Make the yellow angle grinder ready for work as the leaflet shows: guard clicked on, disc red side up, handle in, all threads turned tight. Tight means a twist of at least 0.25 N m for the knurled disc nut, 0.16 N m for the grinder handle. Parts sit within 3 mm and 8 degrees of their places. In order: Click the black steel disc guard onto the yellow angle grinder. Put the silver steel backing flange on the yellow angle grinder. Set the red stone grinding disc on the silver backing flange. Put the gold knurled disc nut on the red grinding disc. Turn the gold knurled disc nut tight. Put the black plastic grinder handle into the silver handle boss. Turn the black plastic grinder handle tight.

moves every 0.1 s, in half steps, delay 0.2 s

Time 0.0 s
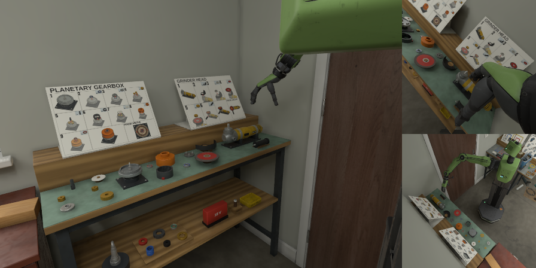C516 R576543523500600500419500558096t515488623i521606624m504606625r487607622e610451455

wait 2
Ri501500500r500489501
Ri502500500m501500500r500458494
Ri502500500m502500500r502437467
Rm502500500r503450448
Rr502479458
Rr501496480
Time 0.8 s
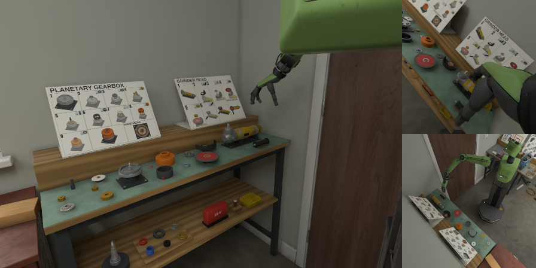C516 R576543523500600500419500558096t515488623i523605624m505606625r488550602e610451455

Rr500499493
Rt500501500i500498501m500499500r500500495
R485508490503498503500t500509501i500488501m500491500r500501496
R464520471509494508500t500511501i500486501m500488500
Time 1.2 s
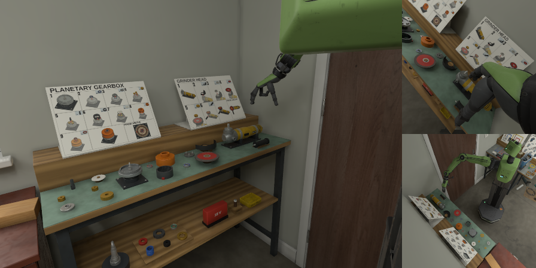C516 R576543523500600500419500558096t515488623i523605624m506606625r490539569e610451455

R445530454515494513500t500514501i501489500m500488500
R431532442519496514500t500512500i501490500m500488500
R424530432521498516500t500513500i500489500m500488500
R420528424522504517500t500513500i500489500m500488500
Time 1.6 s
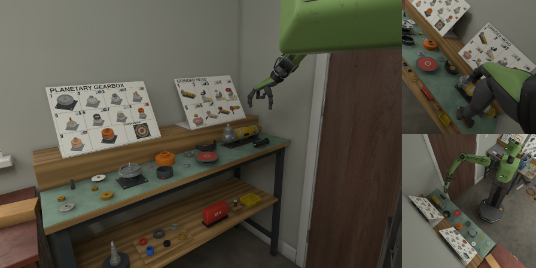C516 R567548516493599508417490555075t515502624i524591626m506593625r490540566e618456452

R419526417521510516500t500512500i500489500m500488500
R418520409518514513500t500510500i500488500m500488500
R418512403515518510500t500509500i500494500m500488500
R419504401510520506500t500508500i500494500m500495500
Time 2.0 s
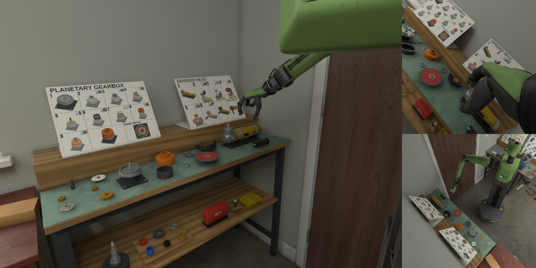C516 R549554499483596524422472556045t515517624i524576626m506577625r490540566e628476441

R423498400504520504500t500503500m500496500
R426494402496520502500t500499500i500498500m500499500
R431490404491518498500t500504499i500496499m500496499r500500499
R433486403486514495500t500502500i500499500m500499500r500500501
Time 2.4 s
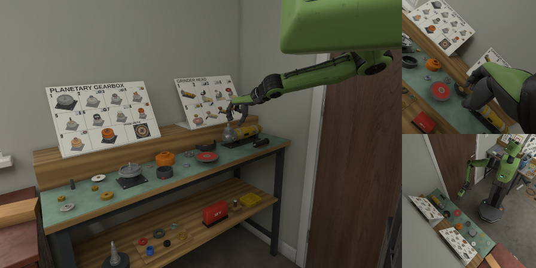C516 R532554478483593532433465565029t515524624i524569626m506569625r490540566e624508422

R435482402481506491500r500500501
R436480400478500489500
R436478398475492486500
R436476398472484486500r500500499
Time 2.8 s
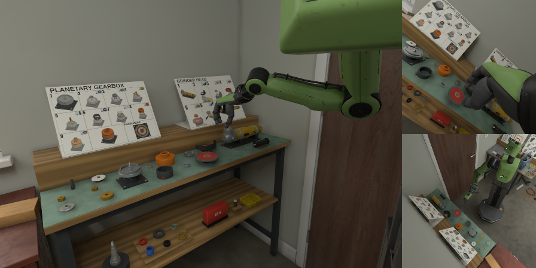C516 R517550456490597522437476574026t515526624i524567626m506567625r490540567e601532402

R445476408477480487500
R459480429480480490500
R476488457487486494500
R491496484
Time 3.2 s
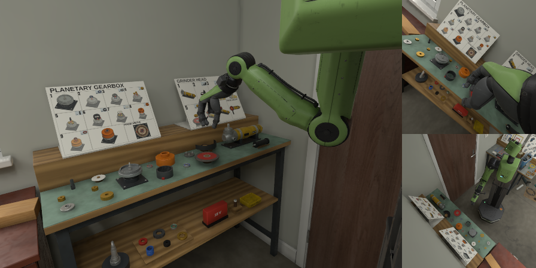C516 R505545435498600504427496568027t515526624i524567626m506567625r490540566e576539388

hold
hold
hold
B500500496
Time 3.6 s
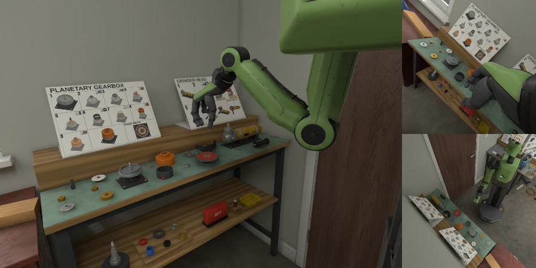C516 R503544431500600500424500565027t515526624i524567626m506567625r490540566e573539387

B500500490
B500500483
B500500476
B500500469
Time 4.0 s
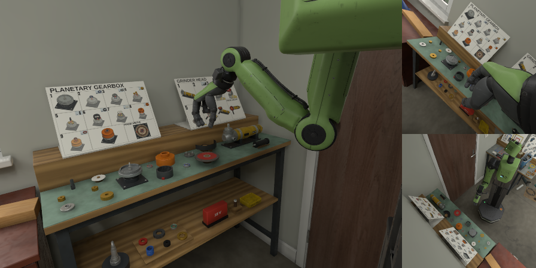C516 R505544432500600500426500567027t515526624i524567626m506567625r490540566e574539386

B500500463
B500500458
B500500452
R503500500 B500500447
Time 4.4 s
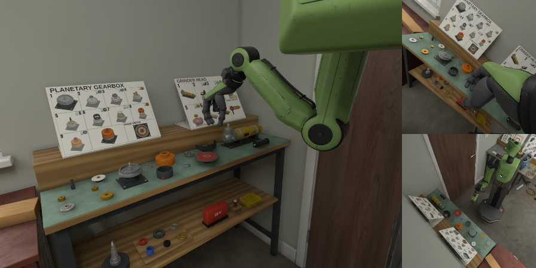C516 R515544438500600500433500574027t515526624i524567626m506567625r490540566e580539385

B500500441
B500500437
B500500433
B500500429
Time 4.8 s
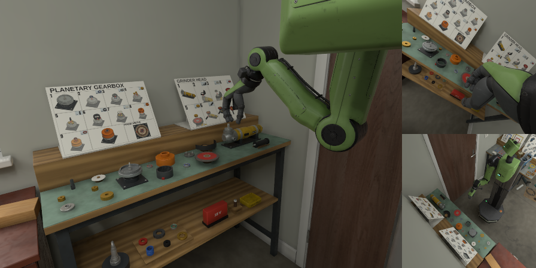C516 R534544445500600500446500584027t515526624i524567626m506567625r490540566e589539382

B500500426
B500500423
B500500420
R501500501500500500500 B500500419
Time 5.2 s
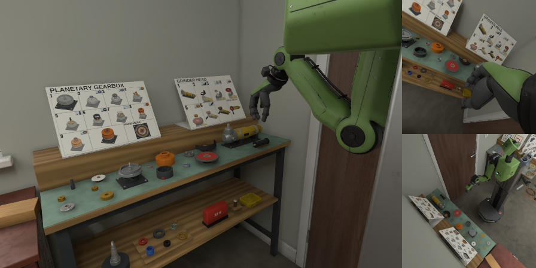C516 R559544449500600500466500594027t515526624i524567626m506567625r490540566e599539375

B500500418
B500500417
B500500416
B500500416
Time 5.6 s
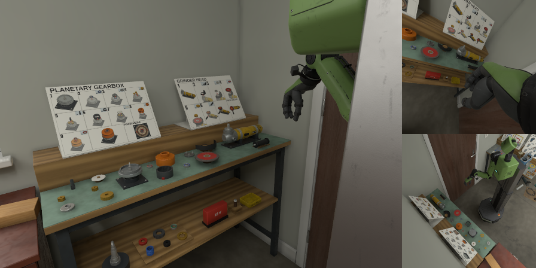C516 R589544447500600500491500600027t515526624i524567626m506567625r490540566e609539365

B500500418
B500500419
B500500422
B500500424
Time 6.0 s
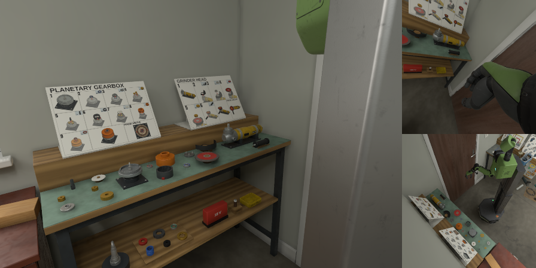C516 R617544437500600500516500599027t515526624i524567626m506567625r490540566e616539353

B500500427
B500500430
B500500434
B500500439
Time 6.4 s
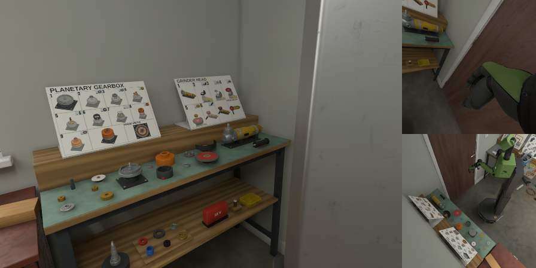C516 R639544422500600500538500592027t515526624i524567626m506567625r490540566e619539341

B500500444
B500500449
R499498501 B500500455
B500500461
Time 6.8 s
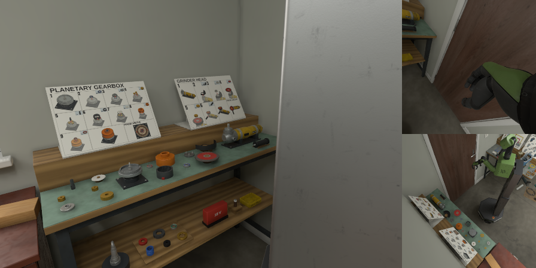C516 R654544407500600500555500584027t515526624i524567626m506567625r490540566e619539331

B500500467
B500500473
B500500479
B500500486
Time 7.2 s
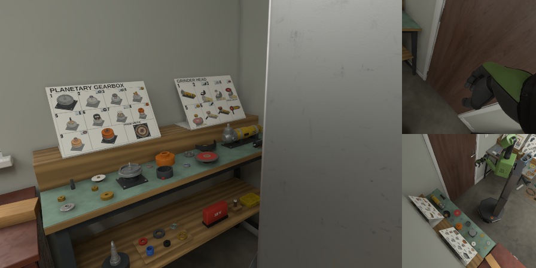C516 R662544397500600500564500577027t515526624i524567626m506567625r490540566e619539326

R499500501 B500500493
B502500501
B508500511
B516500522
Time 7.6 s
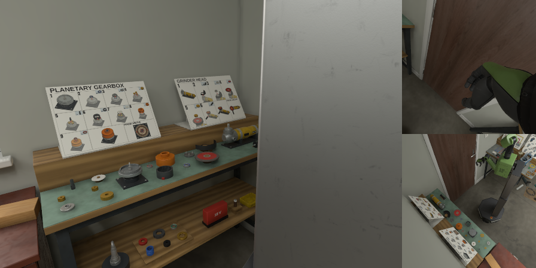C516 R664544393500600500567500575027t515526624i524567626m506567625r490540566e619539325

B525501534
B533501545
R502504507 B540502553
R500502506 B546503561
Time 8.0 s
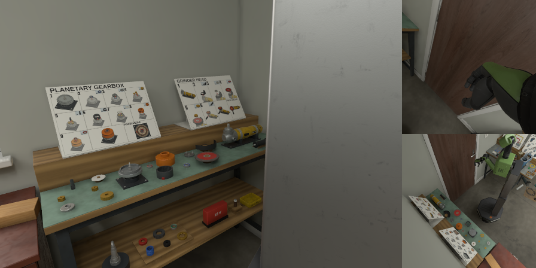C516 R664543407500600501560499580027t515526624i524567626m506567625r490540566e625539339

B552503567
B555503570
B557504575
R497500503 B558504578
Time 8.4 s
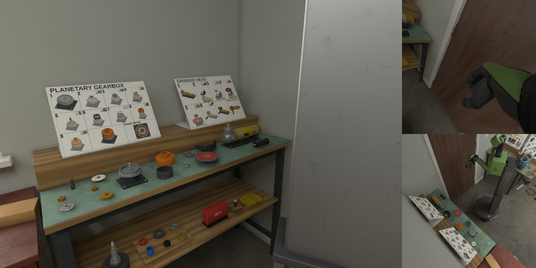C516 R659544443500600500544500590027t515526624i524567626m506567625r490540566e634539370

B558504576
B557504573
B554504570
B549503564
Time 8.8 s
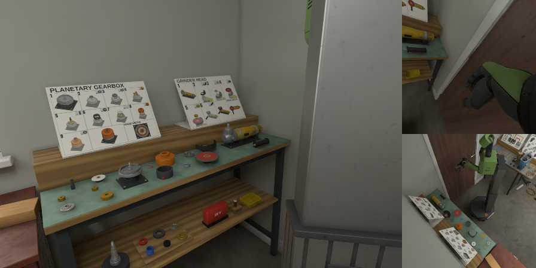C516 R643544485500600500522500598027t515526624i524567626m506567625r490540566e636539407

R498498496 B544503557
B538502549
B530502538
B523501528
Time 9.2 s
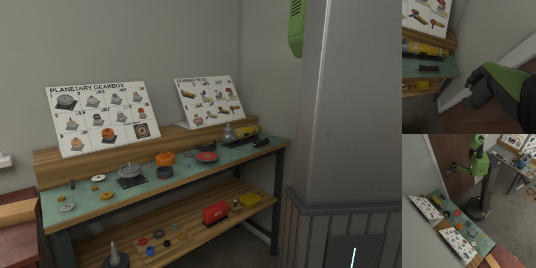C516 R623544516500600500502500600027t515526624i524567626m506567625r490540566e632539436

B514501517
R502498494 B505501507
hold
hold
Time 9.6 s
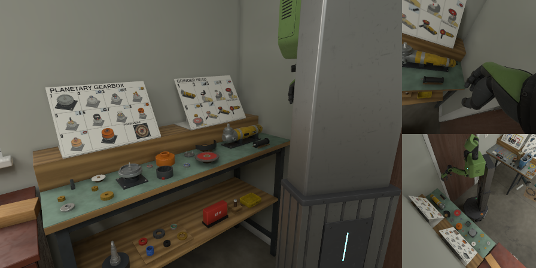C516 R614544527500600500495500600027t515526624i524567626m506567625r490540566e630539445

hold
hold
hold
hold
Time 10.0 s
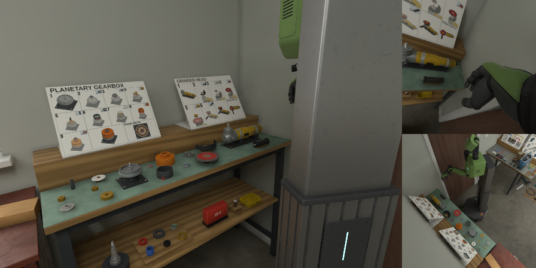C516 R614544526500600500495500600027t515526624i524567626m506567625r490540566e630539445

hold
B500500500
B500500505
B500500513
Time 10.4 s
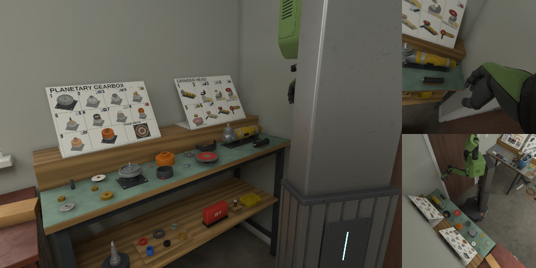C516 R614544526500600500495500600027t515526624i524567626m506567625r490540566e630539445

B500500524
B500500533
B500500542
R497500500 B500500549
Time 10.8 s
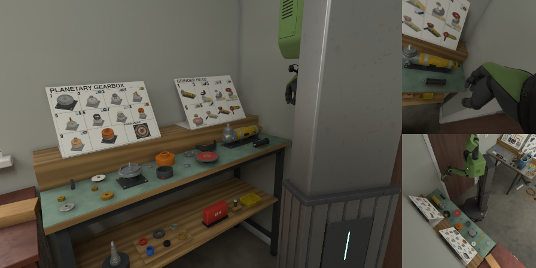C516 R608544527500600500490500599027t515526624i524567626m506567625r490540566e627539448

B500500556
B500500563
B500500569
B499500574
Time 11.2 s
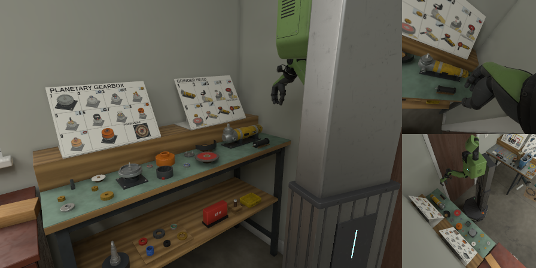C516 R590544530500600500474500597027t515526624i524567626m506567625r490540566e621539455

B499500576
B500500579
B500500580
R497500500 B499500579
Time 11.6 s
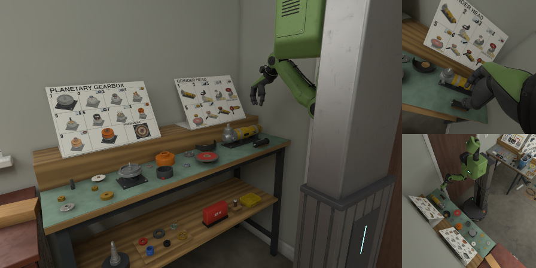C516 R563544527500600500453500588027t515526624i524567626m506567625r490540566e610539462

B499500578
B500500575
B500500571
R500500500500500500500 B500500567
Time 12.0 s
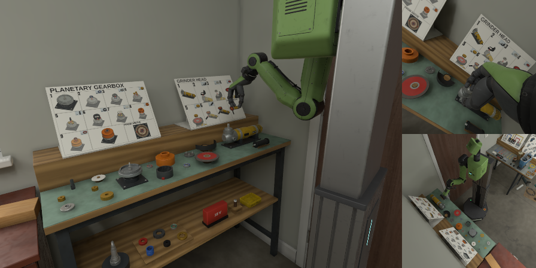C516 R536544519500600500433500574027t515526624i524567626m506567625r490540566e598539466

B499500561
B499500554
B500500547
B500500538
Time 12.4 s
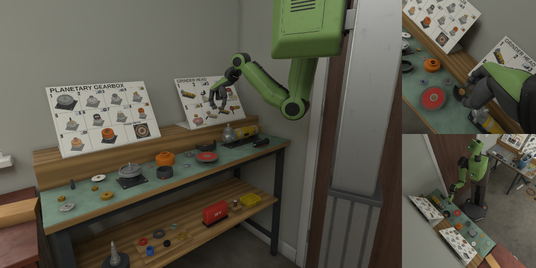C516 R516544507500600500420500559027t515526624i524567626m506567625r490540566e588539468

B500500529
B500500520
R501500501 B500500510
hold
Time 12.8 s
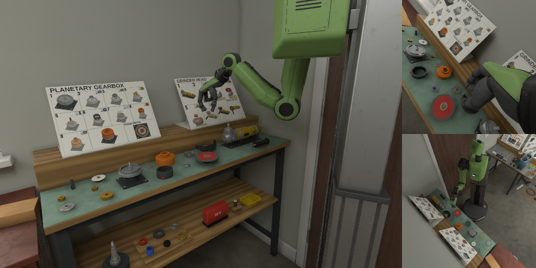C516 R506544499500600500413500550027t515526624i524567626m506567625r490540566e583539468

hold
hold
hold
R509498535504514504500
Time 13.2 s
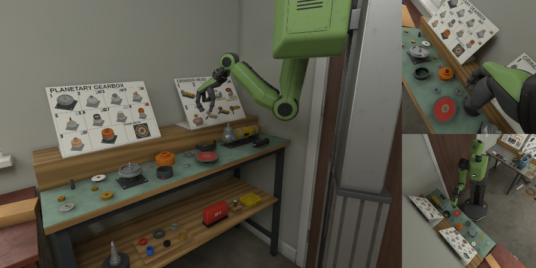C516 R506544498500600500413500549027t515526624i524567626m506567625r490540566e582539468

R520494574509528508500
R530492602512536513500
R535490614514540515500
R533490599512532513500
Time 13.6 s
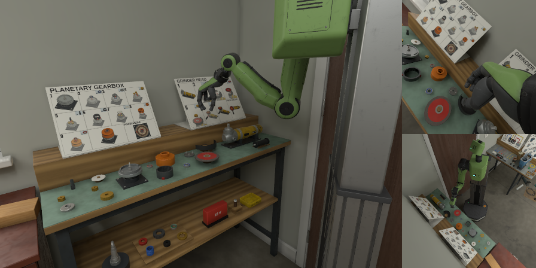C516 R508543508496600505421494561027t515526624i524567626m506567625r490540566e591537481

R523492571509522511500
R511494536506512505500
R503496511501504501500
hold
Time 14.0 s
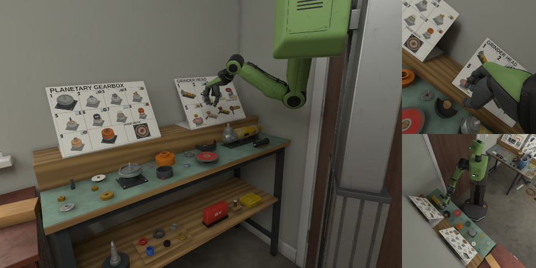C516 R514541528489598514437482575027t515526624i524567626m506567625r490540566e601530495

hold
R500502500
R500510500e499510501
R500522500e499524501
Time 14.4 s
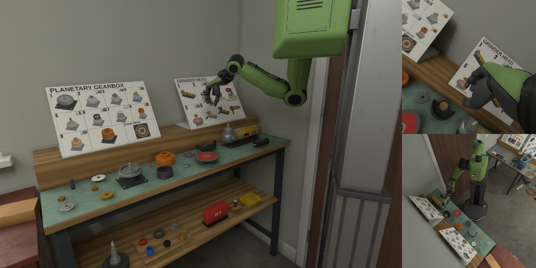C516 R514541528489598514438482576027t515526624i524567626m506567625r490540566e602530496

R500534500e499536501
R500542500e500540500
R500550500e504542498
R500550500e503542497
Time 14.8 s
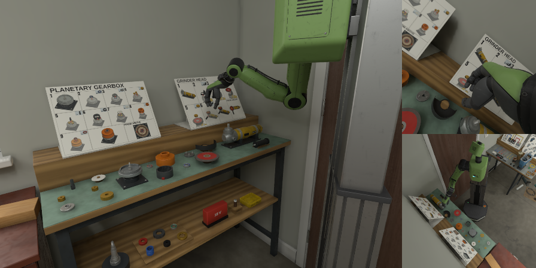C516 R514547528489598514438482576027t515526624i524567626m506567625r490540566e602537496

R499546499e501542499
R499542499e500542500
R500542500e500542500
R500540500e500542500
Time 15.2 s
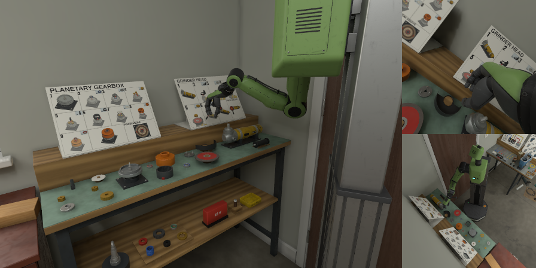C516 R514558528489598514437482576027t515526624i524567626m506567625r490540566e602546495

R500540500e500542500
R499540499e500542500
R499542499e499542499
R499542499e500542500
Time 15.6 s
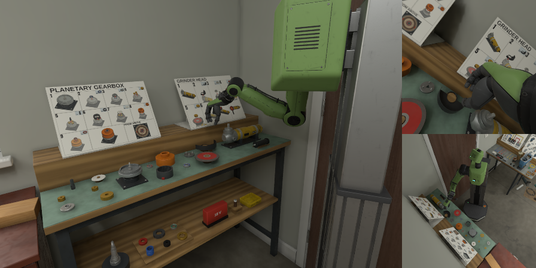C516 R514567529489598514437482576027t515526624i524567626m506567625r490540566e602556495

R501544499e501542499
R501542499e500542500
R500540500e499542501
R499542499e497542500
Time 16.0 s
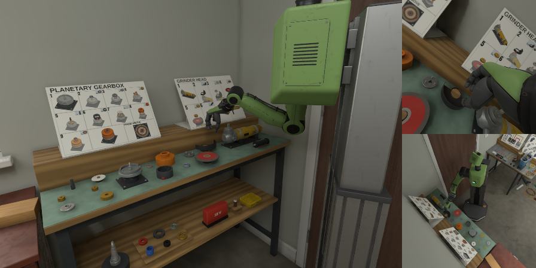C516 R514577528489598514437482576027t515526624i524567626m506567625r490540566e602565495

R499538499e497542500
R500530500e495540503
R500518500e496526504
Re499510501
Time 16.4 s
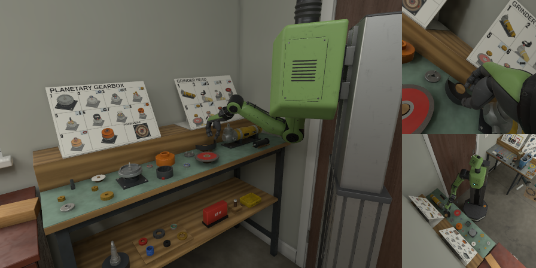C516 R514585528489598514437482576027t515526624i524567626m506567625r490540566e602575496

hold
hold
hold
hold
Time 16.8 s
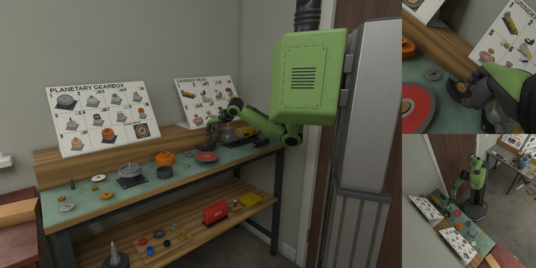C516 R514587528489598514438482576027t515526624i524567626m506567625r490540566e602576496

hold
hold
R501524501500498500500
R501546501497496500500
R500548500499494501500
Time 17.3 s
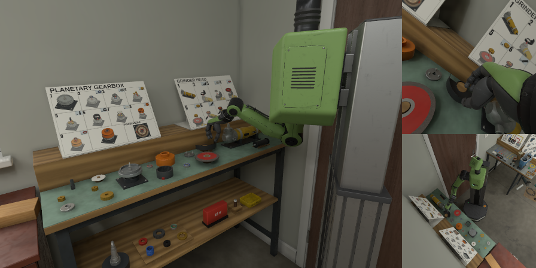C516 R514589528489598514437482576027t515526624i524567626m506567625r490540566e603576495

R500538500500494500500
R500520500
hold
hold
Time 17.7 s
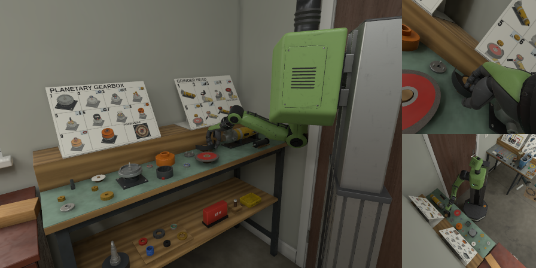C516 R514597529488598513434483573027t515526624i524567626m506567625r490540566e606576493

R500500500
hold
Rt500505500i500494500m500495500
hold
Rt500505500i500493500m500495500
Rt500505500i500493500m500495500
Rt500505500i500493500m500495500
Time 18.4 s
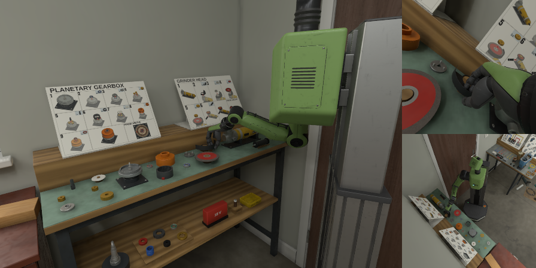C516 R514597529488598513434483573018t515530625i524562626m506563625r490540566e606576493

Rt500505500i500493500m500495500
Rt500505500i500493499m500495500
Rt500505500i500498499m500495500
Rt500505500i499499499m500494500
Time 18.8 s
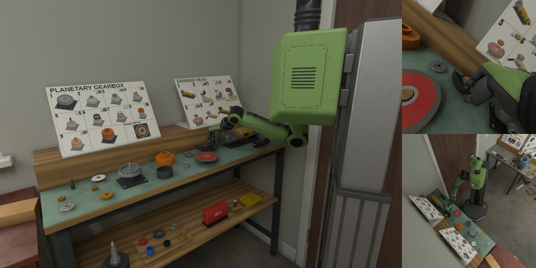C516 R514597529488598513434483573005t515536625i524555626m506557626r490540566e606576493

Rt500502499i499497499m500499499
Rt500506498i499494499m500498498r500500499
Rt500506497i499493498r500500497
R501492499t500507498m500496498
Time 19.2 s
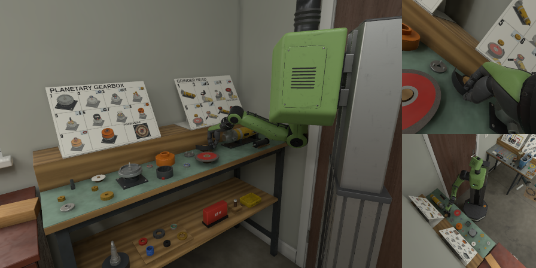C516 R514597529488598513434483573001t515538625i524554626m506554626r490540566e606576493

R500476497500502500500r500500497
R499460499506500505500t501507498i498493498r500500497
R501450499512492513500i497492497m499494497
R507456495521478521500t501507498i497490497r500500497
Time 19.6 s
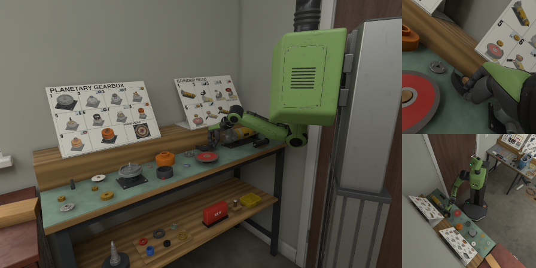C516 R514594529488598514435482574000t515540624i525554626m507555626r490540562e605576495

R504470496526462525500t501507498i498493498m499495498
R503482497527450524500i499495498r500501498
R499486499525442520500t502509497r500501498
R500490500522436514500i499495498m500495497
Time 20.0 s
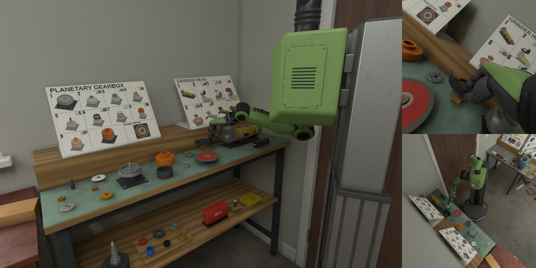C516 R514586529469592524426461555000t514538625i524552626m506554626r490540559e622563504

R500490503519432509500t502510497i498494498r500501498
R502488507514432505500m500494497
R505484515510436504500r500501499
R510480522506442500500r500501499
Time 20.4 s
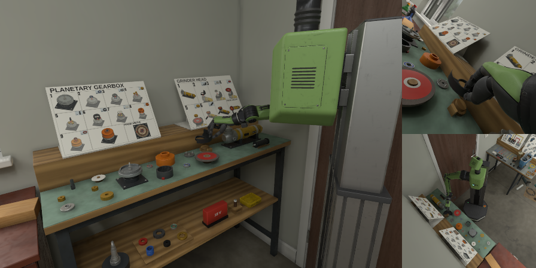C516 R513583529450585518415448507000t515539624i524552626m506555626r490542557e629535525

R514474526504448498500
R517470532501454496500
R523466537498458496500
R532462545497460495500
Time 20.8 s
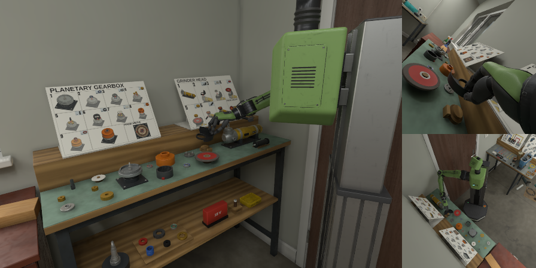C516 R516579533446584499420449469000t514539624i524552626m506555626r490543555e622513536

R541456553494462492500
R552452559494466489500
R565448566494468486500
R576450568493474483500
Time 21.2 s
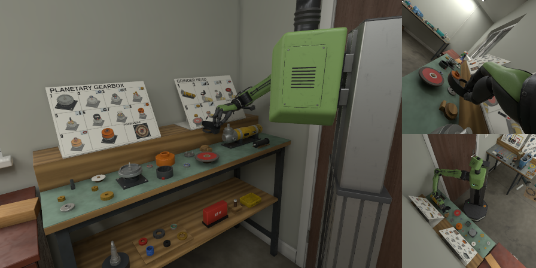C516 R524570544454587482430452448000t514539624i524552626m506555626r490543555e613499540

R585456570493480481500
R576472559496486480500
R556492542500494484500
R534512522502500489500
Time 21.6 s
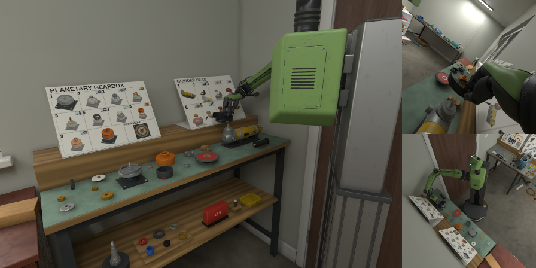C516 R541560559470591471434458437000t514539624i524552626m506554626r490543555e606491542

R514526505504502493500
R504526498504502498500
hold
hold
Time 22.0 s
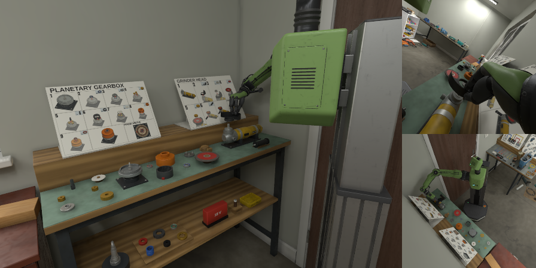C516 R548563563476593472432464436000t514539624i524552626m506554626r490543555e605492542

R501500499t503509497i499494498
hold
hold
hold
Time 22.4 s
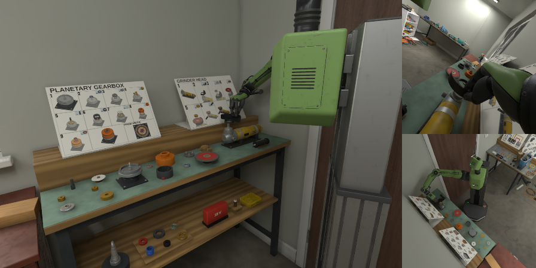C516 R548565563476593473432464436000t515539624i524552626m506554626r490543555e605492542

hold
hold
hold
hold
R499498499
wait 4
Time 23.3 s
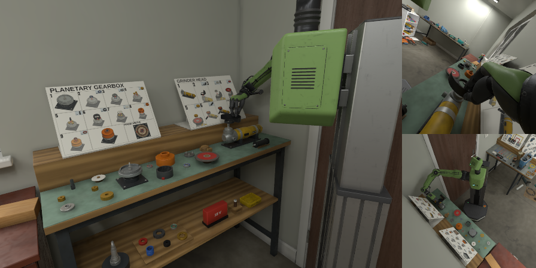C516 R548565563476593473432464436000t515538624i524552626m506554626r490543555e605492542

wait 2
R497510500501506496500
R494524500502512491500
R497530497502512494500
R501530496501510499500
R504524496501508499500
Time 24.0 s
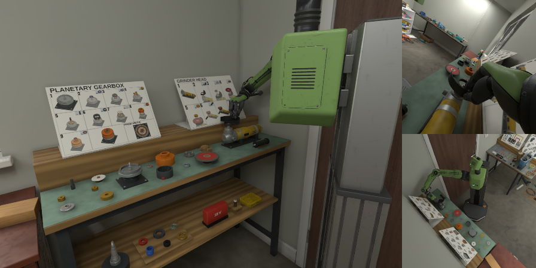C516 R547569563478594475427467440000t515538624i524552626m506554626r490543555e605493542

R504516498501506499500
R503510500501504501500
R503508500
R501504499500502500500
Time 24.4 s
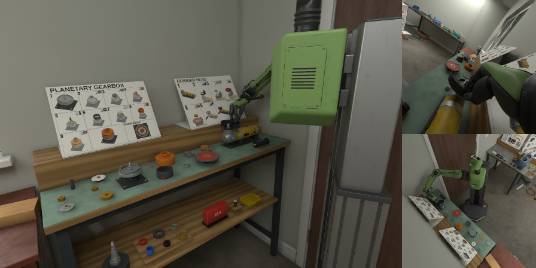C516 R548574563477595477424468444000t515538624i524552626m506554626r490543555e607495542

hold
hold
Rt503507498i499496498m500496497
Rt501502499i500499499m500498499
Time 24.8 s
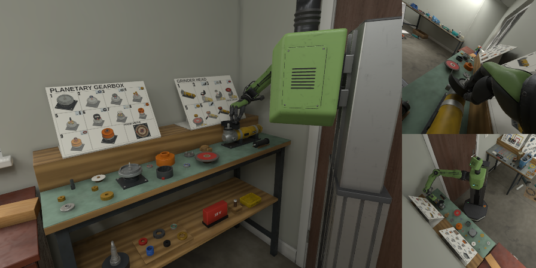C516 R548574562477595477423468444000t515538624i524552626m506554626r490543555e608495542

Rt500499500i500501500m500501500
R500492500500498500500t500498500i500502500m500502500
R500474500499490501500t500497500i500503500m500503500
R499460499497484500500t500496500i499504500m500504500
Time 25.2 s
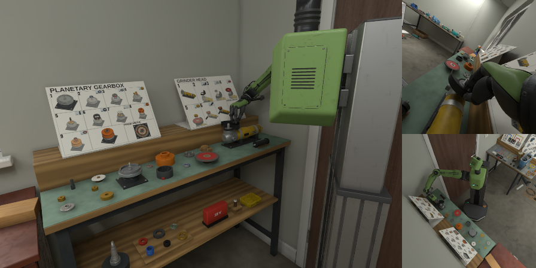C516 R548574563477595477424468444003t515537624i525554626m507556626r490543555e607495542

R491464495500482494500t500489500i500514500m500511500r500498505
R481476488503482487500t500485500i500517500m500515500r500499505
R462492474508476475500t500489500r500499505
R448506459512468465500r500499506
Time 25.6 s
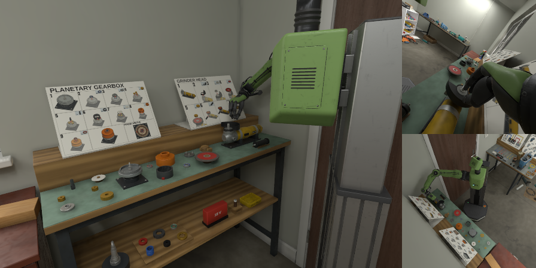C516 R546567562484595474430471434025t515527624i524566626m507566626r490541559e601489543

R449516455511470467500t500499500
R462522461508480475500i499500499r500499504
R482534478509496487500
R498542493511506497500
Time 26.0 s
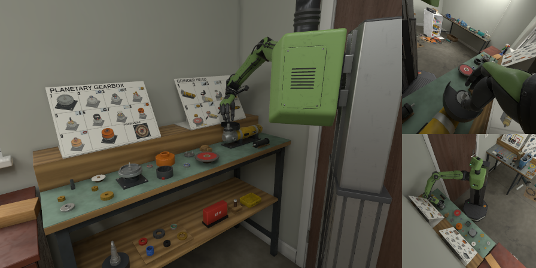C516 R537570553512598481441492419036t515521624i524572626m507573626r490540565e579481542

R503538500510506501500
R500528500507504501500
R499524499507502501500
R499524499507500501500
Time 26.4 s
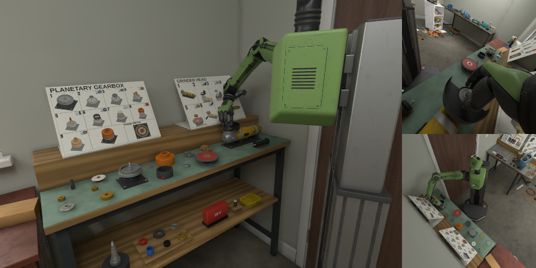C516 R537577552513598488439498421036t515521624i523572625m507572625r490540566e578482542

R500524500504500498500m499502501
hold
Rt499508499i500499500m499501501r500500499
Rt499510499i500498500m499500501r500500497
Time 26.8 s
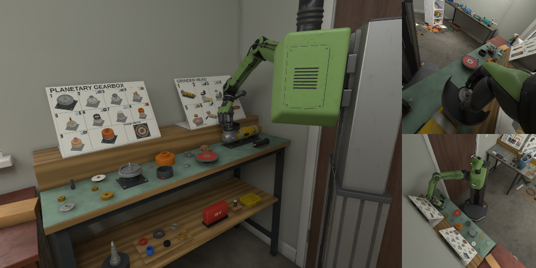C516 R536578552514599492439502421038t516518624i523572625m507569623r490540566e576482542

R506518502
R507496504490500502500t498507499i500501500m499502502r500500499
R506470505483498501500t498502500i500504500m499506502r500500502
R503446505482492502500t499494500i500506500m499507501r500500503
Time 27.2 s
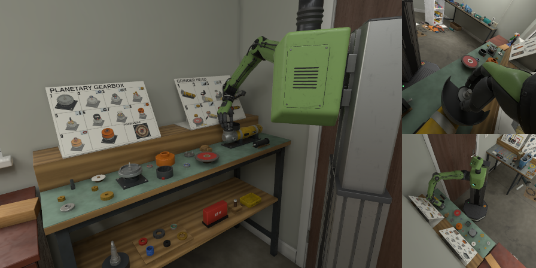C516 R536578552514599490439501421032t516523624i523571625m507570624r490540563e576481542

R504438498485488502500m500506501
R504458496
hold
hold
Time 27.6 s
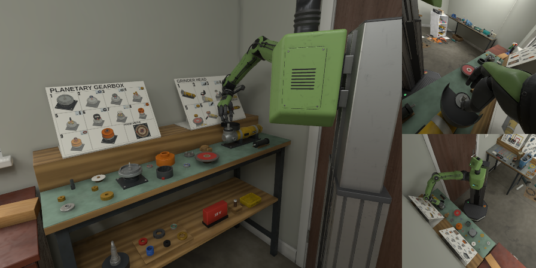C516 R537567552513597481444492418044t515517624i523577625m506577625r490540566e577480541

hold
hold
hold
R500498497500500500500
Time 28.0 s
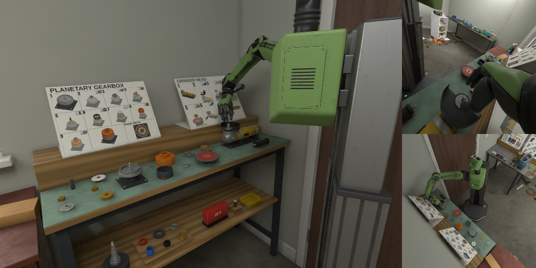C516 R537567553514597480444491418045t515517624i523577625m507577625r490540566e577480541

hold
hold
R501500499
hold
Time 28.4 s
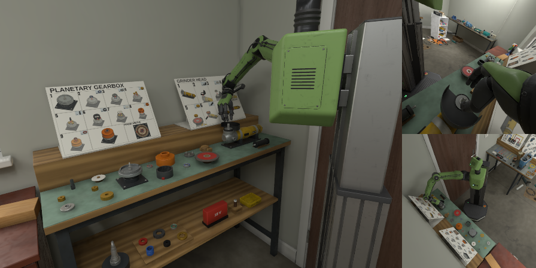C516 R537567552514597480444491418045t515517624i523577625m507577625r490540566e577480541

hold
Rt500498501i500502501m500499500
Rt500493502i499509502m499490495
Rt500483501i495519501m498475479
Rt500477499i494522499m499469460
Rt501479498i494519497m501481462
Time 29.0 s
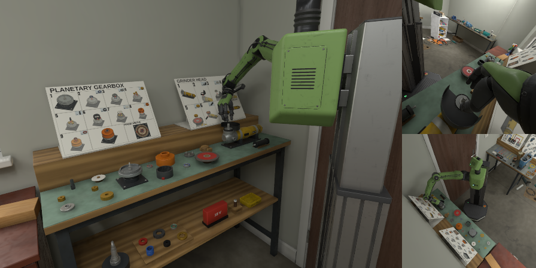C516 R537567552514597480444491418052t515509626i522587627m505564618r490540566e577480541

Ri496510497m501492475
Rt500495499m501499489
Rm500499494
Rm500500496
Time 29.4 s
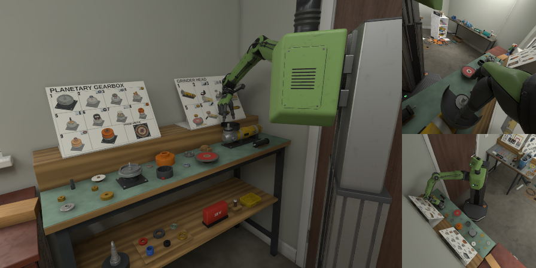C516 R537567552514597480444491418071t516489623i516604624m506544578r490540566e577480541

R500498500
R500490500e500488500
R500478500e500476500
R500468497e500466500
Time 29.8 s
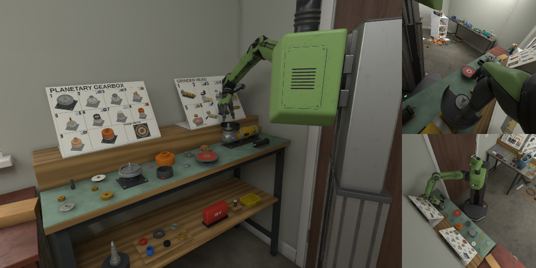C516 R537566552514597480444491418071t515488623i515605624m506544574r490540566e577479541

R500460497e500462500
R501450499e500456500
R501446499e501454499
R501450499e500456500
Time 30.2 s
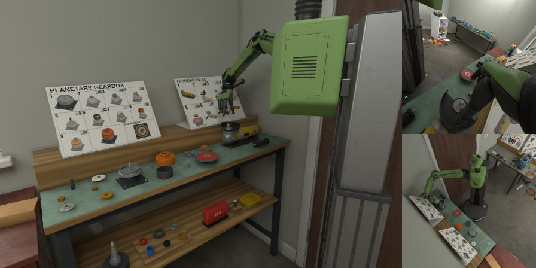C516 R537557552514597480444491418071t515488623i515605624m506544574r490540566e577470541

R501454499e500456500
R501454499e500458500
R501454499e500456500
R501456499e500458500
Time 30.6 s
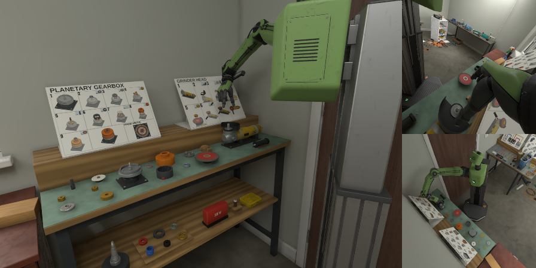C516 R537547552514597480444491418071t515488623i515605624m506544574r490540566e577460541

R501454499e500458500
R501454499e500456500
R501454499e500456500
R501454499e500458500
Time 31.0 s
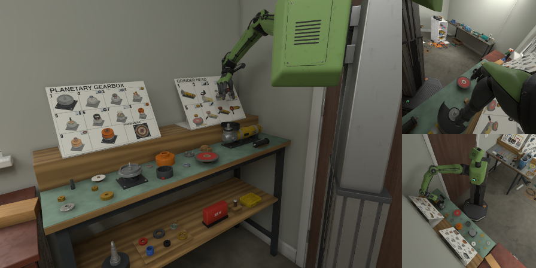C516 R537537552514597480444491418071t515488623i515605624m506544574r490540566e577450541

R501456499e500458500
R501456499e500456500
R501454499e500456500
R501454499e500456500
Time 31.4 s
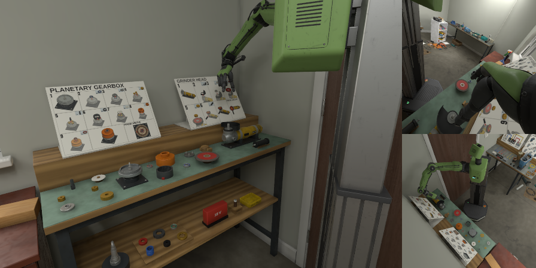C516 R537527552514597480444491418071t515488623i515605624m506544574r490540566e577440541

R501462499e500458500
R501472499e499464501
R501482499e500478500
hold
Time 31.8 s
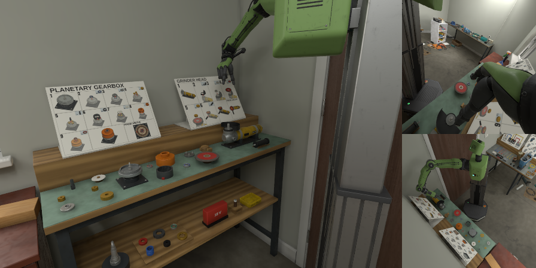C516 R537519552514597480444491418071t515488623i515605624m506544574r490540566e577431541

hold
hold
hold
R499498499
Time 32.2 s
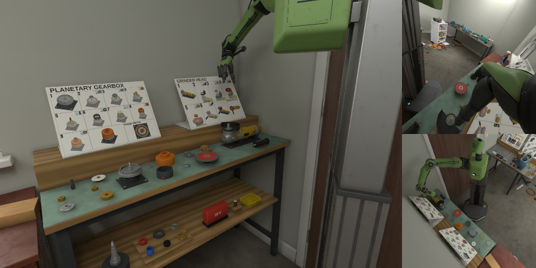C516 R537518552514597480444491418071t515488623i515605624m506544574r490540566e577430541

B500500501
B501500505
B502500513
B504500522
R496500499 B505500530
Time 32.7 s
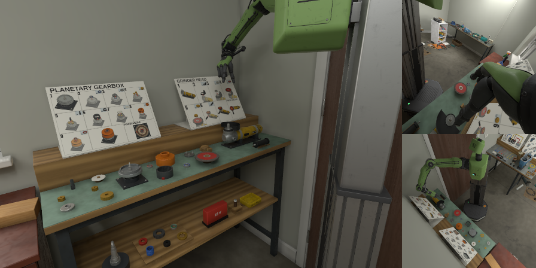C516 R536518552514597481445491417071t515488623i515605624m506544574r490540566e575430541

B506500537
B507500544
B509500550
R499498499 B510501557
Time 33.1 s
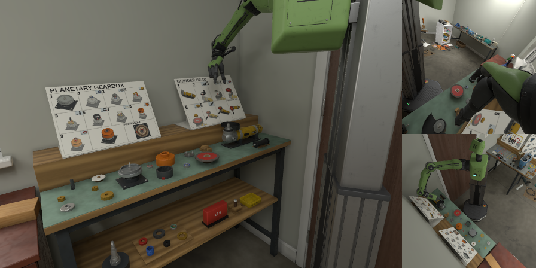C516 R520518547516597482453491412071t515488623i515605624m506544574r490540566e558430540

R497500497 B511501563
B511501567
B512501571
R500498497 B513501576
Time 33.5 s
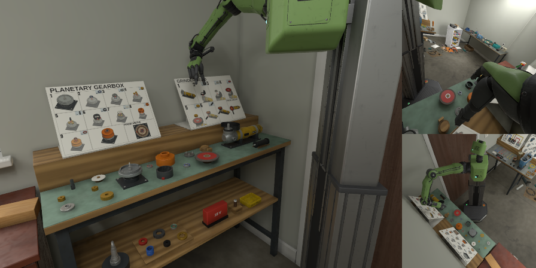C516 R492518534519597485470491405071t515488623i515605624m506544574r490540566e530430534

B514501578
B514501579
B514501581
R500498497500498500500 B513501581
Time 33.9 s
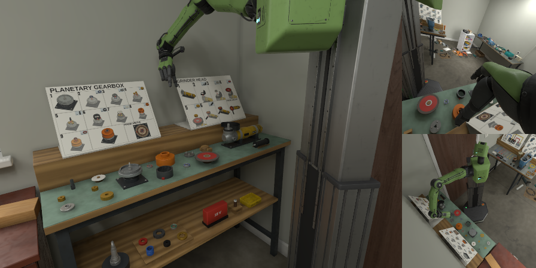C516 R461518511522597490493491401071t515488623i515605624m506544574r490540566e497430519

R501498499 B513501580
B514501578
B514501577
B512501573
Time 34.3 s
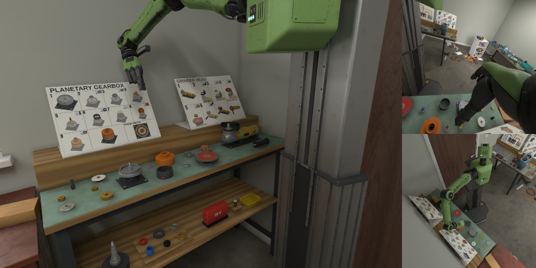C516 R435518479524597496519491402071t515488623i515605624m506544574r490540566e468430496

B511501569
B511501564
B510501559
B509501553
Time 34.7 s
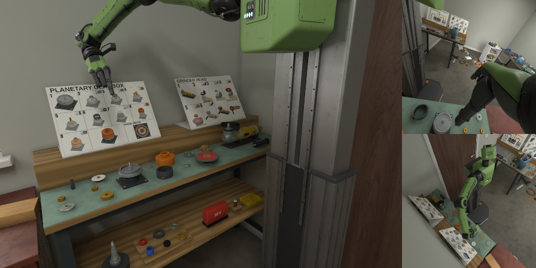C516 R419518446524597501540491409071t515488623i515605624m506544574r490540566e448430471

B508501546
R500500503 B507501539
B505501531
R501500501500502500500 B504501523
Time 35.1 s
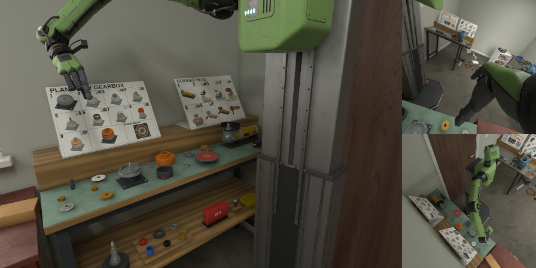C516 R412518420523597505554491416071t515488623i515605624m506544574r490540566e438430451

R503500503 B503500515
B501500507
R500500503
R500498503
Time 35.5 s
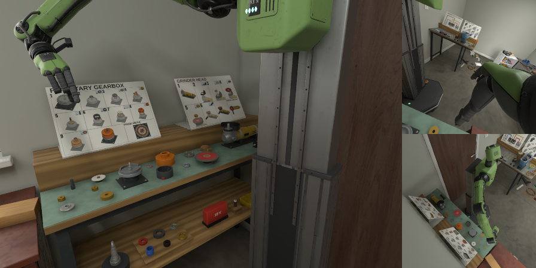C516 R411518410523597507558492419071t515488623i515605624m506544574r490540566e435430444

hold
hold
hold
R492524509492520509500t500509501i500494501
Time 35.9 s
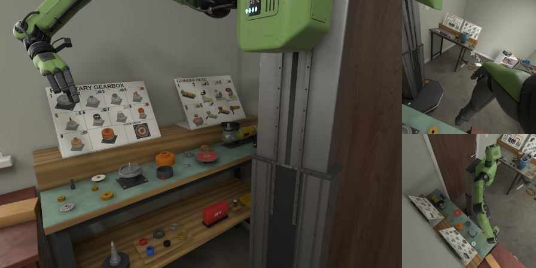C516 R411518411523597506558491419071t515488623i515605624m506544574r490540566e435430444

R484550518481542518500t500515501i500488501
R477568525474560523500t500514500i500488501
R473578527472570523500t500510494i500492498
R474582523473576521500t501510488i500491489
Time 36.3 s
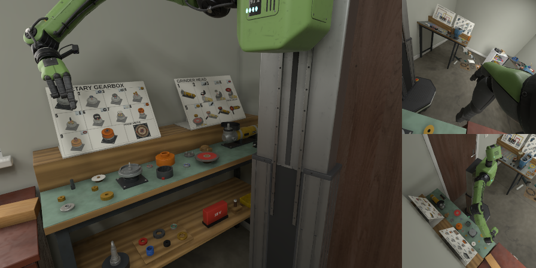C516 R408525412515599493541488409054t515500624i515594626m506544574r490540566e439436461

R474582514474578517500t501510485i501488483
R475580510477580514500t501507496i500497498r500500499
R475580507478582510500t499500499i499501497r500501500
R476580506482580505500t499500498i499500499r500501500
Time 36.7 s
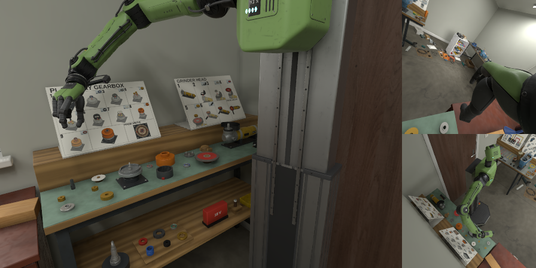C516 R401543416491596472488471405033t516514611i516580613m506544574r490540566e454460484

R475580502486578501500t499503496i500495495m500500499r500500499
R474578496490574496500t500507496i501493497m500500497r500500497
R474576490494570492500t500499501i500501500m500500501r500499500
R474574487499568489500t500499501i501500500m500500501
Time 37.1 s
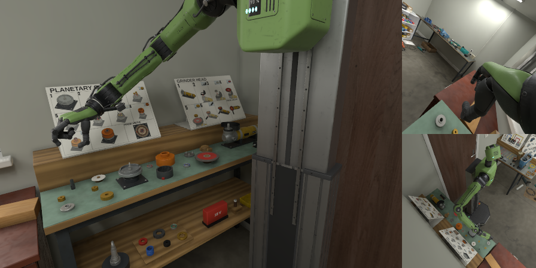C516 R395560417471592472438460432030t515516610i515579612m506544574r490541565e472491487

R474574485503564481500t500497498i500502496r500500502
R473576482508562475500t500499500i500500499
R475576480511560470500t500503499i500497499m500500497r500501498
R479574481513556464500t500500499i500500499m500500501r500500501
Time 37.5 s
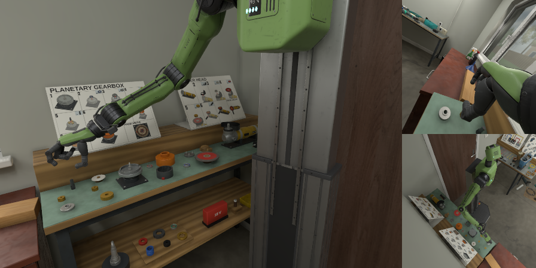C516 R390577415472595487409469472030t515516609i516578610m506544574r490540566e479514470

R486572485513546461500m500500501r500500501
R494564492507524474500i500502498
R499554499501506490500
R500530506500500497500
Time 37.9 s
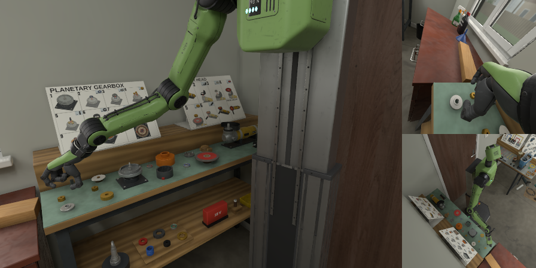C516 R388594411496600502400496506030t515516608i516578609m506544574r490540566e474522445

R499508504
hold
hold
hold
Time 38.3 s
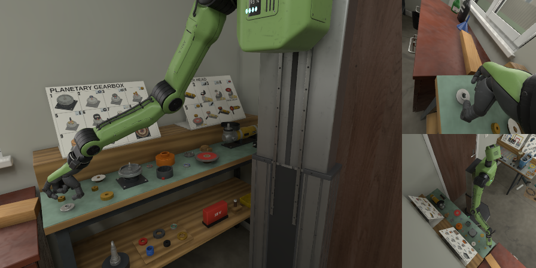C516 R388600412499600502400499507031t515516608i516578608m506544574r490540566e473523442

hold
R499498501
R497498503
R497500500
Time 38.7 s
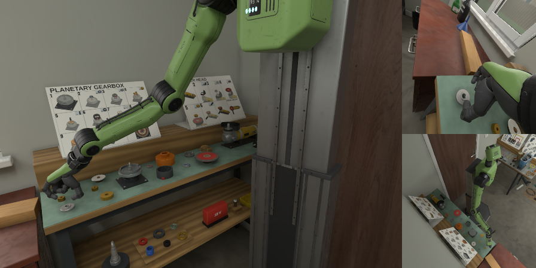C516 R388599412499600502400498507031t515516608i516578608m506544574r490540566e473523443

hold
hold
hold
hold
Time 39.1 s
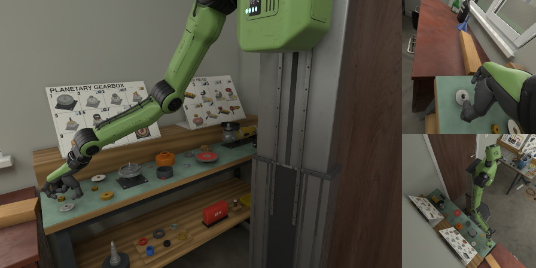C516 R387599412498600502400498507031t515516608i516578608m506544574r490540566e473523442

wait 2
R504514501500498500500
R506528502499498499500
R504532501
R501532499499498499500
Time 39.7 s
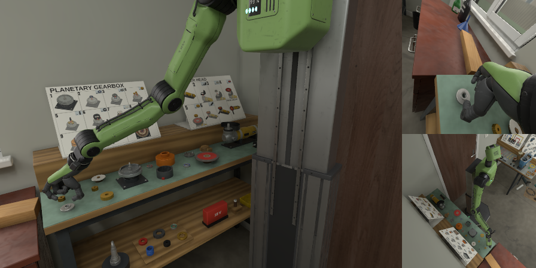C516 R388602413499600501400499506031t515515608i516579608m506544574r490540566e473523441

R501526499
R500518500499500499500
hold
R500502500500500500500
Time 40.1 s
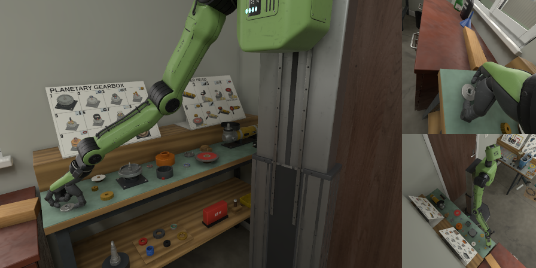C516 R388608412500600500400500505031t515515608i516578608m506544574r490540566e471523437

Rt501499500
hold
Rt501502499i500496500
Rt501504499
Rt501504499i501495500
Rt501505500i501495500
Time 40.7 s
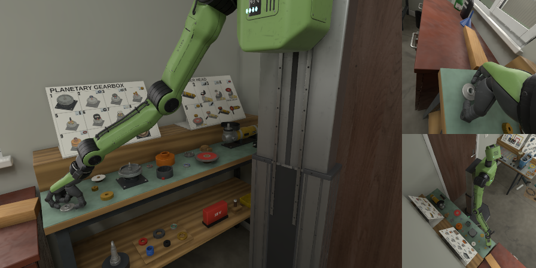C516 R388608412500600500400500505029t516516607i516577608m506544574r490540566e471523436

Ri501495500
Rt500499500i500499500
Rt500501499i500498499m500500499r500500499
Rt500504499i501496498m500500497r500500497
R500498500t500506499i501495498
R500484500m500500497r500500497
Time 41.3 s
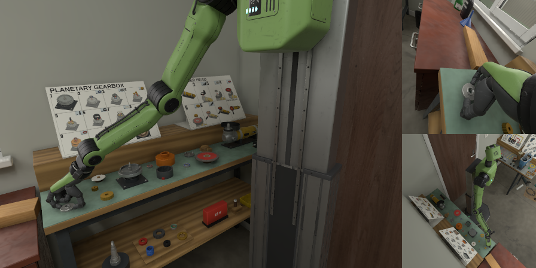C516 R388609412500600500400500505024t517519606i517572607m506544574r490540566e471523437

R500468500501502501500t500506499i500493499m500500497r500500497
R507444498501506501500m500500497r500500497
R520422496501510501500t501507498m500500497r500500497
R541410493501516499500i501493498m500500497r500500497
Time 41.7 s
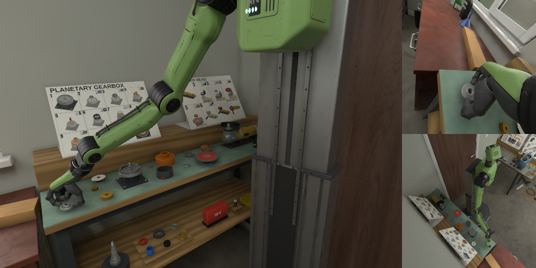C516 R388604413500600501400500506022t516520607i517571607m506544569r490541562e473523442

R556404491500522497500
R566398492500524497500m500500497r500501497
R572398491499524499500
R565414493499522499500
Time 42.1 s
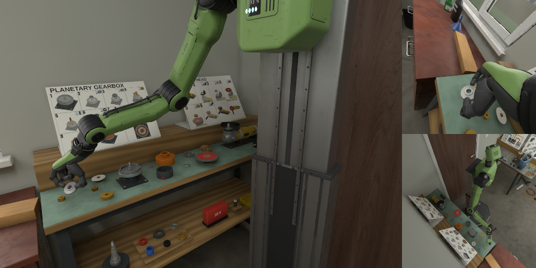C516 R398583412500600501402500520022t517521607i517571608m506544566r490541558e479522455

R549436496499516499500m500501498r500501499
R528464496500508500500
R511488497
hold
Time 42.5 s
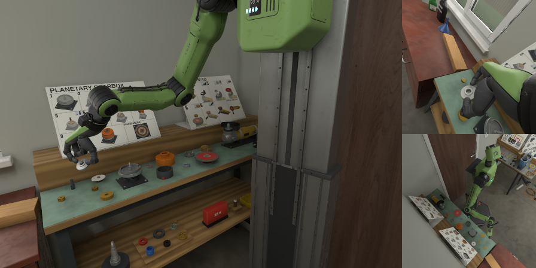C516 R410566411499600500406499533022t517521607i517571608m506545563r490542556e480520461

hold
hold
hold
hold
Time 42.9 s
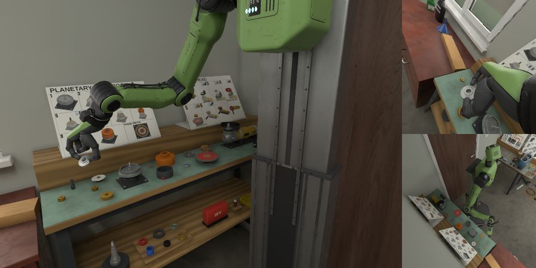C516 R411565411500600500406500534022t517521607i517571608m506545563r490542556e481520461

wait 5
R482520500501496499500
R462546501501488499500
R442568502501482501500
R431582506501478501500
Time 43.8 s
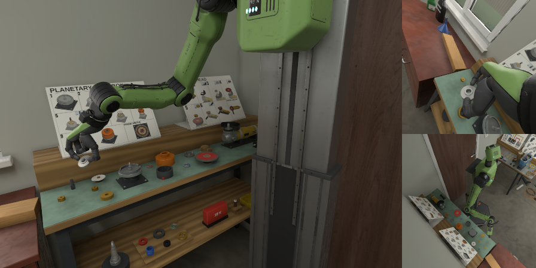C516 R408569411501600501405500531022t517521607i517571608m506545563r490542556e480521459

R427588507502476504500
R431590508502474504500t499507498r500501500
R452580508500480503500
R473568506497488503500
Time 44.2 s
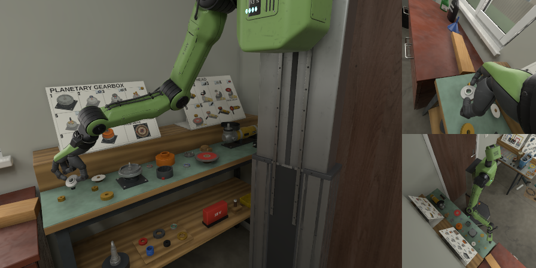C516 R393588412500600503401499515022t517521607i517571608m506545563r490542556e476522448

R488552505496492502500
R496538504
R500526503499498499500
R500518500
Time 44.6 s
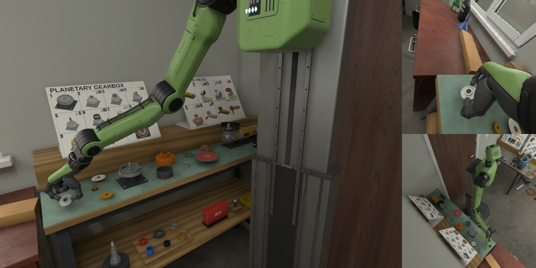C516 R388602412499600501400499506022t516521607i517571608m506545563r490543556e473523441

R500514500
R500510500
hold
hold
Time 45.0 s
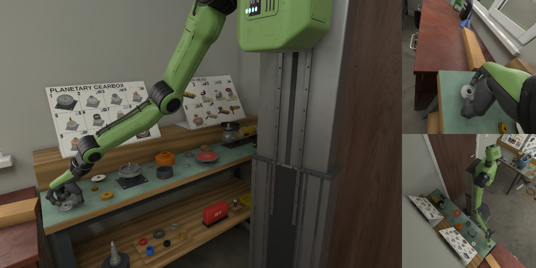C516 R388606412500600501400500505022t516521607i517571608m506545563r490543556e472523438

hold
Rt500503499i501496499
R500500500500500500500t499500500i500499500
Rt500498500i500502500
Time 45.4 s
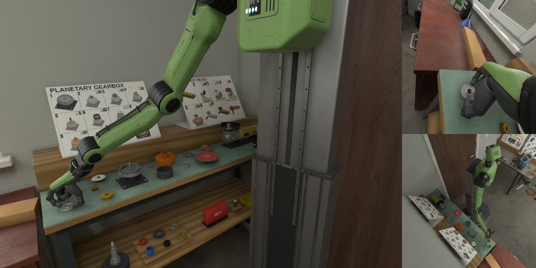C516 R388607412500600500400500505022t516521607i517571608m506545563r490543556e472523438

R500500500t499497500i499503500
Rt499495500i499506499m500500501r500499501
Rt500495501i499506500m500499505r500498505
Rm500500506r500499505
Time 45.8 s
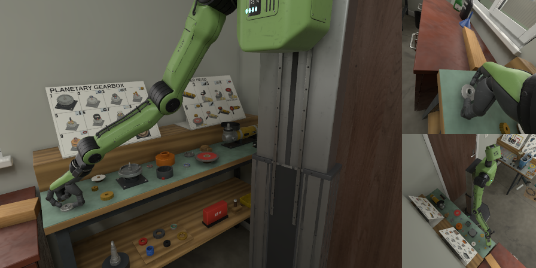C516 R388607413500600500400500505026t516519607i516574608m506545563r490543556e472523438

Rm500500506r500499505
Rm500500506r500499505
Rm500499505r500499505
Rt500501500
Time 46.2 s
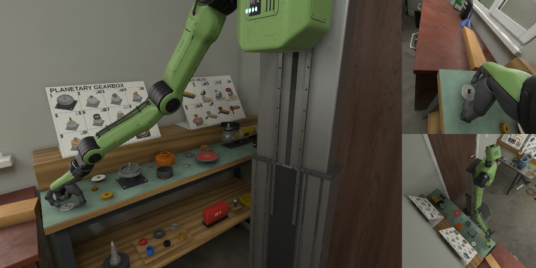C516 R388607413500600500400500505032t516514608i516579608m506544570r490541562e472523438

hold
Rm500500501
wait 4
R500502500
R499502501
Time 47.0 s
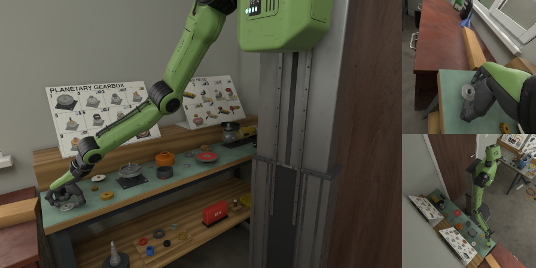C516 R388607413500600500400500505031t516515608i516579608m506544574r490541566e472523438

R500502500
R500504500
R500508500
R499508499
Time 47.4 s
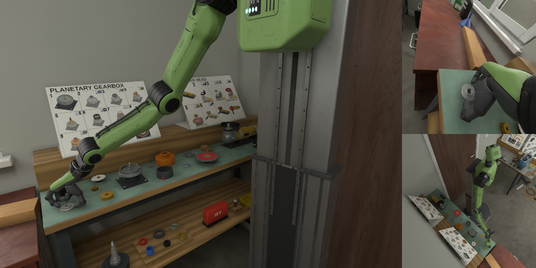C516 R388608413500600500400500505031t516515608i516579608m506544574r490541566e471523437

R499504499500500500500
hold
Rt500499500
hold
Rt501502499i501496499
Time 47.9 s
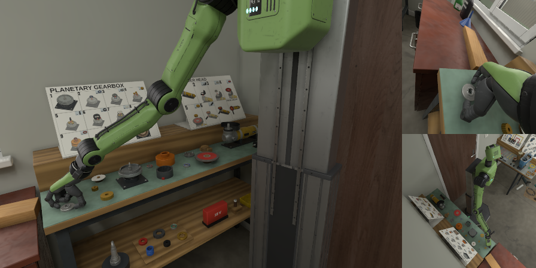C516 R388608413500600500400500505031t515515607i516579608m506544574r490541566e471522436

Rt501505499i501495500
hold
Rt501505500i501495500
Ri500495500
Rt500499500i500499500
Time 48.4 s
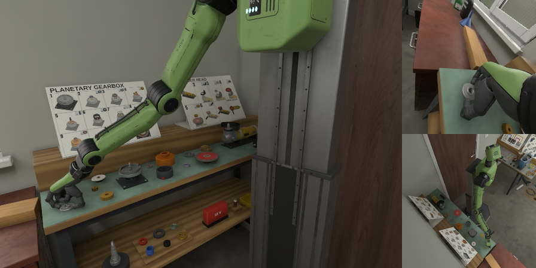C516 R388609413500600500400500505024t516520607i517574608m506544574r490541566e471522436

Rt500501499i500498499m500500499r500500499
Rt500504498i501496498m500500497r500500497
Rt500506498i501495498
Rt500505499m500500497r500500497
Rt500506499i501493499m500500497r500500497
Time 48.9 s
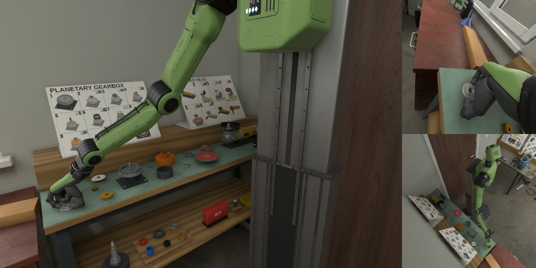C516 R388609413500600500400500505022t517521606i517572607m506544572r490541564e471522436

Rm500500497
Rm500500497r500500497
hold
R501494499m500500497r500501497
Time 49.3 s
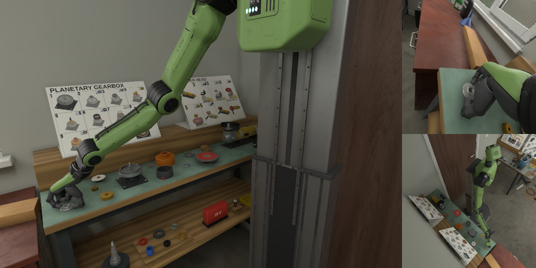C516 R388609413500600500400500505022t516521606i517572607m506544569r490541561e471522436

R501488499
R500480500501502501500m500500497r500501498
R500474500
R500464500501502501500m500501498r500501499
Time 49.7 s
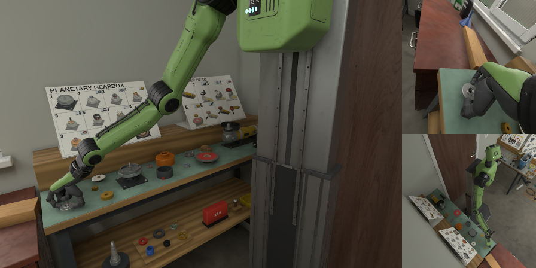C516 R388607413500600501400500505022t516521607i517572608m506544565r490542557e472523438

R504454498501504501500
R517444496500508500500
R529436494501512499500
R541432493500514497500
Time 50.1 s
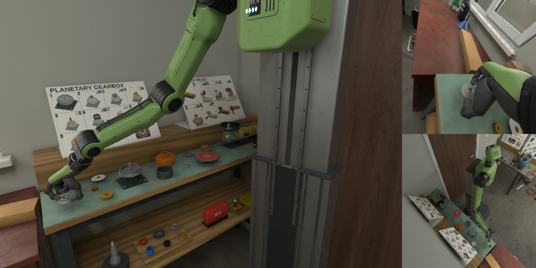C516 R389598413499600502400499508022t516521607i517572608m506545563r490543556e474523446

R548432492500516497500
R549432493500518497500
R551432494499518499500
R551434494499516499500
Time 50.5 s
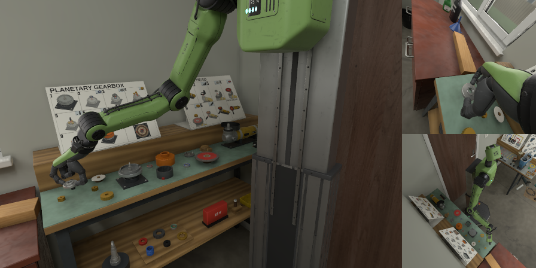C516 R398583412500600502402500520022t516521607i517572608m506545563r490543556e478522455

R548440494499514499500
R538452494499512499500
R528466496500508500500
R514484496500504500500
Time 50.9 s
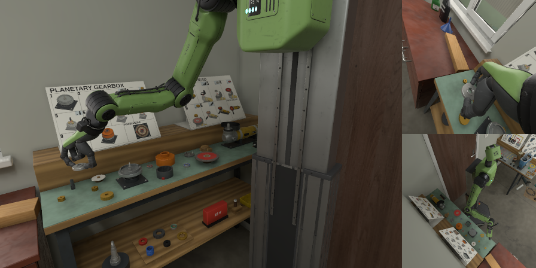C516 R408569411500600501405500531022t516521607i517572608m506545563r490543556e480520461

R504496498
hold
hold
hold
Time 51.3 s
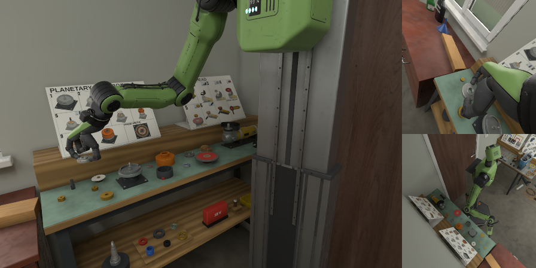C516 R411566411500600500406500534022t516521607i517572608m506545563r490543556e481520461

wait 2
B500500498
B499500493
B497500484
B496500475
B495500467
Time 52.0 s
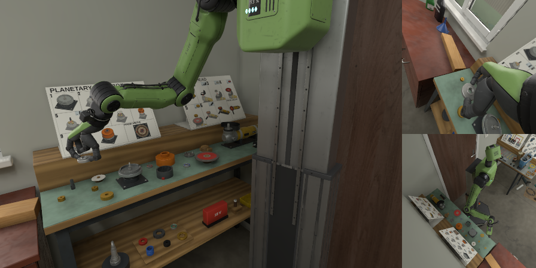C516 R411566413500600500406500535022t516521607i517572608m506545563r490543556e482520463

B493500460
R501500501 B492500453
B491500447
R501498501 B490501440
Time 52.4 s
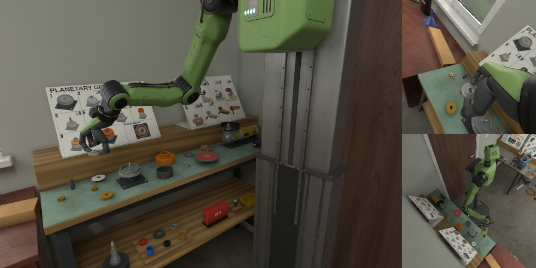C516 R414566430500600500411500545022t516521607i517572608m506545563r490543556e491520474

R501498501 B489501434
B488501431
B487501428
B487501423
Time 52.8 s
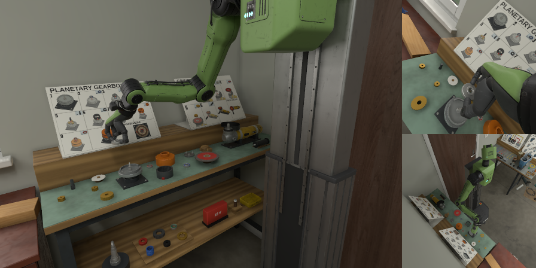C516 R425566461500600501421500561022t516521607i517572608m506545563r490543556e509520489

B487501421
B486501420
B486501419
B486501419
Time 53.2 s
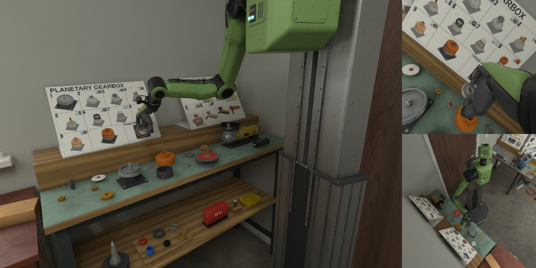C516 R445566494500600500438500578022t516521607i517572608m506545563r490543556e535520502

B486501419
B487501422
B487501425
B488501429
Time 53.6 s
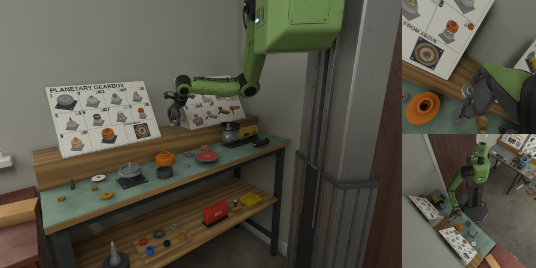C516 R475566523500600500459500591022t516521607i517572608m506545563r490543556e563520508

B489501433
B489501437
B490501443
B491501450
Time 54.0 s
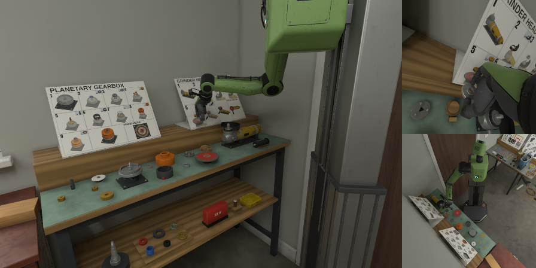C516 R506566542500600500479500598022t516521607i517572608m506545563r490543556e588520508

B493501457
B494500465
R497500500 B495500472
B496500479
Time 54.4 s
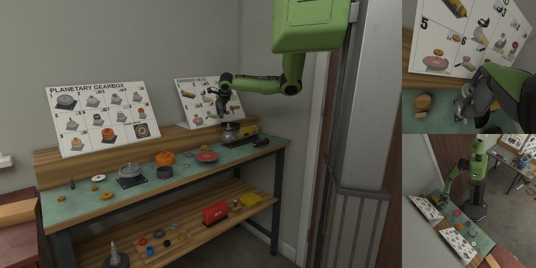C516 R529566550500600500494500600022t516521607i517572608m506545563r490543556e604520505

R499498499 B498500487
hold
hold
R497502500
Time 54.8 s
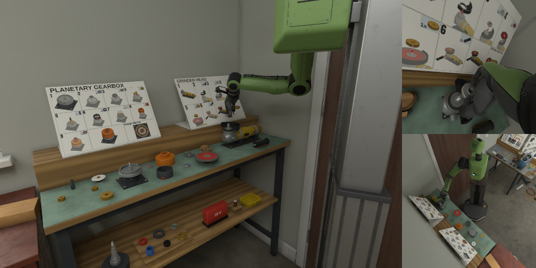C516 R538566552500600500500500600022t516521607i517572608m506545563r490543556e609520504

R497514500500492500500
R497526497500484500500
R499532499500482500500
R499532499500484500500
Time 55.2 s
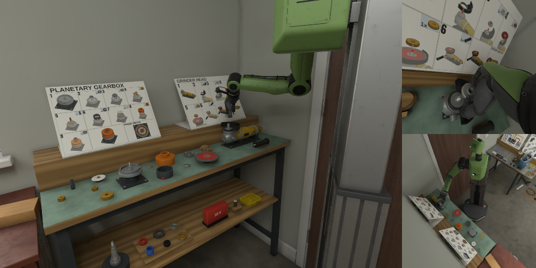C516 R537568552501600500495500600022t516521607i517572608m506545563r490543556e609520503

R499520499t501506498i500494498
hold
hold
hold
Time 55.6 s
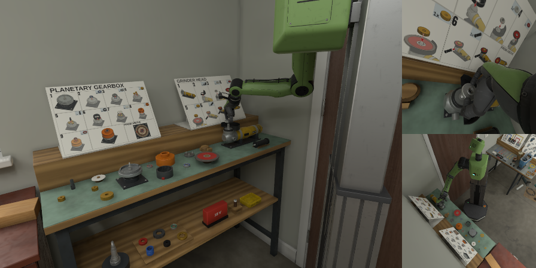C516 R537573552501600500486500599022t517521607i517572608m506545563r490543556e610521502

hold
hold
R500500500
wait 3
R501502499500498500500
R501506499500496500500
R501506499500496500500
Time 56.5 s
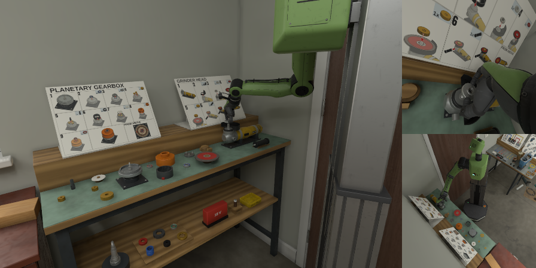C516 R537573552501600500486500599022t517521607i517572608m506545563r490543556e610521502

R501506499
R499508499500496500500
R499510499500496500500
R500514500500494500500
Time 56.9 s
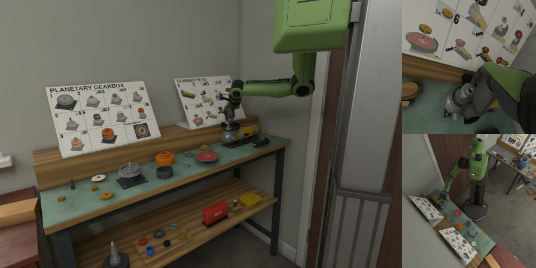C516 R537575552501600500484500599022t517521607i517572608m506545563r490543556e611521501

R500520500500490500500
R500524500500490500500
R501524499500492500500
hold
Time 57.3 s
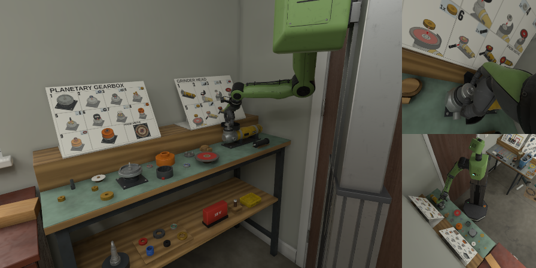C516 R537579552501600500478500598022t517521607i517572608m506545563r490543556e611522500

R500502500501498501500
R500500500
R500500500500500500500
Rt500504499i501495499
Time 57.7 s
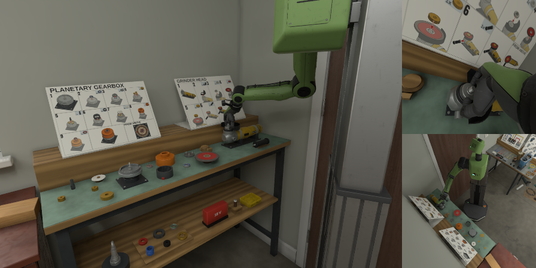C516 R537581552500600500475500597022t517521607i517572608m506545563r490543556e612522499

Rt500502500i500498500
Rt500499500i500501500
Rt500498500i500502500
Rt499497500i500503500
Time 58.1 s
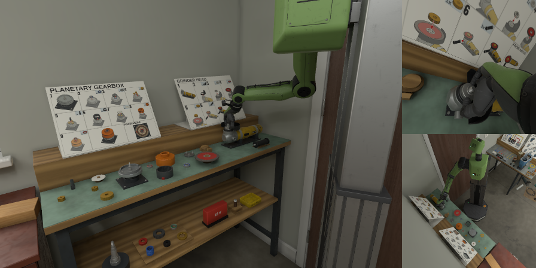C516 R537582552500600500475500597024t517520607i516573608m506545563r490543556e611522499

Rt498496500i499504499
Rt499496500i499504499m500499505r500498504
Rt500498500m500498507r500499505
Ri500501500m500499507r500499505
Rm500500506r500499506
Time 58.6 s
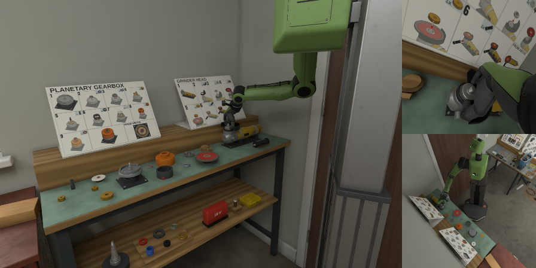C516 R537582552500600500475500597030t516516607i516578607m506544566r490541558e611522499

R500496500
R499480499500506500500
R499462499500512500500m500500502r500500501
R500442500503518500500
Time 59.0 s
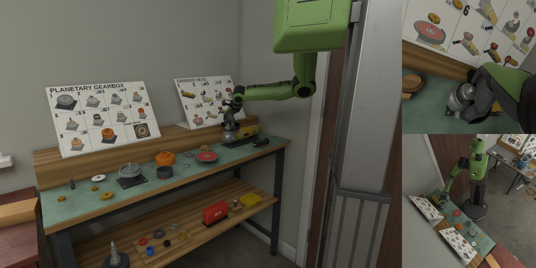C516 R537581552500600500476500597030t516516607i516578607m506543573r490540565e612522500

R501432499503520500500
R499454499501514499500
hold
R500500500
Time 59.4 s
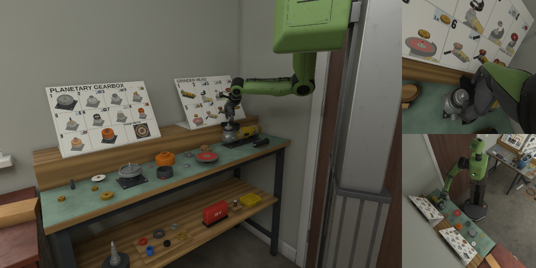C516 R537568552500600502488498599030t516516607i516578607m506543575r490540566e611520504

hold
hold
hold
Rt506498509i505493504m500497504r500498493
Rm499503510
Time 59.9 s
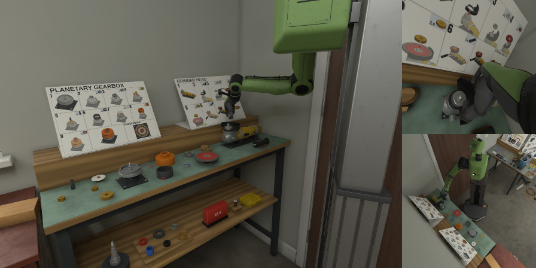C516 R537568552501600502489498599030t516516607i516578607m506543575r490540566e611520503

Rt504497508i504494504m499504511
Rt498496506i502516502m499505511r500499498
Rt496495506i501516503m500507511
Rt496494505i501516502m500508510
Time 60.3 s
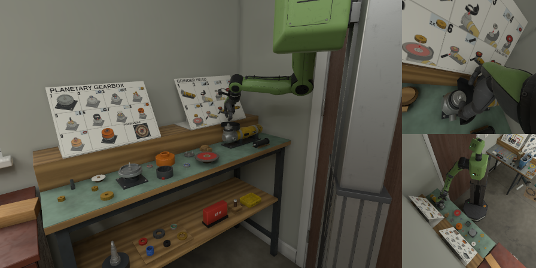C516 R537568552501600502489498599031t522513617i521572612m505545585r490538559e611520503

Rt498494504i501512501m500509510
Rt499493503i501510501m500510509
Rt499492502i501508501m500511509
Rt498492501i500506501m500512508
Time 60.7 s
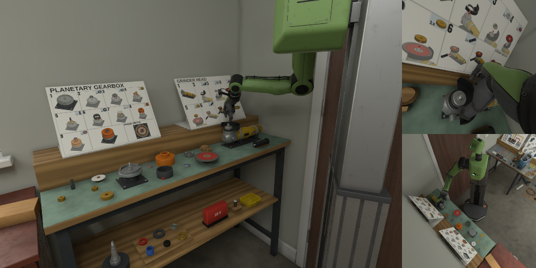C516 R537568552501600502489498599055t517505623i522594615m505555599r490538558e611520503

Rt499492500i500506501m500513507
Rt499492499i500506501m500514506
R497500495500496500500i500506501m500515505
R479500473500476497500i500506500m500515504
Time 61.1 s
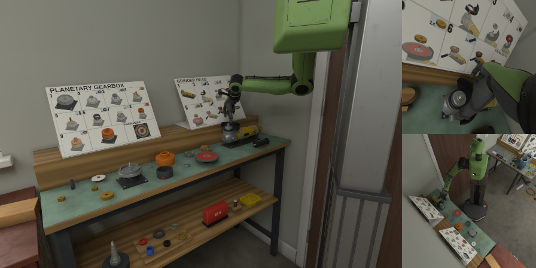C516 R537568552501600502489498599077t516494625i523603616m505571609r490538558e611520503

R460504449501454496500i500506500m500516503
R446510422502436494500i500506499m500515502
R438516405504426493500i500506499m500512502
R438524395507424493500i501506499m500509502
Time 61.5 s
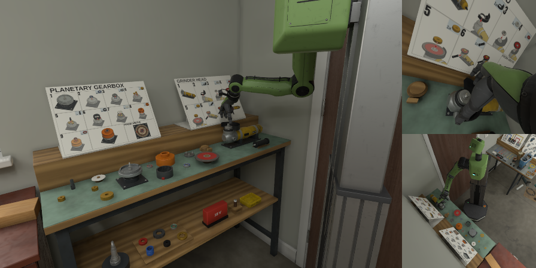C516 R531569545503600502465499594096t515490624i523611617m505591615r490538558e610523497

R444530391507428493500i501505499m499507502
R447534388509430492500i501505499m499506502
R451538387511434494500i500505499m500506502
R454542387514436494500i500505498m500506502
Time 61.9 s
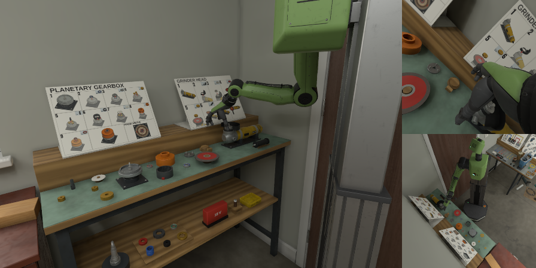C516 R519574522506599510420499561096t515490624i524618615m504603618r490538558e605532478

R457544392514440494500i500506497m500506501
R468544415512456495500i500506497m500506501
R480542447507472498500m500506501
R490546475503488500500i500504497m500506501
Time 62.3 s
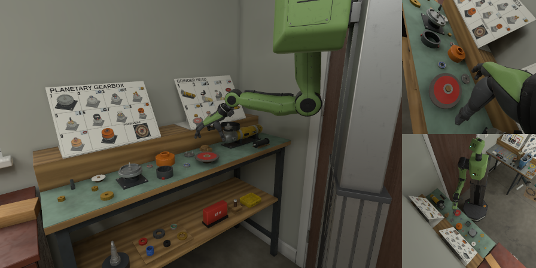C516 R510583500504597523402499519096t515490624i524626613m504611620r490538558e599535457

R497548492500496500500m500506500
R498532496m500506500
Rm500507499
R500500497m500506499
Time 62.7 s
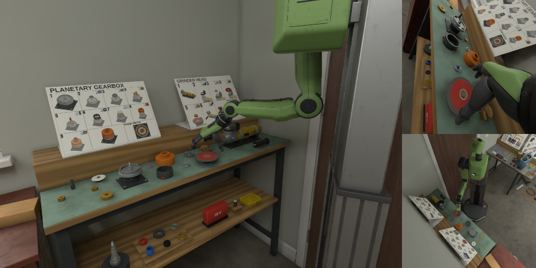C516 R508592496503597526400500510096t515490624i524631609m504619621r490538558e597535455

Rm500506499
Rm500506499
Rm500505499
hold
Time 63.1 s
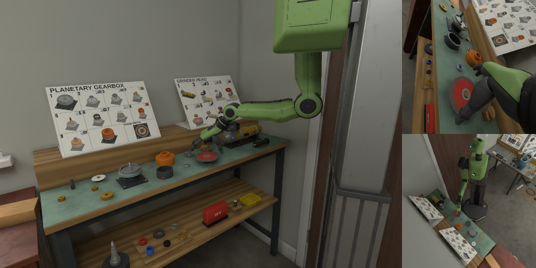C516 R508593495502597526400500510096t515490624i524631609m504628620r490538558e597535455

hold
hold
hold
R500518500i500499501
R501536501
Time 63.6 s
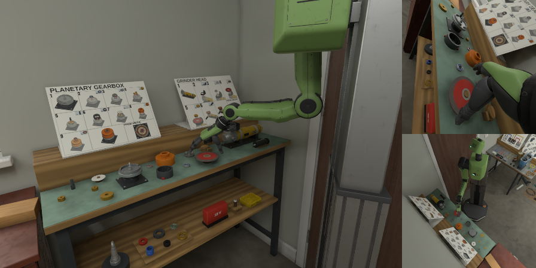C516 R508593495502597526400500510096t515490624i524631609m504632619r490538558e597535455

R501536501
R500530500
R499526499i500501500
R499522499
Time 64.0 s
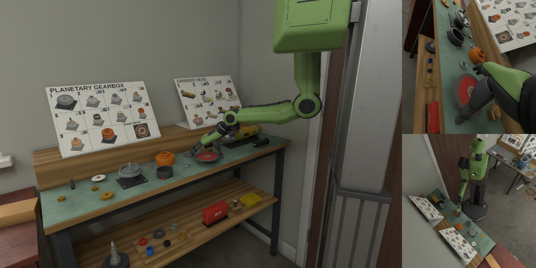C516 R508600496502597526400500510096t515490624i524630610m504632619r490538558e596535455

R500514500
Ri500500499
Ri500501499
Ri501503498
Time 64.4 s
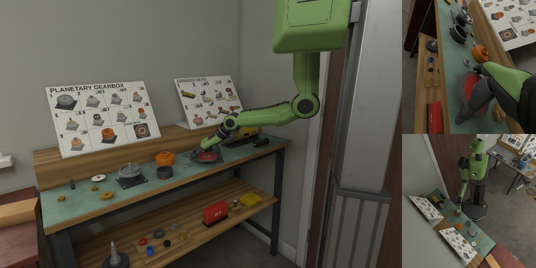C516 R508604495502597526400500510096t515490624i524631610m504632619r490538558e595535456

Rt499503500m500494503
Rt497507501m500491505
Rt498523503i500499501m499491504
Rt497521502m500491504
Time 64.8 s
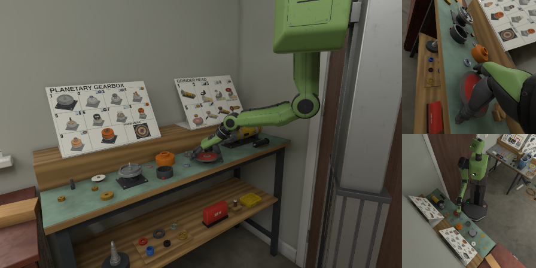C516 R508603495502597526400500510096t514494624i525633608m504627621r490538558e595535456

Rt497521501m500490504
Rt498520501i499500500m500490504
Rt499520500i500501499
Rt501520500
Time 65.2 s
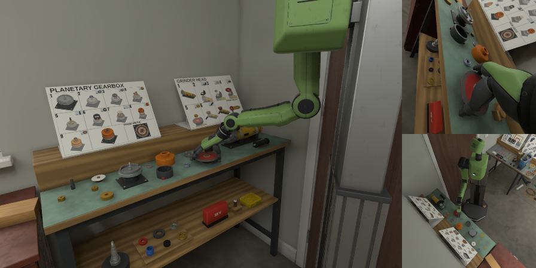C516 R509603495503597526400500510096t512504626i524632609m503625622r490538558e596535455

R494500500
Ri500503498
hold
hold
R497500500
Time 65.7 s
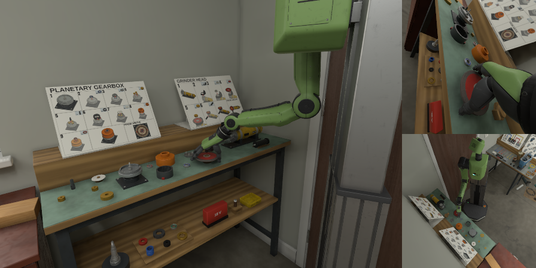C516 R509603495503597526400500510096t513506626i525633608m502626621r490538558e596535455

R501498499
R501492499
R501486499
R501472499
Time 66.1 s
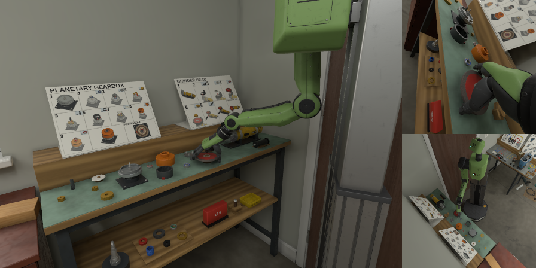C516 R509603495502597526400500510096t514508626i525634607m502627621r490538558e597535455

R501458501500502500500
R506456514497506500500
R513456530497512500500
R522450554497520500500
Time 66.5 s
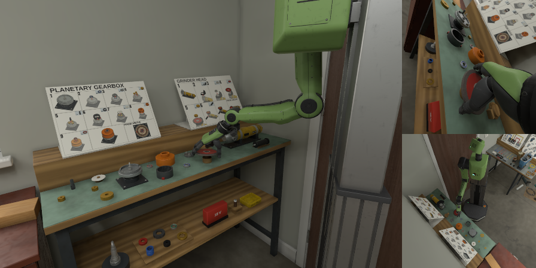C516 R510595496503597525401500512096t514508626i525634607m502628620r490538558e599535455

R530444575497528500500
R535442584497532500500
R536444586499534499500
R536446586500534500500
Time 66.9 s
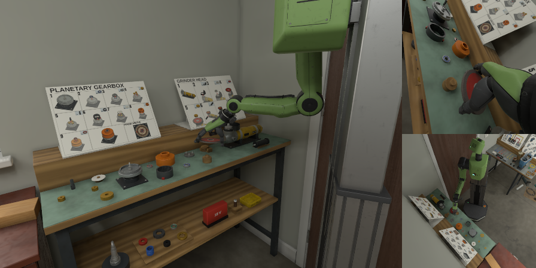C516 R516584510507597521405500531096t514508626i525634607m502628620r490538558e604534468

R541448587503536500500
R546452587501540499500
R549456586501544499500
R550466585501546499500
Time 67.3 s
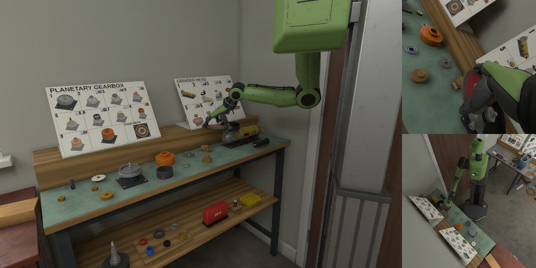C516 R525573529513597518418501557096t514508626i525634607m502628620r490538558e610528486

R551478578501544499500
R537492554503530500500
R520506529501514501500
R512522511500498500500
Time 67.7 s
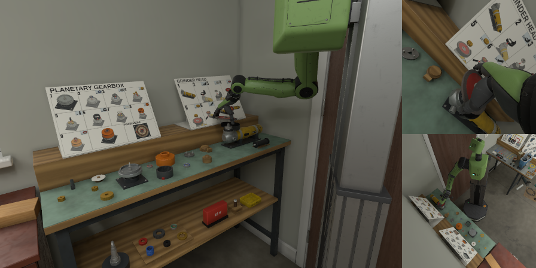C516 R535568544518597514438500579096t514508626i525634607m502628620r490538558e613522499

R506532502501490499500
R503522500501492499500
hold
hold
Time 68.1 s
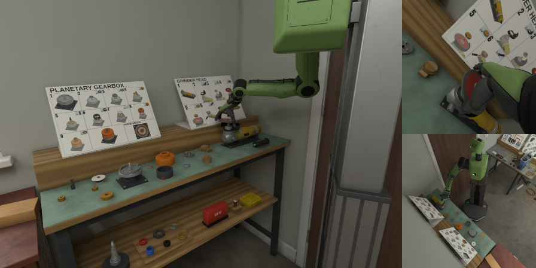C516 R536574545518597515436500577096t514508626i525634607m502628620r490538558e614521498

hold
hold
hold
hold
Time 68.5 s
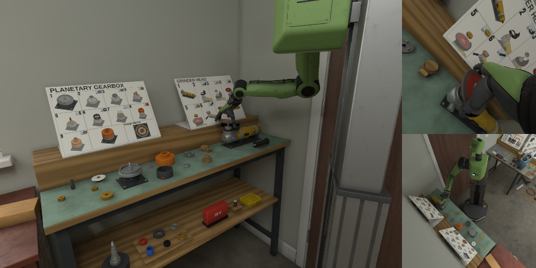C516 R536574546518597515436500577096t514508626i525634607m502628620r490538558e615521498

R500504500500500503500
R500510500500500506500
R501514499499500504500
R500514500
R500516500499500501500
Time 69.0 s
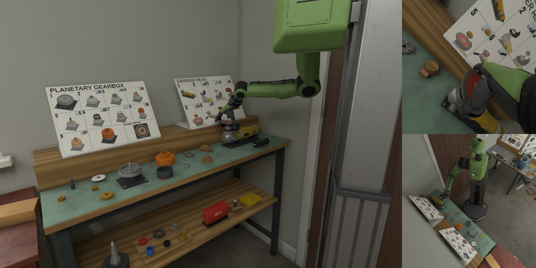C516 R536576546516598515436499577096t514508626i525634607m502628620r490538558e615521498

R499516499
R500514497499500499500
R500512500
R500508500500500500500
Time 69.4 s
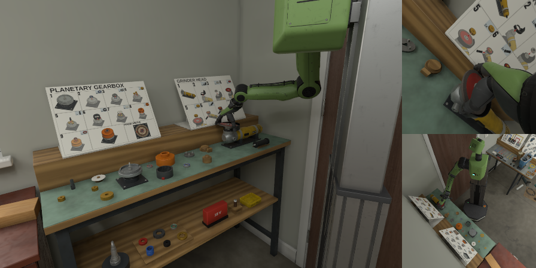C516 R536580545515598513436500576096t514508626i525634607m502628620r490538558e614522496

hold
hold
Rt500490499i500497502m500507496
Rt502482497m500509495
Rt503483497m500509495
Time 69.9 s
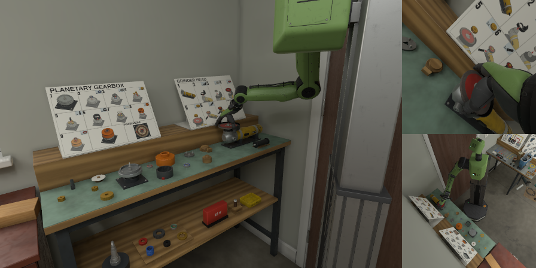C516 R536581545515598513436500576096t514508626i525634607m502628620r490538558e614523496

R500500500t501487497m501507496
Rt499498500i500500501m501503498
Rt498503501m501500500
Rt498505501
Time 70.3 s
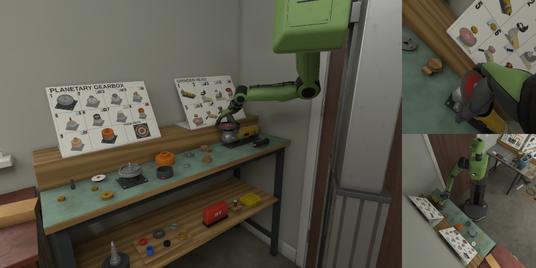C516 R536581545515598513436500576096t516490623i524631609m503639614r490538558e614523496

Rt499504501m501499501
Ri500500499
Rt500501500i500501499
Ri500501499
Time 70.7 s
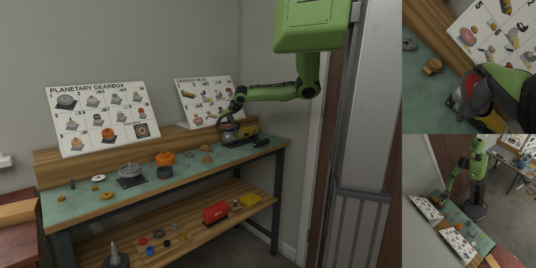C516 R536581545515598513436500576096t514495625i524631610m504639615r490538558e614523496

hold
R500496500
R500480500
R499460499503502500500
R500444497506502500500
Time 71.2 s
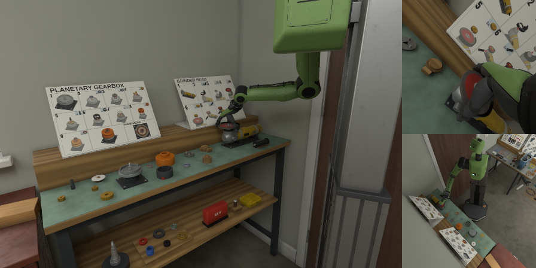C516 R536580545516598513436500577096t514495624i524632609m504638615r490538558e615522497

R501440499506502500500
R500462500
R500486500501500499500
R499498499
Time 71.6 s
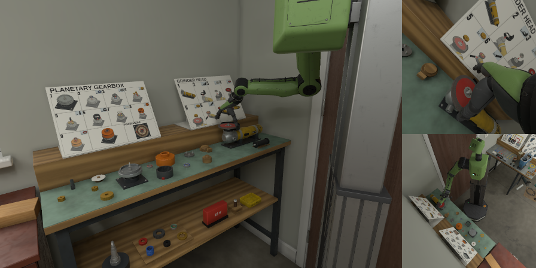C516 R536568545516597517437497577096t514495624i524632609m504638615r490538558e617519500

R499500499500500500500
hold
Rt500499500i498496503m500491504
Rt500497499i495488508m499460511r500500502
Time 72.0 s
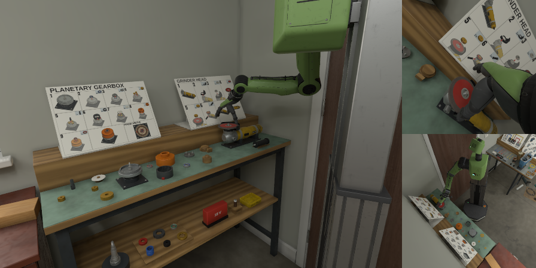C516 R536568545516597517437497577096t514495624i524632609m504638615r490538558e616519500

Rt501495499i493480512m501418489r500501504
Rt501494499i493479511m502420459r500502506
Rt501495499m502452454r500502506
hold
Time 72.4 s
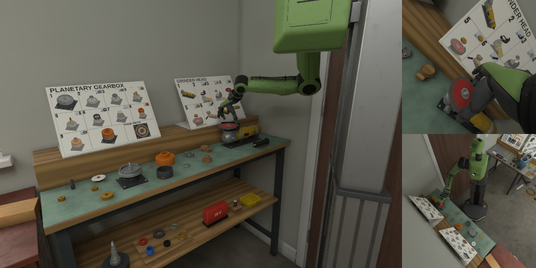C516 R536568545516597517437497577079t514490623i517613621m505556606r490539562e616519500

hold
R500500500m500500495
Rm500500495
hold
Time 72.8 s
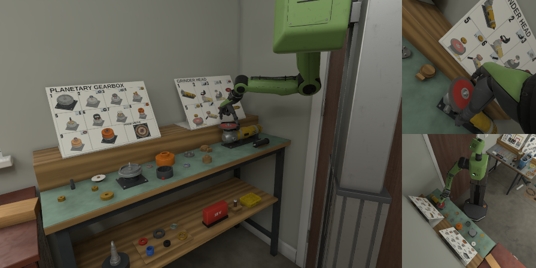C516 R536568545516597517437497577072t515488623i515606624m506543578r490540566e617519500

hold
hold
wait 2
R514486478t500512502i500488502
R526474462500498500500t500517502i500483502
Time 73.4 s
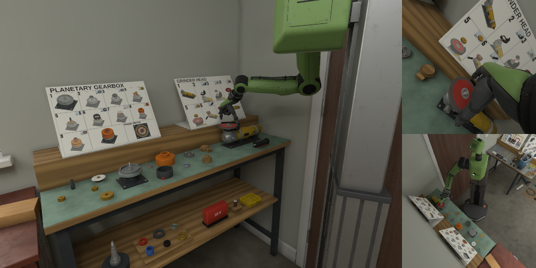C516 R536568545516597517437497577072t515488623i515606624m506543574r490540566e617519500

R520480472t500515501i500484501
R508492491t500511500i500488500
R500500497t500509500i500496500
Ri500495500
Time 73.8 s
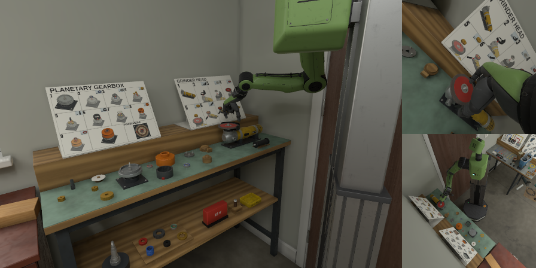C516 R541564540516597517436497577045t515505625i515587625m506543574r490540566e622516501

Ri500496500
Rt501514499i501484499m500500498r500501498
Rt500503500i500495500m500501500r500501500
Rt501515498i501486498m500500498r500500498 B501500503
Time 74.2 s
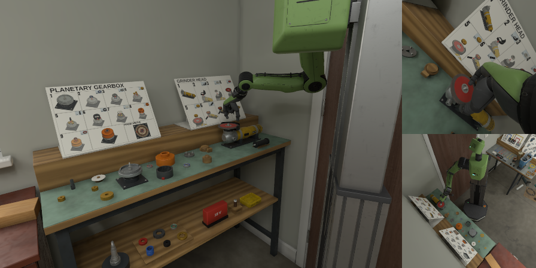C516 R540564540516597517436497577032t515514625i515578625m506543573r490540566e622517501

R497500500t499494500i499508500m500500501r500500501 B503500514
Rt500493500 B505500529
Rm500500502r500500501 B508500544
R496500499 B511501555
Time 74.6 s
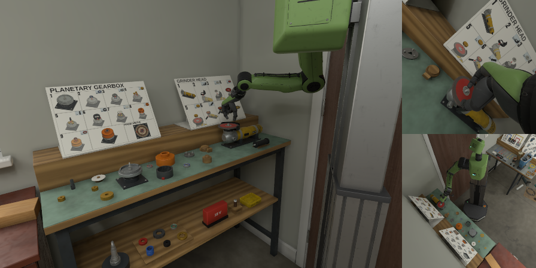C516 R534564538515597518433497574029t515516624i515578625m506543573r490541566e617517503

R496500499500498500500 B513501563
R496500499 B514501568
R499500499 B514501571
B514501572
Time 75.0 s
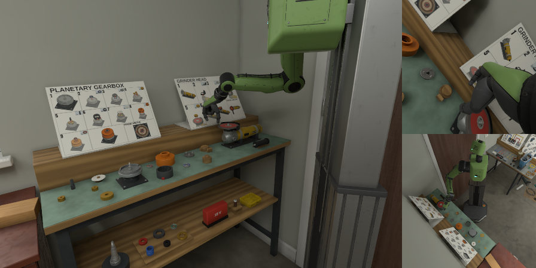C516 R506564528511597520420497560035t515513624i515581625m506543574r490541566e595517509

B513501568
B512501561
B510501551
B508500540
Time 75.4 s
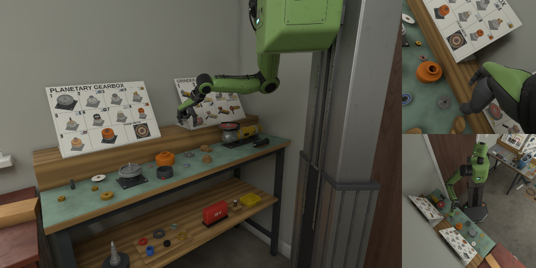C516 R478564511507597522409497541035t515513624i515581625m506543574r490541566e569517510

B506500527
R504500501 B503500513
R504500504500502500500
hold
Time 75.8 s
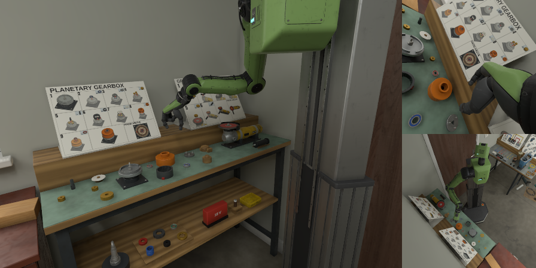C516 R467564502505597523406497533035t515513624i515581625m506543574r490541566e558517509

hold
hold
hold
R477508474495498503500
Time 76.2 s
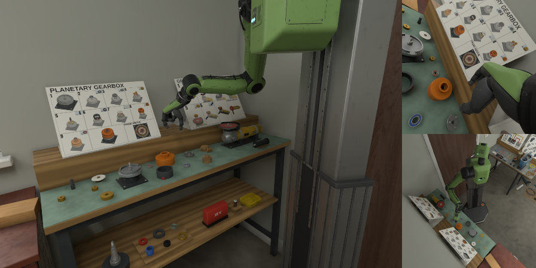C516 R468564503505597523406497534035t515513624i515581625m506543574r490541566e558517510

R454516449488496505500
R436520430483494507500
R426524418482490505500
R422524410483488504500
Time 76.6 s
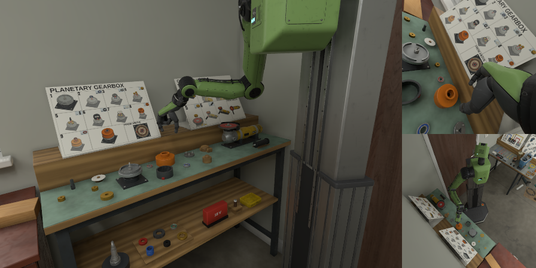C516 R459567493502599515405497532035t515513624i515581625m506543574r490540566e553525499

R425524410483488504500
R425522410486486504500
R427522408487484502500
R426522405489482501500
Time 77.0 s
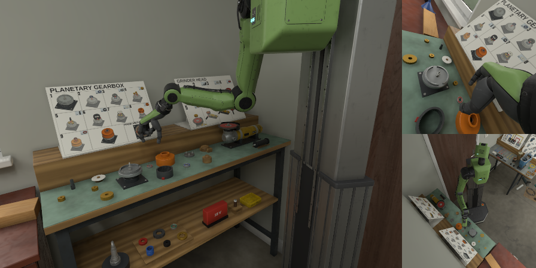C516 R442573473499600503403498523035t515513624i515581625m506543574r490540566e539532478

R428522404490482499500
R432520402492480501500
R433522401493478502500
R438530402494478500500
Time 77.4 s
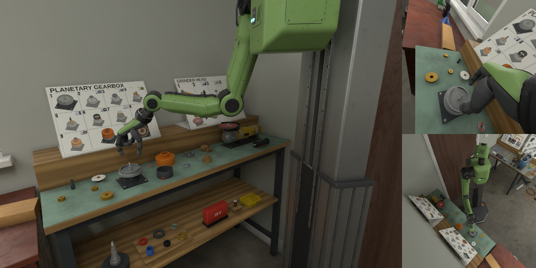C516 R426577451499600495400500509035t515513624i515581625m506543574r490540566e524532461

R445538406497478500500
R462540429500482500500
R480542456500490500500
R493548478
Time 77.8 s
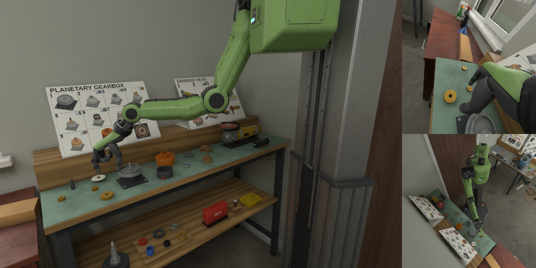C516 R415585432501600493400500493035t515513624i515581625m506543574r490540566e510526449

R501550493
R501532499500500500500
hold
R500500500
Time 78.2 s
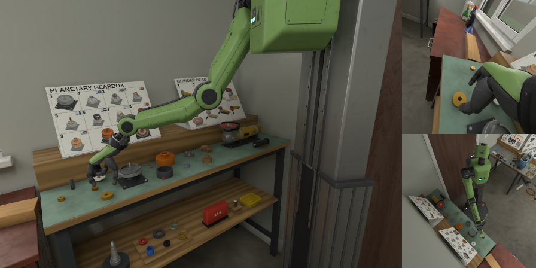C516 R414595429501600493400501491035t515513624i515581625m506543574r490540566e506523448

hold
hold
hold
hold
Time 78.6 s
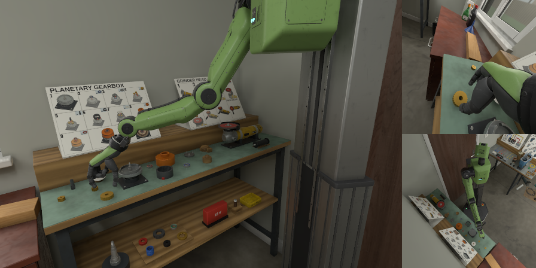C516 R414595429501600493400500491035t515513624i515581625m506543574r490540566e506523448

hold
R501514496509488502500
R504530493513478503500
R504534493510486501500
R503532497
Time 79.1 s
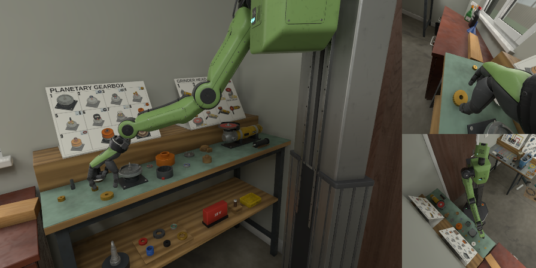C516 R414598428500600498402500483035t515513624i515581625m506543574r490540566e504522447

R500526500
R501518501
R500508500
hold
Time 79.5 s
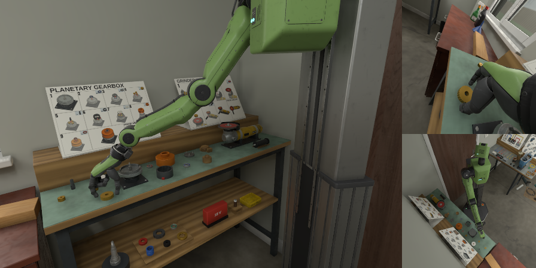C516 R414604428500600500402500481035t515513624i515581625m506543574r490540566e500519447

hold
Rt500505500i500496500
Rt500512500i500488500
Rt500508500i500491500
Rt500505499m500500499
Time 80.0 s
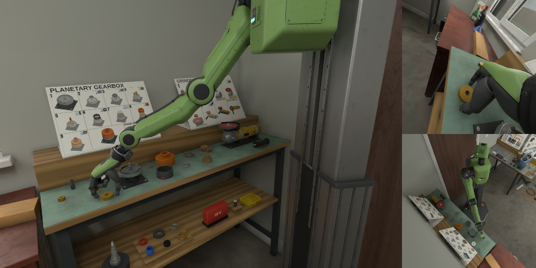C516 R414604428500600500402500481031t515515624i515579625m506543574r490540566e500519446

Rt501511498i502490498m500500497r500500497
Rt501519496i502482496
R500498500t501519496i502481496m500500497r500500497
R500492500t501522495i502479495m500500497r500500497
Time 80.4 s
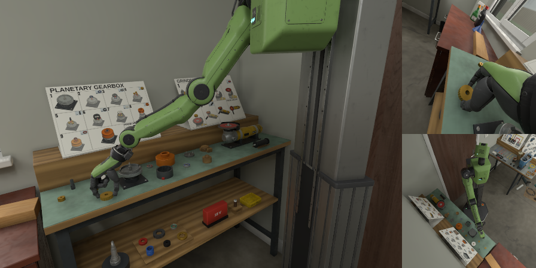C516 R414604428500600500402500481024t515520624i515574625m506543572r490541564e500519446

R500480500i503479495m500500497
R500464503t501516497i502485497m500500497r500500497
R501446511497504500500t501510498i501491498m500500497r500500497
R505436537494516498500t501512498i501488498m500500497
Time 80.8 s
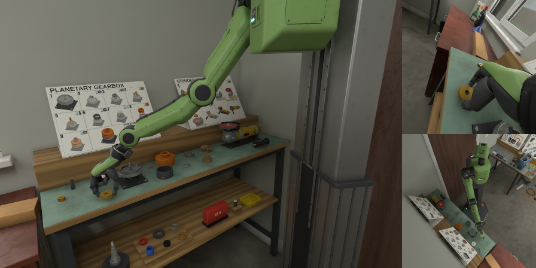C516 R414601428501600500402500481022t515521624i515573625m506543569r490541561e503522447

R512432564491528495500t501515497i501486497m500500497r500501498
R525436589491538495500t502517497i502483497m500500497r500501498
R537444603491544495500t502519496i503481496m500501498
R548454609493546493500t502521495i503479495r500501499
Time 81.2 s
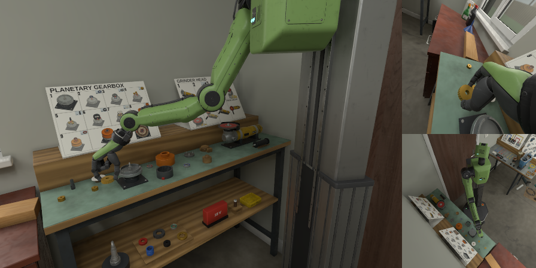C516 R416587438502600495400502496023t515521624i515574625m506543565r490541558e513528454

R552462607495546493500t502522494i503478494m500501499
R556466609498546493500r499501499
R559468608500546494500
R563468607501546496500
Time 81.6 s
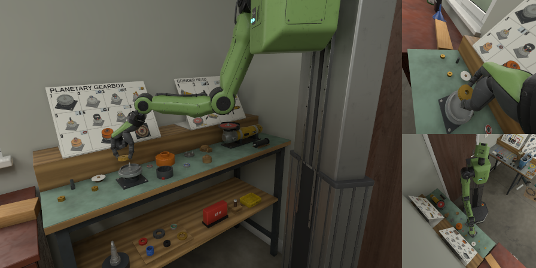C516 R427577461504599489405507530023t515521624i515574625m506545563r490542556e524531469

R564468605504546496500
R564468605507548495500
R566466604508548497500
R567466599510548498500
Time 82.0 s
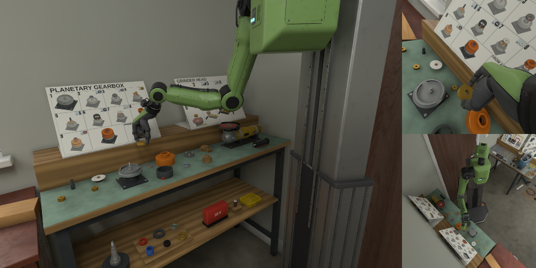C516 R441570484503599489422509562023t515522624i516574625m506545563r489543555e534529487

R565466595511546499500
R554472580513536501500
R539478559510526501500
R520488531506516500500
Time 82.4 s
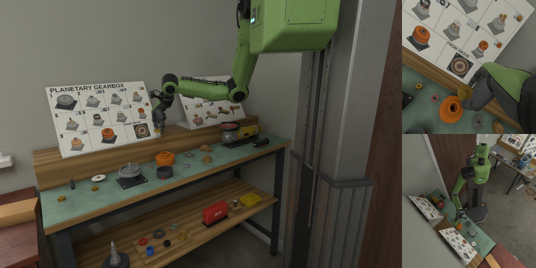C516 R455563505500600496448503585023t515522624i516574625m506545563r489543555e542522503

hold
R501498501
hold
hold
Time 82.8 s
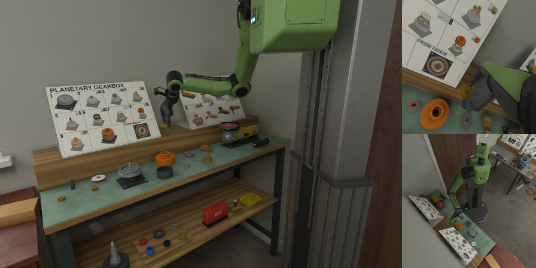C516 R459561511500600500456500590023t515522624i516574625m506545563r489543555e543520506

hold
hold
hold
hold
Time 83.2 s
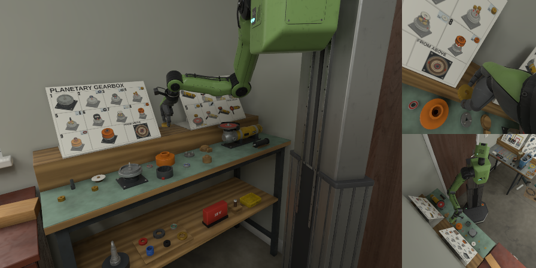C516 R459561511500600500456500590023t515522624i516574625m506545563r489543555e543520506

B498500493
B496500480
B493500464
R504498501 B491500451
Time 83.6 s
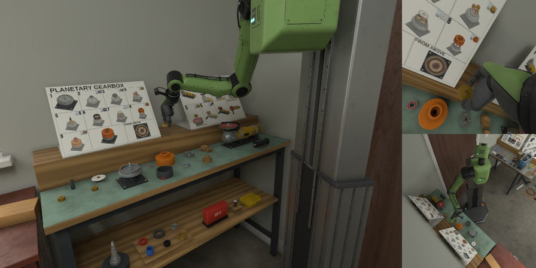C516 R462561514500600500458500591023t515522624i516574625m506545563r489543555e546520507

B489501441
R504500501 B487501434
R503500500500500500500 B486501430
Rt503521495 B486501429
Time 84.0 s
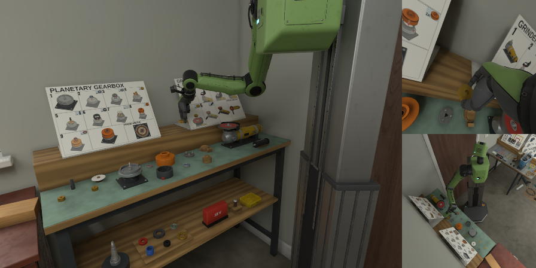C516 R486561532500600500475500597023t515522624i516574625m506545563r489543555e567520510

B486501430
B487501435
B489501443
B491501453
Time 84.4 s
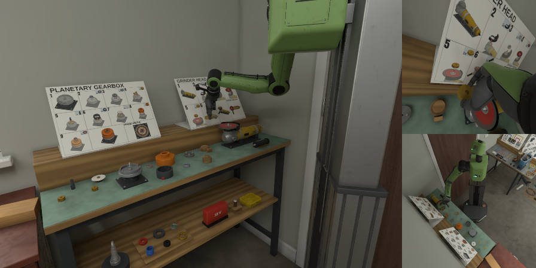C516 R519561547500600500496500600023t517521624i516573625m506545563r489543555e593520509

R496498499 B493500465
B496500480
hold
hold
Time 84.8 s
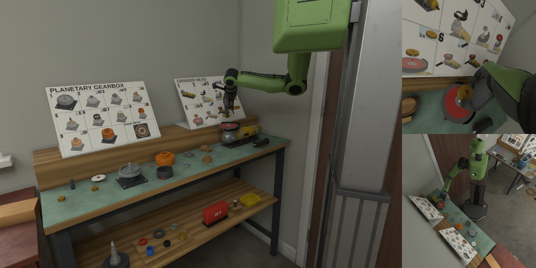C516 R537561552500600500507500600023t517521624i516573625m506545563r489543555e606520506

R497516500500492500500 B500500500
R499530499500484500500
R503534497500482500500
R501528499500484500500
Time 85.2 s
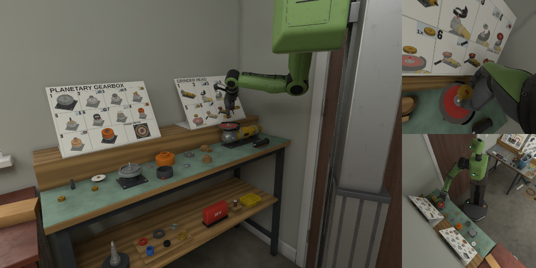C516 R536565552500600500501500600023t517521624i516573625m506545563r489543555e608520504

R499518499
hold
hold
hold
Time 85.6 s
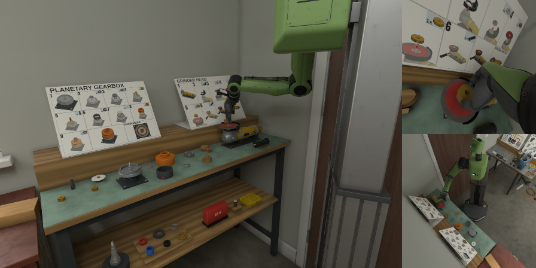C516 R536569552500600500494500600023t517521624i516573625m506545563r489543555e609520503

hold
hold
hold
R501502499
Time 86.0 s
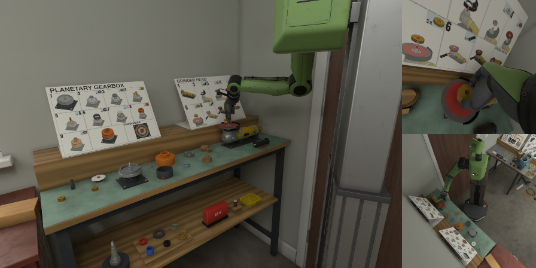C516 R536569552500600500494500600023t517521624i516573625m506545563r489543555e609520503

R504504498
R506504500
hold
R501502499
R501502499500498500500
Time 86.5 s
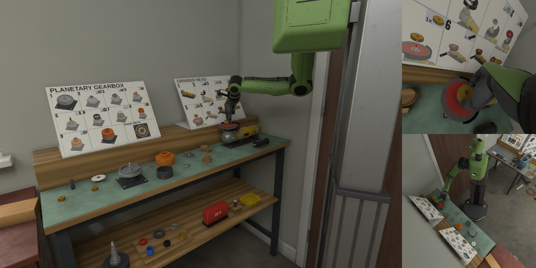C516 R537570552500600500494500600023t517521624i516573625m506545563r489543555e610520503

R501502499
R501502499
R501504499500498500500t501522495
hold
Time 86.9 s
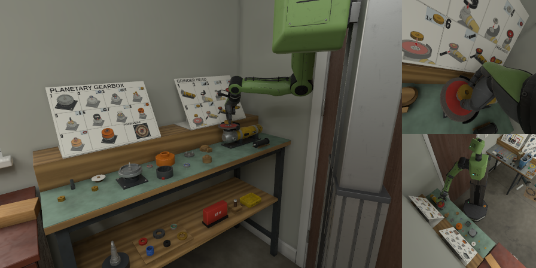C516 R538570552500600500493500600023t517521624i516573625m506545563r489543555e610520503

R499504499500498500500
R499504499500498500500
R500506500500496500500
R500508500500496500500
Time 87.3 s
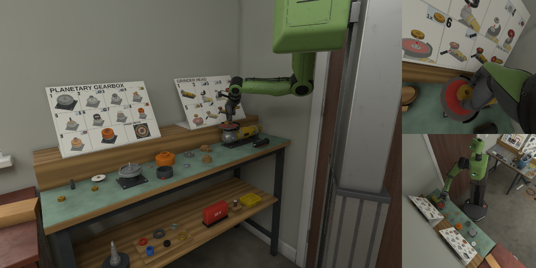C516 R538571552500600500492500600023t516521625i516573625m506545563r489543555e610520503

hold
hold
Rt500516496i501484496
Rt500506499i500495499
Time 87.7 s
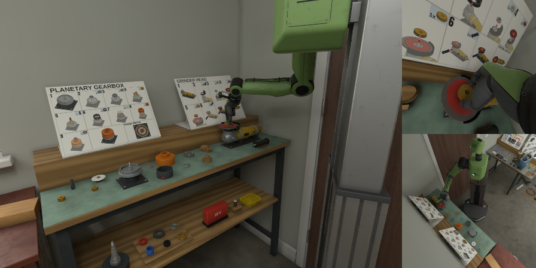C516 R537572552500600500490500599023t517521625i516573625m506545563r489543555e611520502

Rt500499500i500501500
R503504500t501498500i501502500
Rt501497500i501503500
Rt500496500i500503500
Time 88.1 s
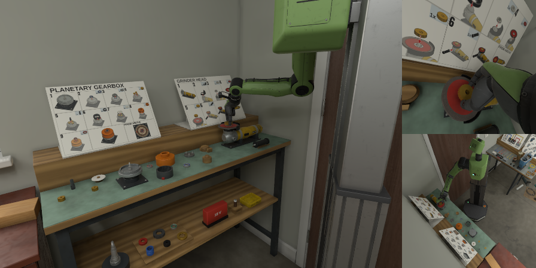C516 R537572552500600500490500599026t516520625i515576625m506545563r489543555e611520502

Rt499488500i500511500m500499505r500498505
Rt499481500i500518501m500499506r501499505
Rt499483500i500515500m500500506r501500506
Rm500500506r500499506
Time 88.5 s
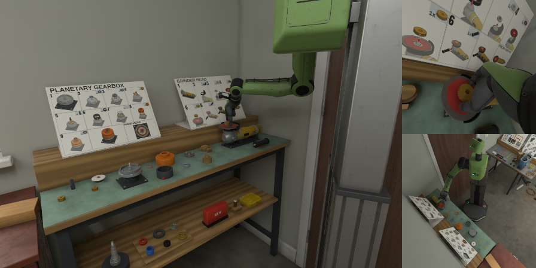C516 R538573552500600500490500599043t516508625i515588626m506544567r490541559e611520502

Rm500500505r500499505
Rm500500504r500499503
R502498494m500500502
R525496463499496501500
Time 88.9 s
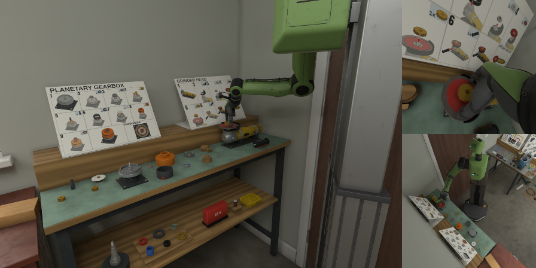C516 R538573552500600500490500599057t515498625i515595625m506544573r490540565e611520502

R546494434497494500500
R539494433496494502500
R514498445495494503500
R481500459493492502500
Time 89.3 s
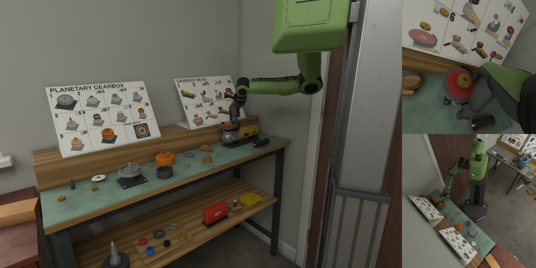C516 R545571541499600498487502599058t515498625i515597625m506544574r490540566e621518500

R457500470492490501500
R443500489496492502500
R438500512497494503500
R455502532500498500500i503508500
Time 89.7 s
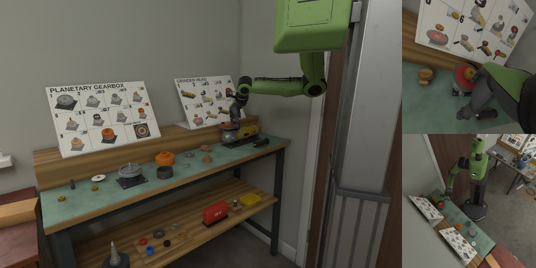C516 R539571535498600494481506598054t515498625i514589626m506544574r490540566e617522495

R480504544504502498500i502512499
R515504543504508498500i501512499
R542504532507510498500i499509498
R557504511505508497500i499505499
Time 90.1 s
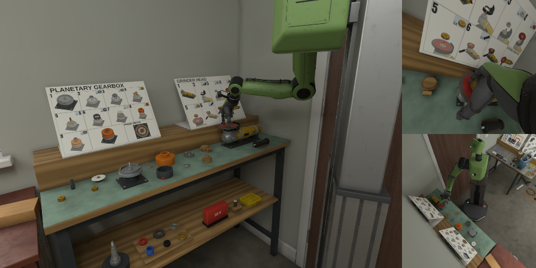C516 R533571542499600496483504598058t515498625i519597626m506544574r490540566e611523498

R560502489i497498500
R544500469500502500500i497492502
R517498456496498502500i497488503
R483498458494494500500i498487502
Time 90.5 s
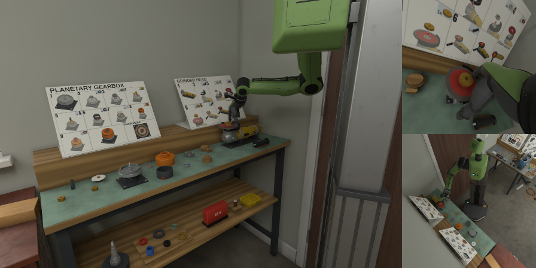C516 R544572541499600498486502599062t515498625i516607623m506544574r490540566e621518499

R458498468493490502500i499488502
R443498489496490502500i502491501
R438500512499492501500i503499501
R456502531501498501500i503504500
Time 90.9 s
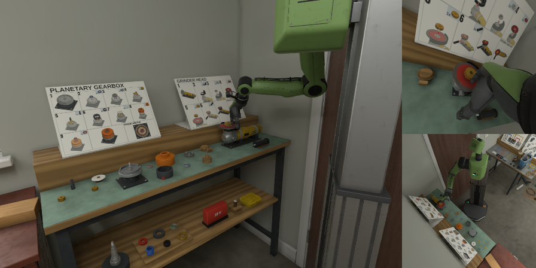C516 R539571535499600494481506598053t515498625i512588626m506544574r490540566e617522495

R481504542503504500500i502509500
R514504542504508498500i501510499
R542502532507510498500i499511499
R560504513505510497500i499510498
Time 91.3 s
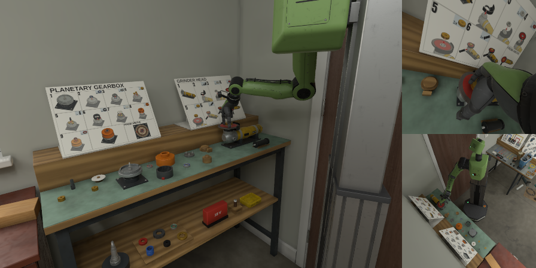C516 R533572542498600496482504598054t515498625i519590627m506544574r490540566e611523498

R567504490i496501499
R549500469499502499500i496492501
R520498456497498500500i496488503
R482496457494494500500i497488503
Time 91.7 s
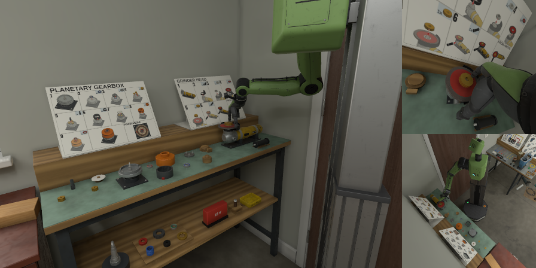C516 R545572541499600497486502599062t515498625i516606623m506544574r490540566e621518499

R456498469494490500500i498492502
R443500492496490502500
R443500513i503501500
R461502532501500501500i503506499
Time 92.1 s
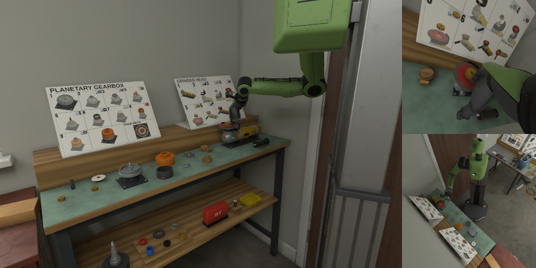C516 R538572535499600494481506598053t515498625i512588626m506544574r490540566e616522495

R483502544503504500500i502510499
R514504542505508497500i501513498
R542504534507510498500i499512498
R560504513505508497500i498509498
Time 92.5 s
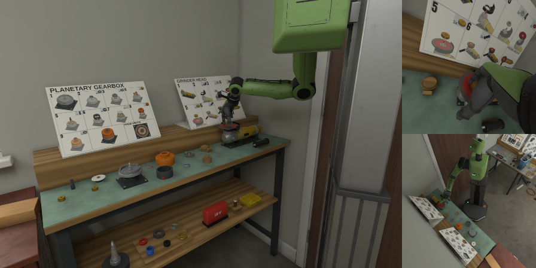C516 R533572542498600495482504598055t515498625i518592626m506544574r490540566e610523497

R567504490503506497500i494501499
R549500469500502500500i495493502
R517496456496498502500i497489503
R482496460494494500500i499491502
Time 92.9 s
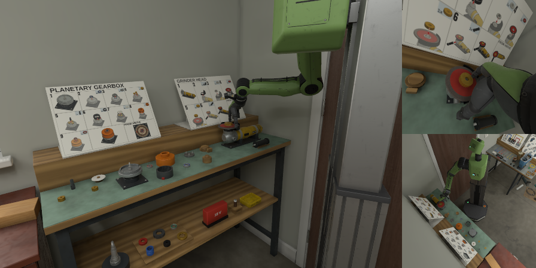C516 R545573541499600497486502599061t515498625i514604623m506544574r490540566e621518499

R459500471494492500500i500494501
R444500493496492502500i502496501
R443500513499492501500i503502500
R458502532500498500500i503506500
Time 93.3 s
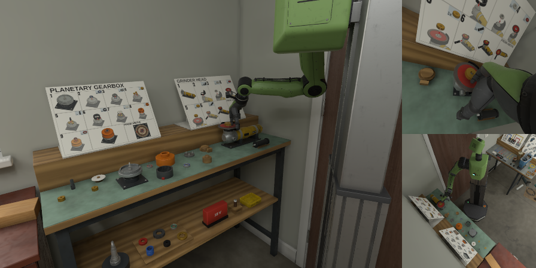C516 R539572535498600493481506598053t515498625i512589626m506544574r490540566e617522495

R480504544503504500500i503511499
R514504542506508500500i501512498
R543504533507510498500i500511498
R560504513505508497500i499508498
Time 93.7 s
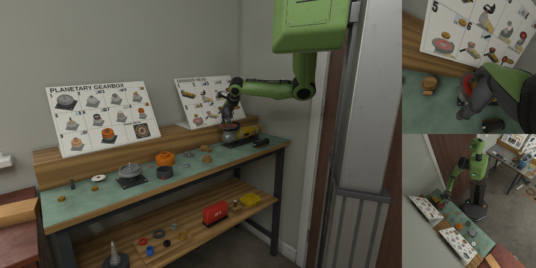C516 R533572542498600495482504598056t515498625i519593626m506544574r490540566e611523497

R565502491503506497500i496500500
R548498470499502499500i496493502
R520496456496498499500i496488503
R483498458494494500500i497487503
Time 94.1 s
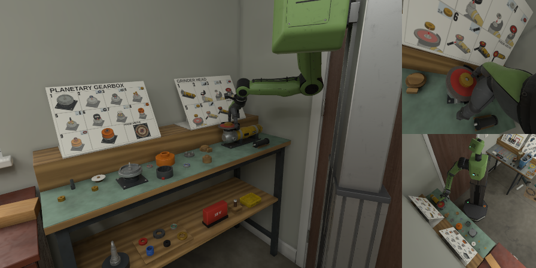C516 R544573541499600497486502599063t515498625i516607623m506544574r490540566e621518499

R457498470493490502500i499489502
R443498492496490502500
R440502513i503500500
R456504531500498500500i503505500
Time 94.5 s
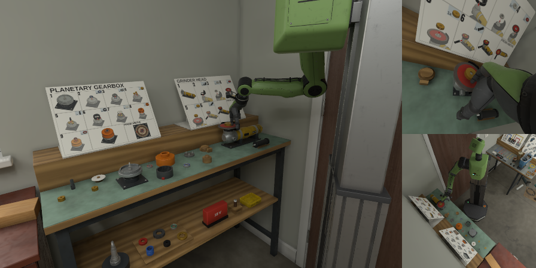C516 R539572535498600494481506598053t515498625i512588626m506544574r490540566e616522495

R484504542503504500500i502509499
R517504542506508500500i501509499
R537504533507510498500i499509499
R537502519i498508499
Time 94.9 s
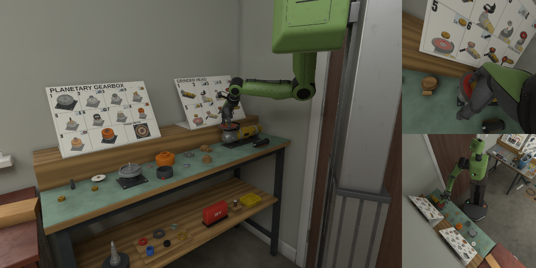C516 R533572542498600495482504598055t515498625i519591626m506544574r490540566e611523497

R523500507i495501499
Ri497496500
Ri496494501
Ri497492501
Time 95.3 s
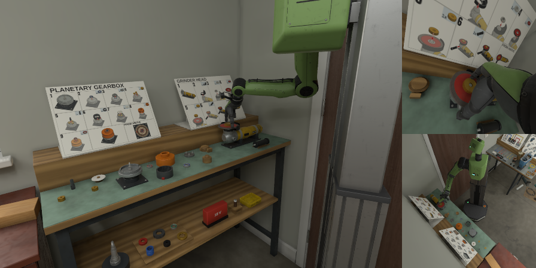C516 R538573545499600497485502599061t515498625i517603624m506544574r490540566e614521499

R510500498i497491502
R538500491501502499500i498490502
R560502481i498488502
R548500467500498500500i499486502
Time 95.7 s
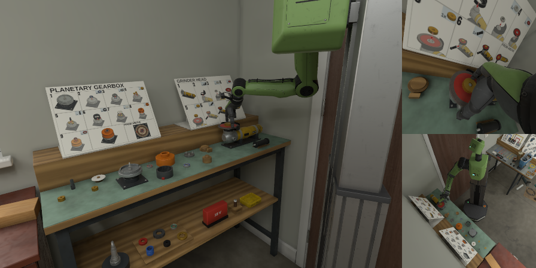C516 R540573545499600498485502599061t515498625i514603624m506544574r490540566e617520499

R516496458497496500500i501493501
R476496460494492500500i502503500
R446500471493490502500
R433500491494492500500i501504500
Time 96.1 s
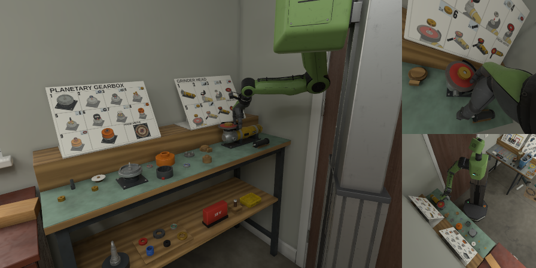C516 R544572537499600496482504598055t515498625i514591626m506544574r490540566e622519497

R433500512497492503500i504507500
R445502532500496503500i504510499
R454504542503498503500i505516498
R477506544506500502500i504525497
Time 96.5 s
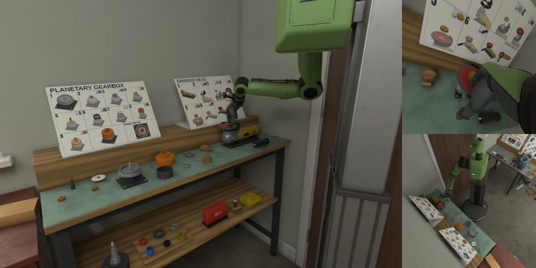C516 R538572537500600494481506598048t515498625i513578627m506543574r490540566e613524495

R505506539507502504500i504536497
R534506525507502501500i504546496
R550506510504502501500i503555494
R549506493500502500500i503559490
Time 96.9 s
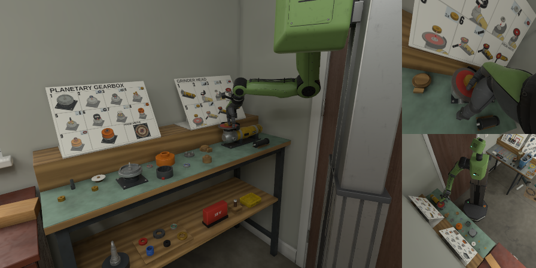C516 R540572541500600498484502599042t515498625i520565626m506544574r490540566e617520499

R529504483497498500500i501557486
R480498480495492503500i502537485
R446500476494490500500i496500499
R428496487494492500500i497479509
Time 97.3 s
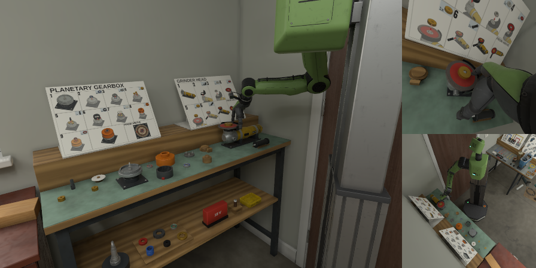C516 R545573537498600496482504598071t515498625i521623615m506544574r490540566e622518497

R434498505497494500500i497476509
R460504526500498500500i499478506
R490508539503504500500i498487501
R522504538506508500500i499498499
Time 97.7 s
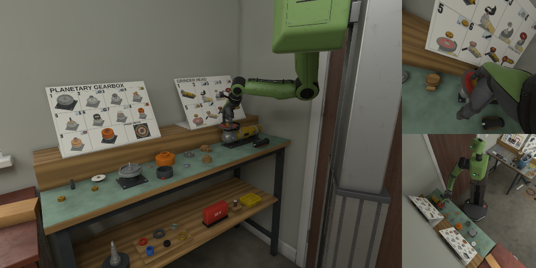C516 R532572538499600494478506597057t515498625i516597627m506544574r490540566e610524495

R548502527507510498500i500503499
R573504508507512495500i498509499
R582504492i495504499
R568506475497506497500i492494501
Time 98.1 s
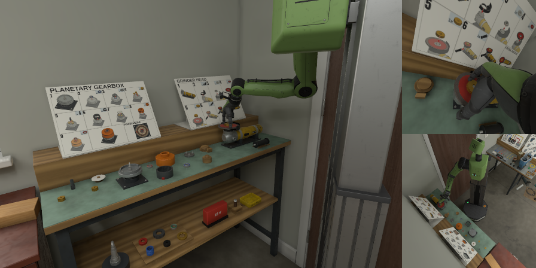C516 R537572544498600499482501598061t515498625i523603624m506544574r490540566e616520499

R529506459493500499500i495489502
R473498458493492499500i497495501
R440496468494490500500i500498501
R431498490496492502500i501500500
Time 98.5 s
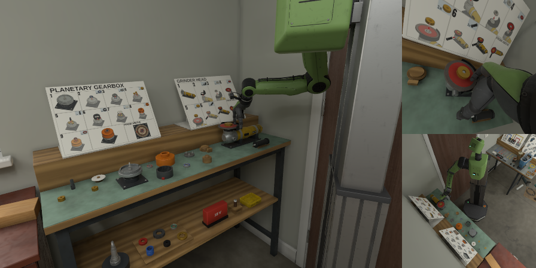C516 R545573537499600496482504598057t515498625i514596625m506544574r490540566e622519497

R421496510498490506500
R416498525i506502500
R421502534505490507500i506507500
R477506496500498497500t500501500i506515499 B500500500
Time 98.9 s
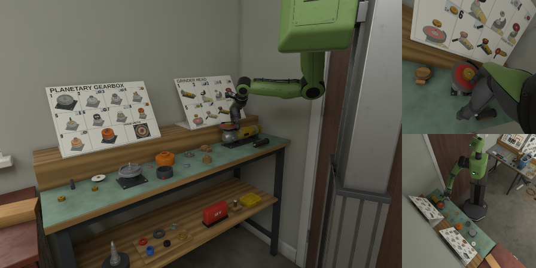C516 R543572538502600493485507599051t515498625i512583626m506544574r490540566e613523496

Ri505524498
Ri507522497
Ri508521497
R479506500i509523497
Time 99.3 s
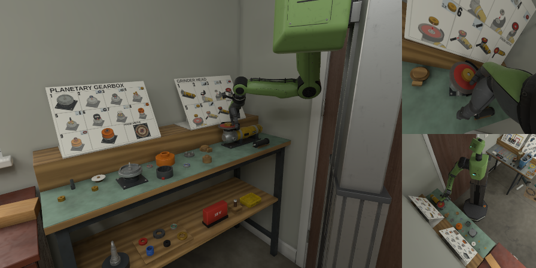C516 R542572538505600493489508599051t515499625i512585626m506544574r490540566e615522496

R477506501i510523496
R477506501500494503500i511523495
R480504504i512523494
R483504504i513523494
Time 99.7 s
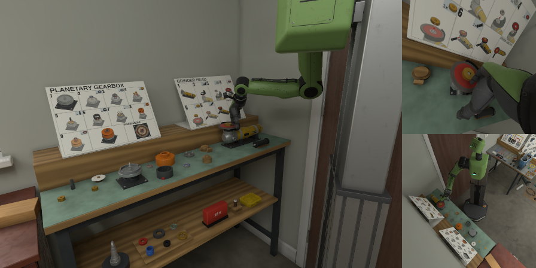C516 R543573537504600493488508599053t515499625i512590626m506544574r490540566e616522496

R483502504i513523494
R482502502i512523494
Ri512523494
R482502502i511523494
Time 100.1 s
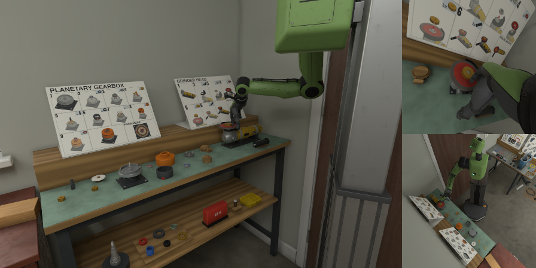C516 R544573536504600493488508599055t515499625i515593625m506544574r490540566e616522495

R483500504
R483500504t500502500i505508499
R486498501t500511500i500492500
R491492498501496501500i500489500
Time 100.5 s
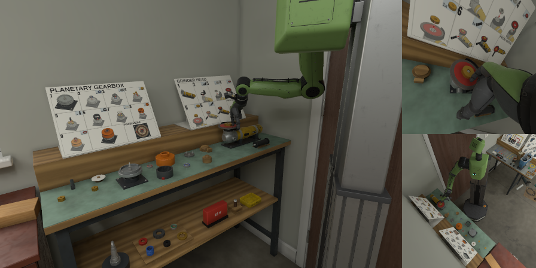C516 R544573536504600492488508599055t515499625i516595625m506544574r490540566e617522495

R497484495501500501500i501489501
R505482491t501523498i501474498m500500497r500500498
R503482497503494497500t503539491i503460490r500500497
R498484509505484494500t500496500i499504500m500500501r500500501
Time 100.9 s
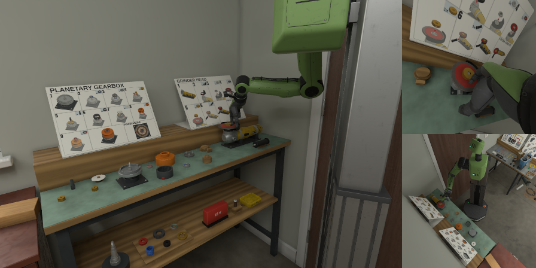C516 R543570535503600493487507599033t515514625i516579626m506544573r490540565e618521496

R489494522509464490500m500500502
R479504530515444484500t498476503m500500502
R476506533517436481500m500500501
R478502531520436480500
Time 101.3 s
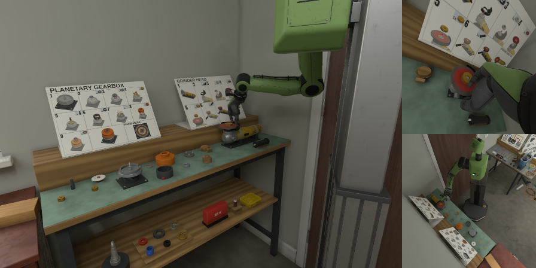C516 R541568539512599502462502593035t515512625i515581626m506544574r490540566e618520498

R481500534523438480500
R482500535526440480500
R485500529523450483500
R489500522518464486500
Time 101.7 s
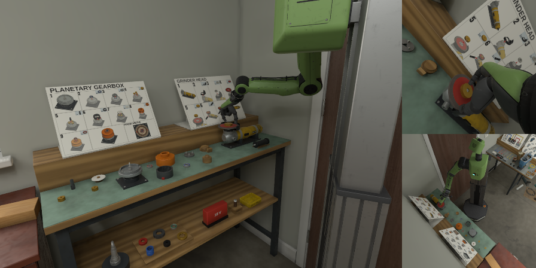C516 R537569548520594527424498565038t515510624i515583626m506544574r490540566e617519500

R495498512509480492500
hold
hold
R500500500
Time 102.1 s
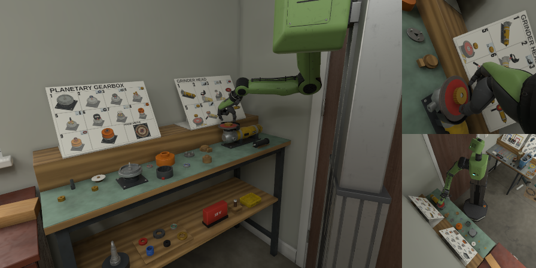C516 R536568551521590538414498550038t515510624i515583626m506544574r490540566e618518501

hold
hold
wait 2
R501510501
R504520501499498499500
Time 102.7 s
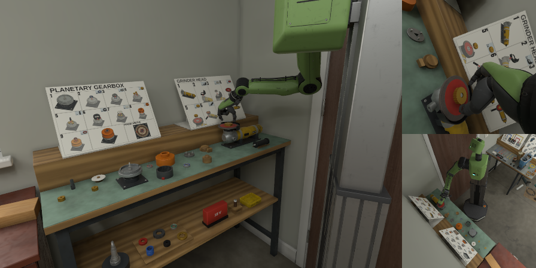C516 R536568551521590538414498551038t515510624i515583626m506544574r490540566e618518501

R503524500
R500524500499496499500
R500514500
R500504500
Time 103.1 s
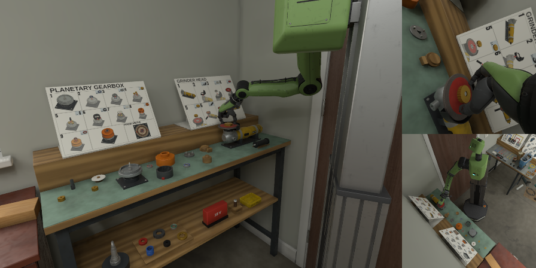C516 R536573552521590538413499549038t515510624i515583626m506544574r490540566e617520500

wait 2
Rt500509500i500492500
Rt500513500i500489500
Ri500488500
Rt501510500i500493500
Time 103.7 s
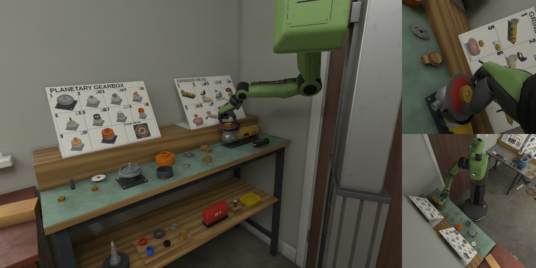C516 R536574552521590538413499549033t514514624i515579626m506544574r490540566e617520499

Rt501499500i500497500
Rt502515496i502481495m500500498r500500499
Rt504532490i505465487m500500497r500500497
Rt505545482i507456479m500500497
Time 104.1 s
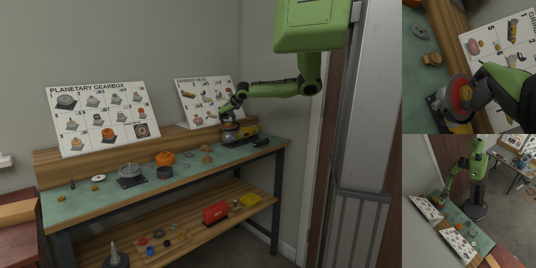C516 R536574552520590538413499549025t514519624i515573626m506543574r490540566e617520499

R500500500496508502500m500500497r500500497
R501500501492520506500t506546481i508456479m500500497r500500497
R500500503488534508500t507545481m500500497
R500500506484544509500t508544482i506457480m500500497r500500497
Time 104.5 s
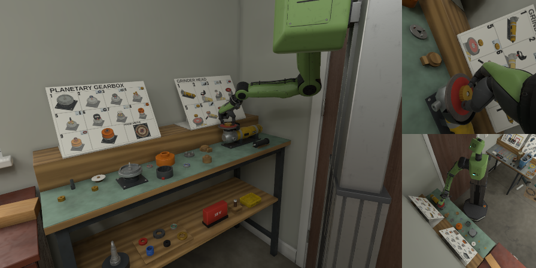C516 R536574552521592534416499554023t512520624i516572625m506544570r490540562e616520500

R500500506482548514500t510542483i506459481m500500497
R502500504484550515500t511540485i505462484m500500497r500501497
R504500504485550516500t512538487i504464486m500500497
R506500505487550518500t514536488i505466487r500501498
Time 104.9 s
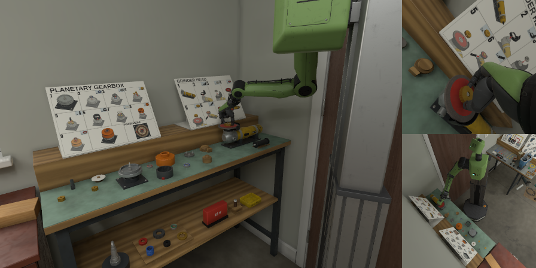C516 R536574552519597516439499580022t508520624i516570625m506544566r490541559e612521500

R507500504488550519500t516534489i503468488m500501498r500501498
R509500502490548520500t519533490i503470489
R507500501493542520500t520531491m500501499r500501499
R500502500495532517500t520536486i496463483
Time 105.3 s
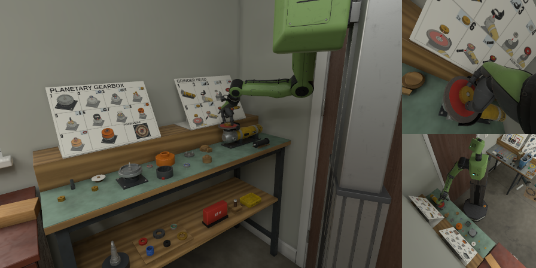C516 R537574552507600503472499596019t506523623i526569625m506544563r490542556e610521501

R499500499498522511500t521541482i497459479
R501500499t525541482
R503500500499504501500t527540484i503461483
Rt526536486i505464485
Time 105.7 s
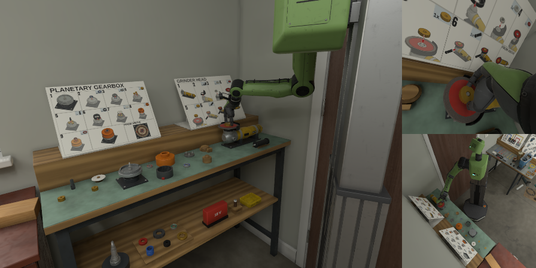C516 R537574552498600500487500599019t504524622i517571625m506545563r490543556e611521501

Rt523534487i504465487
R491500498t513518496i502481495
Rt497500500i502500500
R484500500t497498500i502502500
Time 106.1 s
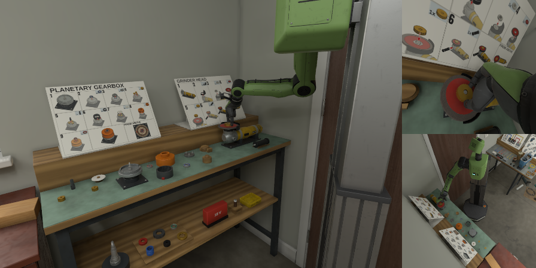C516 R539574552498600500488500599018t510525623i514571625m506545563r490543556e612521501

Rt498497500i502502500
Rt501496500i502502500
R496500499t504491500i501507500m500499503r500499502
Rt508487500i500513500m500499507r500499505
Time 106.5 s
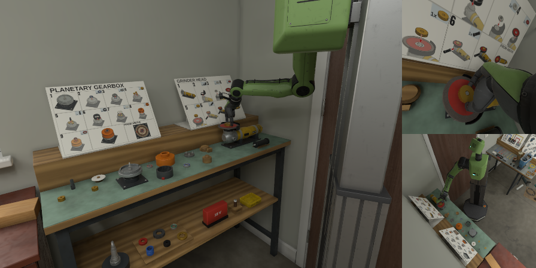C516 R536574552498600500488500599025t505520623i516575625m506545563r490543556e611521501

R500500500t508490501i499514500m500498507r500499505
R500500500t505496501i498512500m500500506r500499506
R500500500500500500500t503501501i499501500m500500505r500499505
R499498499502486491500i499494500r500499504
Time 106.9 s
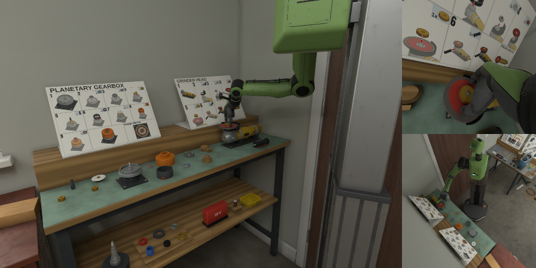C516 R536574552497600500488500599043t514508624i515590625m506543570r490541561e611521501

R494498498506460478500i500493500
R493500496509442468500r500500501
R496502496512434468500r500500501
R494502495517432472500
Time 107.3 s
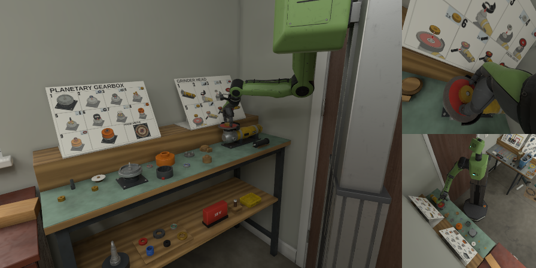C516 R536574552511599505463500593039t515510624i515584625m506543574r490540565e610521501

R498502493520430475500
R501502493521436479500
R501502496519446485500
R500502497514464491500
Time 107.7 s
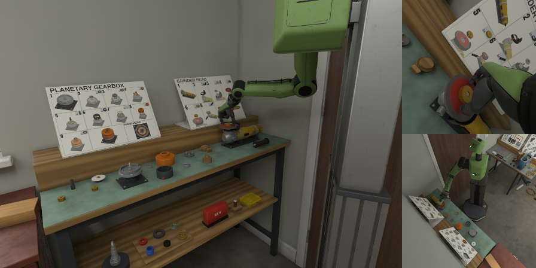C516 R536574552522593528422500562039t515510624i515584625m506543574r490540566e614521500

R500502497507484495500
hold
hold
hold
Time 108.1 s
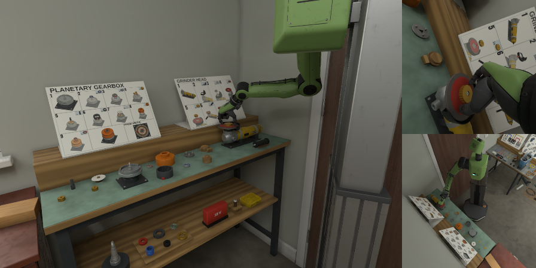C516 R536574552521590538413500549039t515510624i515584625m506543574r490540566e617520499

Rt500508500i500491500
Rt500511500i500488500
Rt500511500i500488500
Rt501510500i500490500
Rt501498500i500499500
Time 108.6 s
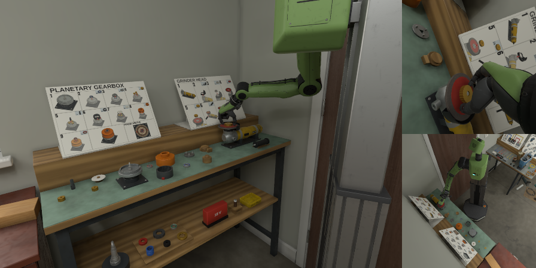C516 R536574551521590538413500549027t514517624i515575625m506543574r490540566e617520499

Rt502515497i502483496m500500499r500500498
Rt504532490i505467488m500500497r500500497
Rt504535489i505466487r500500497
R501500501497508503500t503526493i504474492m500500497r500500497
R501502501492520506500t503530491i502471490m500500497r500500497
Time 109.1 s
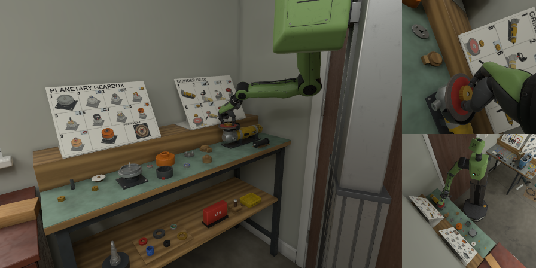C516 R536574552521590538413500549023t514520624i514572625m506543572r490540564e617520500

R499506499486532506500t502535488i498467487m500500497r500500497
R499500504484544509500t506539485i503463484m500500497r500500497
R503498508482550514500t512544482i507461482m500500497r500501497
R508498509484552515500t515544483i506463484m500500497r500501497
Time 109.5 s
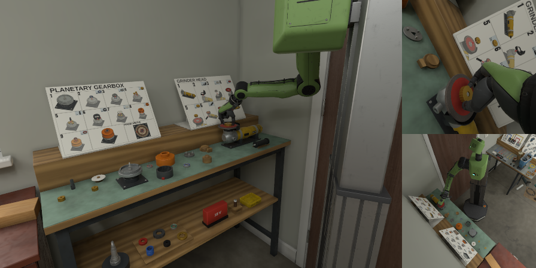C516 R535574551521594528422499563023t508519624i515570625m506543568r490540560e614521500

R508500509485552516500t514542484m500500497
R512504511487552518500t515538485i503463483m500501498r500501498
R518512510488552519500t510529489i504469486
R520512507490550520500t511524492i502475490m500501499r500502499
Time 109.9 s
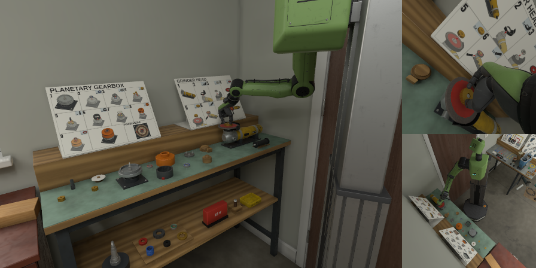C516 R534572551515598510450499587012t507527622i517565624m506543564r490541557e610522501

R520512504491544519500t512520495i500480493m500501499
R521512503492536515500t514515497i500484495
R521512503495526509500t516511499i500488496
Rt517507500i499490497
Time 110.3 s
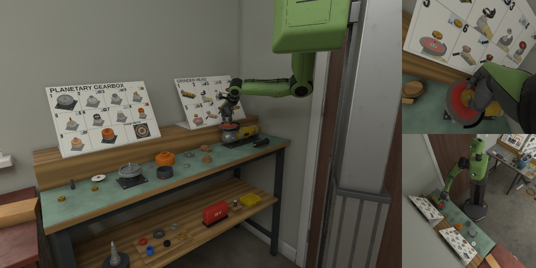C516 R534572552500600502479498598011t499528621i518564624m506545563r490543555e610521501

R517512502497508500500t516506501i498491497
Rt516512499i499484495
Rt516518496i500478492
Rt515515497i500481493m500500501r500499501
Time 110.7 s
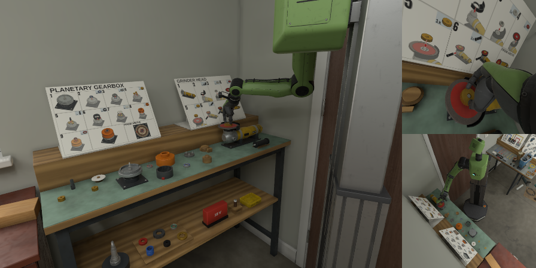C516 R535572552496600501486499599012t500529620i519566624m506545563r490544555e611521501

Rt513503501i499493498m500499505r500498504
Rt514489504i498509501m500501507r500498507
Rt512484504i497515501m500499509r500500507
Rt515481504i497517501m500499507r500499506
Rt514478503i496511500r500499504
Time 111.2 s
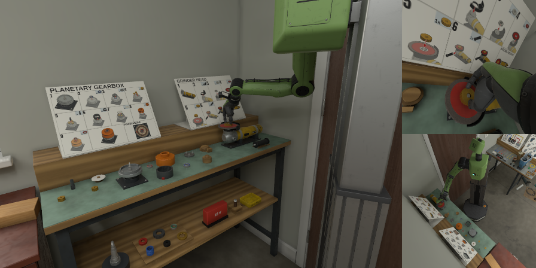C516 R536572552497600501487499599014t502529621i519570625m506545568r490541561e611521502

R501512501t516474503i498503500
Rt518472503i499499500
R500512500t520469503i500498500
Rt523467502
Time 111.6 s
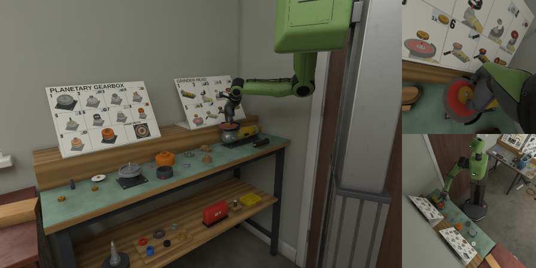C516 R536572552498600500487499599021t506527621i515583625m506544574r490540566e611521502

Rt525465501i500499500
Rt526464500
R500494506501504501500t500499500
R504480504500508500500t490515502
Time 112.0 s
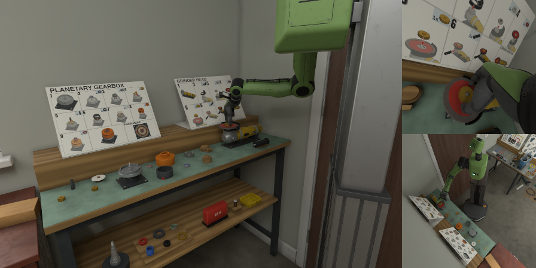C516 R536574552497600499487500599050t526498624i514581625m506544574r490540566e610521501

R504468504500510500500t488517502
R503460500503512500500t493511500
R500466500503510500500t495505500
R497484500
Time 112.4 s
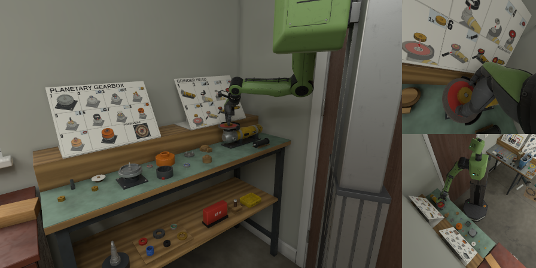C516 R537569552497600500493500600039t518509625i515581625m506544574r490540566e610520503

R497498500500502500500t499501500
hold
hold
hold
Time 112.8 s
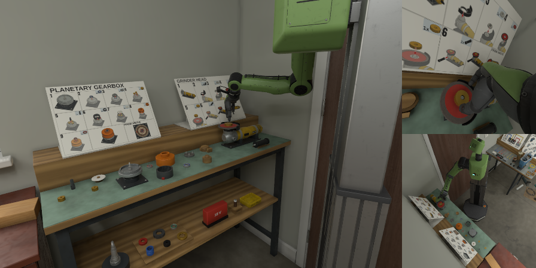C516 R536566552497600501497499600035t515512624i515581625m506544574r490540566e610520504

hold
Rt500497501i501504501m500500505r500499501
Rt500490501i502512501m499501520r500498514
Rt500482500i504516501m498522542r499507537
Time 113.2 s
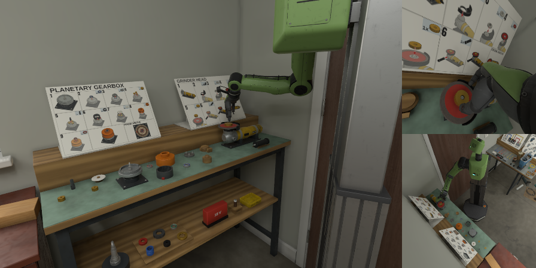C516 R536566552497600501497499600037t515511625i515583626m506543575r490540566e610520504

Rt500480498i505519498m498555544r497545553
Rm499553528r498561540
Rt500493498m500538508r499551516
Rm500517499
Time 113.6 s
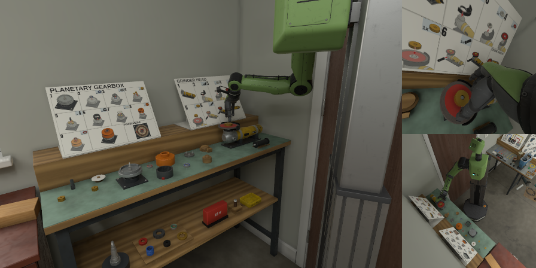C516 R536566552497600501497499600092t515490624i520604625m504589626r488577622e610520504

Rm500508499r500513498
hold
hold
hold
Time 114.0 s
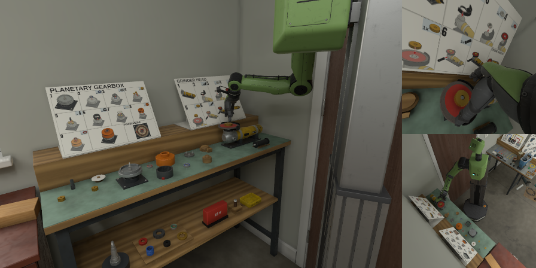C516 R536566552497600501497499600096t515488623i521606624m504606625r488606622e610520504

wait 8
R534502498507490498500t500512502i500494501m500493500r500493500
R569506497513480498500t500517502i500488501m500488500r500488500
R592514496513472498500t500515501i500487501m500488500
R600522495510468495500t500511500i500489500m500488500r500490500
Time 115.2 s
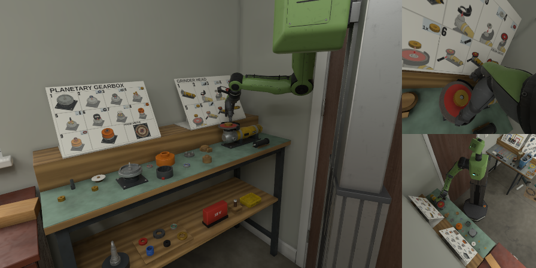C516 R541566552498600504492495600093t515494624i521601625m504602625r488602622e620515505

R602534494501466493500t500510500i500489500m500488500r500489500
R599546491493466493500t500506500i500489500m500488500r500489500
R598552488485464492500t500505500i500491500m500495500r500489500
R594552487480464493500t500503500i500495500m500495500r500495500
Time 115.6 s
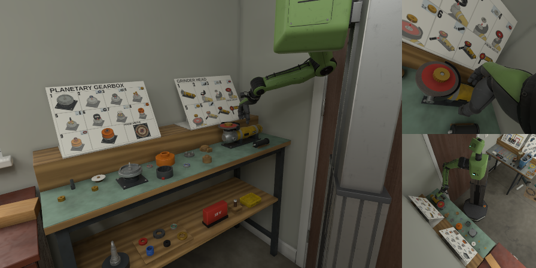C516 R563572552500600508468492594060t515510625i521585626m504586625r488588622e639491514

R567548490484470497500r500496500
R537542495493476502500t500498500m500499500
R515544498499482504500t500506499i500496499m500498499
R504546498503488505500t500502500i501500500m500499500
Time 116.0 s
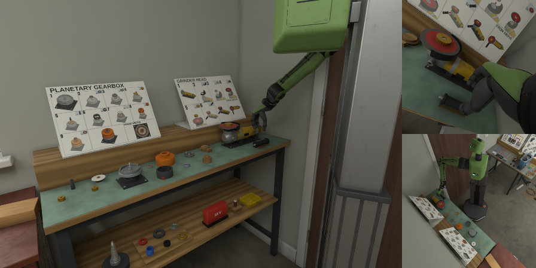C516 R580583550503600497445504584051t515513625i520579626m504579625r488580622e643482516

R499530499502494504500t500506500i500497500m500498500
R499510499501498501500t500499500i500502500m500500501
R497500500
hold
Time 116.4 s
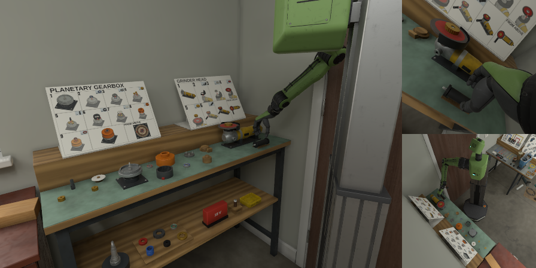C516 R582591550500600498439501579045t515517625i521576625m504578625r488579622e644490510

hold
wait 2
R500500500
hold
hold
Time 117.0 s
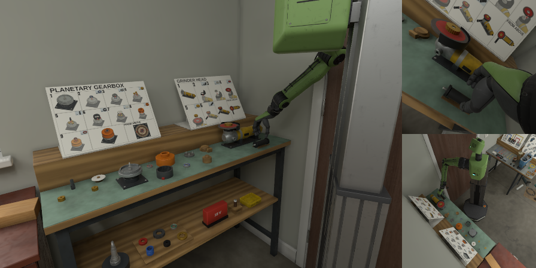C516 R581591550501600499439501579048t515515624i521578625m504579626r488579622e644490510

R501516499501504501500
R503532497501506501500
R503540497501504501500
R501540499
R499534499501500501500
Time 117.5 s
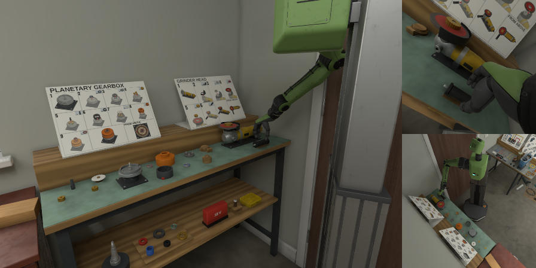C516 R582597549500600500441500581048t515515624i521578625m504579626r488579622e643497504

R497524500
hold
R500502500500500500500
R500500500
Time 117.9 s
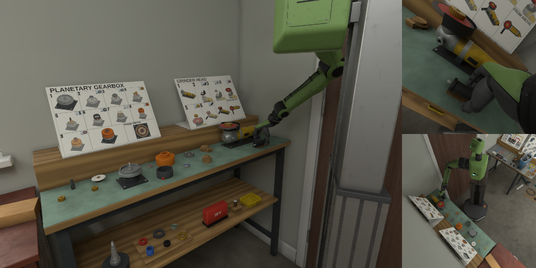C516 R582602549499600501441499581048t515515624i521578625m504579626r488579622e641503500

hold
Rt500504500i500496500m500495499r500495500
Rt500512500i500488500m500487499r500487500
Rt500512500m500487500r500487500
Rt500511500i500489500m500493500r500494499
Rt500503500i500495500m500501500r500496499
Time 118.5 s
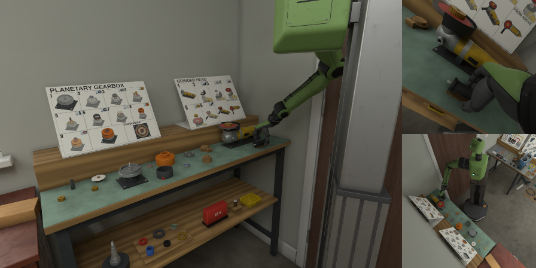C516 R582602549499600501441499581033t515522624i521571625m504570625r488571622e641503500

Rt500503499i500499499m500498499r500495500
Rt501514495i500493497m500494498
Rt502525492i500487496m500491498r500497499
R500498500t503527490i500486496m500492497r500494498
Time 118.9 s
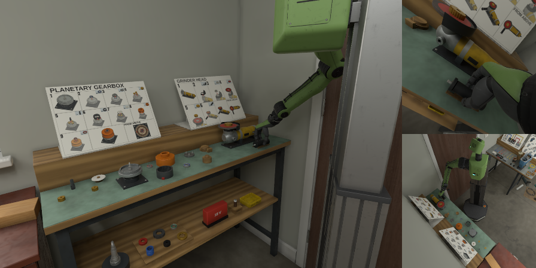C516 R582602549499600501441499581026t515526625i521566625m504567625r488565622e641503500

R500482500t502527491i499485496m500491497
R499466499499502499500i499485495r500495498
R491462495497510497500i499484495
R484466488496522499500i500485495r501497499
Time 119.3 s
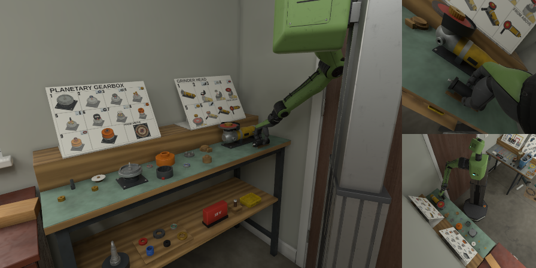C516 R582599549499600500441499581023t516528624i521566625m504565625r487564622e642499503

R469468478493544502500t500525491
R457468464492566503500t500524492i500486496m501493498r501498499
R451470456492578503500t500523492i500487496
R452474455490580505500t499522493
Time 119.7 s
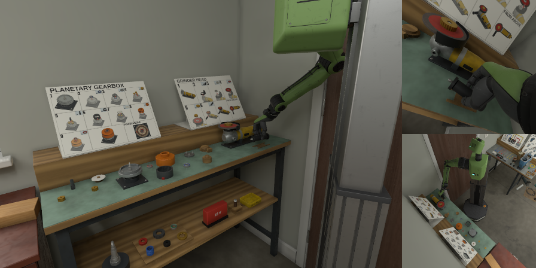C516 R577592546499600496464503593023t516527624i521566625m504565625r488564621e642500503

R456482453489582506500i499488496
R459490453486582506500t499521493r500498499
R459500453485580505500m500493498
R459508453485578502500
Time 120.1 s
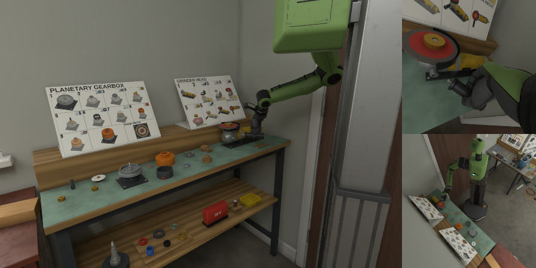C516 R566587536490599492524510596023t516527624i521566625m504565625r488564621e631516493

R462516461486568498500
R467522474488552495500
R476524494493528496500
R484522509497510500500
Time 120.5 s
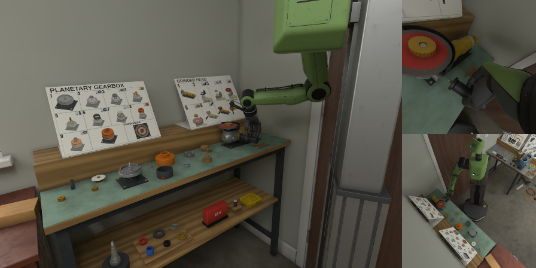C516 R558589527484598489571519568023t516527624i520566625m504565626r488565621e614527485

R492512509
hold
hold
hold
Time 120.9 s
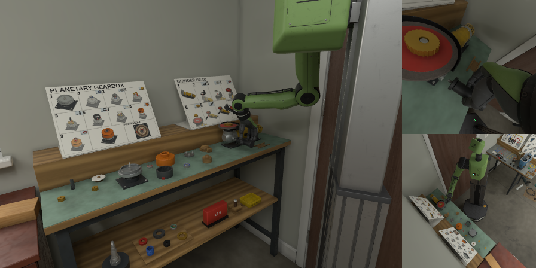C516 R555593527483598488576520561023t516527624i520566625m504565626r488565621e610529486

R500500500
hold
hold
hold
R497500503500498500500
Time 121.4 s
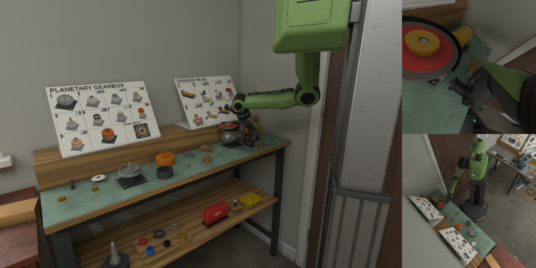C516 R555593527483598488576520561023t516527624i520566625m504565626r488565621e610529486

R496500507
R495500509501498501500t498520494i500488497m501493497r500498500
R495500509
R493498507
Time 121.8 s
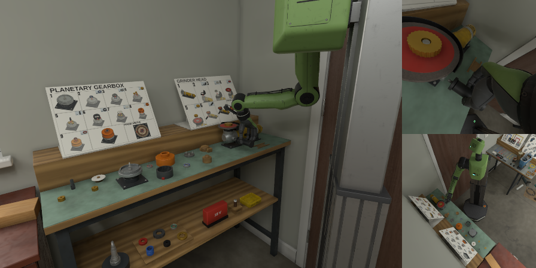C516 R554593529483598489575520563023t515527624i520566625m504565626r488565621e609529486

R492498509
R492498509
R491498510t501520494i500490497r500496499
hold
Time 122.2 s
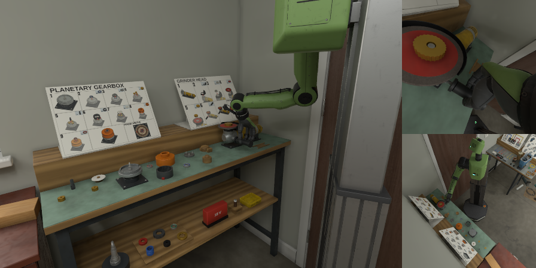C516 R553593530484598489575520563023t513527624i521565625m505565625r487566622e608529487

Rt503519494i500491497m500493497
hold
Rt504520494
Rt504523493i500490497m500492497r501495498
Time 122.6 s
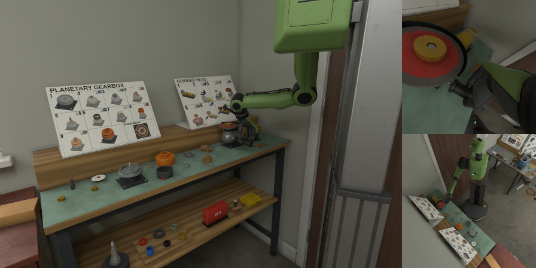C516 R553593531484598489576520563023t512527624i521565625m504565625r487566622e607529488

Rt505525492i500489497
hold
Rr501496499
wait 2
R497498500t506523492
R502496491
R508496488
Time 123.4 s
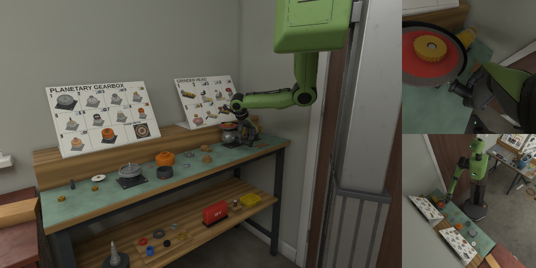C516 R553593530484598489575520563023t513527624i521565625m504565625r488566622e608529487

R510496485t502522493i499488496r500497499
R508496488
hold
hold
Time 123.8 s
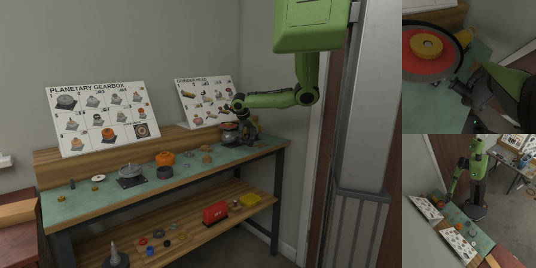C516 R555592528483598489575520563023t517528624i521566625m504565625r488564621e610528486

Rt499522493i500486496
hold
hold
R501500499
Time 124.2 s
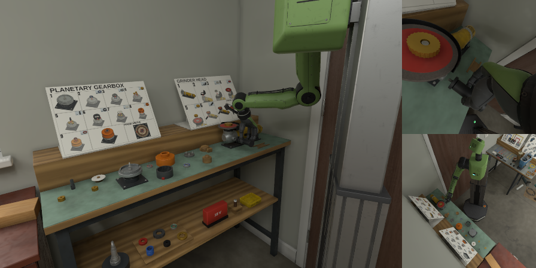C516 R555592528483598489575520563023t517528624i521566625m504565625r488564621e610528486

hold
hold
hold
R499500501501498501500
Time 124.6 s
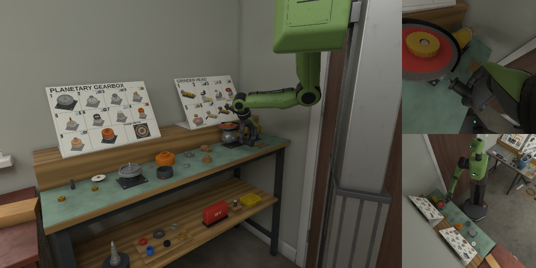C516 R555592528483598489575520563023t516527624i521566625m504565625r488564621e611528486

R497502503502496504500t499521493i500487496
R497502503
R499502501500498503500
R497500503502498504500
R497500503
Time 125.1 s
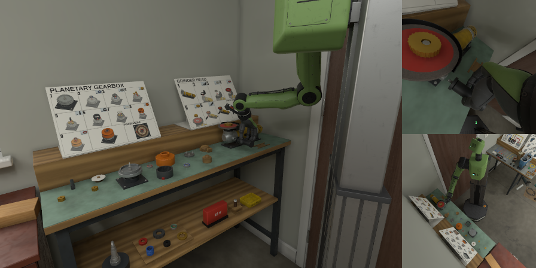C516 R555593528481598489574521564023t516527624i521566625m504565625r488564621e611528486

R497500503
R497500503
R496498504
R496498504
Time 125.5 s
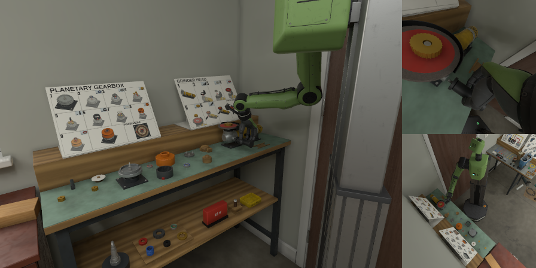C516 R554593529480597490573522565023t516527624i521566625m504565625r488564621e611528486

R496500504
R496500504500500500500
R496498507
R495498509
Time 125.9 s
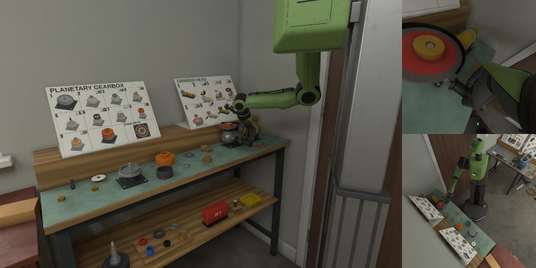C516 R553593530480598490573521565023t516527624i521566625m504565625r488564621e610528487

R495500506
hold
Rt498522493
hold
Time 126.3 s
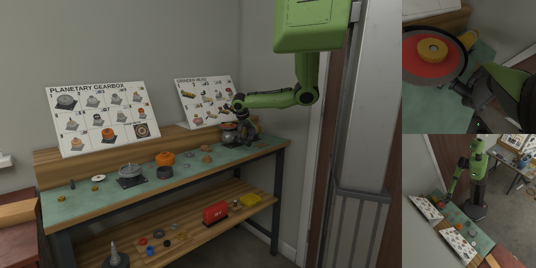C516 R552593531480598490573521565023t516527624i521566625m504565625r488564621e609528487

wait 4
Rt499512497i500493498m500496499r500499500
Rt501500500i500499500m500499500r500499500
Rt500499500i500502500m500501500r500502500
Rt500498500i500503500m500503500r500503500
Rt500497500i500504500m500504500r500504500
Rt500495500i500505500m500507500r500507500
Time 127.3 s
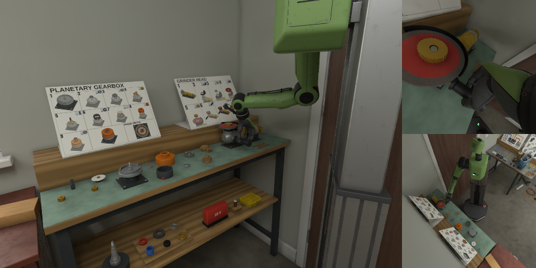C516 R552593531480598490573521565027t516525624i521568625m504566625r488565621e609528487

Rt499496500m500505500r500506500
Rr500505500
hold
hold
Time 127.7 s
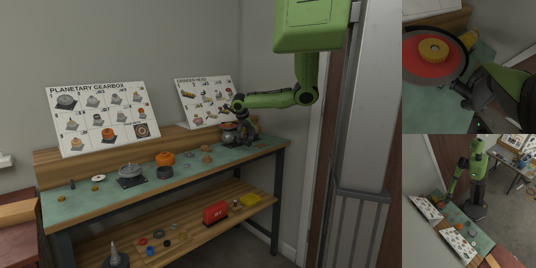C516 R552593531480598490573521565037t515521624i521573625m504573625r488573621e609528487

R494494495497504497500
R482484484493514493500
R473494479491516495500
R473522479493508502500
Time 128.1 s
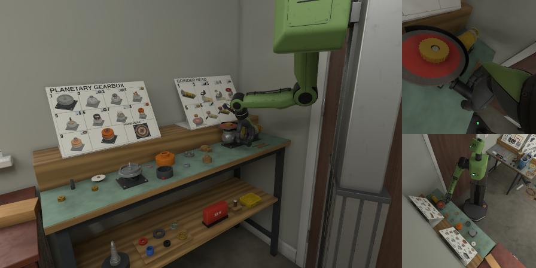C516 R551592530482598489576521561039t515521624i521575626m504575626r488574621e606529487

R476542479493502507500i500494499r500495500
R479546481495500506500i500492499m501493498r500492500
R506536502500500500500i500492499m501497499
R544524531507500493500m500500501r500499500
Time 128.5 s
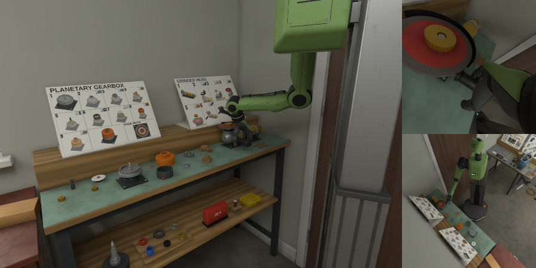C516 R547599527480597485578525557040t515520624i522577625m504573625r488574622e601531485

R559504545509500490500i499497500m500501501r500501500
R540478530508500491500i500502500
R516458512505500494500i500503501r500501500
R504448501504500493500t501508500
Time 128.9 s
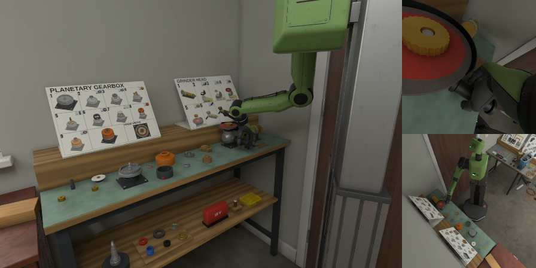C516 R555600533485598489579518559044t514513624i521571625m504573626r488573622e605529488

R488458487499500499500t501513500
R463476470495500506500t501516499
R452500463492500512500t500513499
R460526473494500510500t500502500
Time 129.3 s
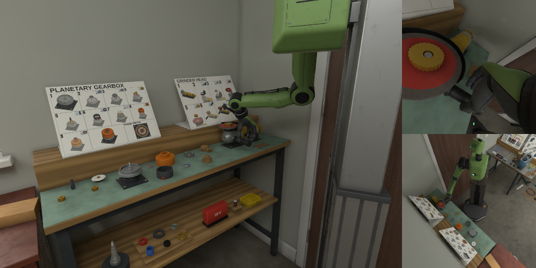C516 R553591531486598489579518558037t515521625i521573626m504573626r488573622e605529488

R470546479495500509500t500497500
R475550483495500509500t500495500i500494499m499494499r500494499
R503538503499500501500i500494499r500495499
R543522533505500491500i499493499m500499500r500499500
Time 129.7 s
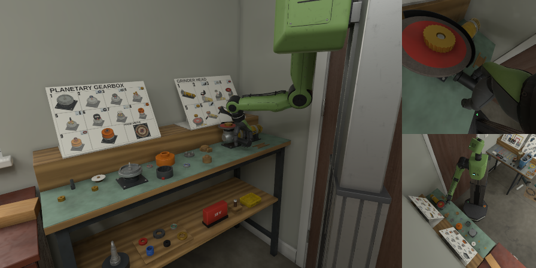C516 R547599527479597485578525557038t515522624i521577626m504573626r488574622e601531485

R559502542508500488500i499497500m500501500
R541476529508500491500i500501500r500501500
R518458510505500494500
R506448502504500496500t500508500
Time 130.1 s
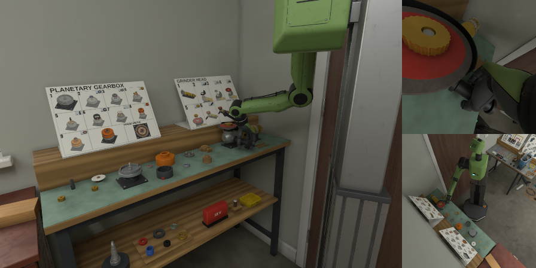C516 R555599533485598489579518559044t515514624i521571625m504573625r487573622e605529488

R487458488500502500500t500512500
R463476470495502506500t499515499
R452502463491500510500t500512499
R460528473492498509500t500502500
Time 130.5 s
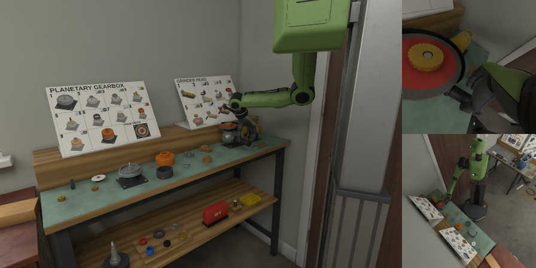C516 R553591531485598490579518558037t515521625i521573625m504573625r487573621e605529488

R469544481494500510500t500497500m500497499
R475548483495500509500i500494500m501494499r500494499
R503538503499500501500i500494500r500495500
R544524531505500494500i499493500m500499500r500499500
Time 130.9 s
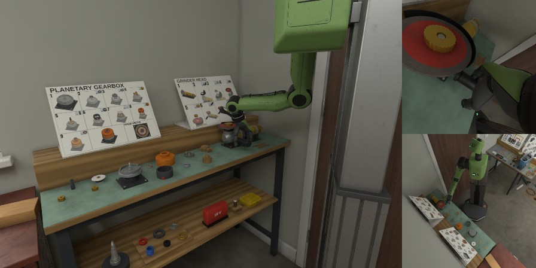C516 R547599527480597485578525557038t515522624i521577625m504573625r487574621e601531485

R559500542509500490500m500501500
R541476529506500490500i500501500r500501500
R516458512504500493500
R504448504504500496500
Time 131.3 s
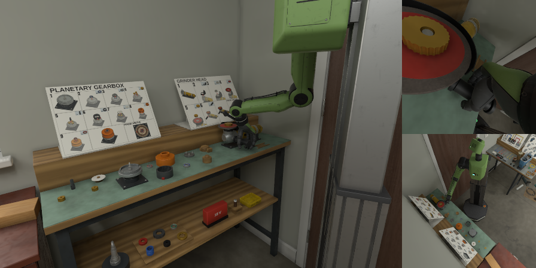C516 R555599533485598489579518559043t514514624i521571625m504573625r487573621e605529488

R487458488500502500500t501512500i500501500
R463476470495502506500t501515499
R452502463491500510500t501512499
R460526473494498510500t500501500
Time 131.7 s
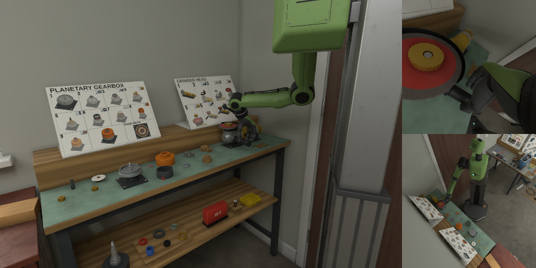C516 R553591531485598489579518558037t515521625i521573625m504573625r487573622e605529488

R469544481495500509500t500497501
R475548483495500509500t500496500i500494499m500494499r500494499
R503538503499500501500i500493499r500495499
R543524530505500494500r500499500
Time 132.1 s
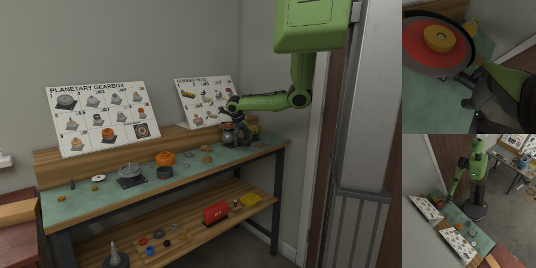C516 R547599527480597485578525557039t515522625i521577626m504574625r487574622e601531485

R558502543509500490500t500499500i500497500
R541476529506500490500i500501500m500501500
R516458512504500493500
R506448502505500494500t500507500
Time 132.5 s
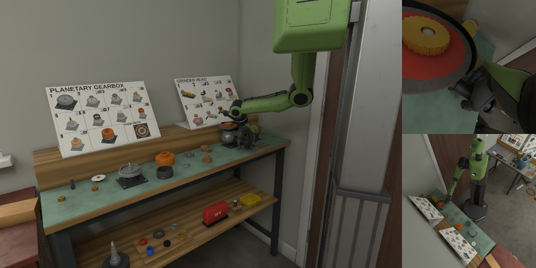C516 R555599533485598489579518559043t515514625i521571625m504573625r487573622e605529488

R487456488500500500500t500512499i500501500
R463476470495502506500t500515499
R452502463491502510500t500512499
R460528473494500510500t500501500
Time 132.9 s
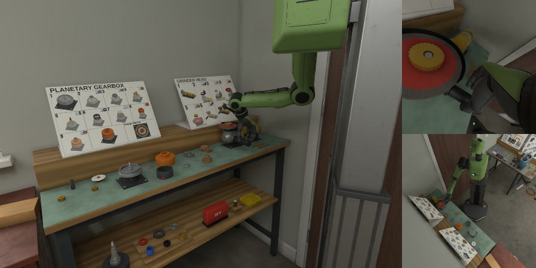C516 R552591531485598489579518558037t515521624i521573625m504573625r487573622e605529488

R469544478494498510500t500497500m500496500
R476548482495500509500i500494500
R503538503499500501500i500493500r501495499
R543524533507500493500r500499500
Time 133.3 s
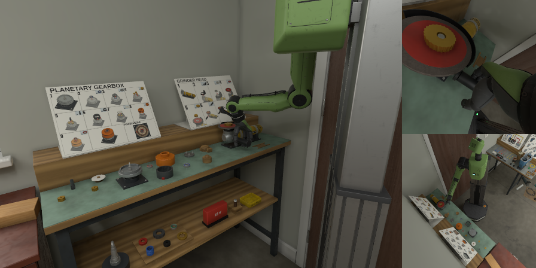C516 R547599527479597485578525557039t515522624i521577625m504573625r487574622e601531484

R558500543508500488500
R541476529506500490500i500501500r500501500
R516458512505500494500i500502500
R506448502504500496500m500501500
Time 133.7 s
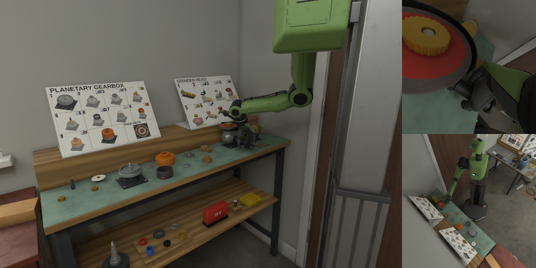C516 R555599533485598489579518558042t515515624i521571625m504573625r487573622e605529488

R501460499503500497500t501512500
R503482500t501514499
Rt501515499
Rt501517498
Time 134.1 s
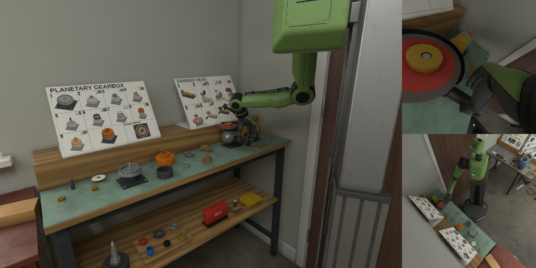C516 R556591534488599492579515559046t515512625i521573625m504573625r488573621e607528490

R501500499t501518498
Rt501519498
Rt501519497
hold
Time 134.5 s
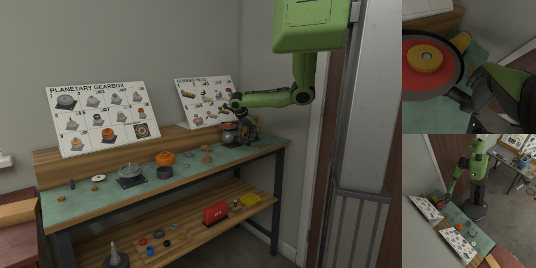C516 R555591533487599491579515559043t515515625i521573625m504573625r488573621e607528490

R490500491496500502500t501519497
R464496474493500507500t501520497
R458508468494500510500t500515497
R466530475492500509500t499500500
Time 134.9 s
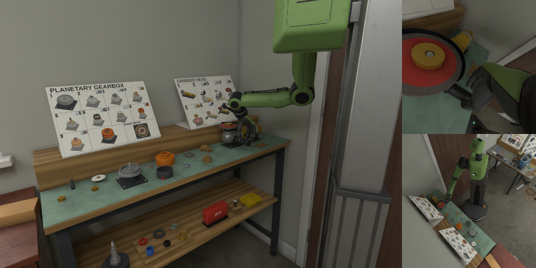C516 R552591530485598489579519559028t516530623i521573625m504573625r488573621e605529488

R470546479493500507500t499489502m499495500
R476548482496502507500t499487502i499493499m499494499r500494500
R506536505501500501500t500490501r500495500
R547522534507500493500i499493500m500500499r500499500
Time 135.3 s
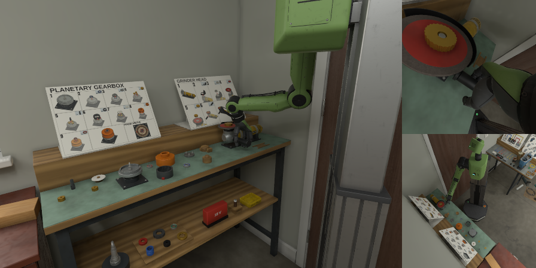C516 R547599527480597485578525557035t515525624i521577625m504573626r488574622e601531485

R559500542508500488500i500497500m500501500
R538474526508500491500i500501500r500501500
R515456510505500494500
R504448501504500496500t500508500i500502500
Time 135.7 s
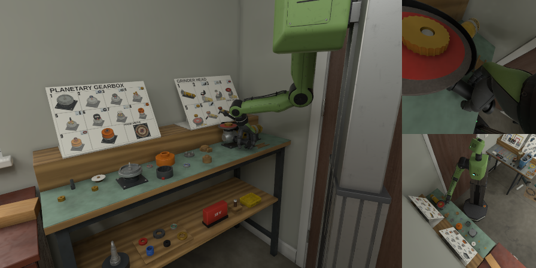C516 R555599533485598489579518559044t515513624i521571625m504573625r488573622e605529488

R484458485500502500500t501512500
R458476468493502507500t500515499
R451504465491500510500t500511499
R461532471492500509500t500501500
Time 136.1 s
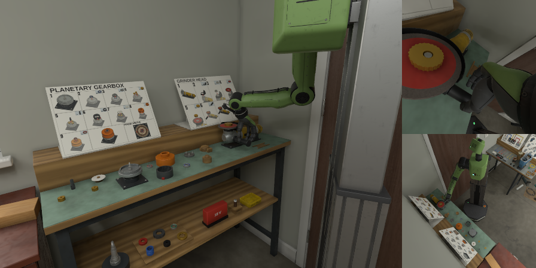C516 R552591531485598489579518558037t515521624i521573625m504573625r488573622e605529488

R469548478494500510500t500497500i500496500
R476548482495500509500i500493500m501493499r500493499
R506536505500500500500i500493500m500497500
R546522536507500493500t500499500i500492500m500499500r500499500
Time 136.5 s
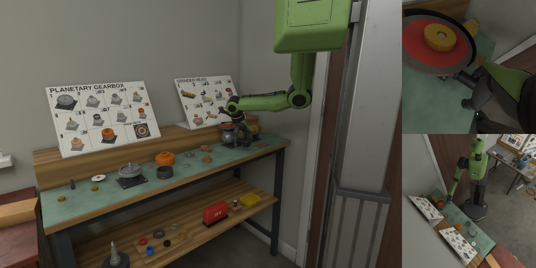C516 R547599527479597485578526557039t515522624i521578626m504573625r488574622e601531484

R558498543509500490500m500501500r500501500
R538474526506500490500i500501500
R516456509504500493500
R504448501504500496500t500507500i500502500
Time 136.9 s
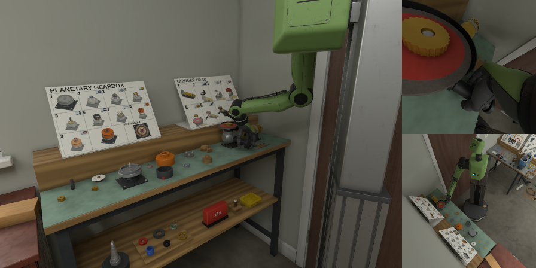C516 R555599533485598489579518558042t515514624i521570626m504573625r488573621e605529488

R482460484499500501500t500512500i500501500
R451480462492500509500t500514499i500501500
R445498459492500512500t500510499
R463502475495500509500t500501500
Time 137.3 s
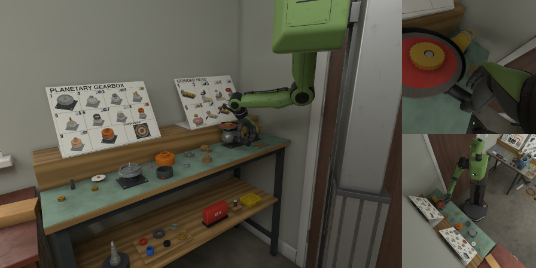C516 R551591530485598488579519558037t515521625i521573626m504573625r488574621e604529488

R472508480t500497500i500493499m500493499r500495500
R472516480496500504500i500489499m500489499r500492500
R470520479496500507500i500486499m500487499r500490499
R470522479i499484499m500485498r500487499
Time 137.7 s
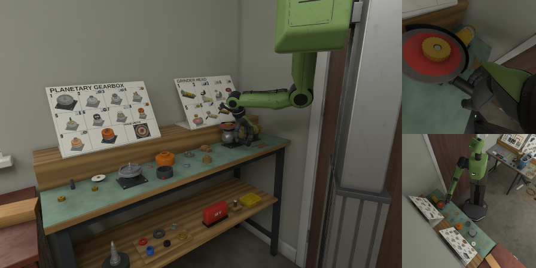C516 R549591528483598486578522558046t515522624i521583626m504583626r487582622e602530486

R471518482i499482498m500483497r501484499
R474504485499502504500i499482497m500484496r501483498
Ri499481497m500487496r501484497
R478494489i499481497m500487496r501483497
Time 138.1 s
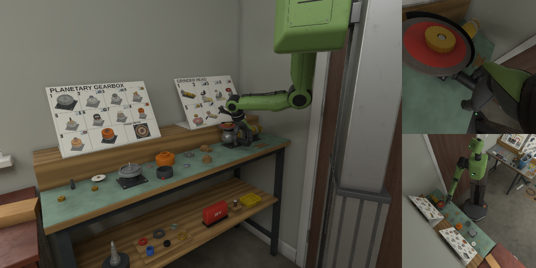C516 R548595527481597485578524558042t515521624i521580625m504575626r487580622e602531485

Ri499481497r501483497
R481508488500502503500i500481498r501483497
R482530490499502504500i500480498m501489497r501483496
R506532508503500500500m501494499
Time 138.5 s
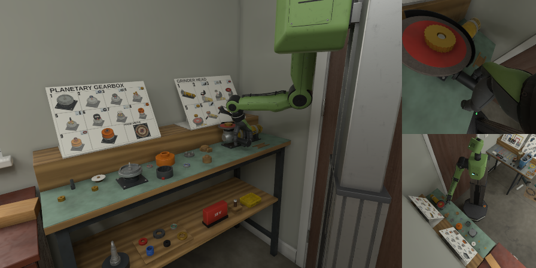C516 R548597527480597484578525557036t515521624i521576625m503568624r487573622e601531485

R542520534508500491500m500503501r501493498
R555498543509502487500m500509502r500504501
R542474532506502490500i500508501m500509502r500511503
R519458512505500494500i500514502r499511503
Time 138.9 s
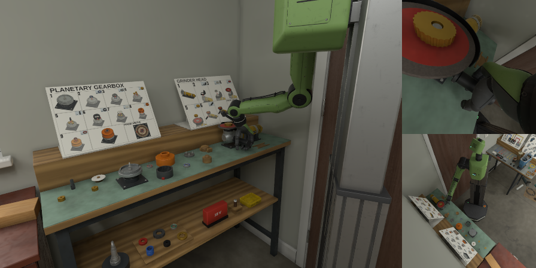C516 R553601532484598488579520558026t515521624i521558623m504567624r488562619e604529487

R506448502504500496500i500513502m500503501
R481460483499500501500t500511499r500503500
R448482459492500509500t500514499
R442498457489500512500i500501500r500501500
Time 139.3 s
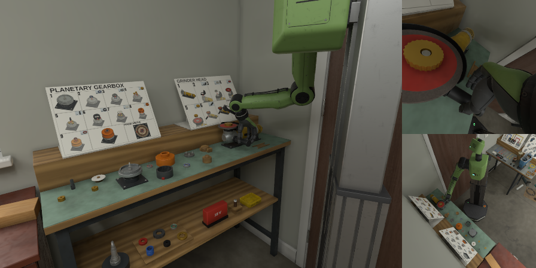C516 R554592532487599491579516559042t515516625i521572625m504573625r487573622e606528489

R457502473495500509500t500501500
R465508477496500507500t500498500m500492499r500493500
R465514477496500507500i500488500m500488499r500490499
R463520475496500507500i500485499m500485498r500487499
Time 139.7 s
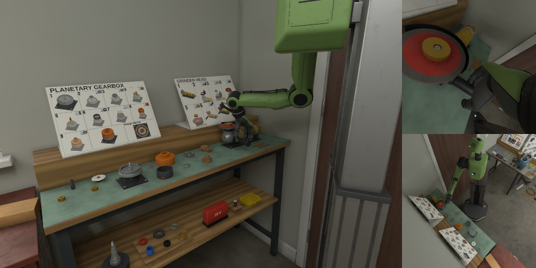C516 R549591528482597486579522557046t515522624i521584626m504584626r487583622e602530486

R463524475i500481499m500482498r500484499
R463524475i500479498m500479497r500482498
R462514477498502509500i499477497m500478496r501480498
R468500479i499477497m500480496r502479497
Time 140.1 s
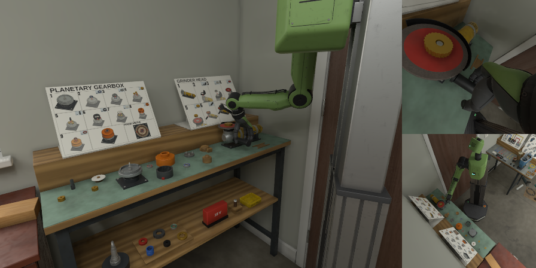C516 R548594527482597484578524558045t515521624i522582626m504580627r486583622e601531485

R471494482i499477497m501482495r502478496
Ri499476497m501482495r502478496
Rt500496501i499479497m501486495r501481496
R481492491503502500500t500492500i499484497m500493496r501487496
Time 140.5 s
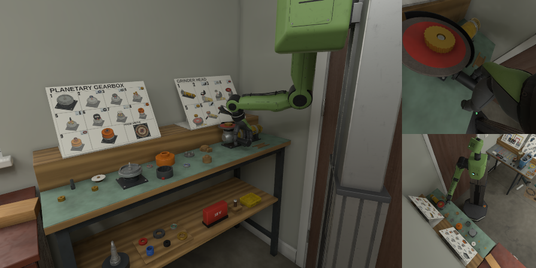C516 R548595527480597484578526557040t515521624i521578626m504574626r487578622e601531485

R503494505507502495500t500493500i499486497m500495496r501489496
R513482512509500492500i500490498m500498497r502492497
R516460515509500490500i500495499m500502499r501496498
R523432507508500491500i500498499m500503499r501498499
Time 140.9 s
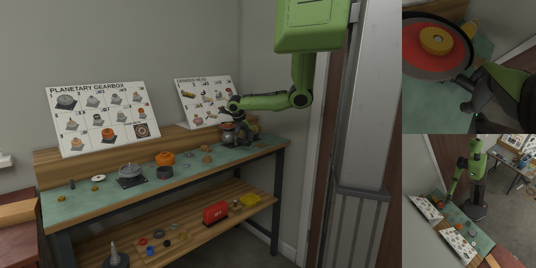C516 R550595529482598487578522558042t515514624i521570625m504571623r488572621e604530486

R529410488507500493500i500497499m500501499r500497499
R532414473508498497500i500501500m500504501r500505501
R525426469510496504500i500509501m500506502r499509502
R514452475507496504500i500510501m500505502r499509501
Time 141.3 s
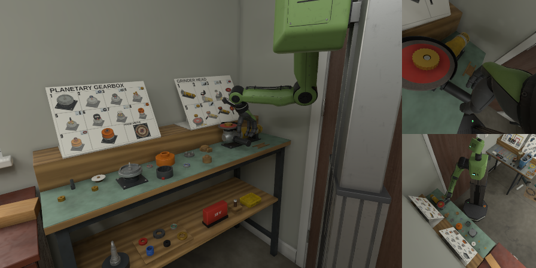C516 R556579527486599493579516560044t515513624i521570624m504575623r488572620e611527488

R506480490
hold
hold
R499500499
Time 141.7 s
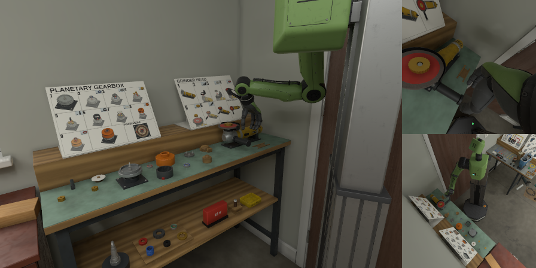C516 R558573524484599496577515561051t515513624i521580625m504580625r487581621e616526488

hold
hold
hold
hold
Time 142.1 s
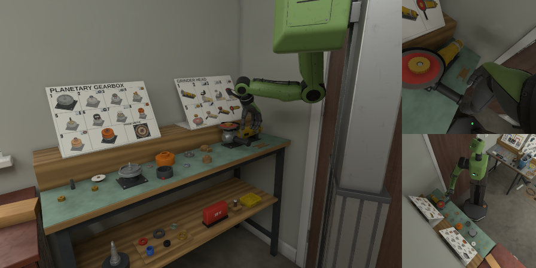C516 R558573524484599496578515561051t515513624i521580625m504580625r487581621e616526488

hold
R500500500
hold
hold
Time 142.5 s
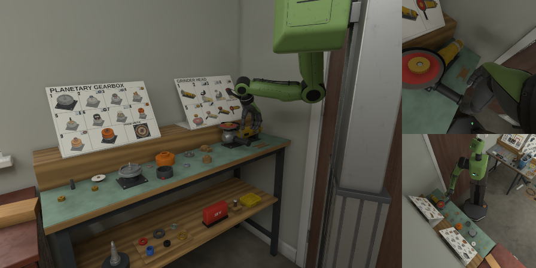C516 R558573524484599496578515561051t515513624i521580625m504580625r487581621e616526488

hold
hold
hold
hold
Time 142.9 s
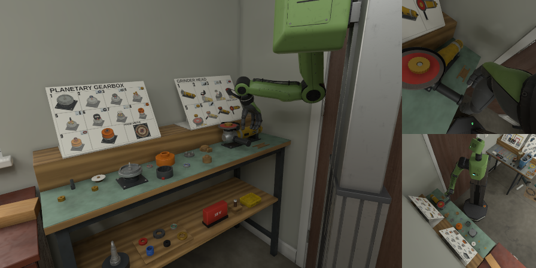C516 R558573524484599496578515561051t515513624i521580625m504580625r487581621e616526488

hold
hold
hold
hold
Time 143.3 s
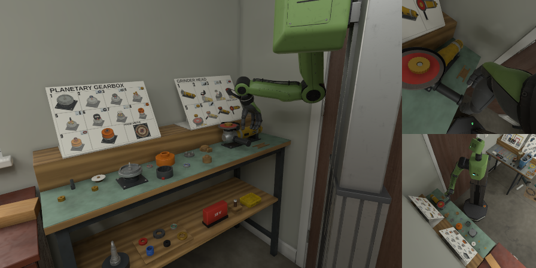C516 R558573524484599496578515561051t515513624i521580625m504580625r487581621e616526488

done
